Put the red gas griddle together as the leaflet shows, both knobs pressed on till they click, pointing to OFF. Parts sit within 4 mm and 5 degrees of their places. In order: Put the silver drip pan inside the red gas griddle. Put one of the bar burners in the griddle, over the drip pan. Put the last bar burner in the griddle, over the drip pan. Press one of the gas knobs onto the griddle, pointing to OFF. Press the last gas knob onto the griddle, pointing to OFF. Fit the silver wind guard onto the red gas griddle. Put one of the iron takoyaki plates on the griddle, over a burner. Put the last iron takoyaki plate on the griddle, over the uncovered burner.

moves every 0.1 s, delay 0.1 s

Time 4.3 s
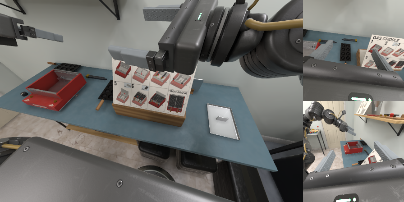C550 R490515304411507545542474587110e602529302 L409532349527550582594502467110e349519251

hold
B500500505
B501500519
L499500499 B503500538
B504500554
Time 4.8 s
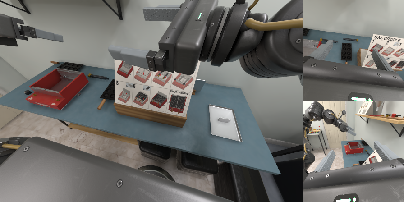C550 R490515304411507546542474587110e601529302 L409531349527550582595502467110e349519251

R497500500 B505500562
L498500499 B505500564
B505500560
B503500549
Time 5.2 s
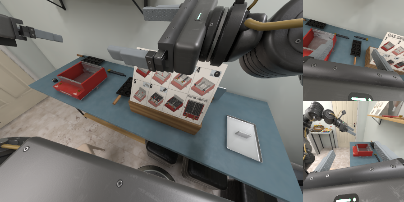C550 R489515304411507545542474587110e602529302 L409532348528550582594502467110e349519251

B502500531
L502500501 B501500513
R502500500
L503500502
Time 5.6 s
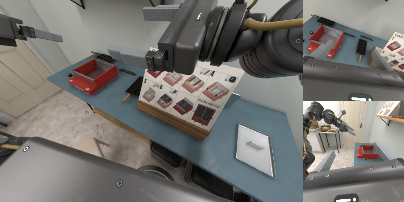C550 R489515304411507546542474587110e602529302 L409532349528550582594502467110e349519251

hold
L500499499
hold
hold
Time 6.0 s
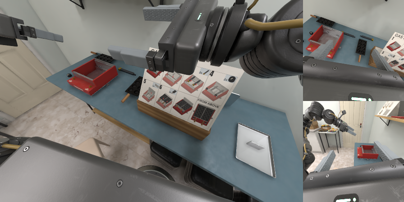C550 R490515304411507545542474587110e602529302 L409532349527550582594502467110e349519251

hold
hold
R500503500 L500503500
R500509500e500510500 L500509500e500510500
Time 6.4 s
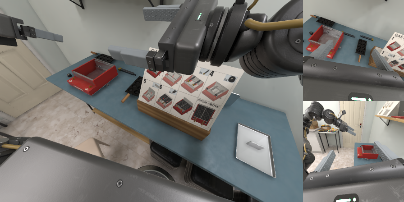C550 R490515304411507546542474587110e602529302 L409532349527550582595502467110e349519251

R500518500e500519500 L500518500e500518500
R500525500e500525500 L500525500e500525500
R500527500e500526501 L500527500e499526500
R500526500e500525501 L500525500e499525501
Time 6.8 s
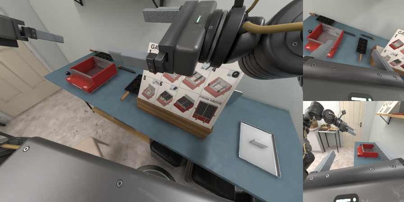C550 R490516304411507545542474587110e602530302 L409533349527550582594502467110e349520251

R500520499e500520500 L500520500e500520500
R500511500e500512498 L500512500e502513499
R501503500
L501499499
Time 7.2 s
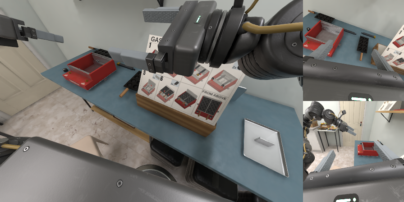C550 R489515305411507545542474587110e602528302 L409531349527550582594502467110e349519251

hold
hold
hold
R506500503499500499500
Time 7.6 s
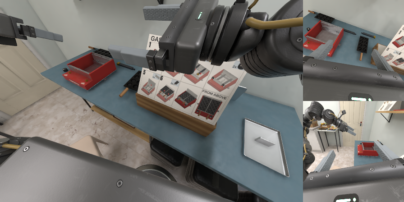C550 R490515305411507546542474587110e602529302 L409531349527550582594502467110e349518251

R514499506499500499495
R528497513498501497500
R540496519497501496491
R549495524495501495500
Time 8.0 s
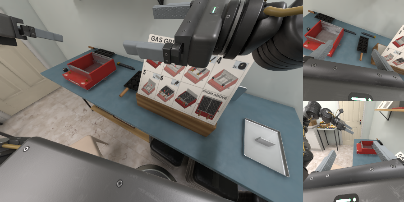C550 R499514309412512546542475587101e612532298 L409531349528550582594502467110e350519251

R553495525495501495496
R554495526495502494500
R555495526495502494495
R554495526495502494500
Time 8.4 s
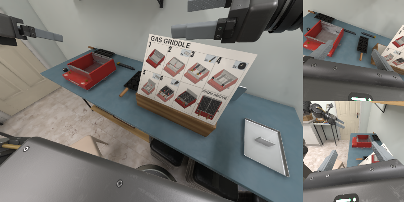C550 R520512320414522546542478588092e627536287 L409531349527550582594502467110e349519251

R555495527495502494496
R555495527495502494500
R555495527495502494496
R554494526495502494500
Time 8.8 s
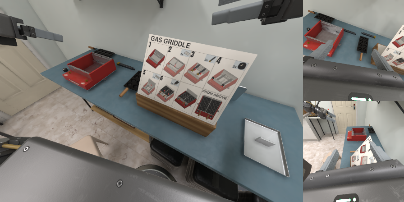C550 R543510330417532546542480589084e635535279 L409531349527550582594502467110e349519251

R553495526495501494496e511478479
R554496526495501494500e510470475
R555498526495502494494e506466476
R555504526495503493500e501466480
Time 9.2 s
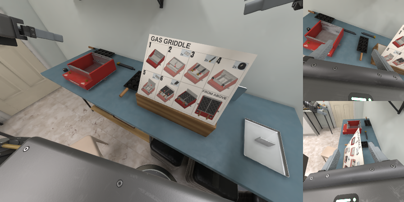C550 R564509341421541545542483589074e639524270 L409532349527550582594502467110e349519251

R554512526495503493495e497466484
R551522525495502492500e494470488
R548530523494502492495e491477496
R542538521494503492500e492486500
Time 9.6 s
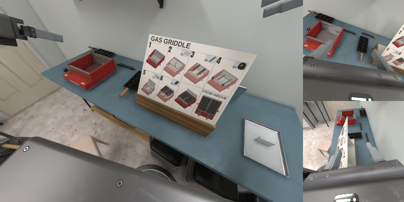C550 R585516351426552543542485589064e637513265 L409532349527550582594502467110e349519251

R537546519494503493496e495495503
R532552515494502493500e497505508
R528555513495502493496e500512510
R524557511495502493500
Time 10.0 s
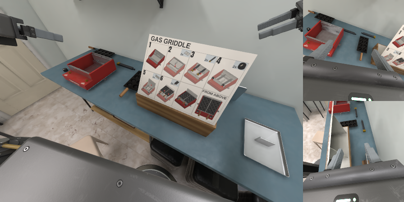C550 R598535357433562541544488589056e635514268 L409531349527550582594502467110e349519251

R523558511495502494495
R523557510495501494500
R523557510495501494496
R524556510495502494500
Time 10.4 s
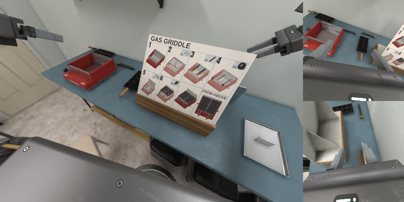C550 R608558361439569538544491589047e635520272 L409531349527550582594502467110e349519251

R524557511495502494496
R523556510495502494500
R520554510496502494500
R513549509497501495500
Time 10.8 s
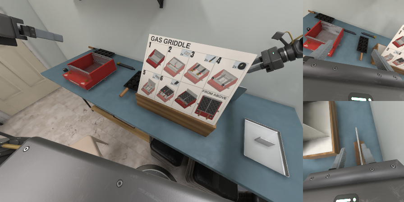C550 R617581365445576534546493589043e632528280 L409532349527550582594502467110e349519251

R505541508498501497500
R499530505
R497520503
R497510501
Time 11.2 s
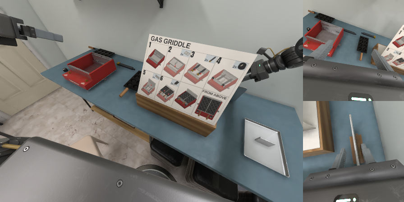C550 R617594368448579533546494588043e631534283 L409532349527550582594502467110e349519251

hold
hold
hold
hold
R498503502500500500496
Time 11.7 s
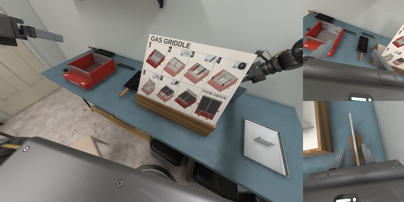C550 R617595368448579533546494588043e631535283 L409532349527550582594502467110e349519251

R495508505500500500489
R490516508500501500500
R487521511500502500496
R487521510
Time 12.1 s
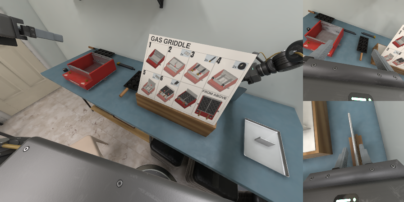C550 R614601371448579534548494588028e630539285 L409532349527550582594502467110e349519251

R490516508500501500500 L500500500
R493512506
R494509504
R496505503
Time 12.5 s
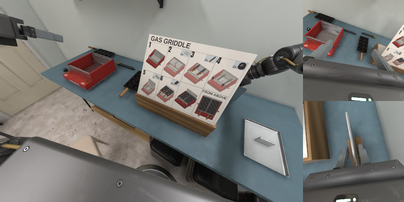C550 R610606373448579534548494587028e629542287 L409532349527550582594502467110e349519251

R499502501
hold
R500500499500500500472
R500500500
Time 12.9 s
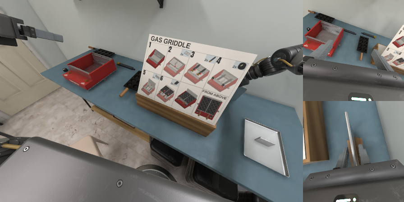C550 R610607374448579534548494587028e628543287 L409532349527550582594502467110e349519251

hold
hold
hold
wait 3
R500494500
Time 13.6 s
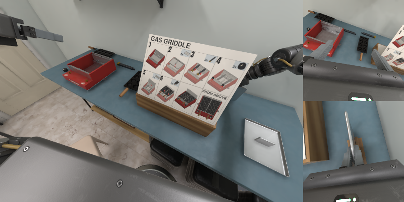C550 R610607374448579534548494587007e628543287 L409532349527550582594502467110e349519251

R499487499
R499475499
R499466498
R499460498
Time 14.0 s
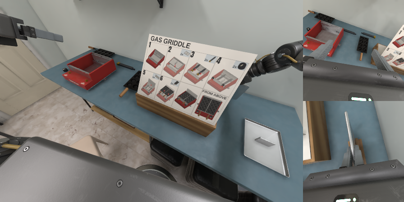C550 R610599373448579534548494587007e628538286 L409532349527550582594502467110e349519251

R499458498
R499454499
R500448499
R500444500
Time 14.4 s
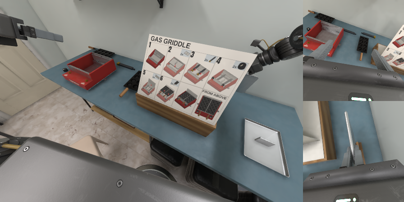C550 R610581373448579534548494587007e625527286 L409532349527550582594502467110e349519251

R499443500e475467507
R499447500e473470508
R500454500e474475507
R500466500e481482505
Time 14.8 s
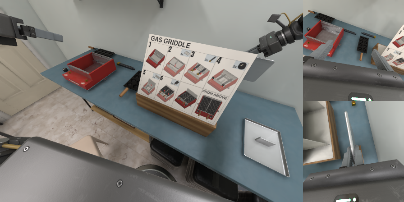C550 R610560373448579534548494587007e615514289 L409531349527550582595502467110e350518251

R500478500e488489503
R500489500e495495501
Re498499501
hold
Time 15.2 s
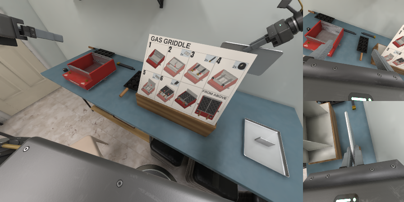C550 R609554373448579534548494587007e612511290 L409532349527550582594502467110e349519251

hold
hold
B497500497
B489500489
B477500477
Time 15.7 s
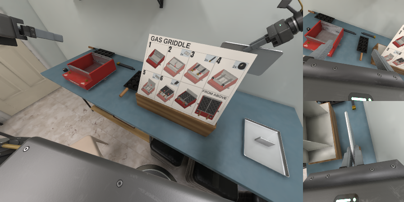C550 R609554373448579534548494587007e612511288 L409532349527550582594502467110e349519250

R501497495 B464501464
R502496493 L501497494 B454502452
R502496494501501500500 B445503444
L501499498 B439503439
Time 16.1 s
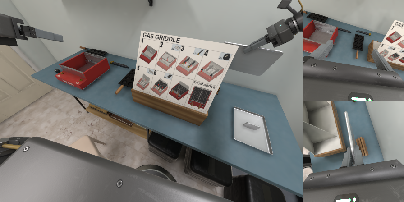C550 R610554373448579534548494587007e613511284 L410532349527550582594502467110e349518251

R500499499 B434504436
B433504434
B434504435
R499498499 B438504439
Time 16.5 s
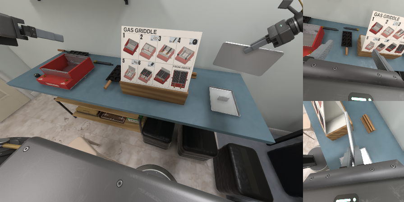C550 R610554373449578535549494587007e613511283 L410531349527550582594502467110e349518251

L499501502 B443503444
B451503453
B461502463
R498500503 B472501473
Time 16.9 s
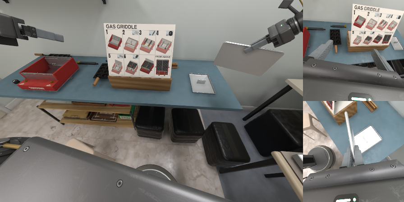C550 R610554373449578535549493587007e613511286 L410531349527550582595502467110e349518252

L499501501 B485501487
R498501504 B496501493
R499502504 L498502503 B501501489
B502501478
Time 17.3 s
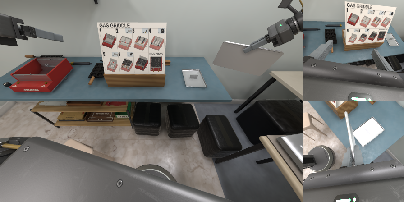C550 R610554373449579535549493587007e612511289 L410531349527550582595502467110e350519252

R502500499 L502499500 B502501465
R503498496 B503501454
R503498497 B503501445
L501500501 B503500437
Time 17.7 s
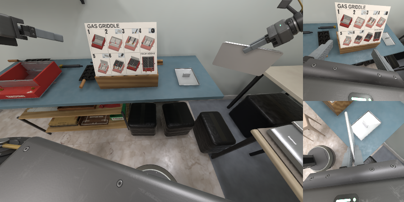C550 R610554373449579535549494587007e614511287 L410531349527550582594502467110e350518255

B504500430
R501499499 L501500500 B504500425
B504500420
B504500417
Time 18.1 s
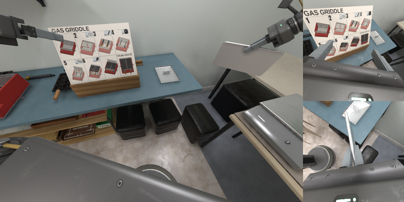C550 R610554373449579534549494587007e615511285 L410532349527550582594502467110e351518256

B505500418
R500499499 B505500419
L499500500 B505500422
B504500427
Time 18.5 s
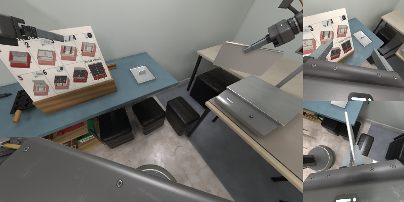C550 R610554373449579534549494587007e615511286 L410532349527550582594502467110e351518255

B504500434
R499499499 B503501442
L498500499 B503501452
R497499500 B502501462
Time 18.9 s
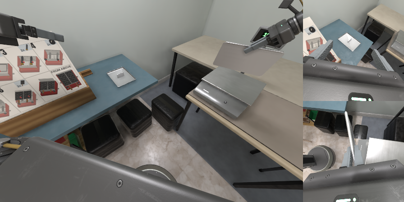C550 R610554373449578535549494587007e613511287 L410531349527550582594502467110e350518254

L498500499 B502501474
B501501485
R498498501 L498500498
hold
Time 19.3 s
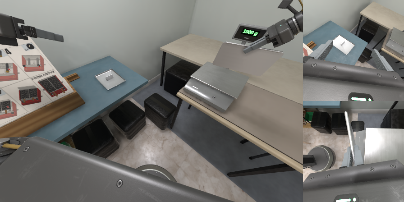C550 R610554373449578534549494587007e612511289 L410532349527550582595502467110e349518251

hold
hold
R501500499
hold
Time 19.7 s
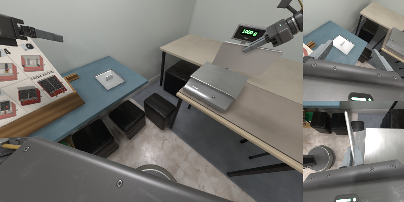C550 R609554373449579534549494587007e612511289 L409532349527550582594502467110e349519251

hold
hold
L499506501502500501500 B500500500
L498513503504501501500
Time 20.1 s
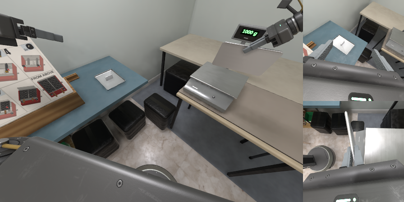C550 R610554373449579534549494587007e612511289 L409532349527550582595502467110e349520251

L495525507507501502500
L494536512509502504486e490538503
L494543521506501507500
L496543529501500509478
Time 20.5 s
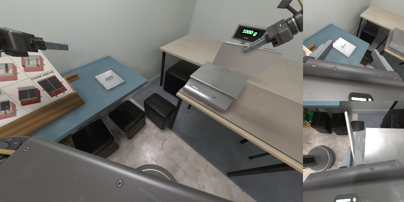C550 R610554373449579534549494587007e612511289 L408543352527543586594510466110e346533254

L499541535495501509500
L501539538491502507490
L500538538488505506500
L500538537486507506493
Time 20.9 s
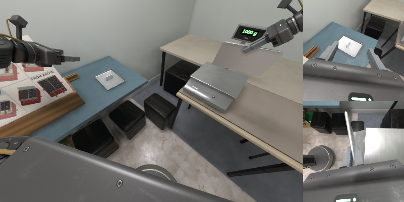C550 R609554373449579535549494587007e612511289 L407559366524552582591517463080e346541274

Re501500500 L500540537484508506500e522548568
L502542538484508505493e526536562
L503542540485508506500e528519554
L503542540485508506493e528508547
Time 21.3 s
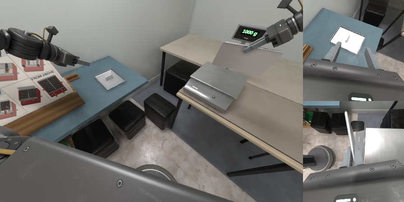C550 R610554373449579535549494587007e612511289 L408575382528569566585514449066e356556298

L501541539486507506500e529498544
L500541540486507505494e532493543
L500541540486507505500e537488545
L501540540486507505493e545484547
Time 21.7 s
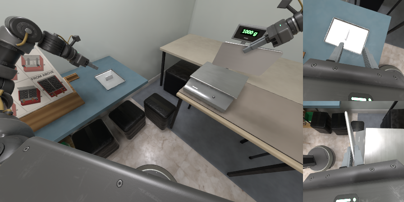C550 R610554373449579535549494587007e612512289 L408593398529583547577508437053e369555316

L500534534488506505500e547481542
L499527527491505505500e546480535
L499523521492504504500e549482533
L499523519494503503500e554489532
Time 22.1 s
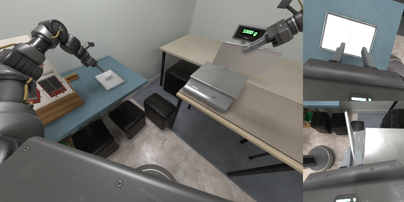C550 R610555373449579534549494587007e612512289 L409606410528591530571502430046e388547331

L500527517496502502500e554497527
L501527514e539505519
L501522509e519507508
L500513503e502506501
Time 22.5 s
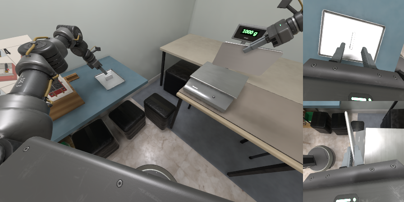C550 R609554373449579534549494587007e612511289 L409617416527593524569499428046e404548339

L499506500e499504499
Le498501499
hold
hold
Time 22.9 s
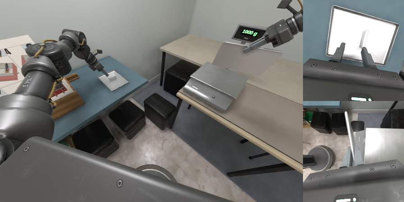C550 R610554373449579535549494587007e612512289 L410619417526593525569500428046e404549340

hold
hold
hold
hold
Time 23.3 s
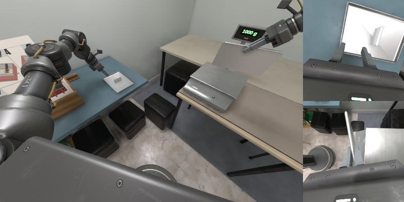C550 R610554373449579534549494587007e612512289 L409619417526593525569500428046e404549339

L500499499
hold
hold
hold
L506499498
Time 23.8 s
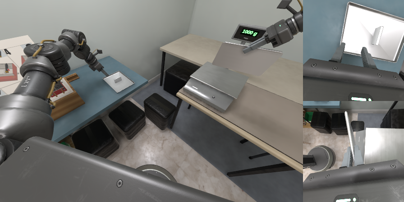C550 R610554373449579535549494587007e612512289 L409619417526593525569500428046e403549339

L514499496e483498493
L522500492
L528500489
L532499488500501500500
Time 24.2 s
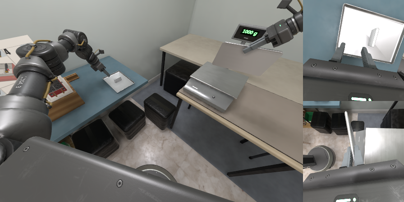C550 R610554373449579534549494587007e612511289 L416619415526593525569500428046e396549336

L533499488
L526500490
L520500492500500500500
L510499496
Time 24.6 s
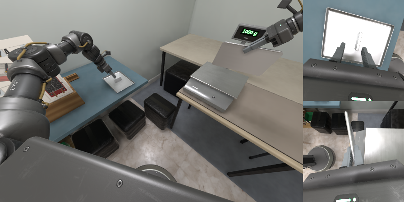C550 R609554373449579534549494587007e612512289 L427619411526593525569500427046e394550335

hold
hold
L501504501500500500496
L502508502500500500489
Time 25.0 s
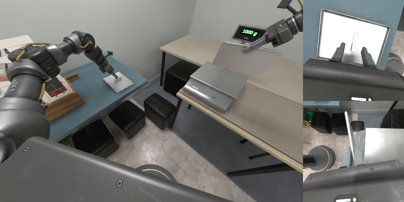C550 R610554373449579534549494587007e612512289 L429619410526593525569500427046e394550335

L504515503
L506520504500500500494
L506521504
L504516504
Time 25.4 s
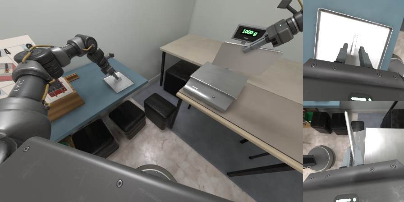C550 R610554373449579535549494587007e612512289 L431625412526593525569500427032e397554336

L503512503
L503508502
L502505501
hold
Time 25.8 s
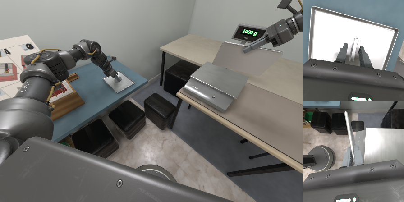C550 R610554373449579535549494587007e612511289 L432630413526593525569500427032e399556337

hold
L500499500500500500468
hold
hold
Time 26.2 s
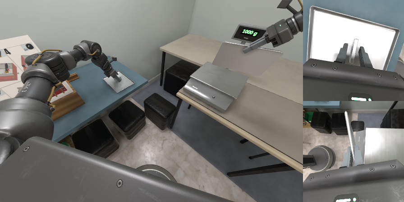C550 R610554373449579534549494587007e612512289 L432630413526593525569500427025e399556337

hold
hold
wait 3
L500494499
L500486499
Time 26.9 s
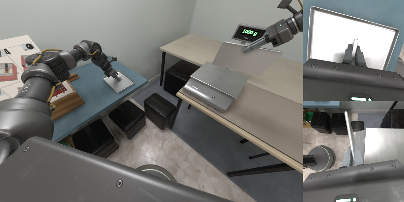C550 R610554373449579534549494587007e612512289 L432630413526593525569500427010e399556337

L502475499
L506467497500499500500
L516466492500494500500
L526470488500488500500
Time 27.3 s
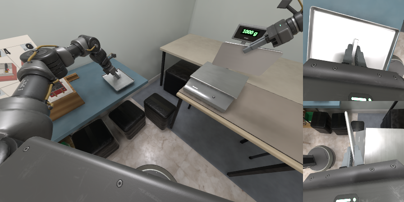C550 R610554373449579534549494587007e612511289 L434621412525593525570500428010e398550337

L536475484500483500500
L543476482500482500500e508487503
L546476480500481500500e514480505
L546476480500481499500e520471506
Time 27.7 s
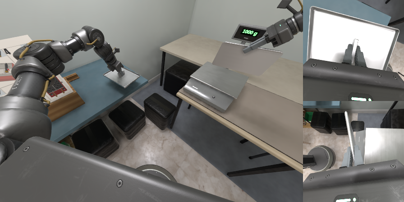C550 R610554373449579534549494587007e612511289 L449611406519593530584500446010e400545337

L546476479500481499500e526466506
L545476479500481500500e535461506
L545476479500481500500e541458504
L545477479499480500500e548457502
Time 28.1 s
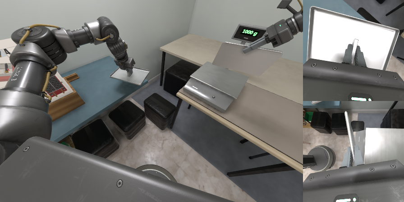C550 R610554373449579534549494587007e612512289 L467602398510593534596500470010e413530340

L545476479499480500500e551457498
L545476478500481500500e555458494
L545476478500481500500e558458488
L545476478500481500500e562460483
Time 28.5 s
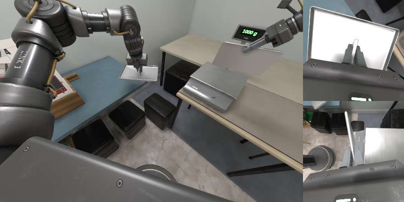C550 R610554373449579534549494587007e612512289 L485593390501593536600500497010e435514338

L544476479500481500500e561469481
L544477479500481500500e560477480
L541478480500482500500e556483479
L537480482501484500500e551485477
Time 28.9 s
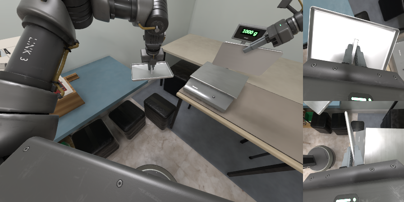C550 R610554373449579535549494587007e612511289 L503584382491594534597500524010e459503330

L527486486501489500500e538490481
L517490491500493500500e525494486
L507495496e511497493
L501498499500499499500
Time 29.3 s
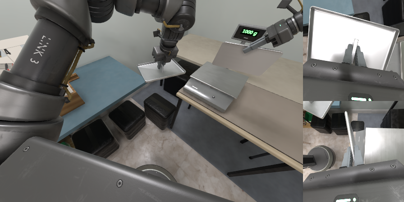C550 R609554373449579535549494587007e611512290 L512579377486593533593501538010e470500324

L499499500
hold
hold
B497500501
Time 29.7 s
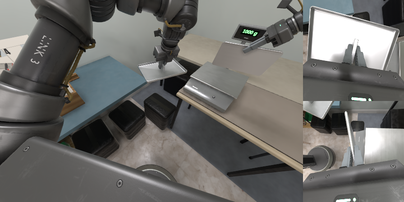C550 R610554373449579534549494587007e612511289 L513579377487594533593500538010e470500324

B490500506
L499498499500499500500 B479500513
B468499520
R497495496 B457499527
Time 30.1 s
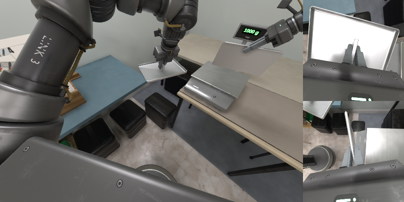C551 R609555373448579534549494587007e610511287 L513579377486594532592500539010e468500321

R496495496 B448498531
L498498497 B441498534
B435498537
B432498538
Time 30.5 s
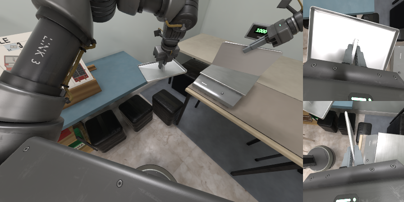C550 R609554373449579534549494587007e610511287 L513579377486594532592500539010e468500320

R500498498 B431497540
B432497540
B434497537
B439498533
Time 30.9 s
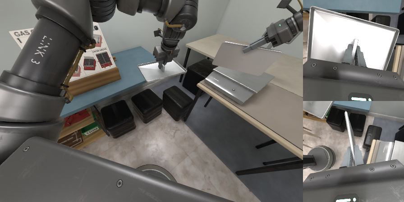C550 R609554373449579534549494587007e610512288 L513579377487594533592500539010e468500321

B445498530
B454499526
B463499521
R501501502 B474499515
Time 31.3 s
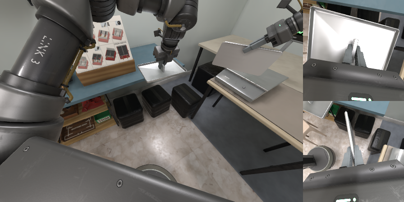C550 R609554373449579535549493587007e611512289 L513579377487593533592500539010e469500324

R502501501 L501500502 B485499509
B495500501
B497500496
B493500492
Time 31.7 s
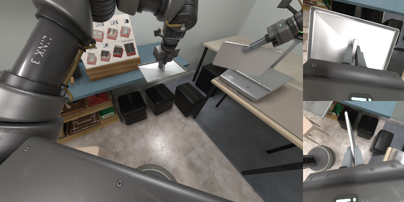C550 R610554373449579535549494587007e612511289 L513579377487594533592500539010e470500325

B488500488
R498496496 B483500484
B479500479
R501499498 L501498498 B475500475
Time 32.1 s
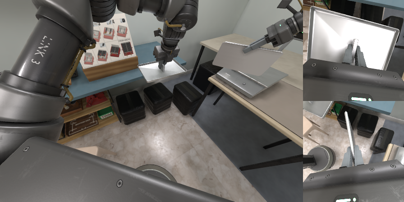C550 R610554373449579534549494587007e612511287 L513579377486594533592500539010e471500323

B472500470
R501499498 B468501466
L500499498 B463501461
L500498497 B459501458
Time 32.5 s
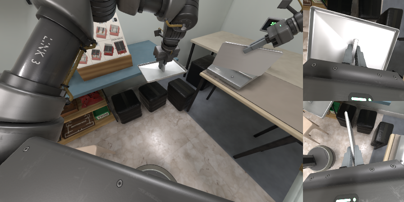C550 R610555373449579534549494587007e612511285 L513579377486594532592500539010e471500322

B456502456
B452502451
R500499499 B448502448
B445503446
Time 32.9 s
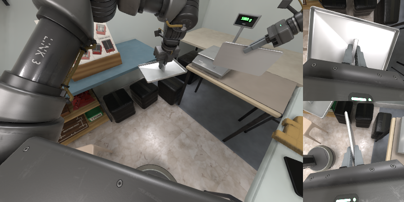C550 R610555373449579534549494587007e612511284 L513579377486594532592500539010e472500322

R500497497 B443503442
L500498498 B440504440
B437504438
L500498499500501500500 B434504436
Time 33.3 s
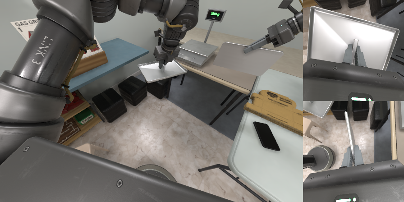C550 R610555373449579534549494587007e613511283 L513579377486594532592500539010e472500321

B432504435
B430505432
L498499499 B427505429
B426505428
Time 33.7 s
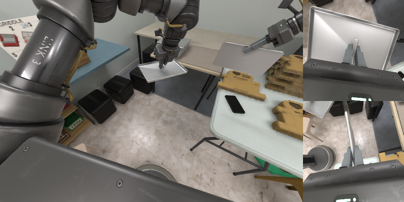C550 R610555373449579534549494587007e613511282 L513579377486594532593500538010e472500321

B425505427
B425506426
B422506425
R499498498 B422506426
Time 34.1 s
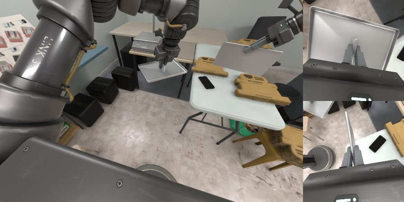C550 R610555373449579534549494587007e613511281 L513579377486594532593500538010e472500321

B422506426
B422506425
B422506425
B422506425
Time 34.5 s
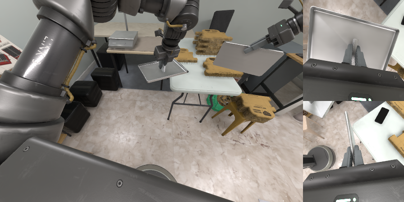C550 R610555373448578534549494587007e613511281 L513579377486594533593500538010e472500321

B423506426
B423506427
B424506427
B426506429
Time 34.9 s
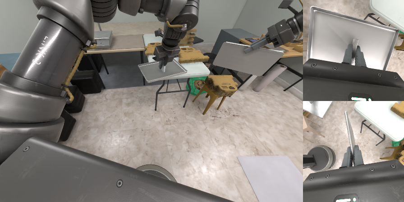C550 R610555373448578534549494587007e613511282 L513579377486594532593500538010e472500321

B428506431
B429505433
B431505436
B434505438
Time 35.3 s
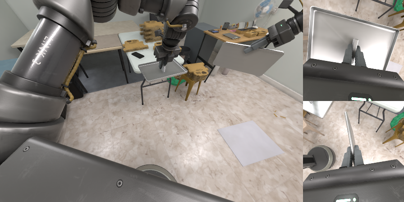C550 R610554373448578535549494587007e613511283 L513579377486594533593500538010e472500321

B436505439
R499499500 B438504443
B441503447
R497499501 B443503449
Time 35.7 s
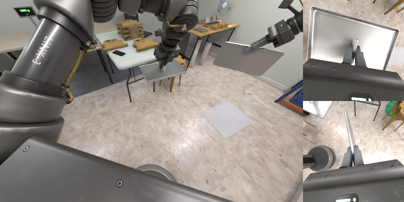C550 R610554373448578535549494587007e612511284 L513579377486594533593500538010e471501322

B446503451
B450502455
L499499500 B454502460
B458502462
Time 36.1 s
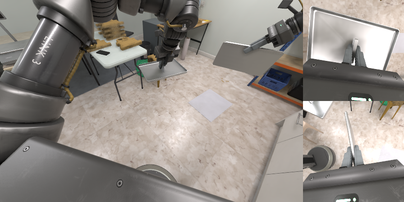C550 R610554373449578535549494587007e612511285 L513579377486593533593500538010e471500323

L498500501 B461501465
B464501470
R499499500 B468501473
B472501475
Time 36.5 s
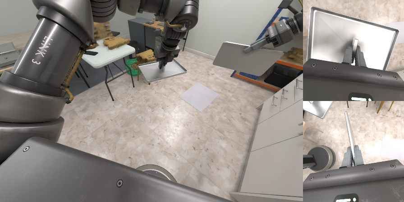C550 R610554373449579534549494587007e613511286 L513579377486594533593500538010e471500323

R499499501 B477500481
L499500501 B481500485
R497500502 L497500501500499500500 B485500488
B489500489
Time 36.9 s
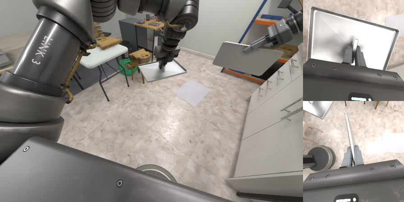C550 R610554373449579535549494587007e612511288 L513579377486594533593500538010e470500324

B493500493
hold
B495500502
B488500510
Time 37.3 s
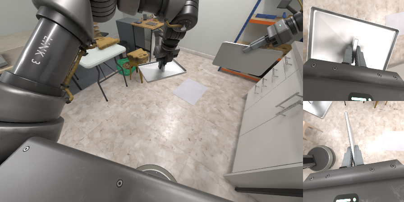C550 R609554373449578535549494587007e612512289 L513579377486593533592500539010e470500324

B478500521
B470499533
R496495496 L497495496 B462498543
L496497499 B454498550
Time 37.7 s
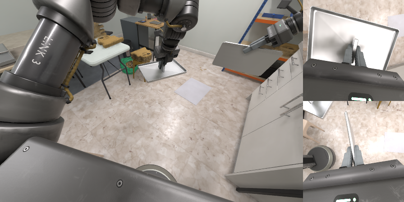C550 R609555373448578534549494587007e609511289 L513579377486593533592501539010e467500322

L497499500 B447497555
R500498498 B442496561
R499497497 B437495566
B433495568
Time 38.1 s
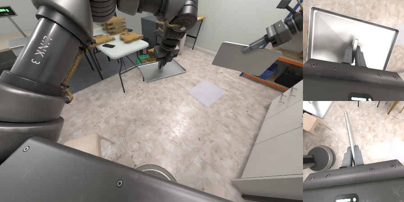C550 R609555373448579534549494587007e609512289 L512579377486594532592500539010e466500320

B430495570
B428494571
L500498498 B427494572
B426494571
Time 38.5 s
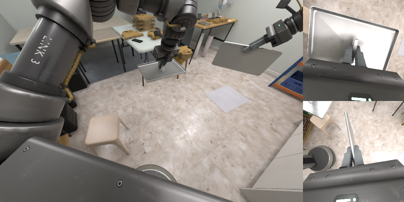C550 R609554373449579534549494587007e609512289 L512579377486594532592500539010e466500320

B429495567
B431495565
B435495563
B439496559
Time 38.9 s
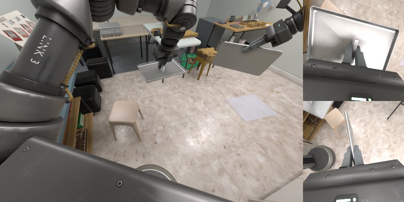C550 R609554373449579535549494587007e609512289 L512579377486594533592500539010e466500321

B445496551
R502500500 L502500500 B451497546
B459497539
R503500500 B466498531
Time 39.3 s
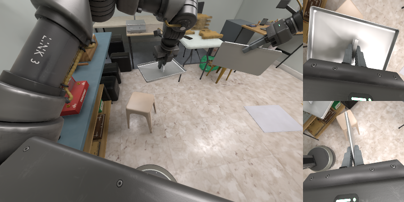C550 R609554373449579535549494587007e610512290 L513579377486594533592500539010e468500323

R502500500 B474498523
L502500501 B483499514
R502500499 B492499506
B500499504
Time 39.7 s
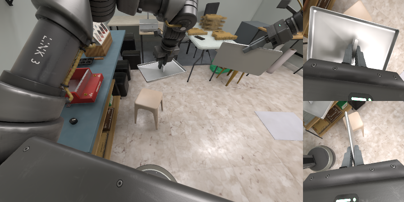C550 R609554373449579535549493587007e612511290 L513579377486594533592500539010e471500325

L502500501 B506499511
B511499523
R497499502 L497500501 B515499536
B519500545
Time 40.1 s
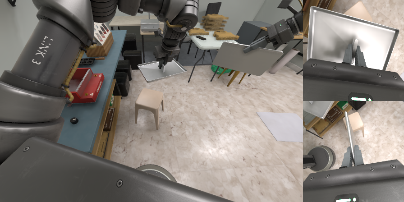C550 R610554373448578535549494587007e611511292 L513579377486593533592501539010e468501325

R496499502 B524500554
L499499500 B528501561
L500499500 B532501570
R499500501 B535502578
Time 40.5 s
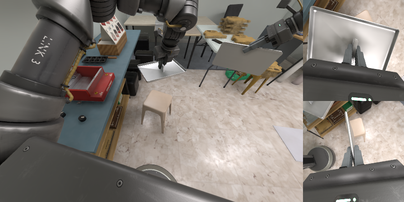C550 R609554373449578535549494587007e610512294 L512579377486593533592500539010e467500326

B538503584
R496498501 L497499501 B540503588
R497498500 L497499500 B543504590
B543504591
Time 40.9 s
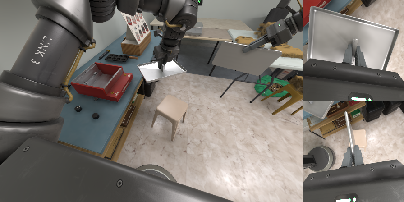C550 R609554373449579534549494587007e610512295 L512579377486594532592500539010e467500326

B544505593
B544505591
B543505588
B542505584
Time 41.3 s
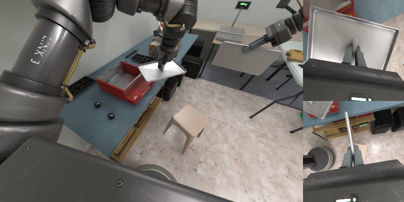C550 R609554373448579534549494587007e609512295 L512579377486594532592500539010e466500326

B540504578
B538504572
B535504567
R500498498 L500498498 B531503560
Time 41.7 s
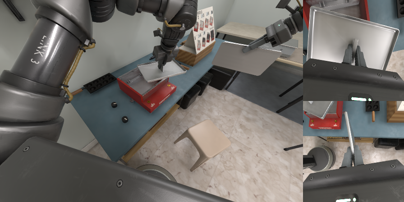C550 R609554373449579534549494587007e610511294 L512579377486594532592500539010e467500325

R499498498 B528503550
B524502542
L502497497 B519502535
R502498497 B514502525
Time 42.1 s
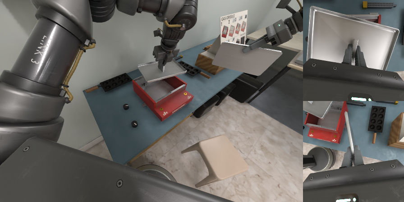C550 R609554373449579534549494587007e611511291 L512579377486594532592500539010e469500324

B509502517
R502498496 L501498498 B504502508
hold
hold
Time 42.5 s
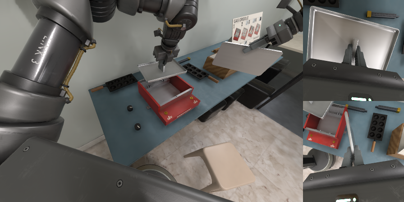C550 R610555373449579534549494587007e612511288 L513579377486594532592500539010e471501324

hold
hold
R498499501
hold
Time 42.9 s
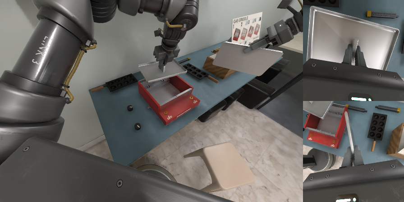C550 R610554373449579534549494587007e612511289 L513579377486594533592500539010e470501324

hold
hold
hold
hold
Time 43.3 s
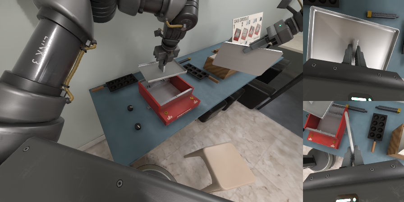C550 R609554373449579535549494587007e612511289 L513579377486594533592500539010e470501324

L502502498500499500500 B500500500
L504507496500497500500
L509515494500493500500
L513522492500490500500
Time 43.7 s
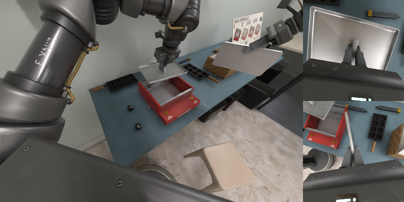C550 R609554373449579534549494587007e612511289 L515582376485594532590500543010e473503325

L514527492501489500500
L512529492501491500500
L508529494500494500500
L504527496
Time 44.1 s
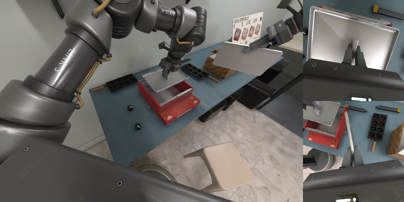C550 R609555373449579534549494587007e612511289 L519594373481593530584500554010e480511326

L501521498
L500514499
L500506500
hold
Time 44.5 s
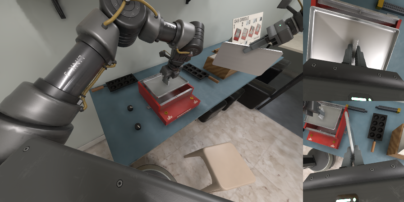C550 R609554373449579534549494587007e612511289 L520601373480593530584500554010e481516328

hold
hold
L499504499
L499510499
L500521500
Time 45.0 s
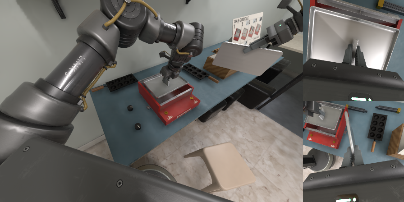C550 R609554373449579534549494587007e612511289 L520602373481593530584500554010e481517328

L500528500
L500534499
L500534499
L500530499e504519504
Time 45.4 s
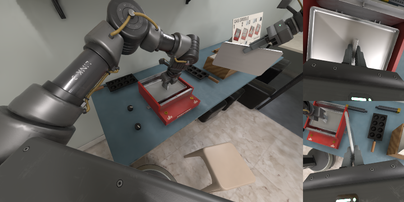C550 R609554373449579534549494587007e612511289 L520614373480593530584500554010e482525331

L500525499e503514502
L499519500
L500515500
L500512499
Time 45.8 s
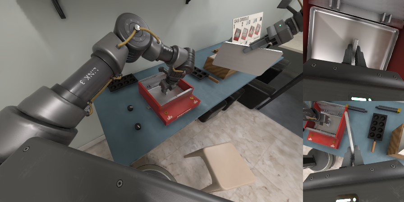C550 R609554373449579534549494587007e612511289 L520624373480593530584500554010e484531332

L500510499
hold
L500501499
hold
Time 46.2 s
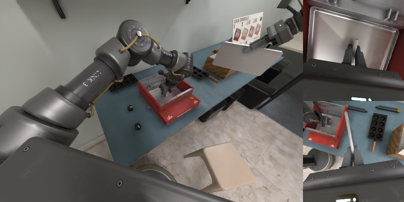C550 R609554373449579534549494587007e612511289 L520627373481593530584500554010e484533332

hold
hold
L499500500500500500520
hold
hold
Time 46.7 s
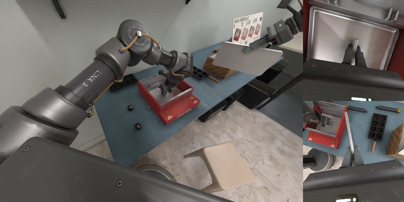C550 R609554373449579534549494587007e612511289 L520627373481593530584500554024e484533332

L500500499
L500500499
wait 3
L500494500
L500486500
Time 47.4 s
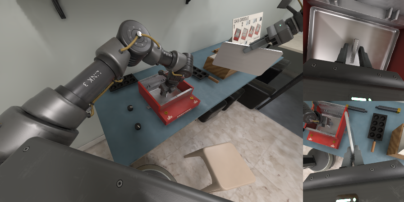C550 R609554373449579534549494587007e612511289 L520627373481593530584500554030e484533332

L500473500
L499463500
L499458500
L499457499
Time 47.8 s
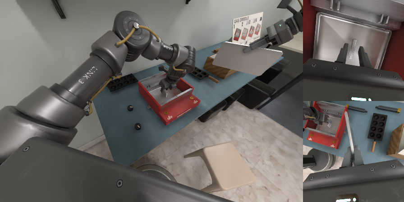C550 R609554373449579534549494587007e612511289 L520616373481593530584500554030e482524331

L498456500500501500500
L497455501500502500500e494469490
L495455503500503500500
L493456503500504500500
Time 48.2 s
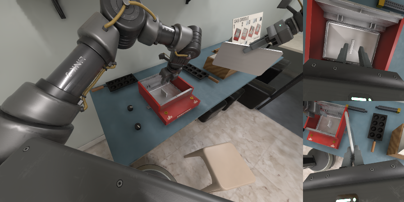C550 R609554373449579534549494587007e612511289 L519599373481593531585500553030e479512327

L493466503500504500500
L494478502500503500500
L497489501
hold
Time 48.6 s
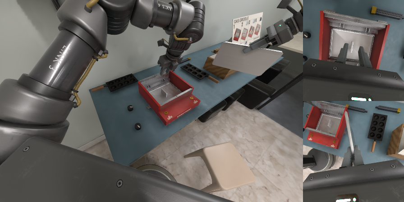C550 R609554373449579535549494587007e612511289 L517587375483593532587500549030e476506325

hold
hold
hold
B500500496
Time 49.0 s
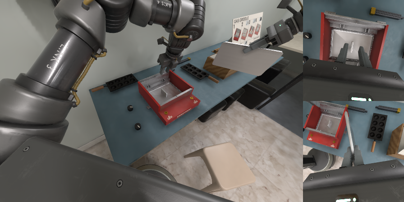C550 R609554373449579534549494587007e612511289 L517586375483593532587500548030e476506325

B500500483
B500500466
R503499497 L503499499 B500500449
R505499497 L504499498500501501500 B500500438
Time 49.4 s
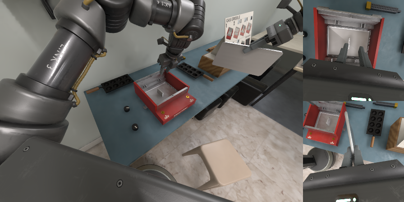C550 R610554373449579534549494587007e613511289 L517586375483593531587499548030e477506325

B500500432
B500500433
R498498499 B500500440
B500500451
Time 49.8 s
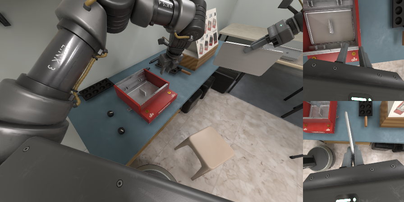C550 R610554373448578535549494587007e612511289 L517586375482593531588500548030e477506325

B501500467
R497499500 B501500484
R496500502 L497500501 B506500490
R496499502 B515500481
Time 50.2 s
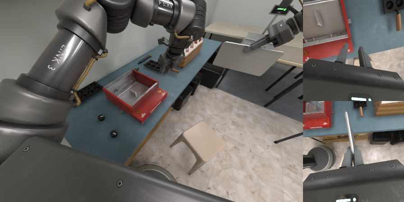C550 R610554373448578535549494587007e612511290 L517586375482593532588500548030e477506325

B527499463
R505502501 L504502502 B537498445
B545497434
B550497429
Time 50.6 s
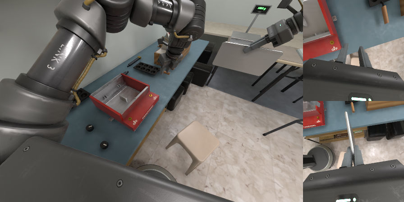C550 R610554373449579535549494587007e613511289 L518586375483593532588500548030e477506325

R501499499 B552496427
L498499499 B552496427
B548497433
B541497443
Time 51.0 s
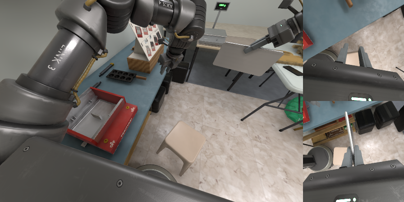C550 R610554373449579534549494587007e613511289 L518586375483593531588500548030e477506325

R499499499 B532498454
B525499460
R497496498 L497498498 B513500481
hold
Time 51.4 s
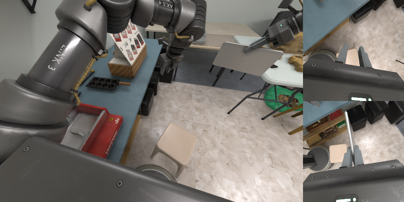C550 R610555373448578534549494587007e612511288 L517586374482593531588501548030e476506324

R496497499 L496498499
L496498498
R498498499 L498499499
hold
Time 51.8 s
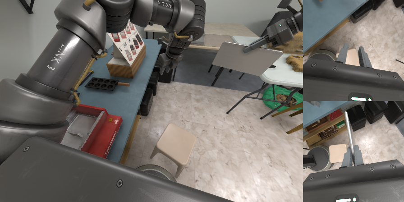C550 R610554373449579535549493587007e613511289 L517586375483593532588500548030e477506325

hold
hold
hold
L493500502500501500500
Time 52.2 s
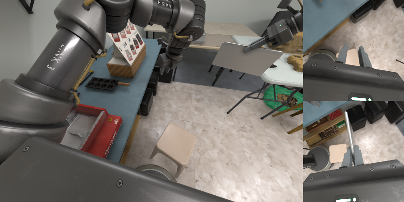C550 R609554373449579534549494587007e612511289 L517586375483593531588500548030e476506325

L487501507501502500503
L474502516502503500500
L463503522502504500500
L454504527502506500500
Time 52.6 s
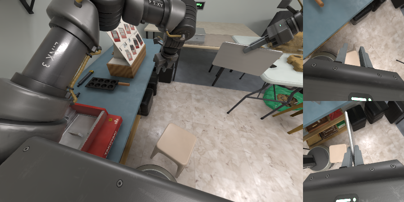C550 R609554373449578535549494587007e612511289 L508587380484593534590500544033e467505329

L450504529503507500500
L449504529503507500500
L449504529503506501504e455499507
L449504530503507501500e455505508
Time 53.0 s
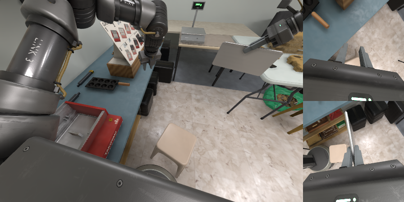C550 R609554373449579534549494587007e612511289 L488589392487591539593499536037e449505333

L449504530503507500500e452510508
L448505530503507500500e450516509
L448505530504506500503e452517506
L448506527504506501500e452519504
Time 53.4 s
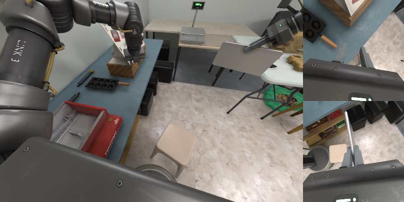C550 R609554373449579535549494587007e612511289 L468591404490590543596498526040e430510336

L447506524503507501500e450523502
L446507521503507500500e448525499
L443508519503507500503e449524495
L442510515504507500500
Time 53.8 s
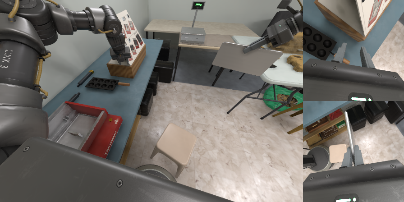C550 R609555373449579534549494587007e612511289 L446594413494588548598497517043e410520336

L443510511504507501500
L444512506503507501500
L444512504503507500503e455522483
L444513501503507500500
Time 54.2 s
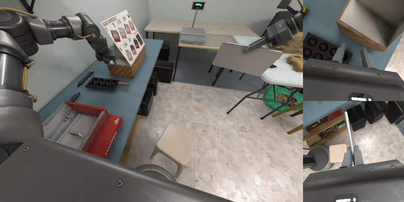C550 R609555373449579534549494587007e612511289 L423599416498586552600498507046e391527330

L442514498504506500500
L443514496504506500500
L443514495503506500503
L444513496503507501500
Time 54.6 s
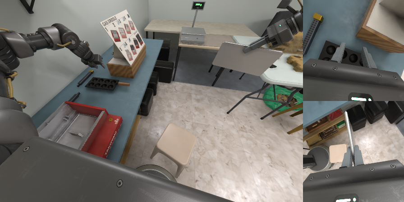C550 R610554373449579534549494587007e612511289 L400604415503583556600498498049e376535320

L444514496503507501500
L443515496503507501500
L443515496503507500503
L444514496503507500500
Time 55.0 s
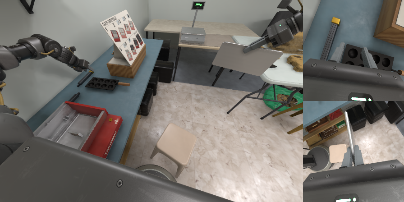C550 R609554373449579534549494587007e612511289 L378610413508581558599499488052e367541312

L447515497503506500500
L459520500503505501500
L472525503
L488524506501501500500
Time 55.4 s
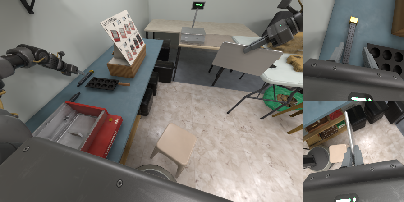C550 R610554373449579535549494587007e612511289 L361618413512579560598500481052e365547311

L497518506
L501510503
hold
hold
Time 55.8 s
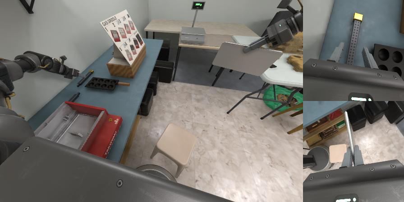C550 R609554373449579534549494587007e612511289 L360623415512579560598500481052e367550313

hold
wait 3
L501499500
hold
hold
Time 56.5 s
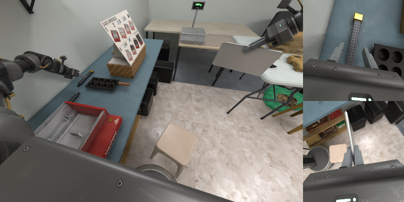C550 R609554373449579534549494587007e612511289 L360623415512579560598500481052e367549313

L500500500
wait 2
L501504504500500500496
L501510508500500500490
L502515513
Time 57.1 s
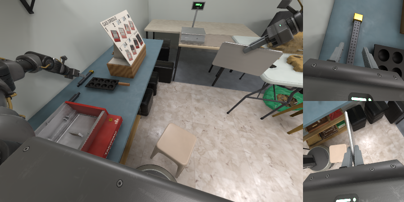C550 R609554373449579535549494587007e612511289 L360625417512579560598499481042e369551316

L503517514
L503515513
L501511509
L500506504
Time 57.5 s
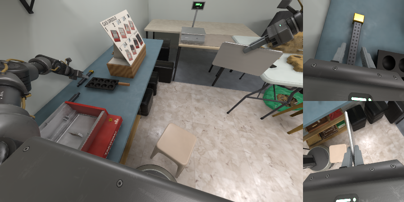C550 R609554373449579534549494587007e612511289 L361631421512579560598499481042e375556322

hold
hold
L500499499500500501460
L500500500500500501460
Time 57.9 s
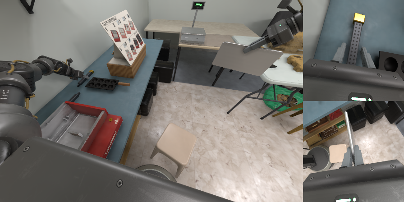C550 R609554373449579535549494587007e612511289 L361632422512579560598500481042e376557322

L500500500500500500460
L500500500500500500471
hold
hold
hold
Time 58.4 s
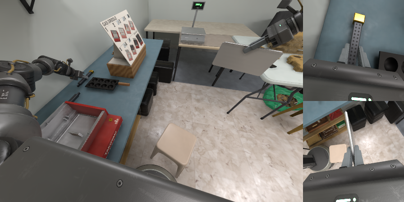C550 R609554373449579534549494587007e612511289 L361632422511579560598500481023e376557322

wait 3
L500493499
L500486499
L501474499
L503466497501501500500
L508463494501506499500
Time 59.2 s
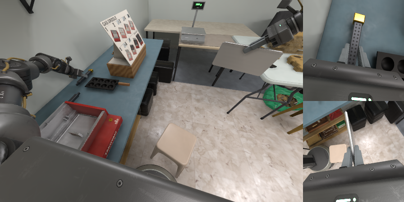C550 R610554373449579534549494587007e612511289 L361625421511579560598500481023e374551320

L513466490500512499500
L517468487500517500500
L521467485500519500500
L523465483500520500500e493484491
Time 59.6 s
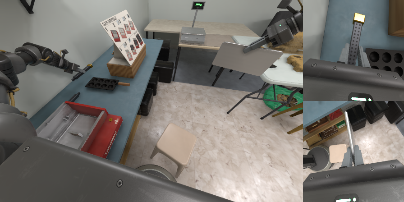C550 R610554373449579534549494587007e612511289 L367612418522579558594500465023e370543316

L524465482500520500500e496488494
L524466482500520500500e497486495
L524468481500520499500
L525471479500520499500
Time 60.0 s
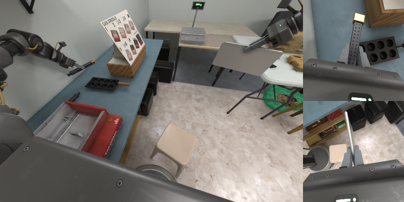C550 R609554373449579534549494587007e612511289 L376599411536579550581501441023e369537314

L527474478500520500500
L529478476500520500500
L530482475500520500500
L530486476500520499500e502493500
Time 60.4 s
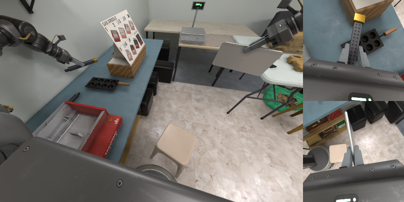C550 R609554373449579534549494587007e612511289 L387590402548579538562501422023e368531311

L529490476500520500500e504496503
L529493476500520500500e504498504
L530495475500520500500
L531498473499520499500
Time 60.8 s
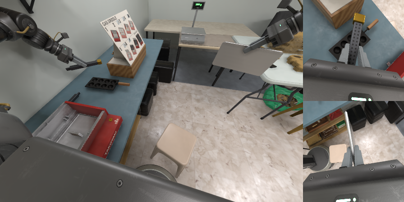C550 R609554373449579534549494587007e612511289 L398586393556579524539501408023e369530312

L531500472499520499500
L532502471500520500500
L532503472500520500500
L532504471500520499500
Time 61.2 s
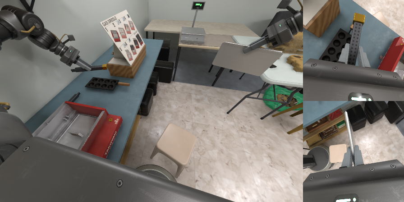C550 R609554373449579534549494587007e612511289 L410587382560579508512500401023e369529312

L532505470500520499500
L532506470500520500500
L532505470500520500500
L532505471499520500500
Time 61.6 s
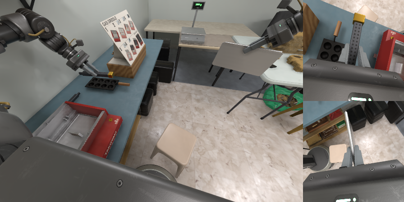C550 R609554373449579534549494587007e612511289 L423589371560579491485501401023e371529313

L531505471499520499500
L529505473500518499500
L525504476500516499500e508495506
L518502482500512500500
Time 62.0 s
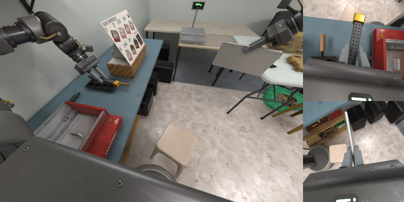C550 R609555373449579534549494587007e612511289 L435592360556579475460500408023e374528316

L512500488500508500500
L506500494
hold
hold
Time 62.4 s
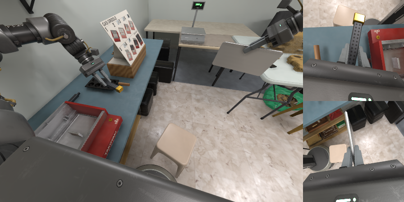C550 R609554373449579534549494587007e612511289 L440592355553579470451500413023e375527318

hold
hold
B498500504
B492500517
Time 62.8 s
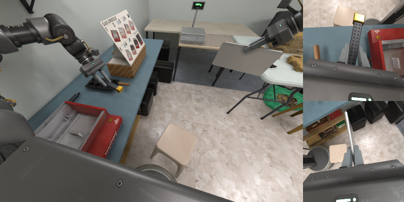C550 R609554373449579534549494587007e612511289 L440592355553579470451500413023e375527317

R499499499 B483499536
R496497498 L496498497 B475499555
B470498567
R495496498 B468498571
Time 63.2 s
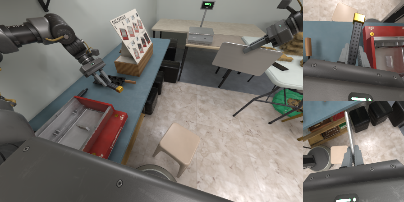C550 R609555373448578534549494587007e609511290 L439592355553579470451500413023e371527312

B470498566
B475498554
B483499538
R504500500 B492499517
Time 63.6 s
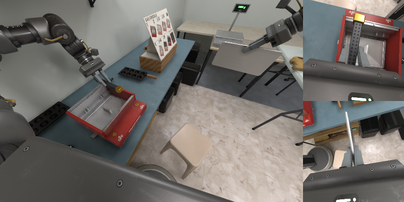C550 R609554374449579535549494587007e611512290 L439592356554579470451501413023e374527316

R504500500 L503500502
R504501500
hold
hold
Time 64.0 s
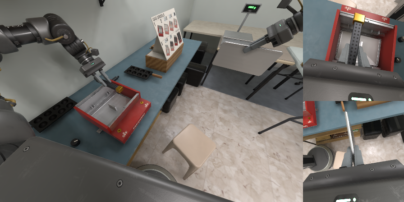C550 R609555373449579534549494587007e612511288 L439592355553579470451500413023e375527317

hold
R499498499
hold
hold
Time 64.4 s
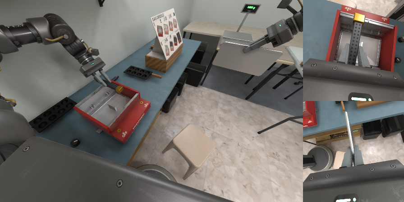C550 R610554373449579535549494587007e613511289 L440592356554579470451500413023e376527318

hold
hold
L504499498 B500500500
L509500497
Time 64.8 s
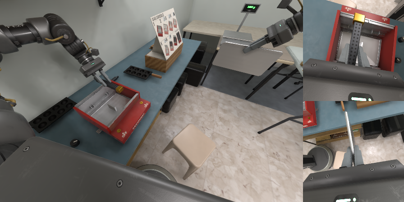C550 R610554373449579534549494587007e612511289 L440592356553579470451500413023e375527318

L518503496
L522507495
L518515496
L509522497500499499500
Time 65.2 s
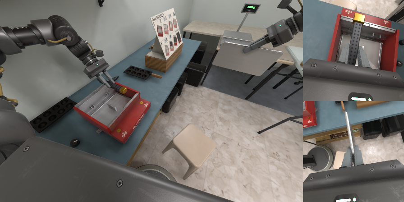C550 R609554373449579534549494587007e612511289 L447595354553579470451500413023e377529320

L502520499
L500514499
L500506499
hold
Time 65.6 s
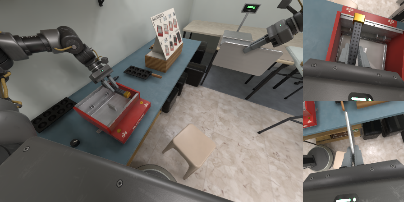C550 R610554373449579534549494587007e613511289 L448602354554579471452500412023e376533320

hold
hold
L499499500
L499500500
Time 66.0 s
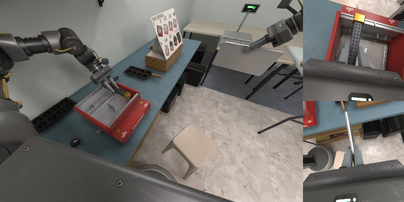C550 R609554373449579534549494587007e612511289 L448602354554579471452501412023e376533320

L500501500
L501505499
L500510499
L500515499
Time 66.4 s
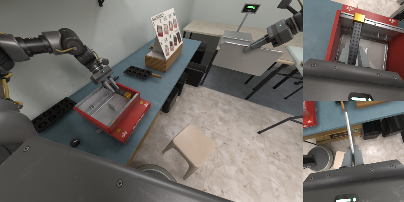C550 R609554373449579534549494587007e612511289 L448604354554579471452500412023e376534321

L499517500
L500519500
L500522500
L500522499
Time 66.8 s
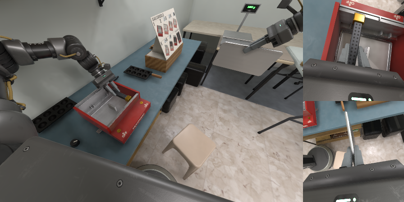C550 R610554373449579534549494587007e612511289 L448611354554579471452500412023e377538322

L500518499
L500514500
L500512500
L499508500
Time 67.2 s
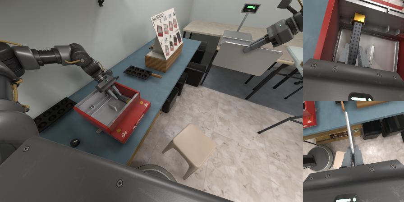C550 R610554373449579534549494587007e612511289 L448619354554579471452500412023e377541323

hold
L500500499
L500500499
hold
L500499500
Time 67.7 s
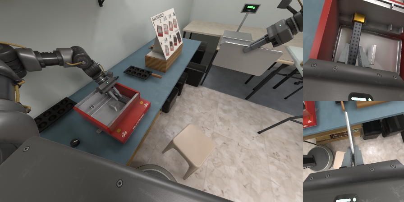C550 R610554373449579534549494587007e612511289 L448620354554579471452500412023e377542323

hold
hold
hold
L500500499500500500516
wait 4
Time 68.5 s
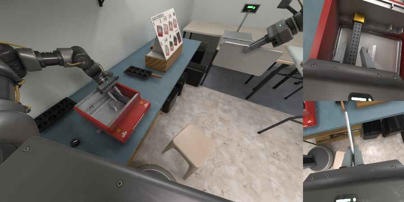C550 R609554373449579534549494587007e612511289 L448620354554579471452500412039e377542323

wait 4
L499500499
hold
hold
hold
L500493500
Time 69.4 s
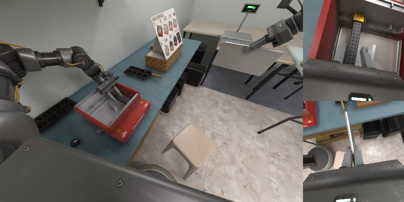C550 R609554373449579534549494587007e612511289 L448620354554579471452500412039e377542323

L500485500
L500472500
L500463499
L500456500
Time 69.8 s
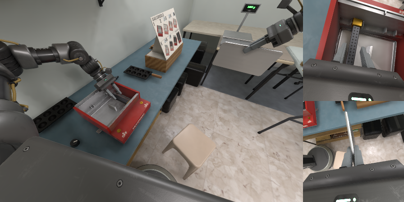C550 R609554373449579534549494587007e612511289 L448611354554579471452500412039e376538321

L499456501
L495462507500495501500
L490471513499489502500
L483480522499484502500
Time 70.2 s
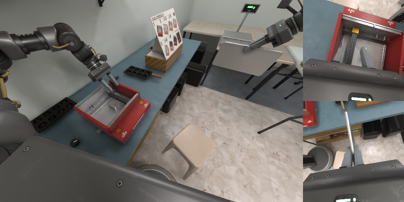C550 R609554373449579534549494587007e612511289 L446596356555580474458500409039e375531319

L477487528499481501503
L478494528500480501500
L482497524500480502504
L483499522500479502500
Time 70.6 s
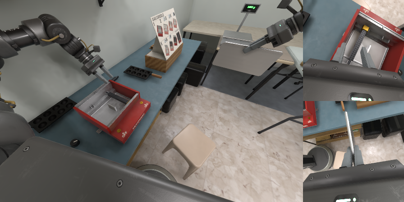C550 R610554373449579534549494587007e612511289 L438592367558580489483498401043e372532315

L482499522500479502500
L481500524499479502500
L480500525499480502500e497498496
L480501525500480502503e497499496
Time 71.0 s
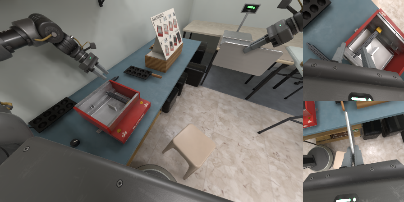C550 R610554373449579535549494587007e612511289 L430592376557582504512497401043e369533313

L480503524500479503500
L481505522500479502500
L482506521500479502500
L483510520500480502500
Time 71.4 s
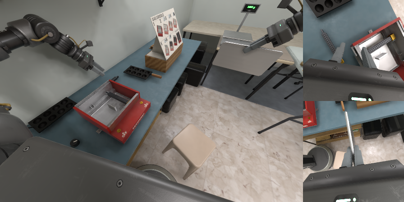C550 R610554373449579535549494587007e612511289 L423594385551584520540497408046e367534312

L483513520500480502503
L484518519500480502500
L485522516500479502500
L487525513500479502500
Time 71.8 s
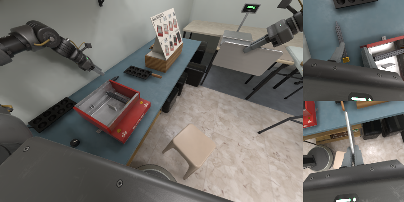C550 R609554373449579534549494587007e612511289 L416601393542585532564498423049e367538312

L489528511499479502500
L492527509499480502500
L494527508500482502503
L496528507500487502500
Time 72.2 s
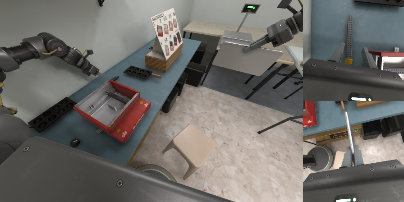C550 R609554373449579534549494587007e612511289 L413612397529586541582499443049e367542313

L498530507500493501500
L500526506
L501520504
L501510502
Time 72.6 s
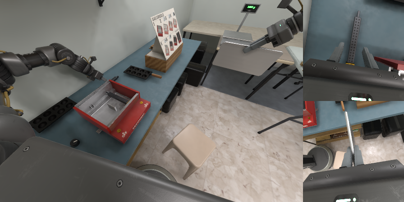C550 R610554373449579534549494587007e612511289 L413622400526587543586500449052e369546316

hold
L500499500
hold
hold
L501505502500499500496e503499503
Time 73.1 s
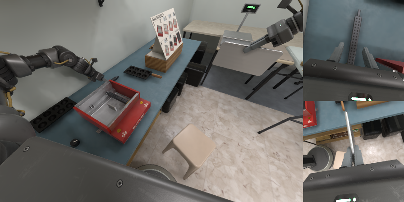C550 R609554373449579534549494587007e612511289 L413623400526587543586500449052e369546316

L503510504500499500490e506500506
L505514507500498500500
L507517508
L505515507
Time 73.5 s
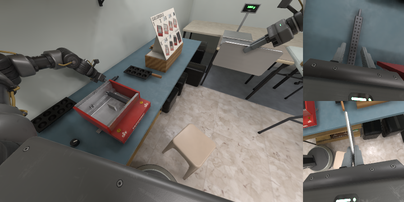C550 R609554373449579535549494587007e612511289 L414628402525587543587500451042e372547319

L503512505501499500500
hold
L500502500
hold
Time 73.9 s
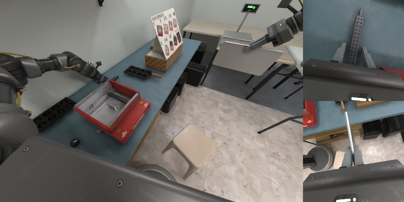C550 R609554373449579535549494587007e612511289 L415631404524586544587500451042e374549320

L500500500500500500460
L500500500500500500460
L500500500500500500460
L500499499500500500470
hold
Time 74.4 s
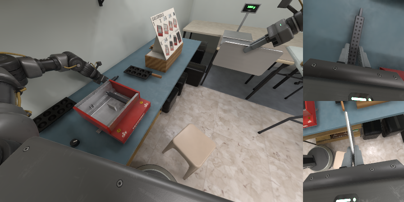C550 R609554373449579534549494587007e612511289 L415631404524586544587500451024e374549320

hold
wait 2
L500492500
L500484500
L502472502
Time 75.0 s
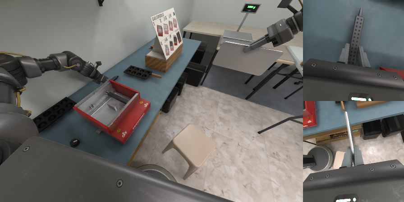C550 R610554373449579534549494587007e612511289 L415629404524586544587500451023e373548320

L504464503500501500500
L511457509502506497500
L517456514505512494500
L522454516507516493500
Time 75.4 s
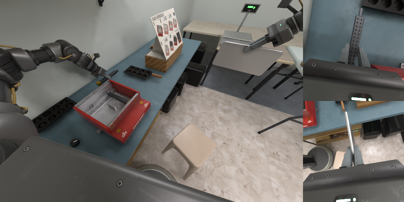C550 R609554373449579535549494587007e612511289 L419614407531584544583498445023e374543320

L524454513508516493500
L523457505511514494500
L519465496514510496500
L515471488518506498500e477499477
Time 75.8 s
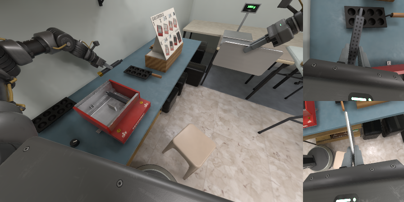C550 R609554373449579534549494587007e612511289 L428597410546575548571502430023e372540318

L512474483519504499500e474503473
L512476477520503499500
L512477475520504499500
L512478475519503499500
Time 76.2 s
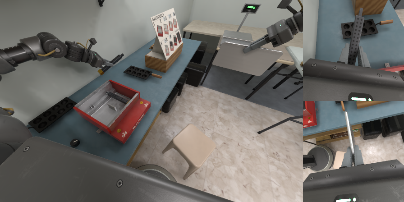C550 R609554373449579534549494587007e612511289 L433588402549559564568521429023e362543307

L510480477517503500500
L508485482513502500500
L505490488508502500500
L503495495504501499500
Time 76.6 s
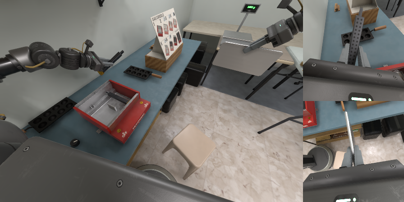C550 R610554373449579534549494587007e612511289 L436582395551546573565534432023e357546300

L501498498
hold
hold
hold
B500500503
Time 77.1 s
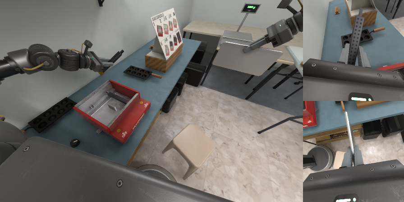C550 R610554373449579534549494587007e612511289 L436582395552545573565534433023e357546299

B499500513
B498500528
R497498500 L497499499 B497500543
B496500555
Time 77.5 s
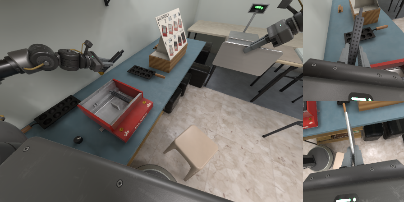C550 R609554373448578535549494587007e612511289 L436582395551545573565534433023e356546299

R496498500 B496500564
L498499498 B495500571
B495500575
R500499499 B495500576
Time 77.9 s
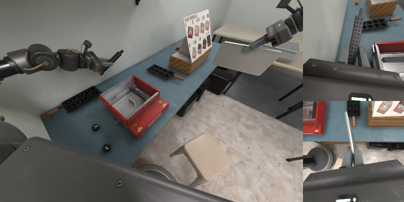C550 R609554373449579534549494587007e612511289 L436582394552545573565534432023e356546298

B495500574
B495500568
B496500559
R502499498 L502498499 B497500548
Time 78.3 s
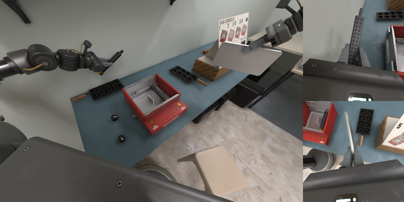C550 R609554373449579534549494587007e612511289 L436582394552545573565534432023e357546298

B497500535
R503499498 B498500520
R503499498 L502499500
R503499498 L503498500
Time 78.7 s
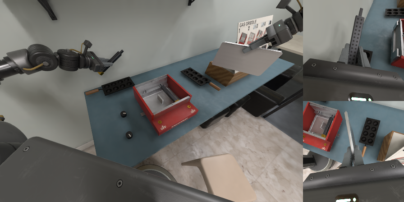C550 R609554373449579534549494587007e613511289 L436582395552545573565534432023e357546299

hold
hold
hold
hold
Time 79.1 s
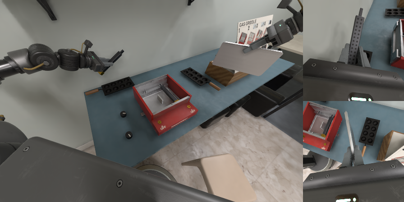C550 R609554373449579534549494587007e612511289 L437582395552545573565534432023e357546299

hold
R501499499
hold
hold
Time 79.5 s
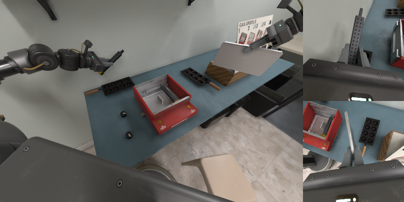C550 R609554373449579534549494587007e612511289 L436582395552545573565534432023e357546299

hold
L499495496500498500500
L499490491499495499500
L499482484497491498500
L498476477495487497500
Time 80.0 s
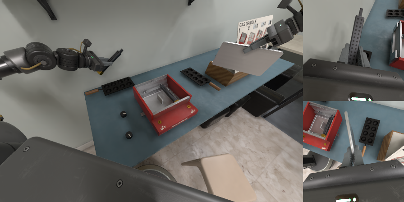C550 R610554373449579534549494587007e612511289 L436579391547546575570532436023e356545298

L498470472494484497500
L497468469494482497500
L497466468494481497500
L496466468494480497500
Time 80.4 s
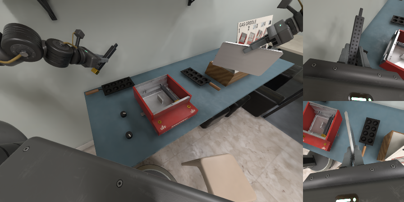C550 R609554373449579534549494587007e612511289 L435567380531551580585524452023e357538299

L497466469494480497500e522451516
L498467469493481497500e527439510
L499470470493480497500e531426500
L501475471493480497500e536419490
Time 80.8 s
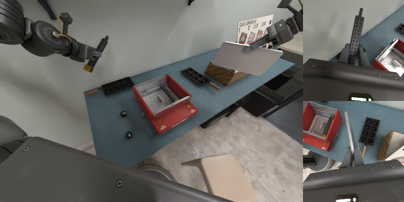C550 R609554373449579534549494587007e612511289 L434554368513557581595516474023e367516302

L503481474494480497500e542422485
L507485475493480497500e547430486
L514491475493480497500e555438489
L523498476492481496500e562443490
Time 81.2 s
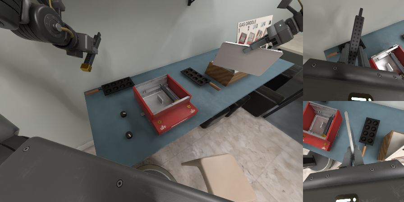C550 R610554373449579534549494587007e612511289 L437549358494564577600510500023e385488298

L536510479492484496500e573450494
L545521483492486495500e580461502
L549530489493488495500e579479515
L549535494493489495500e574494524
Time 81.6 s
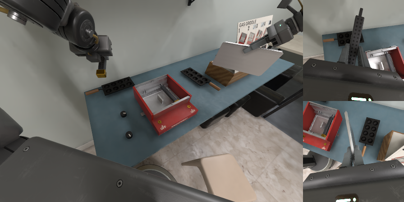C550 R609554373449579535549494587007e612511289 L453556351483572567598505520023e415473299

L547537497493491496500e568506527
L547538497494491496500e564512526
L547536497494491496500e560517523
L548536496494491496500e558521521
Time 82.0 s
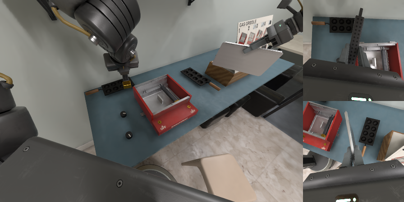C550 R609554373449579534549494587007e612511289 L472571350478579558595502532023e442476309

L548536497494491496500e554524519
L547536497495491496500
L545536498495490496500
L542536497495491496500
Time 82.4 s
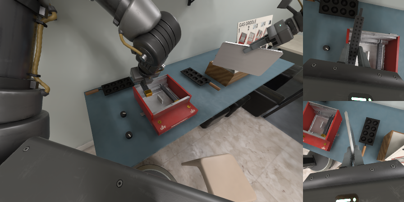C550 R609554373449579534549494587007e612511289 L491586349475584548589501545023e463487316

L531536498496494497500
L519535498498497498500
L507528499
L502519499e510513505
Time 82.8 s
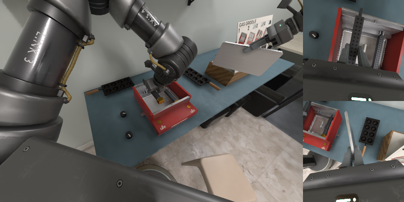C550 R609554373449579534549494587007e612511289 L500600349475586544586500550023e473498321

L500509499e505505501
Le502501500
hold
L499499500
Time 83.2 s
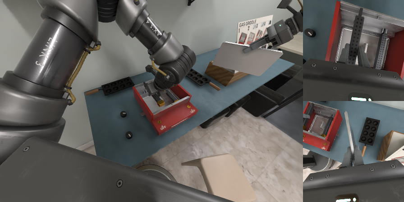C550 R609554373449579535549494587007e612511289 L501603349475586544587500550023e475500322

hold
L499500500
L499501500
L499504500
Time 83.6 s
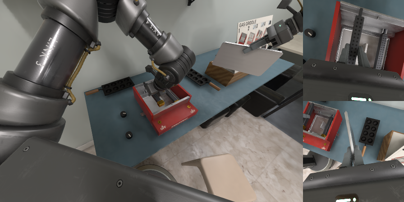C550 R609555373449579534549494587007e612511289 L500603349475586544587500550023e475500322

L499509499
L499514499
L500517499
L500519499
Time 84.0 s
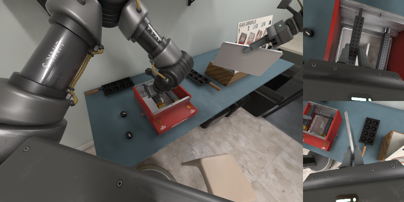C550 R609555373449579534549494587007e612511289 L500608349475586544587500550023e476504324

L500522499
L500522499
L500519499e508514503
L500514500500500500500e506510502
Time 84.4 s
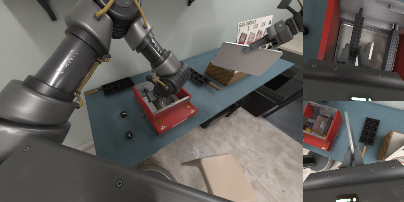C550 R609555373449579534549494587007e612511289 L500617349475586544587500550023e479511326

L499512499e505509502
L500508499
hold
hold
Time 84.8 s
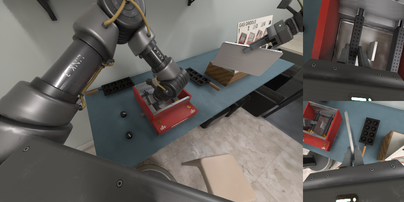C550 R609555373449579535549494587007e612511289 L500621349475586544587500550023e480514327

L499500500
hold
hold
hold
L500499500
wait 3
L499500499500500500516
hold
hold
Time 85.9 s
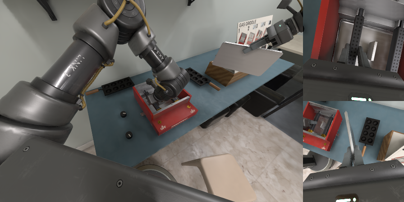C550 R609555373449579534549494587007e612511289 L500621349475586544587500550026e480514327

hold
hold
hold
L500493500
L500486500
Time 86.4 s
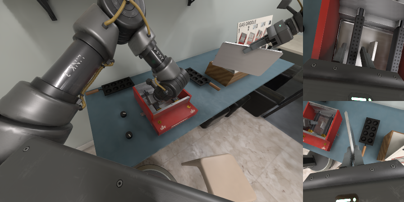C550 R609555373449579534549494587007e612511289 L500620349475586544587500550039e480513327

L500473500
L500463500
L500456499
L500455498499501500500e486466484
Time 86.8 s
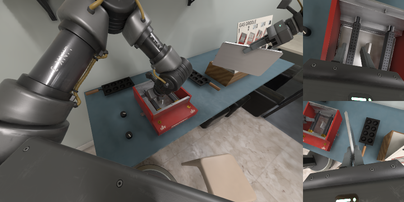C550 R609555373449579534549494587007e612511289 L500607349475586544587500550039e476504324

L500453495499504501500
L500451492499508501500
L500448486499512501500
L500445483499514501503
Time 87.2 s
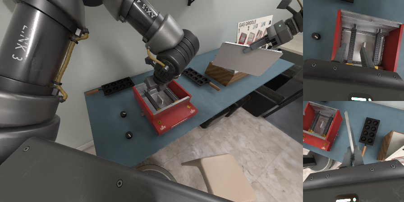C550 R609555373449579534549494587007e612511289 L500588346478587545591501541039e468489316

L499443481499516501500e467460470
L497443482498517501504e463463469
L490445484498518501500e454468471
L482450487498519501500e447474476
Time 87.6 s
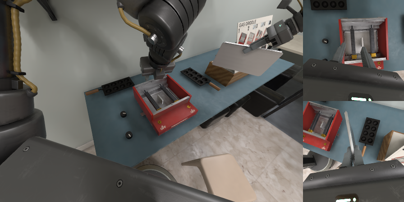C550 R609554373449579534549494587007e612511289 L499565339488587547598503519043e453474304

L476460492498519500500
L474471496498520500503
L473480500498520500500
L472484501499520500500
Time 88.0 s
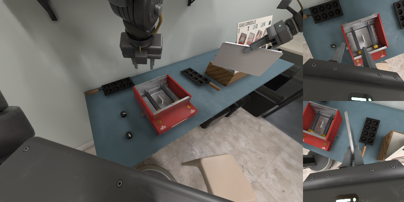C550 R609555373449579535549494587007e613511289 L489552337501588547600503491046e430470299

L469488502499520500500
L465490503499520500500
L462493504498520500500e438524503
L461497505498520500503e440530504
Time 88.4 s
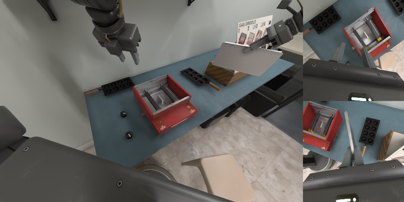C550 R609555373449579535549494587007e612512289 L476548338514589543593503464046e405476299

L463501505499520500500e445533502
L465504505499520501500e450532498
L469508503499520501500
L473512501499520500500
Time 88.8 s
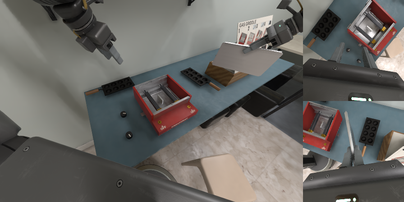C550 R609555373449579534549494587007e612511289 L462549340525590536579502439049e385489298

L475518500499520500500
L477525499499520501504
L481534498499520502500
L486542496499520503500e482529505
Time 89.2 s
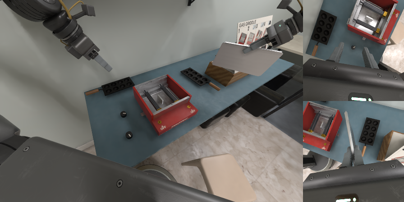C550 R610555373449579534549494587007e613511289 L453559340533591526560501420053e373503299

L491550494498520503500e488527508
L497554493499519503504
L501558491499519502500
L502559491499518502500
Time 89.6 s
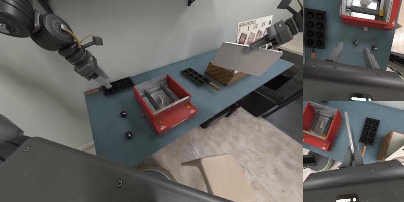C550 R610555373449579535549494587007e612511289 L451580337535592515536502407057e369514304

L502559491498518502500e503524519
L502559491499518502504e505526520
L503557491499518502500
L503555492499517502500
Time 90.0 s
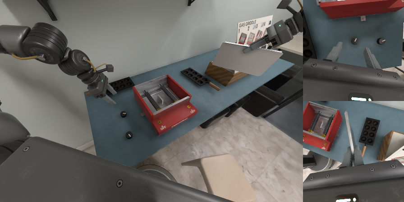C550 R609555373449579535549494587007e612511289 L452604333535594504511501401061e371525312

L503548495499512501500e508531519
L503541497500506500500e505528514
L503530498
L503520499
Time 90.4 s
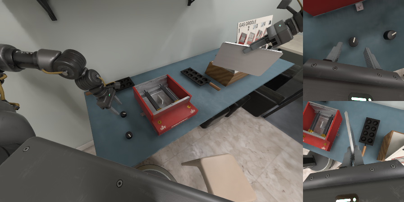C550 R610555373449579534549494587007e613511289 L454621332534594500500500400061e374535318

L502509499
hold
L500500500500500500500
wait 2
L502504499500501500496
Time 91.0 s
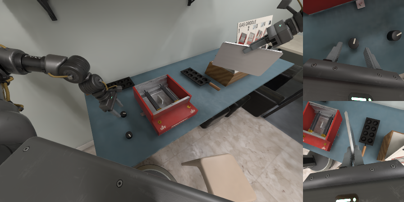C550 R609555373449579535549494587007e612511289 L454624332534594500500500400061e374536319

L504509499500503500489
L505515499500504500500
L506517500500504500500
L506515500500503500500
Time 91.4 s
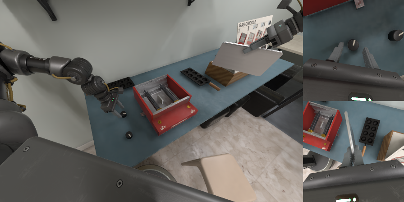C550 R609555373449579535549494587007e612511289 L456628332534594498496500400050e377539322

L505511500
L502506500
hold
hold
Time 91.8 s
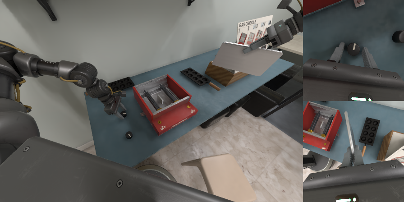C550 R609555373449579534549494587007e612511289 L457632332534594497494500400050e378541324

L500500499500500500460
L500500499500500500460
L500500500500500500460
L500499500500500500460
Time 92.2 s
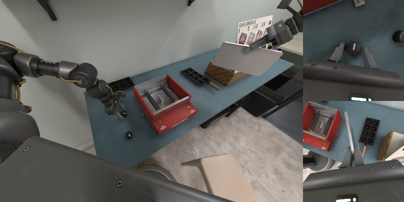C550 R609555373449579534549494587007e612511289 L457632332534594497494500400038e378541324

L500499500500500500490
L500499500500500500490
L500500500500500500490
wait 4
L500493499
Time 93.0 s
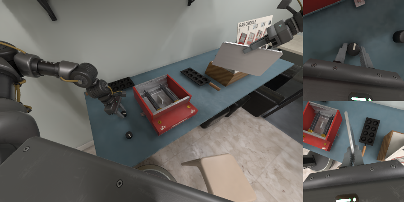C550 R609555373449579534549494587007e612511289 L457632332534594497494499400035e379541324

L500486499
L502475499
L506469497500501500500
L513470495499506497500e504482499
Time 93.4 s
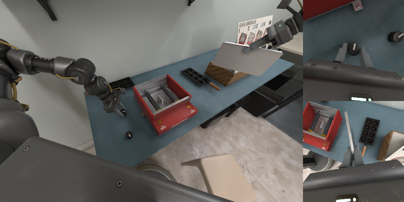C550 R609555373449579534549494587007e613511289 L458623331534594497493500400035e378536323

L520475493498511493500e504489500
L525479490497514491500e504493502
L527478488497516489500e504496502
L524477486497517489500
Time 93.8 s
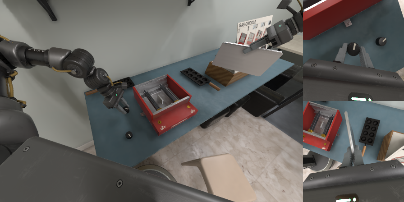C550 R609555373449579534549494587007e612511289 L467614328543590488476498403035e380532323

L520476485496517489500
L513477483496516490500
L509480481496516490500
L507490479498517491500
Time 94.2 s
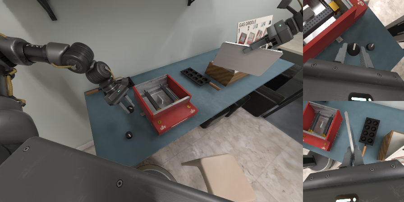C550 R609554373449579534549494587007e612511289 L473605321550582473454499411035e379531323

L509501476499518493500
L510511476501518496500
L510518477503519499500
L511524478504519501500e532502522
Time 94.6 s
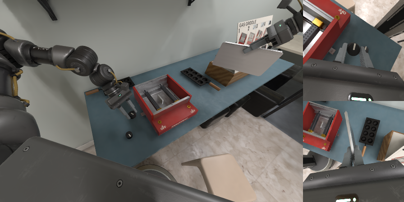C550 R609554373449579534549494587007e612511289 L477608312547579461433503426035e385534327

L512527476505519501500e538503523
L513526475505519501500
L514522474505518501500
L517516472502517500500
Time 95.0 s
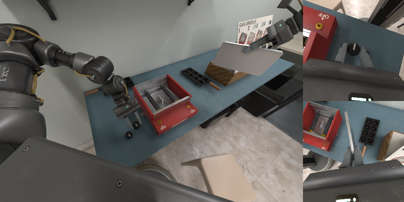C550 R609554373449579534549494587007e612511289 L483618303535583456416506446035e401535337

L521507469499514499500
L527493464494508498500
L533480463490503498500e536500509
L539471470488501497500e533497507
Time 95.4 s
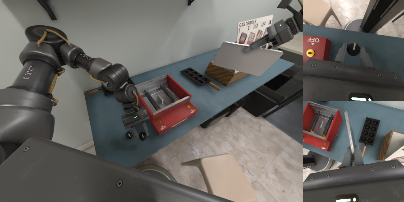C550 R609554373449579534549494587007e612511289 L493617289530579446410505457035e416537342

L544469484489501497500e532495506
L548473503495499500500e538488503
L549481520503498503500e545479500
L547488532508498505500e547475497
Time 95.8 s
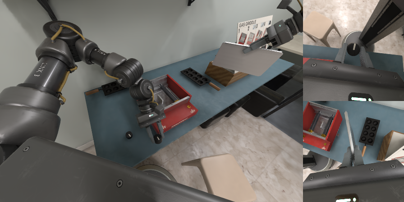C550 R609555373449579534549494587007e612511289 L511607289530575441410501457035e432532344

L545492538509498505500e545477495
L542495541509497505500
L540497543509497505500
L539497544509498505500
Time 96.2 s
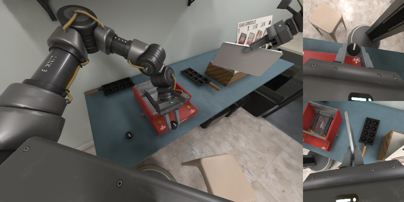C550 R609555373449579535549494587007e612511289 L529604305525583451411500454035e450525341

L539497544509498505500
L540497544510498505500
L540498543510498505500
L538499542509498505500
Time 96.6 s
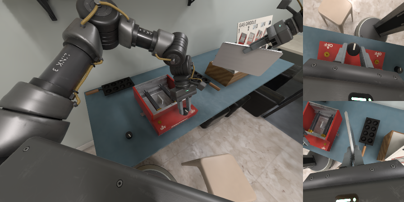C550 R609555373449579535549494587007e612511289 L545603322520590461412499452035e469520335

L535503541509498504500
L523513533507498503500
L512523524
L502525514
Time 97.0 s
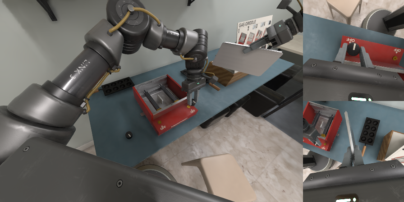C550 R609555373449579535549494587007e612511289 L555607335516594470414499450035e485523329

L498519508
L497510503
hold
hold
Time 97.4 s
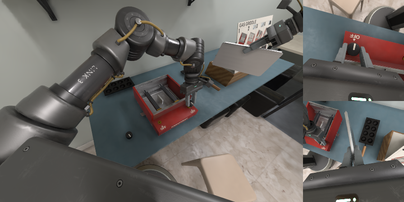C550 R609555373449579534549494587007e612511289 L555613337517594470414499450035e486526329

hold
hold
L500501500
L500502500
L500504500
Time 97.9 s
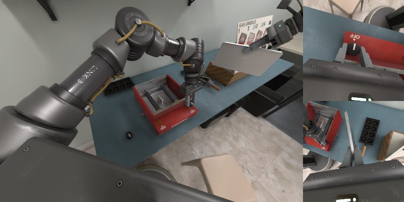C550 R609555373449579534549494587007e612512289 L555613337517594470414499450035e486526329

L500505500
L499506500
L499506499
L500507499
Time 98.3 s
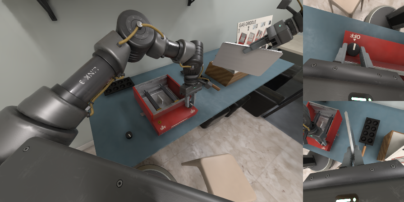C550 R609555373449579534549494587007e612511289 L554615338517594470414499450035e486528330

L500506500
L500504500
hold
hold
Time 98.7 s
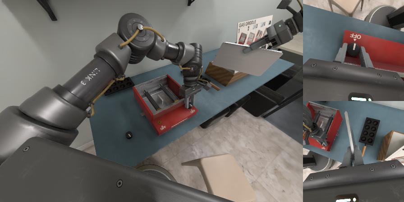C550 R609555373449579535549494587007e612511289 L555617338517594470414499450035e486529330

L499503499
L499506499
L499509499
L499511499
L499513500
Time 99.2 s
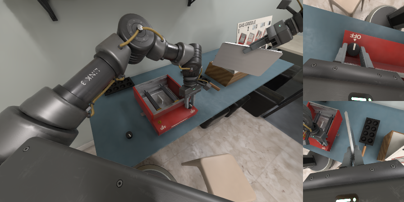C550 R610554373449579535549493587007e613512290 L555617338517594470414500450035e487530331

L500515500
hold
hold
hold
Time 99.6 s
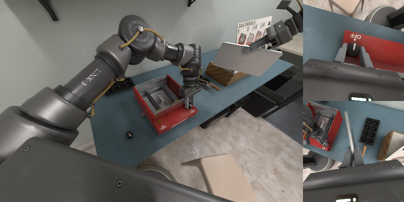C550 R610554373449579535549493587007e613512290 L555618338518594470414500450035e487530331

hold
L499507500
L499501500
L499499500
hold
L499498500
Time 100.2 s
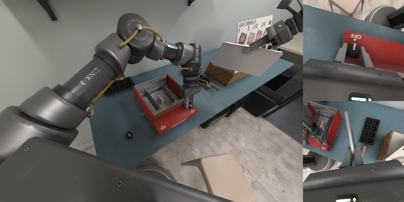C550 R609555373449579534549494587007e612511289 L555617337517594470414500450035e486529330

hold
L499497500
hold
hold
hold
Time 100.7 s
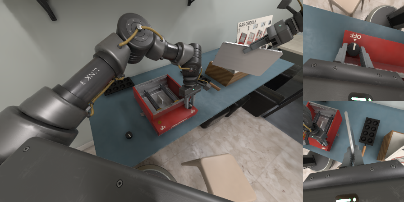C550 R609555373449579534549494587007e612511289 L555618337517594470413500450035e486529330

L499497500500500501510
L499497500500500501506
hold
hold
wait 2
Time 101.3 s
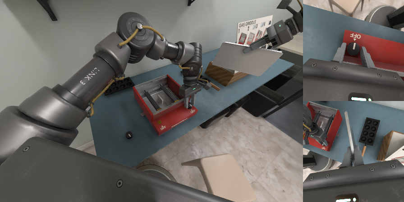C550 R609555373449579535549494587007e612512289 L554617338517594470413500450041e486529330

hold
hold
L499494500
L499486501
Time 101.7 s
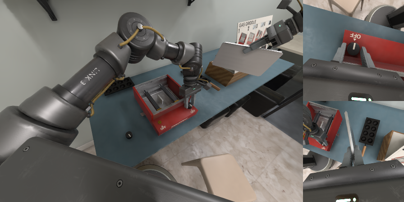C550 R609555373449579534549494587007e612511289 L554616338516594470413499450041e486528330

L498474503
L496464504500499500500
L495455503500495500500
L494449500500489500500
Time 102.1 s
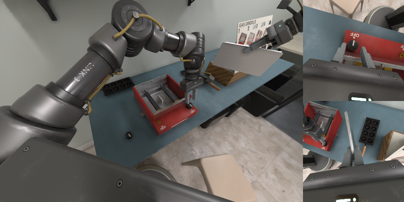C550 R609555373449579534549494587007e612512289 L553603339517594471415499448041e483520328

L493446498500485500500
L492443497500481500500
L492442495500480500500
L492441495500480500500
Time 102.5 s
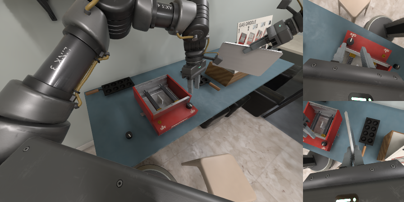C550 R609555373449579534549494587007e612512289 L551581338524594476430500429041e473507327

L492441495500481500500
L492441495500481500500
L492442495500480500500
L491442495500480500500
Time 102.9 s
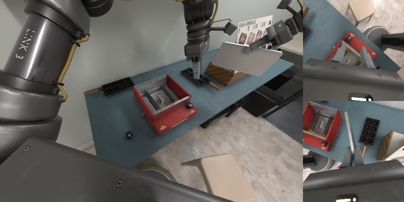C550 R609555373449579534549494587007e612512289 L547558336530594484452500412041e466494322

L491443496500480500500
L490444495500480500500
L489450494500481500500
L487456493500481500500
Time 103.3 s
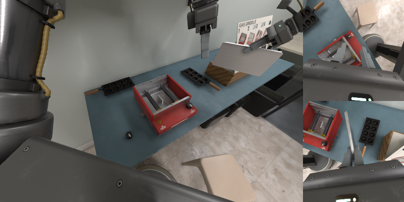C550 R609555373449579534549494587007e612512289 L543536334533594493478500402041e461483313

L483462491500480500500
L479467489500480500500e479479480
L472474485500480500500e468479481
L464482480500481500500e459483485
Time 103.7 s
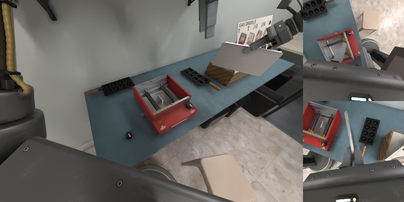C550 R609555373449579534549494587007e612511289 L535522330534594502506500400041e453475305

L457494475500480500500e451491494
L453505473500480500500e447494495
L455511474500482500500e450497496
L459512476500484500500
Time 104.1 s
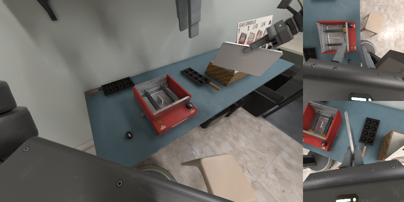C550 R609555373449579534549494587007e613511289 L518522320533594512532501405041e433472303

L469509482499488500500
L480506488499492500500
L491503495499496501500
hold
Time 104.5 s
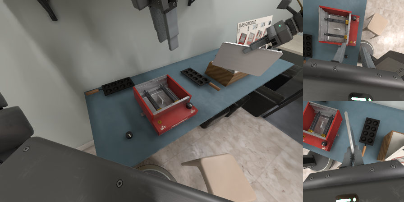C550 R610555373449579534549494587007e613512289 L509525315531594516544500410041e424473302

hold
L500500499500500500500
hold
hold
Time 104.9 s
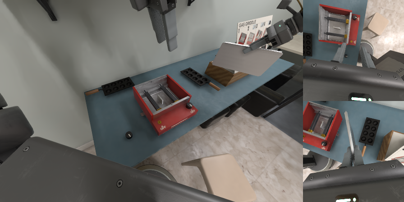C550 R609555373449579534549494587007e612512289 L509525315531594516544501410041e424473302

B498500504
B494500517
B487500535
R496498499 B481499552
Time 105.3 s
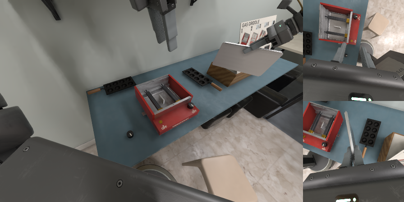C550 R609555373448578534549494587007e611511288 L509526315530594515544500410041e423473302

R494497499 L495499498 B476499563
B475498568
R499498499 B475498566
B478499557
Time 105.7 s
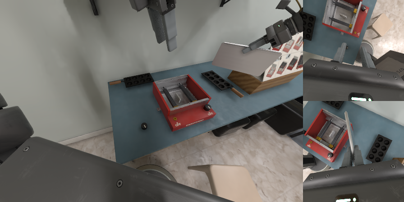C550 R609555373449579534549494587007e613512289 L509525315531594515544500410041e425473302

B483499542
B490500526
R503500500 B494500508
R504501500 L502500501 B488500489
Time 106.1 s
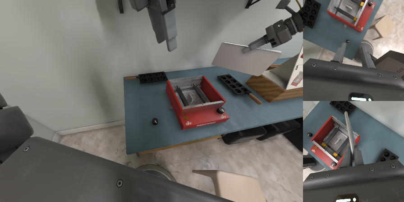C550 R609554373449579534549494587007e613512289 L509525315531594516544500410041e425473302

L503500500 B475500473
R503497494 B460501459
B448502447
B442503440
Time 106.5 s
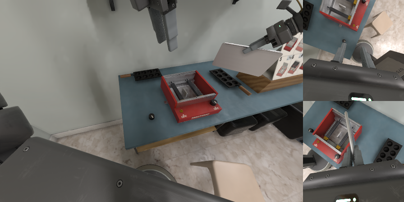C551 R610556372449579534549494587007e612511286 L509526314531594515544500410041e424472300

R498495493 L498498493 B439503439
L499500500 B443503443
B449502451
B460502461
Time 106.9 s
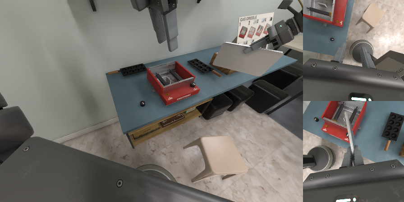C550 R610555373449578535549493587007e613512289 L509525315531594516544501410041e425473303

R498500502 B474501475
hold
R498501505 L498501504
hold
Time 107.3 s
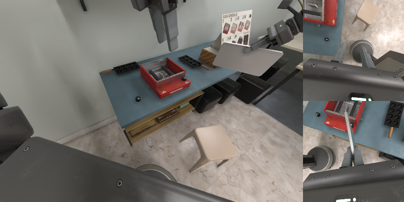C550 R610554373449578535549493587007e613511290 L509525315531594516544501410041e425473303

hold
hold
hold
hold
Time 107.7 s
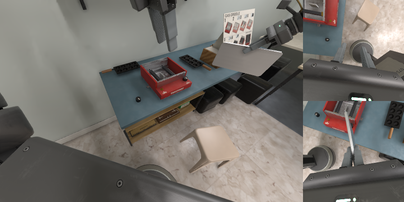C550 R610554373449578535549494587007e612512290 L509525315531594516544501410041e424473303

hold
hold
L498504502500498500500
L497509503500495500503
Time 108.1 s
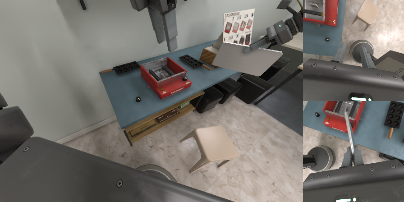C550 R610555373449579534549494587007e612511289 L509526315531594516544500410041e424473302

L493519509500490500500
L490529515500486500504
L488536520500482500500
L487539521500480500500
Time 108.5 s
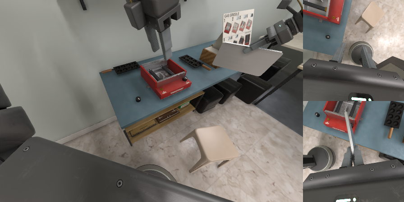C550 R610555373449579534549494587007e613511289 L506536320528594521560500420045e424477308

L486539520501479500500
L486539519501480500504e501509511
L486539519500480500500e503508510
L486540520500480500500e505511513
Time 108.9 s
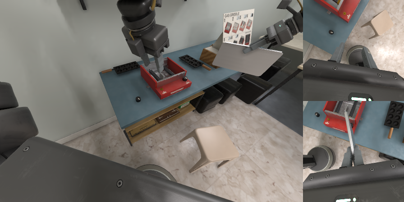C550 R610555373449579535549494587007e612511289 L500552329521594528580501440049e424481313

L486540520500480500500e508514517
R500499500 L486540521501480500504e509512514
L486539520501480500500e510512514
L486540519500479500500e512515516
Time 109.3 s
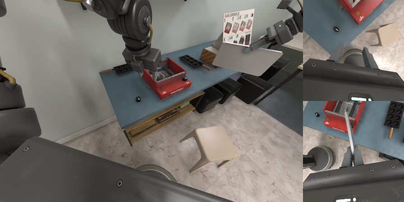C550 R610555373449579534549494587007e612511289 L495568337512594533593501464053e427486319

L486540519500479500500
L486539520501480500503e513517516
L486539520501480500500e513517515
L486539519501480500500e513520516
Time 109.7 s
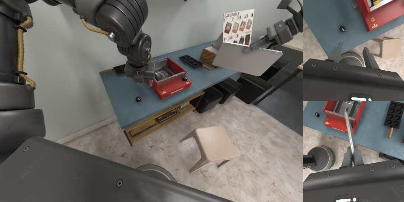C550 R610555373449579534549494587007e612511289 L489584345502594535600501492056e433494326

L486540518500480500500e512525518
L486539519500480500504e510527518
L486539519500480500500e510528517
L486539519501480500500e510529517
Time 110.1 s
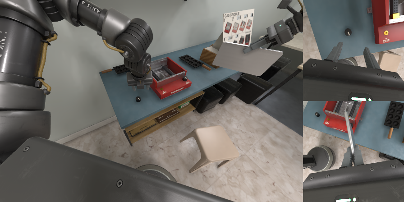C550 R610554373449579535549494587007e612511289 L484600353493594534598500520060e437504333

L486538517501480500500e509529515
L488536515501481500500e507528514
L491534512500487500500e506527512
L493533510500494500503e503525510
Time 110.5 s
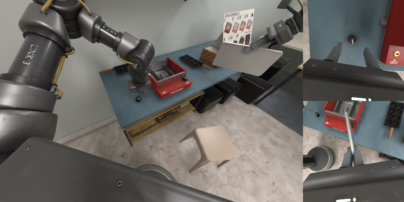C550 R610555373449579535549494587007e612511289 L479615359484593532590500543060e440516339

L496527507
L497520504
L499509501
hold
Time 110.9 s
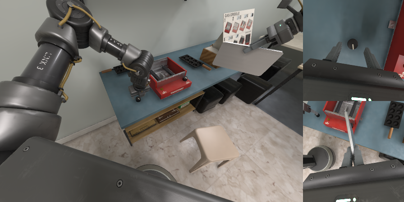C550 R610554373449579534549494587007e612511289 L477624361484593532590500544063e441522341

hold
hold
L500500500
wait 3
L499504501500499500494
L498509502500500500487
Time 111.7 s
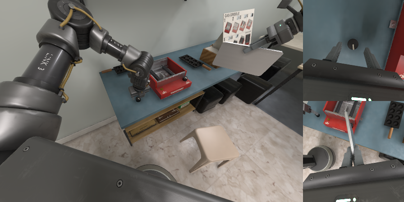C550 R610554373449579534549494587007e612511289 L477624361484593532590500544063e441523341

L497514504
L496517505
L496515505
L498511503
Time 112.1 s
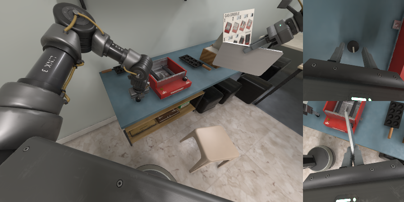C550 R610554373449579534549494587007e612511289 L476630363484593532590501544050e440528343

L499506502
hold
hold
L500499499501500500460
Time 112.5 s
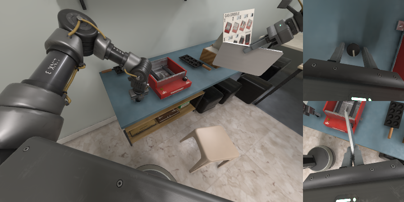C550 R610554373449579535549494587007e612511289 L476632364484593532590500544050e440529343

L500499499501500500460
L500499500500500500460
L500500500500500500490
L500500500500500499490
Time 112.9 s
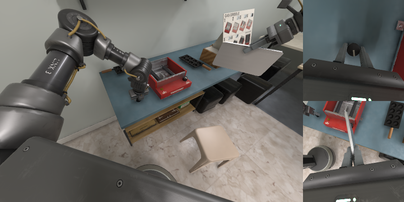C550 R610554373449579535549494587007e612511289 L476632364484593532590500544034e440529343

L500500499500500500490
hold
hold
hold
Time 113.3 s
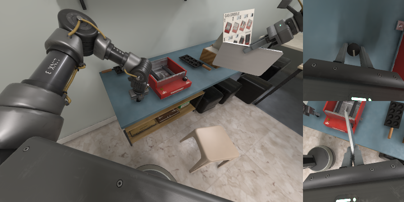C550 R610554373449579534549494587007e612511289 L476632363484593532590500544034e440529343

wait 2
L499494500
L500486500
L502475500
L505467501e499474493
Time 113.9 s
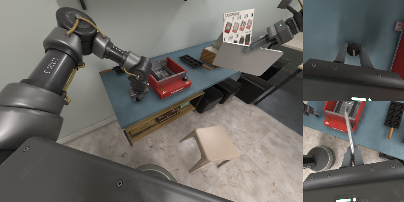C550 R610554373449579534549494587007e612511289 L476628363484593532590500544034e440525342

L514462503500502500500e505471491
L525461506500504500500e513473490
L534461508500506500500e520476489
L539460509500507500500e524477488
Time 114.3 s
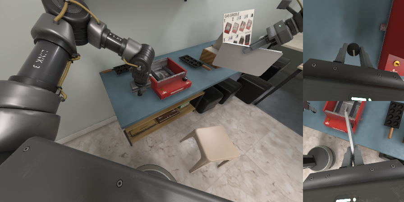C550 R610555373449579534549494587007e613512289 L483614365485593533591500541034e444515339

L542460510500508500500e527478487
L544462510500508500500
L547470511500508500500
L549481512501508500500
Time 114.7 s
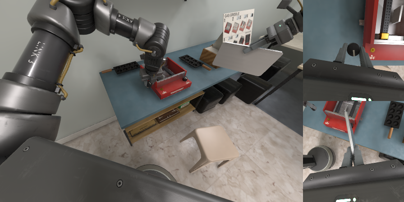C550 R610555373449579535549494587007e612511289 L500599369489593534595500531034e456508333

L544504511501508500500
L534525510501507500500
L519537509
L507536509500502499500
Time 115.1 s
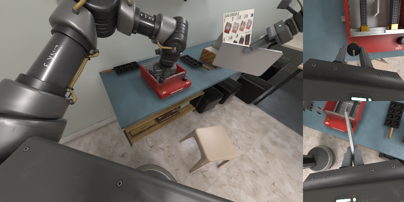C550 R610555373449579535549494587007e612511289 L516602374491593535598501522034e469515333

L500528507
L498519505
L498510502
hold
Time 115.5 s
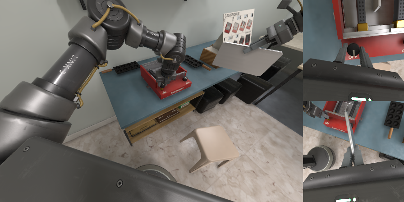C550 R610555373449579534549494587007e612511289 L517612376493593535598500521034e470521335

hold
hold
L499500499
L499502499
L500504499
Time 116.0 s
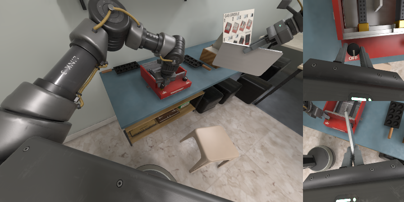C550 R610555373449579534549494587007e612511289 L516613376493593535598500521034e469521336

L500505499
L500505499
L500506499e503501499
L500507500
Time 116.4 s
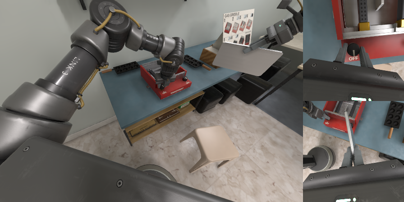C550 R610555373449579534549494587007e612512289 L516615376493593535598500521034e470523336

L499507500
hold
hold
L500500499
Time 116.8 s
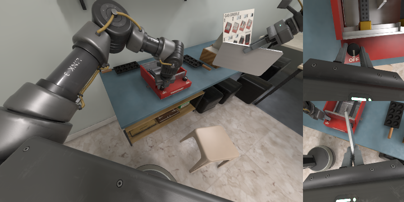C550 R610554373449579534549494587007e612511289 L516617376493593535598500521034e470523336

hold
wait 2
L500503500
L500506500
L500508500
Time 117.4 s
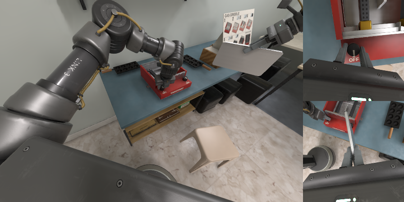C550 R610554373449579535549494587007e612511289 L516617376493593535598500521034e470523336

L500511500
L500513500
L500514500
L500515500
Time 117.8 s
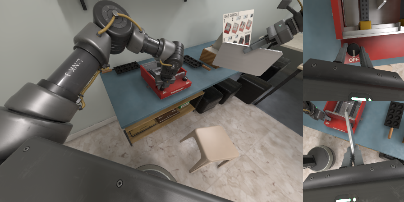C550 R610554373449578535549493587007e613512290 L517617377492593537598500521034e471524337

hold
hold
L499516500
hold
L500516500
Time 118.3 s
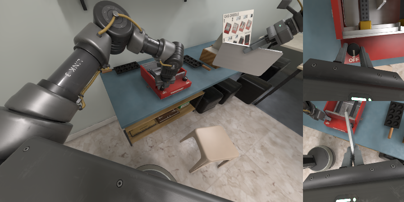C550 R610554373449578535549493587007e612512290 L517617377493593537598499521034e471524337

hold
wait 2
L500508500
L499501500
L499499499
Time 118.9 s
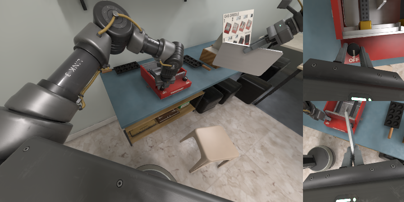C550 R610554373449579535549494587007e612511289 L516617377493593536598500521034e470524336

L499498500
L499497500
L500496500
hold
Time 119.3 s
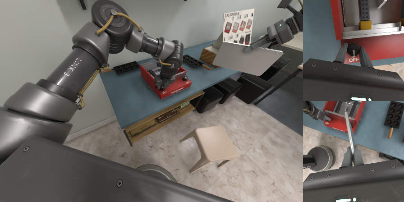C550 R610554373449579535549494587007e612511289 L516617376493593535598500521034e470524336

hold
hold
L499496500501500501510
L499496500501500500507
hold
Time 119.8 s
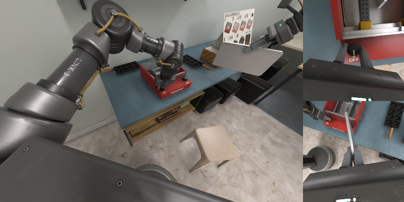C550 R610554373449579534549494587007e612511289 L516617376493593535598500521034e470523336

hold
L500501499500500501500
hold
L500501499
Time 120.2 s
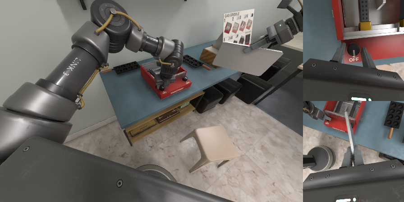C550 R610554373449579535549494587007e612511289 L516616376493593536598500521044e470523336

hold
hold
hold
hold
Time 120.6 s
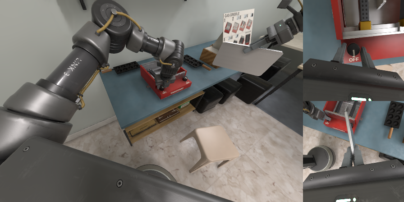C550 R610554373449579534549494587007e612511289 L516616376492593536598500521041e470523336

hold
L500493498
L500485497
L499473495
L495466493500501500500
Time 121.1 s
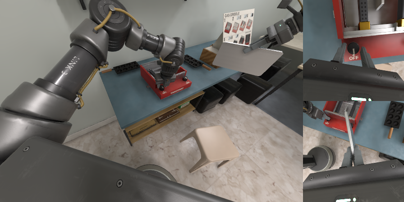C550 R610554373449579534549494587007e612511289 L516611375492593536598500521041e469520335

L480468491501505499500
L462477491502509499500e453473502
L449486491502511499500e439477503
L444490492502512499500e434483502
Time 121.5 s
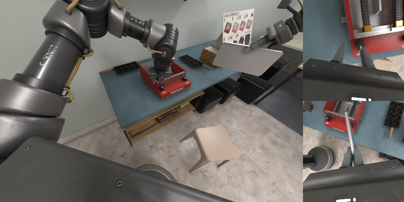C550 R610555373449579534549494587007e612511289 L504601372497592539599499511041e453509335

L443492491503513499500e430489499
L444492491503513499500e428491495
L443493490503512499500e427496491
L443492491502512499500e425500486
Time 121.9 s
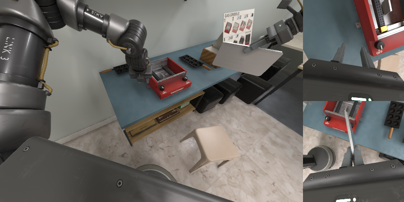C550 R610555373449579534549494587007e612511289 L481598368506590542600497493041e424506333

L443492491502513499500
L443493491502513499500e419519478
L443492491503512498500e416526471
L443492491503512499500
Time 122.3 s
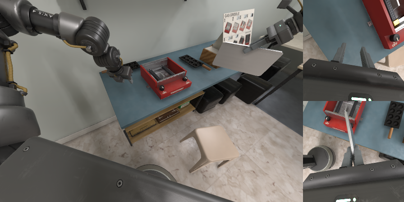C550 R610555373449579534549494587007e612511289 L459595364515589543597495475041e392512324

L447492492503512499500
L453494492502511499500
L465496494502508499500
L478497496501505500500
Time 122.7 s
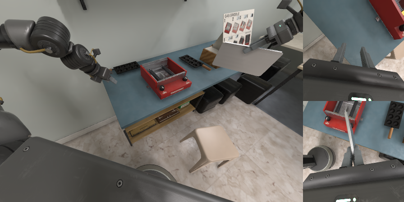C550 R610554373449579534549494587007e613512289 L440593361524587544592495461041e368523308

L490498498
hold
hold
L500500500
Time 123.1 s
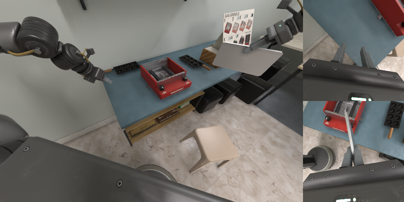C550 R610555373449579534549494587007e612511289 L437592361524587544591495459041e366525306

hold
B503500502
B511500506
B523500511
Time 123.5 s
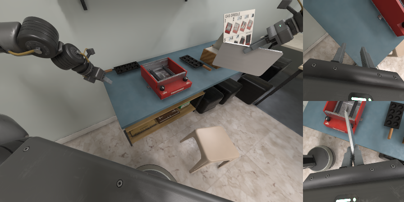C550 R610554373449578535549493587007e612512290 L437592361524587544591496459041e366525307

B535500513
B547500515
B555500519
B561500524
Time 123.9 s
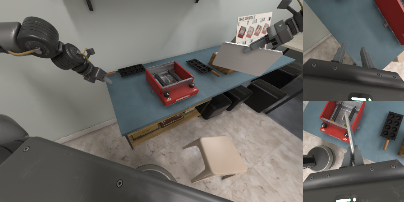C550 R610555373449579535549494587007e612512289 L437592361524587544591495459041e366525306

B565500529
R498499501 B567500532
R498499501 L498501500 B566500533
B562500532
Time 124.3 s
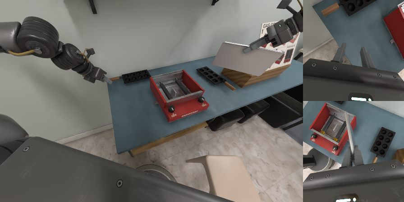C550 R609555373449579534549494587007e612512289 L437593361524587543591495460041e366525306

B557500530
B547500526
B537499522
B526499516
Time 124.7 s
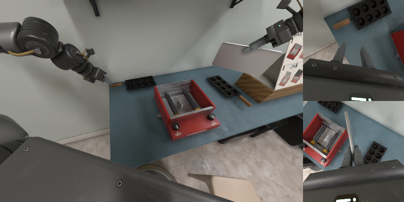C550 R609555373449579534549494587007e612511288 L437593361524587543591495460041e365525305

R501497496 L500498498 B514499510
hold
hold
R499497497 L500498497
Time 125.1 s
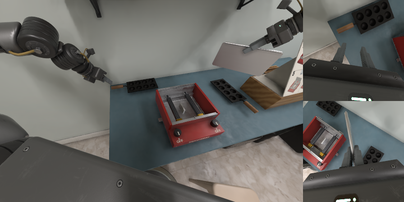C550 R610555373449579534549494587007e612512289 L437592361524587543591495459041e366525306

hold
hold
hold
hold
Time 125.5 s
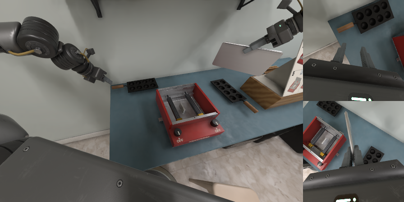C550 R610555373449579534549494587007e612511289 L437592361524587543591495459041e366525306

hold
hold
hold
R499500500 B500500500
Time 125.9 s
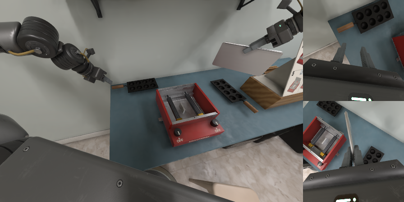C550 R610555373449579534549494587007e612511289 L437592361524587544591495459041e366525306

R493500499500498500500
R485501499500496500500
R470504499499491500500
R457507498499487500500
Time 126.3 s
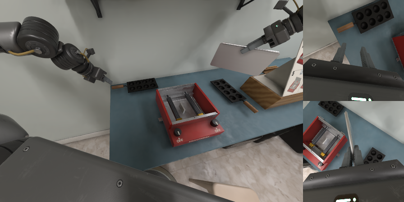C550 R604556373447579531544494590007e611511290 L437592361524587544591495459041e366525306

R446509498499484500500
R442510498499484500500e482502512
R439511497498483500500
R440510497498483501500
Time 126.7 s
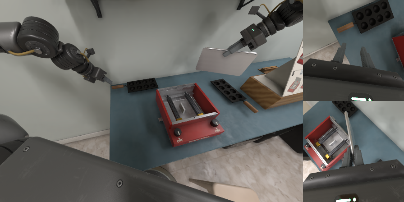C550 R581560372441579517523496597007e605512294 L437592361524587544591495460041e366525306

R440510497499482501500
R442510498499483500500
R442510498499483500500e460506518
R441510498498483500500
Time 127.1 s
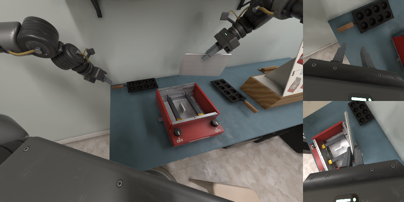C550 R558564371439579501499498600007e591513300 L437592361524587544591495460041e366525306

R443511498498482501500
R448513497499483500500
R462520498500488500500
R477525499500494501500
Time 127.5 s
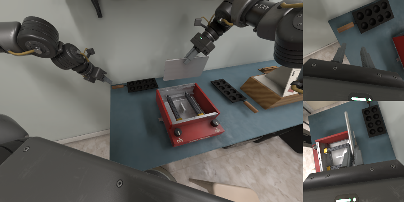C550 R537570370441579486476500597007e576518306 L438592361524587543591495460041e366525306

R491524500e496515505
R498519500e500511503
hold
R500503499
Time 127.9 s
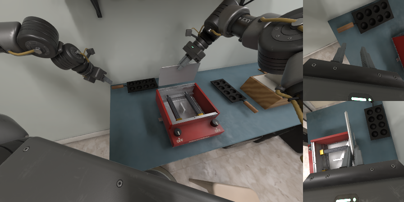C550 R534578370440578484475500597007e575523307 L437592361524587543591495460041e366525306

hold
hold
hold
R501502500
R501505499
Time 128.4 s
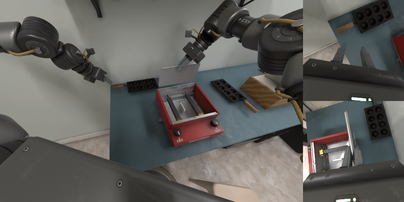C550 R534578370440578485475500597007e575523307 L437592361524587543591495459041e366525306

R501507498
R502506498
R502504495
R502502493
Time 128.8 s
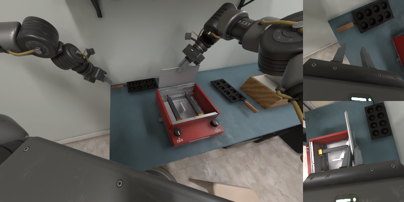C550 R535581370440578485475500597007e578524307 L437592361524587543591495459041e366525306

R502502494
R501503497500500499500
R501507499
R499511500
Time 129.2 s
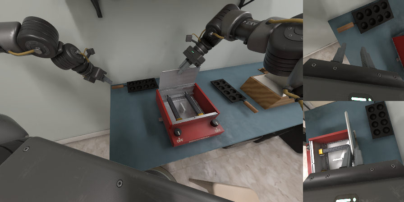C550 R535583368440579485475500597007e580524307 L437592361524587544591495459041e366525306

R500514501
R500514502
R500514502
R499515501
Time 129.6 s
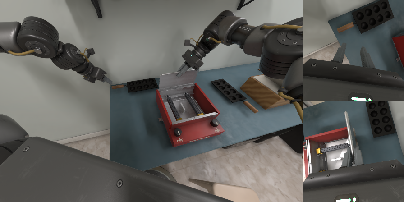C550 R535588369441579485475500597007e580527308 L437592361524587543591495459041e366525306

R500512501
R501509500
R501505500
hold
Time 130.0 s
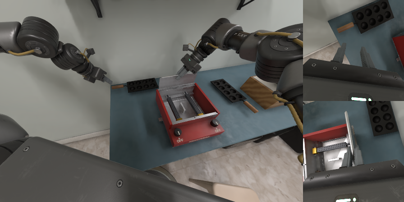C550 R535593369441579485475500597007e580530309 L437592361524587543591495459041e366525306

hold
hold
R500500499500500500515
hold
hold
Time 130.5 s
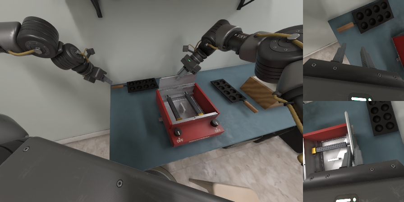C550 R535593369440579485475500597020e581530309 L437592361524587544591495459041e366525306

hold
hold
hold
R500493500
R500485500
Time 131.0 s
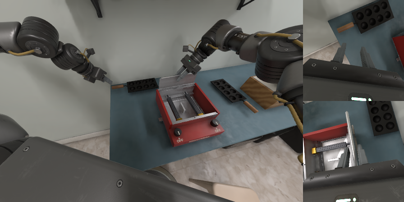C550 R535593369440579485475500597022e581529309 L437592361524587544591495459041e366525306

R501472500e494485497
R503464498500501500500e495480495
R514461496500506500500
R527466493500511500503
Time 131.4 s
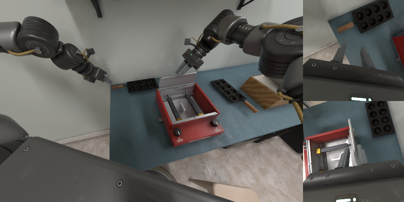C550 R536582369440579486476500597022e581522306 L437592361524587544591495460041e366525306

R543472490500516500500
R551477488500518500500
R557485486500519500500
R556494486500518500500
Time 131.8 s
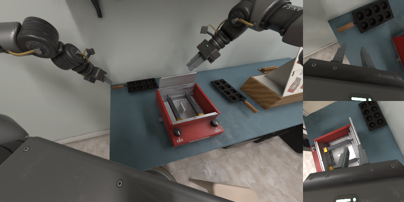C550 R553571365439579499498500600025e604517296 L437592361524587543591495459041e366525306

R552503487499519500500
R548508489499519500504
R547512489500520500500
R548516489500520500505
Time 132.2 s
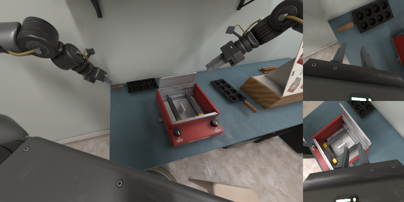C550 R574573360441579515525500597029e626522284 L437592361524587543591495459041e366525306

R550520488500520500500
R551522488500520500500
R553524487500520500500
R554526487500520500503
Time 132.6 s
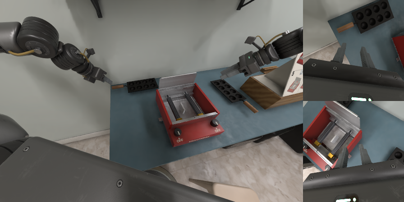C550 R594581356447579531551500586031e641531269 L437592361524587543591495459041e366525306

R554526487500520500500
R554526487500521500500
R555525486500521500500
R555525486500520500504
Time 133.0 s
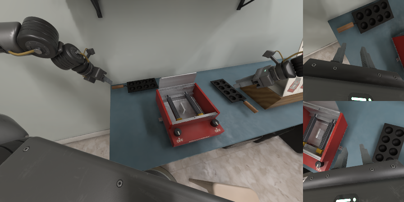C550 R615591350458579545573500568034e651539255 L437592361524587544591495459041e366525306

R555526486500520500500
R554526486500521500500
R552526487500521500500
R548525488500519500500
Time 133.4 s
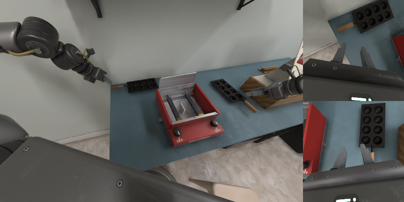C550 R637601345472579555589500545038e655546243 L437592361524587544591495459041e366525306

R536526494500514499500
R522528499500508499500
R509525504
R502519505500501500500
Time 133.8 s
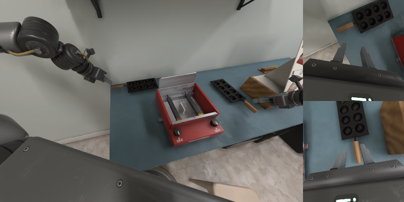C550 R650612343482579559596500529038e656551241 L437592361524587544591495459041e366525306

R499510503
hold
hold
hold
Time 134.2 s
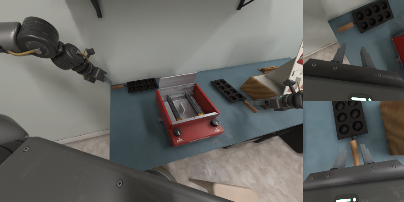C550 R650616344482579559596500529038e656552242 L437592361524587544591495459041e366525306

hold
R499505504
R498510507
R496518512
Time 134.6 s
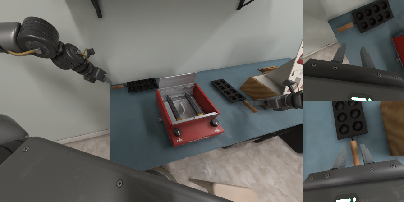C550 R650618345482579559596500529038e656553243 L437592361524587544591495459041e366525306

R495523516500500500496
R494526517
R495525517
R496519513
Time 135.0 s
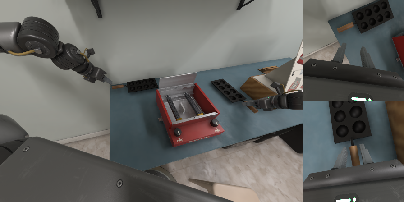C550 R648627352482579559596500529034e653557251 L437592361524587544591495459041e366525306

R497514510
R498508508
R498506506
R498504505
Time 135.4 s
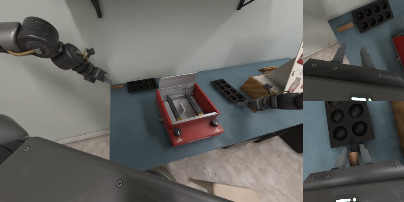C550 R647632355482579559596500529034e651560255 L437592361524587544591495459041e366525306

R499502504
hold
hold
hold
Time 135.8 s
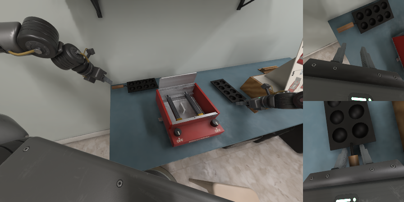C550 R647632356482579559596500529034e651560256 L437592361524587544591495459041e366525306

R500500500500500500466
hold
hold
hold
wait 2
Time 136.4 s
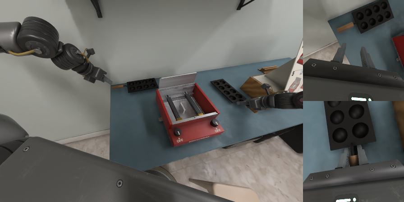C550 R647632356482579559596500529022e651560256 L437592361524587544591495459041e366525306

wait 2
R500493500
R499486500
R497473499
R491462498e505481492
R479457494e508481482
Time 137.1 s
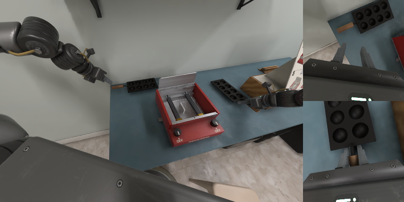C550 R646628355483582555596500529022e650555256 L437592361524587543591495459041e365525306

R467457486
R458462480
R453463480
R454469481
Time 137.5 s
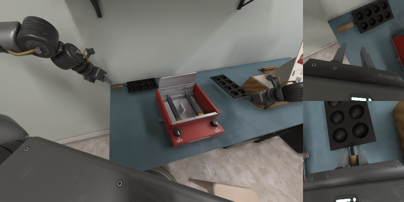C550 R633613350484581556596500528022e653549249 L437592361524587543591495459041e366525306

R458471484
R469478487
R479483492
R490490496
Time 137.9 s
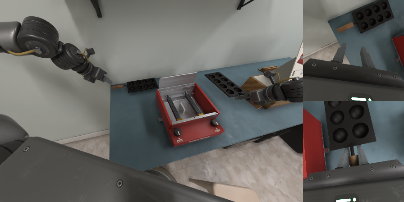C550 R619605343483581556596500529022e654546248 L437592361524587543591495459041e366525306

hold
hold
R499496500505500501500
R499495500506500501500
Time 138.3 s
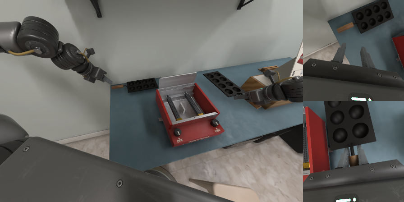C550 R617604343483581556596500529022e654546247 L437592361524587543591495459041e366525306

hold
R500495500505500501500
hold
hold
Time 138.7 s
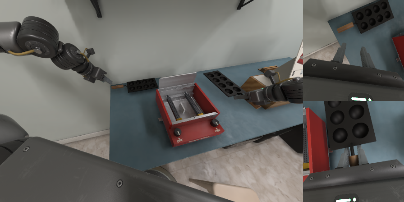C550 R617604343483579558596500529022e654546246 L437592361524587543591495459041e366525306

R499495499504500502500 B496500496
B485500483
R500495497 L500499498 B469501464
B454502447
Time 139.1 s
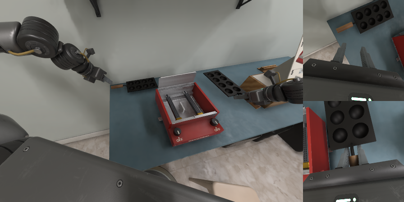C551 R617604343482579558596500529022e654546240 L437593360524587543591495460041e367525304

R502493491 L501495493 B445503438
B443503437
L499499499 B448503441
B458502452
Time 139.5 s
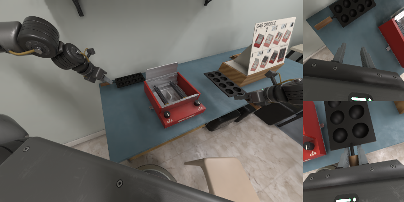C550 R618604343482579559596500529022e654547241 L438592361524587544591496459041e367525308

L498503503 B471501468
R498497504 L498502502 B486501487
R497497504 L497501501
R497497505
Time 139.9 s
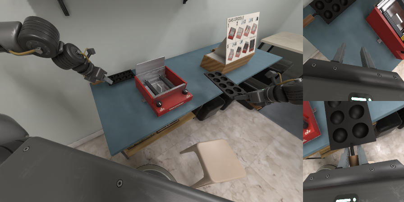C550 R618604343482579559596500529022e654547247 L438592361524587544591496460041e366525307

hold
hold
hold
hold
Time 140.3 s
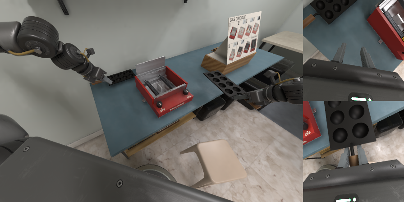C550 R617604343482579558596500529022e654547246 L437592361524587543591495459041e366525306

hold
hold
hold
hold
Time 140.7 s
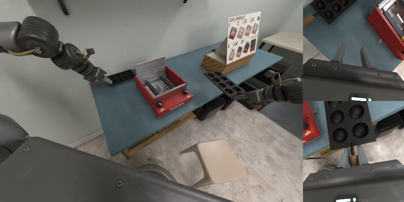C550 R617604343482579558596500529022e654547246 L437592361524587543591495460041e366525306

R493494499503499501500
R485492502
R470487507502497501500
R458483511502495501500
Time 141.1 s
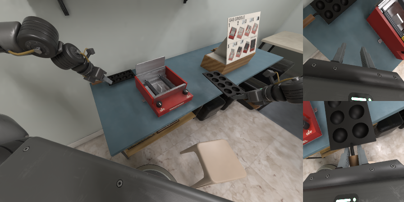C550 R614603344482580558596501529022e653545250 L437592361524587543591495459041e365525306

R447479513502494501500
R443478514501494501500
R442477514501493501500
R442478514501492502500e471481540
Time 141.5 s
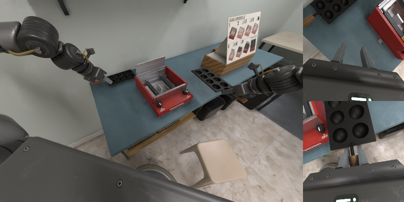C550 R593597349478582553593501536022e645540266 L437592361524587543591495460041e366525306

R443480514501493502500e468481539
R442481514501493502500
R442483514502493502500
R442487514502494502500
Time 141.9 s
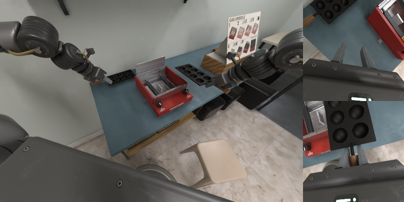C550 R571591355473584547589503545022e631533282 L437592361524587543591495460041e366525306

R444494515501495502500
R448503515501495502500
R460513516
R473518517503499503500
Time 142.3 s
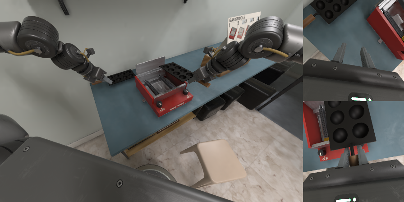C550 R549591361470586542586505551022e616532295 L437592361524587543591495460041e366525306

R486518514
R494512510503500503500
R499504505
R500499501
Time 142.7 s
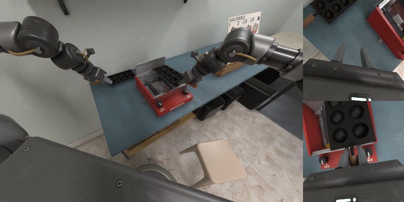C550 R543599366469585542585506552022e611537298 L437592361524587543591495460041e366525306

R500496499503500502500
hold
hold
R500500500503501502500
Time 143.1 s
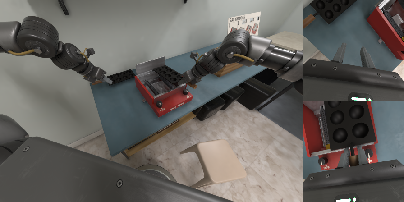C550 R543599366469586541585506551022e612537298 L437592361524587543591495459041e366525306

R500503501
R499506501502500502500
R499505501
R498503501503501502500
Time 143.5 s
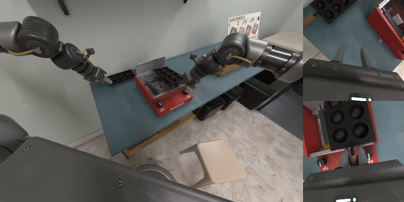C550 R543602367469586541586507551022e611539299 L437592361524587543591495460041e366525306

R499499503
R498497503504502502500
R499497502503501501500
R500500500502501497500
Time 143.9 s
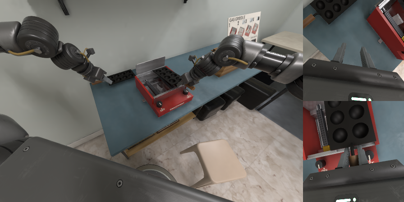C550 R542603368469586542587507549022e610540300 L437592361524587543591495460041e366525306

R501502499501500493500
R502504497496500491500
R503504495489499491500
R504504494485499491500
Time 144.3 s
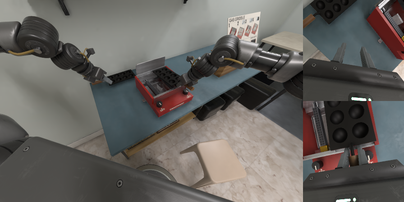C550 R543605368476588540587500550022e605537302 L437592361524587544591495460041e366525306

R503504493484500491500e456478515
R503504492484500491500e453476514
R503503493486500492500e454479512
R503505494491500495500e468488509
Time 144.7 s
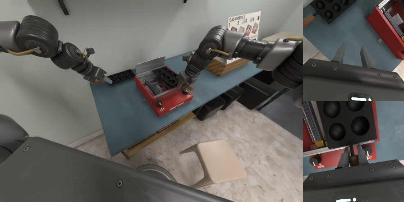C550 R544606366487597521586501551022e591529306 L437592361524587544591495459041e366524306

R502507496497500498500e484496506
R502509497501500501500e497502504
R501510498503500502500e503506503
R501510498504500502500
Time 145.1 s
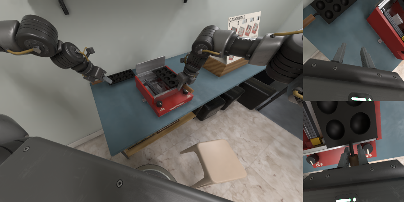C550 R544610365489598518586500550022e590529306 L437591361524587544591495459041e366524306

R500509499504500502500
hold
R500500499
R500499498498500500500
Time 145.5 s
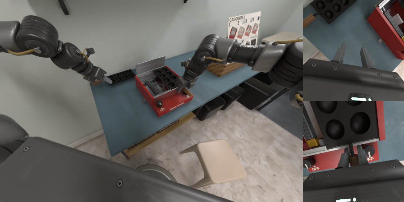C550 R544613365487597522586500550022e593532306 L437592361524587543591495459041e366525306

R500499498498500499500
hold
hold
R500500499498500499510
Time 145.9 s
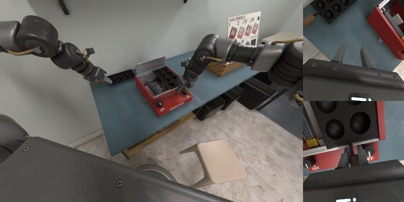C550 R544613365487597521586500550022e593532306 L437592361524587543591495459041e366525306

R500500499498500499506
hold
hold
hold
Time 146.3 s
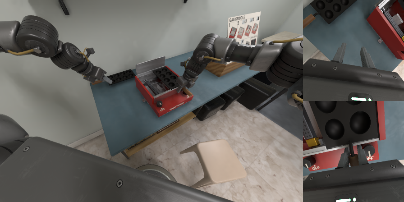C550 R544613365488597520586501550022e592532306 L437592361524587544591495459041e366525306

hold
hold
hold
hold
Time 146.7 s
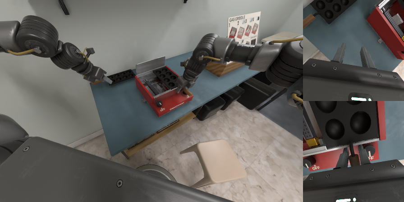C550 R544613365488597519586501550028e592532307 L437592361524587544591495459041e366525306

hold
R502494498 L495499504500502500500
R503487496 L489499510501504500500
R505475493 L479498520502508499500
R506466490 L470497529503511498500
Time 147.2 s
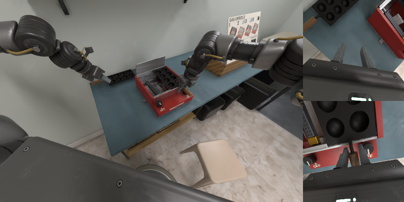C550 R545609363488597519586501550028e593529305 L433591365526586543589496454041e363528304

R508461487 L462496536504514498500
R510460484 L458497538504516499500e490512490
R515459480e516464480 L458499539504517499500e496509497
R519457475e520461475 L459503539505518498500e502507504
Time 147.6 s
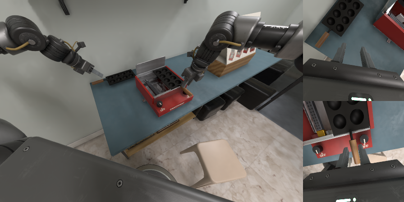C550 R549593357488597519586500550028e599518299 L418591380537584540577496437041e359534300

R522456471e522461469 L461511537505517498500e506507511
R522455469e522462467 L462520536505517499500
R523455469e521466466 L468532531504516499500e515510524
R523455469e518466463 L475540526504515499500
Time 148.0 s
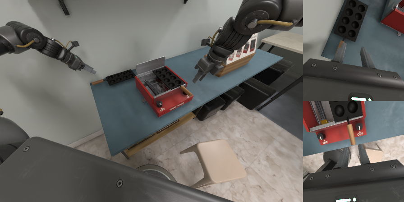C550 R558576345488597520586500550028e608503287 L403598394549580534560498420041e363537307

R522459471e514468463 L485543519503511499500
R519463474e511473467 L494538514502506500500
R514472481 L501528507501502500500
R509482488 L504520504
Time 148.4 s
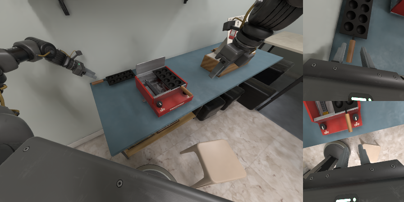C550 R566561335488597520586500550028e614493273 L399613400553579531551499414041e368543314

R504492495 L504510502
hold
hold
hold
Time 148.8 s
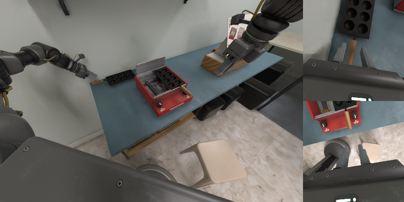C550 R566559334488597519586501550028e614492272 L400616400553579531551500414041e369544315

hold
L503505501500500500497
L506510504500500500496
L511518506
L514523508501500500496
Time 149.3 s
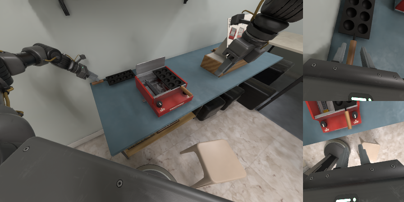C550 R566559334488597519586501550028e614492272 L401618401553579531551500414037e370546317

L516527508
L515524508
L512519507
L509513505
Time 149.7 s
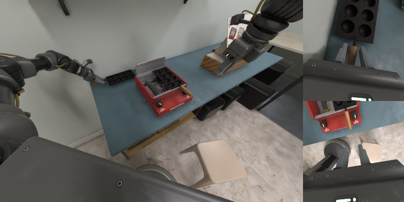C550 R566559334488597519586501550028e614492272 L407628404553579531551500414034e374551321

L506508504
L505506503
L505503503
L504502502
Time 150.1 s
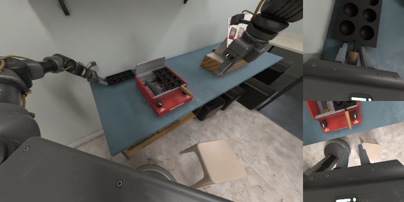C550 R566559334488597519586501550028e614492272 L410632406553579532551500414034e376553322

hold
hold
L500500500500500500466
hold
hold
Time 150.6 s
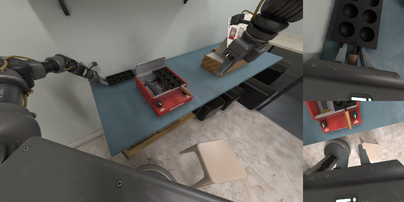C550 R566559334488597519586501550028e614492272 L410632407553579532551500414033e376553323

hold
hold
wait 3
L500494500
L501486499
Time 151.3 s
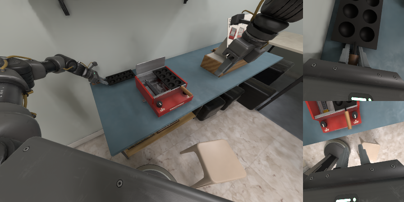C550 R566559334488597519586501550028e614492272 L410632406553579532551500414022e376553322

L502472498
R501499498 L506461496501499499500
L515452492502494496500
L520449484502489496500
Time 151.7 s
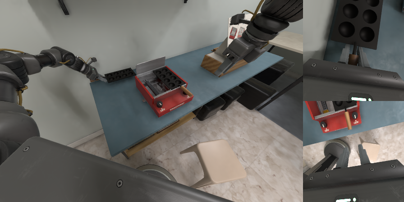C550 R567559334488598519586501550028e614491271 L412621404548582531554500416022e374545320

L526448479502486495500
L529449476502485495500
L533452475501485495500
L534453474501485496500
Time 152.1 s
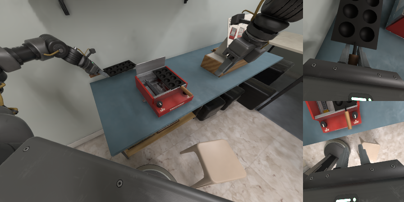C550 R567559334488598519586501550028e614491272 L423603396540582541572499431022e367540312

L536455474501486496500
L536456473502486496500e503482498
L538457473502485496500e509477503
L538460473502484497500e516472508
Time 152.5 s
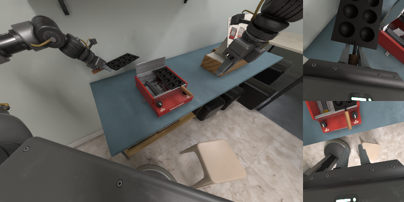C550 R567559334488598519586501550028e614491271 L436587386530582549587498450022e369531312

L540461474501484497500e524468513
L542462474501484497500e532462515
L543464473501484498500e541450512
L544464472502484498500e550437504
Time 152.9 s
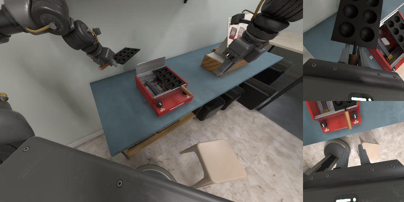C550 R567559334488598519586501550028e614491271 L451574375518583554596496474022e383515318

L543465472502484498500e556431494
L542465472502484498500e560433486
L541465472502483499500e565439481
L541467473503483499500e567447476
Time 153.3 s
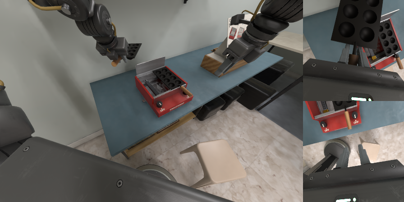C550 R567559334488597519586501550028e614492272 L468561364505584554600495498022e407489315

L541472474503482499500e569455473
L542478475503482499500e568467476
L542487476503483500500e569476478
L542497479503485500500e568484479
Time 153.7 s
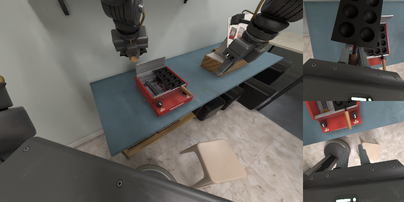C550 R567559334488597519586501550028e614491272 L485554354491585552597495525022e435474306

L543511482502488500500e565495488
L543523484502491500500e563507498
L541535488502493500500e559517506
L537542492502494500500e556524509
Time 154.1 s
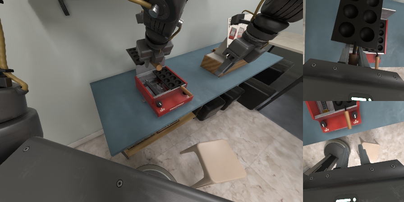C550 R566559334488597519586501550028e614492272 L502563348483586549592495540022e459476305

L533546494502494501500e553529510
L531546494502495501500e551531509
L527544495502494501500e547533507
L524542498503495501500e542533506
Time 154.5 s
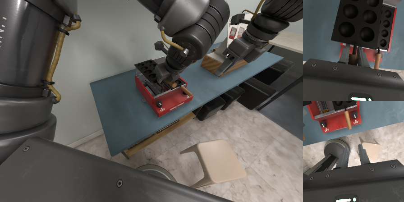C550 R566559334488597519586501550028e614491272 L514583346480587545588496548022e477489311

L513538505503497500500
L503532510504499500500
L495522512
L493513509504499501500
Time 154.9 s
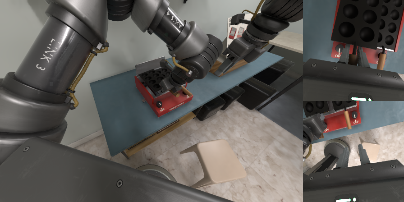C550 R566559334488597519586501550028e614491271 L518598349480587545586494550022e483500317

L495503505
hold
L500495499
L500495499504500502500
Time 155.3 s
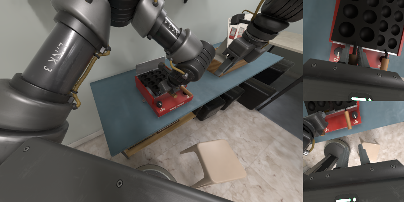C550 R566559334488597519586501550028e614491272 L517600351480587545586494551022e483501318

L499496499505500503500
L499496499
hold
L500496499504500502500
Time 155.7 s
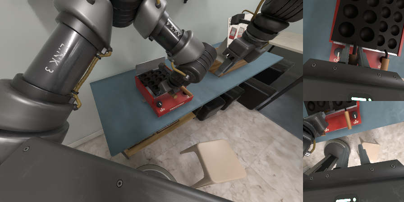C550 R566559334488597519586501550028e614491272 L517600351479586547586494551022e484501317

hold
hold
L499498500
L499501501504500502500
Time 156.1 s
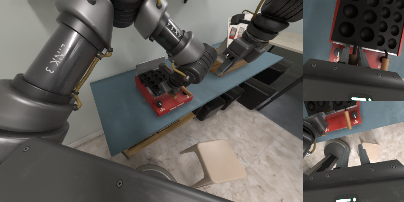C550 R566559334488597519586501550028e614491272 L516600351479586547586494550022e484502317

L498504501
L499505501
L498503501503499502500
L498500502503498502500
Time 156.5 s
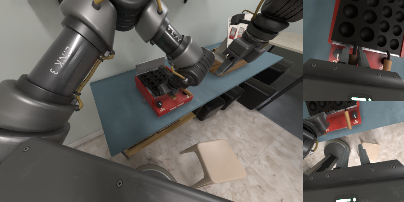C550 R566559334488597519586501550028e614491272 L516603352478585548586494551022e485504318

L497497502503498502500
L497497502502499503500
L498500500499500504500
L500503499495500504500
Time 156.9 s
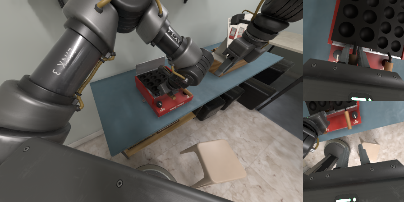C550 R566559334488597519586501550028e614491272 L515604352476585546585496552022e485505319

L501503497491501500500
L503503495487501494500
L503503494485501491500
L503504493484500491500
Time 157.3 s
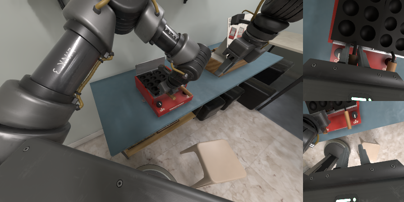C550 R566559334488597519586501550028e614492272 L516605351479592534586500551022e480506323

L503504493485500491500
L504504494486500491500
L503505496491501494500
L501507497496501498500
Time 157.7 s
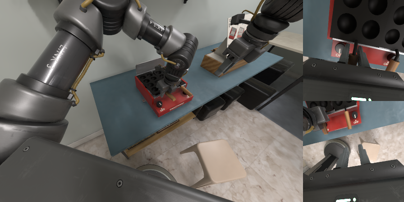C550 R567559334488597519586501550028e614492272 L517608349489598518586500551022e472508329

L501509498501501501500
L501509498503500502500
L501509499503500502500
L500508499503500501500
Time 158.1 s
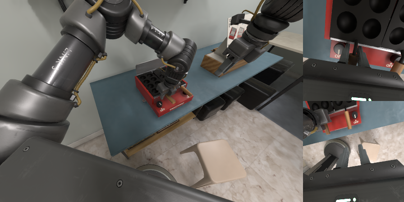C550 R566559334488597519586501550028e614491272 L517612349487597521586501551022e475511329

hold
hold
L500498499500500500500
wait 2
L500496499503500502500
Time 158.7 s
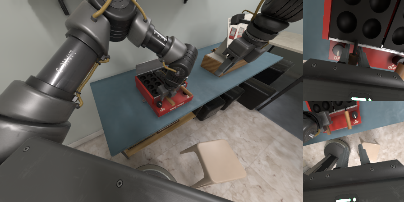C550 R567559334488597519586501550028e614491272 L517614349486596523586500551022e476512329

hold
hold
hold
L500501499498500498510
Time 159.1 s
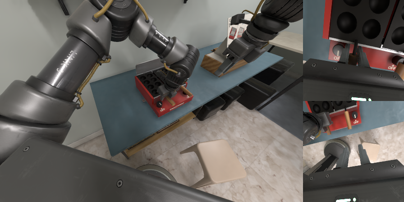C550 R566559334488597519586501550028e614491272 L517613349485596525586500551022e477512328

L500501499498500498506
hold
hold
hold
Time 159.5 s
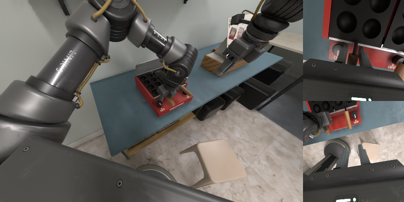C550 R567559334488597519586501550028e614492272 L517614349486596523586500551028e476512329

hold
L500495499498500499500
L502489497497500499500
L504478493497500499500
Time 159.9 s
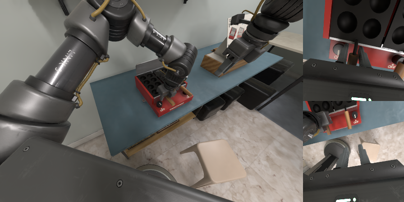C550 R566559334488597519586501550028e614492272 L517612349487597521586500551028e474511329

L506469489
L504463486
L499463482500500500508
L487467475e484471487
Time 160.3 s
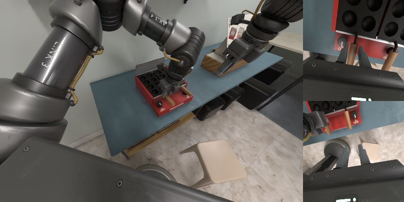C550 R566559334488597519586501550028e614492272 L519599343488597520586500551028e472502325

L476472469500500500515
L468475465
L466476463500500500506
L467478465
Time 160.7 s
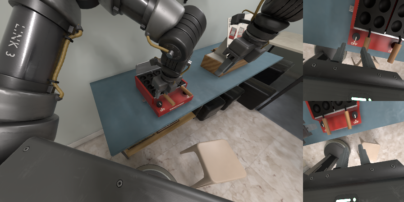C550 R567559334488597519586501550028e614491272 L508588330488597521586500551048e462491321

L471481469
L479486477
L487491485e489489493
L494496493
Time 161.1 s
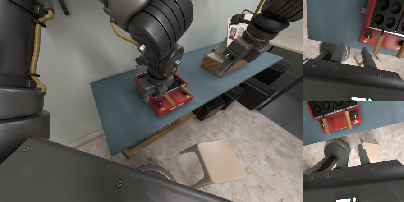C550 R567559334488597519586501550028e614491272 L499582320488597521586500551048e454485318

L498499498499500501503
hold
hold
hold
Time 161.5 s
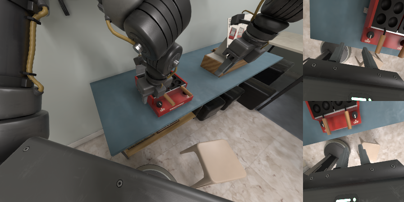C550 R566559334488597519586501550028e614492272 L499582320487597520586501551051e453485317

hold
hold
hold
hold
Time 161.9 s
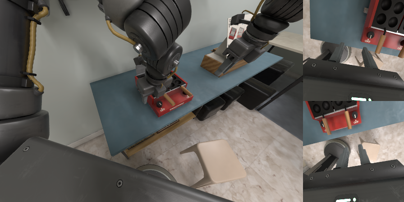C550 R567559334488597519586501550028e614492272 L499582320487597520586501551051e453485317

hold
hold
hold
hold
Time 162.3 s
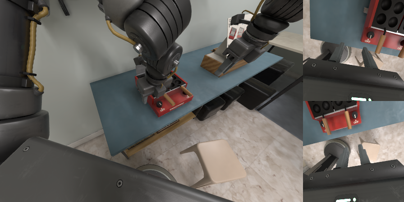C550 R567559334488597519586501550028e614492272 L499582320487597520586501551051e453485317

done
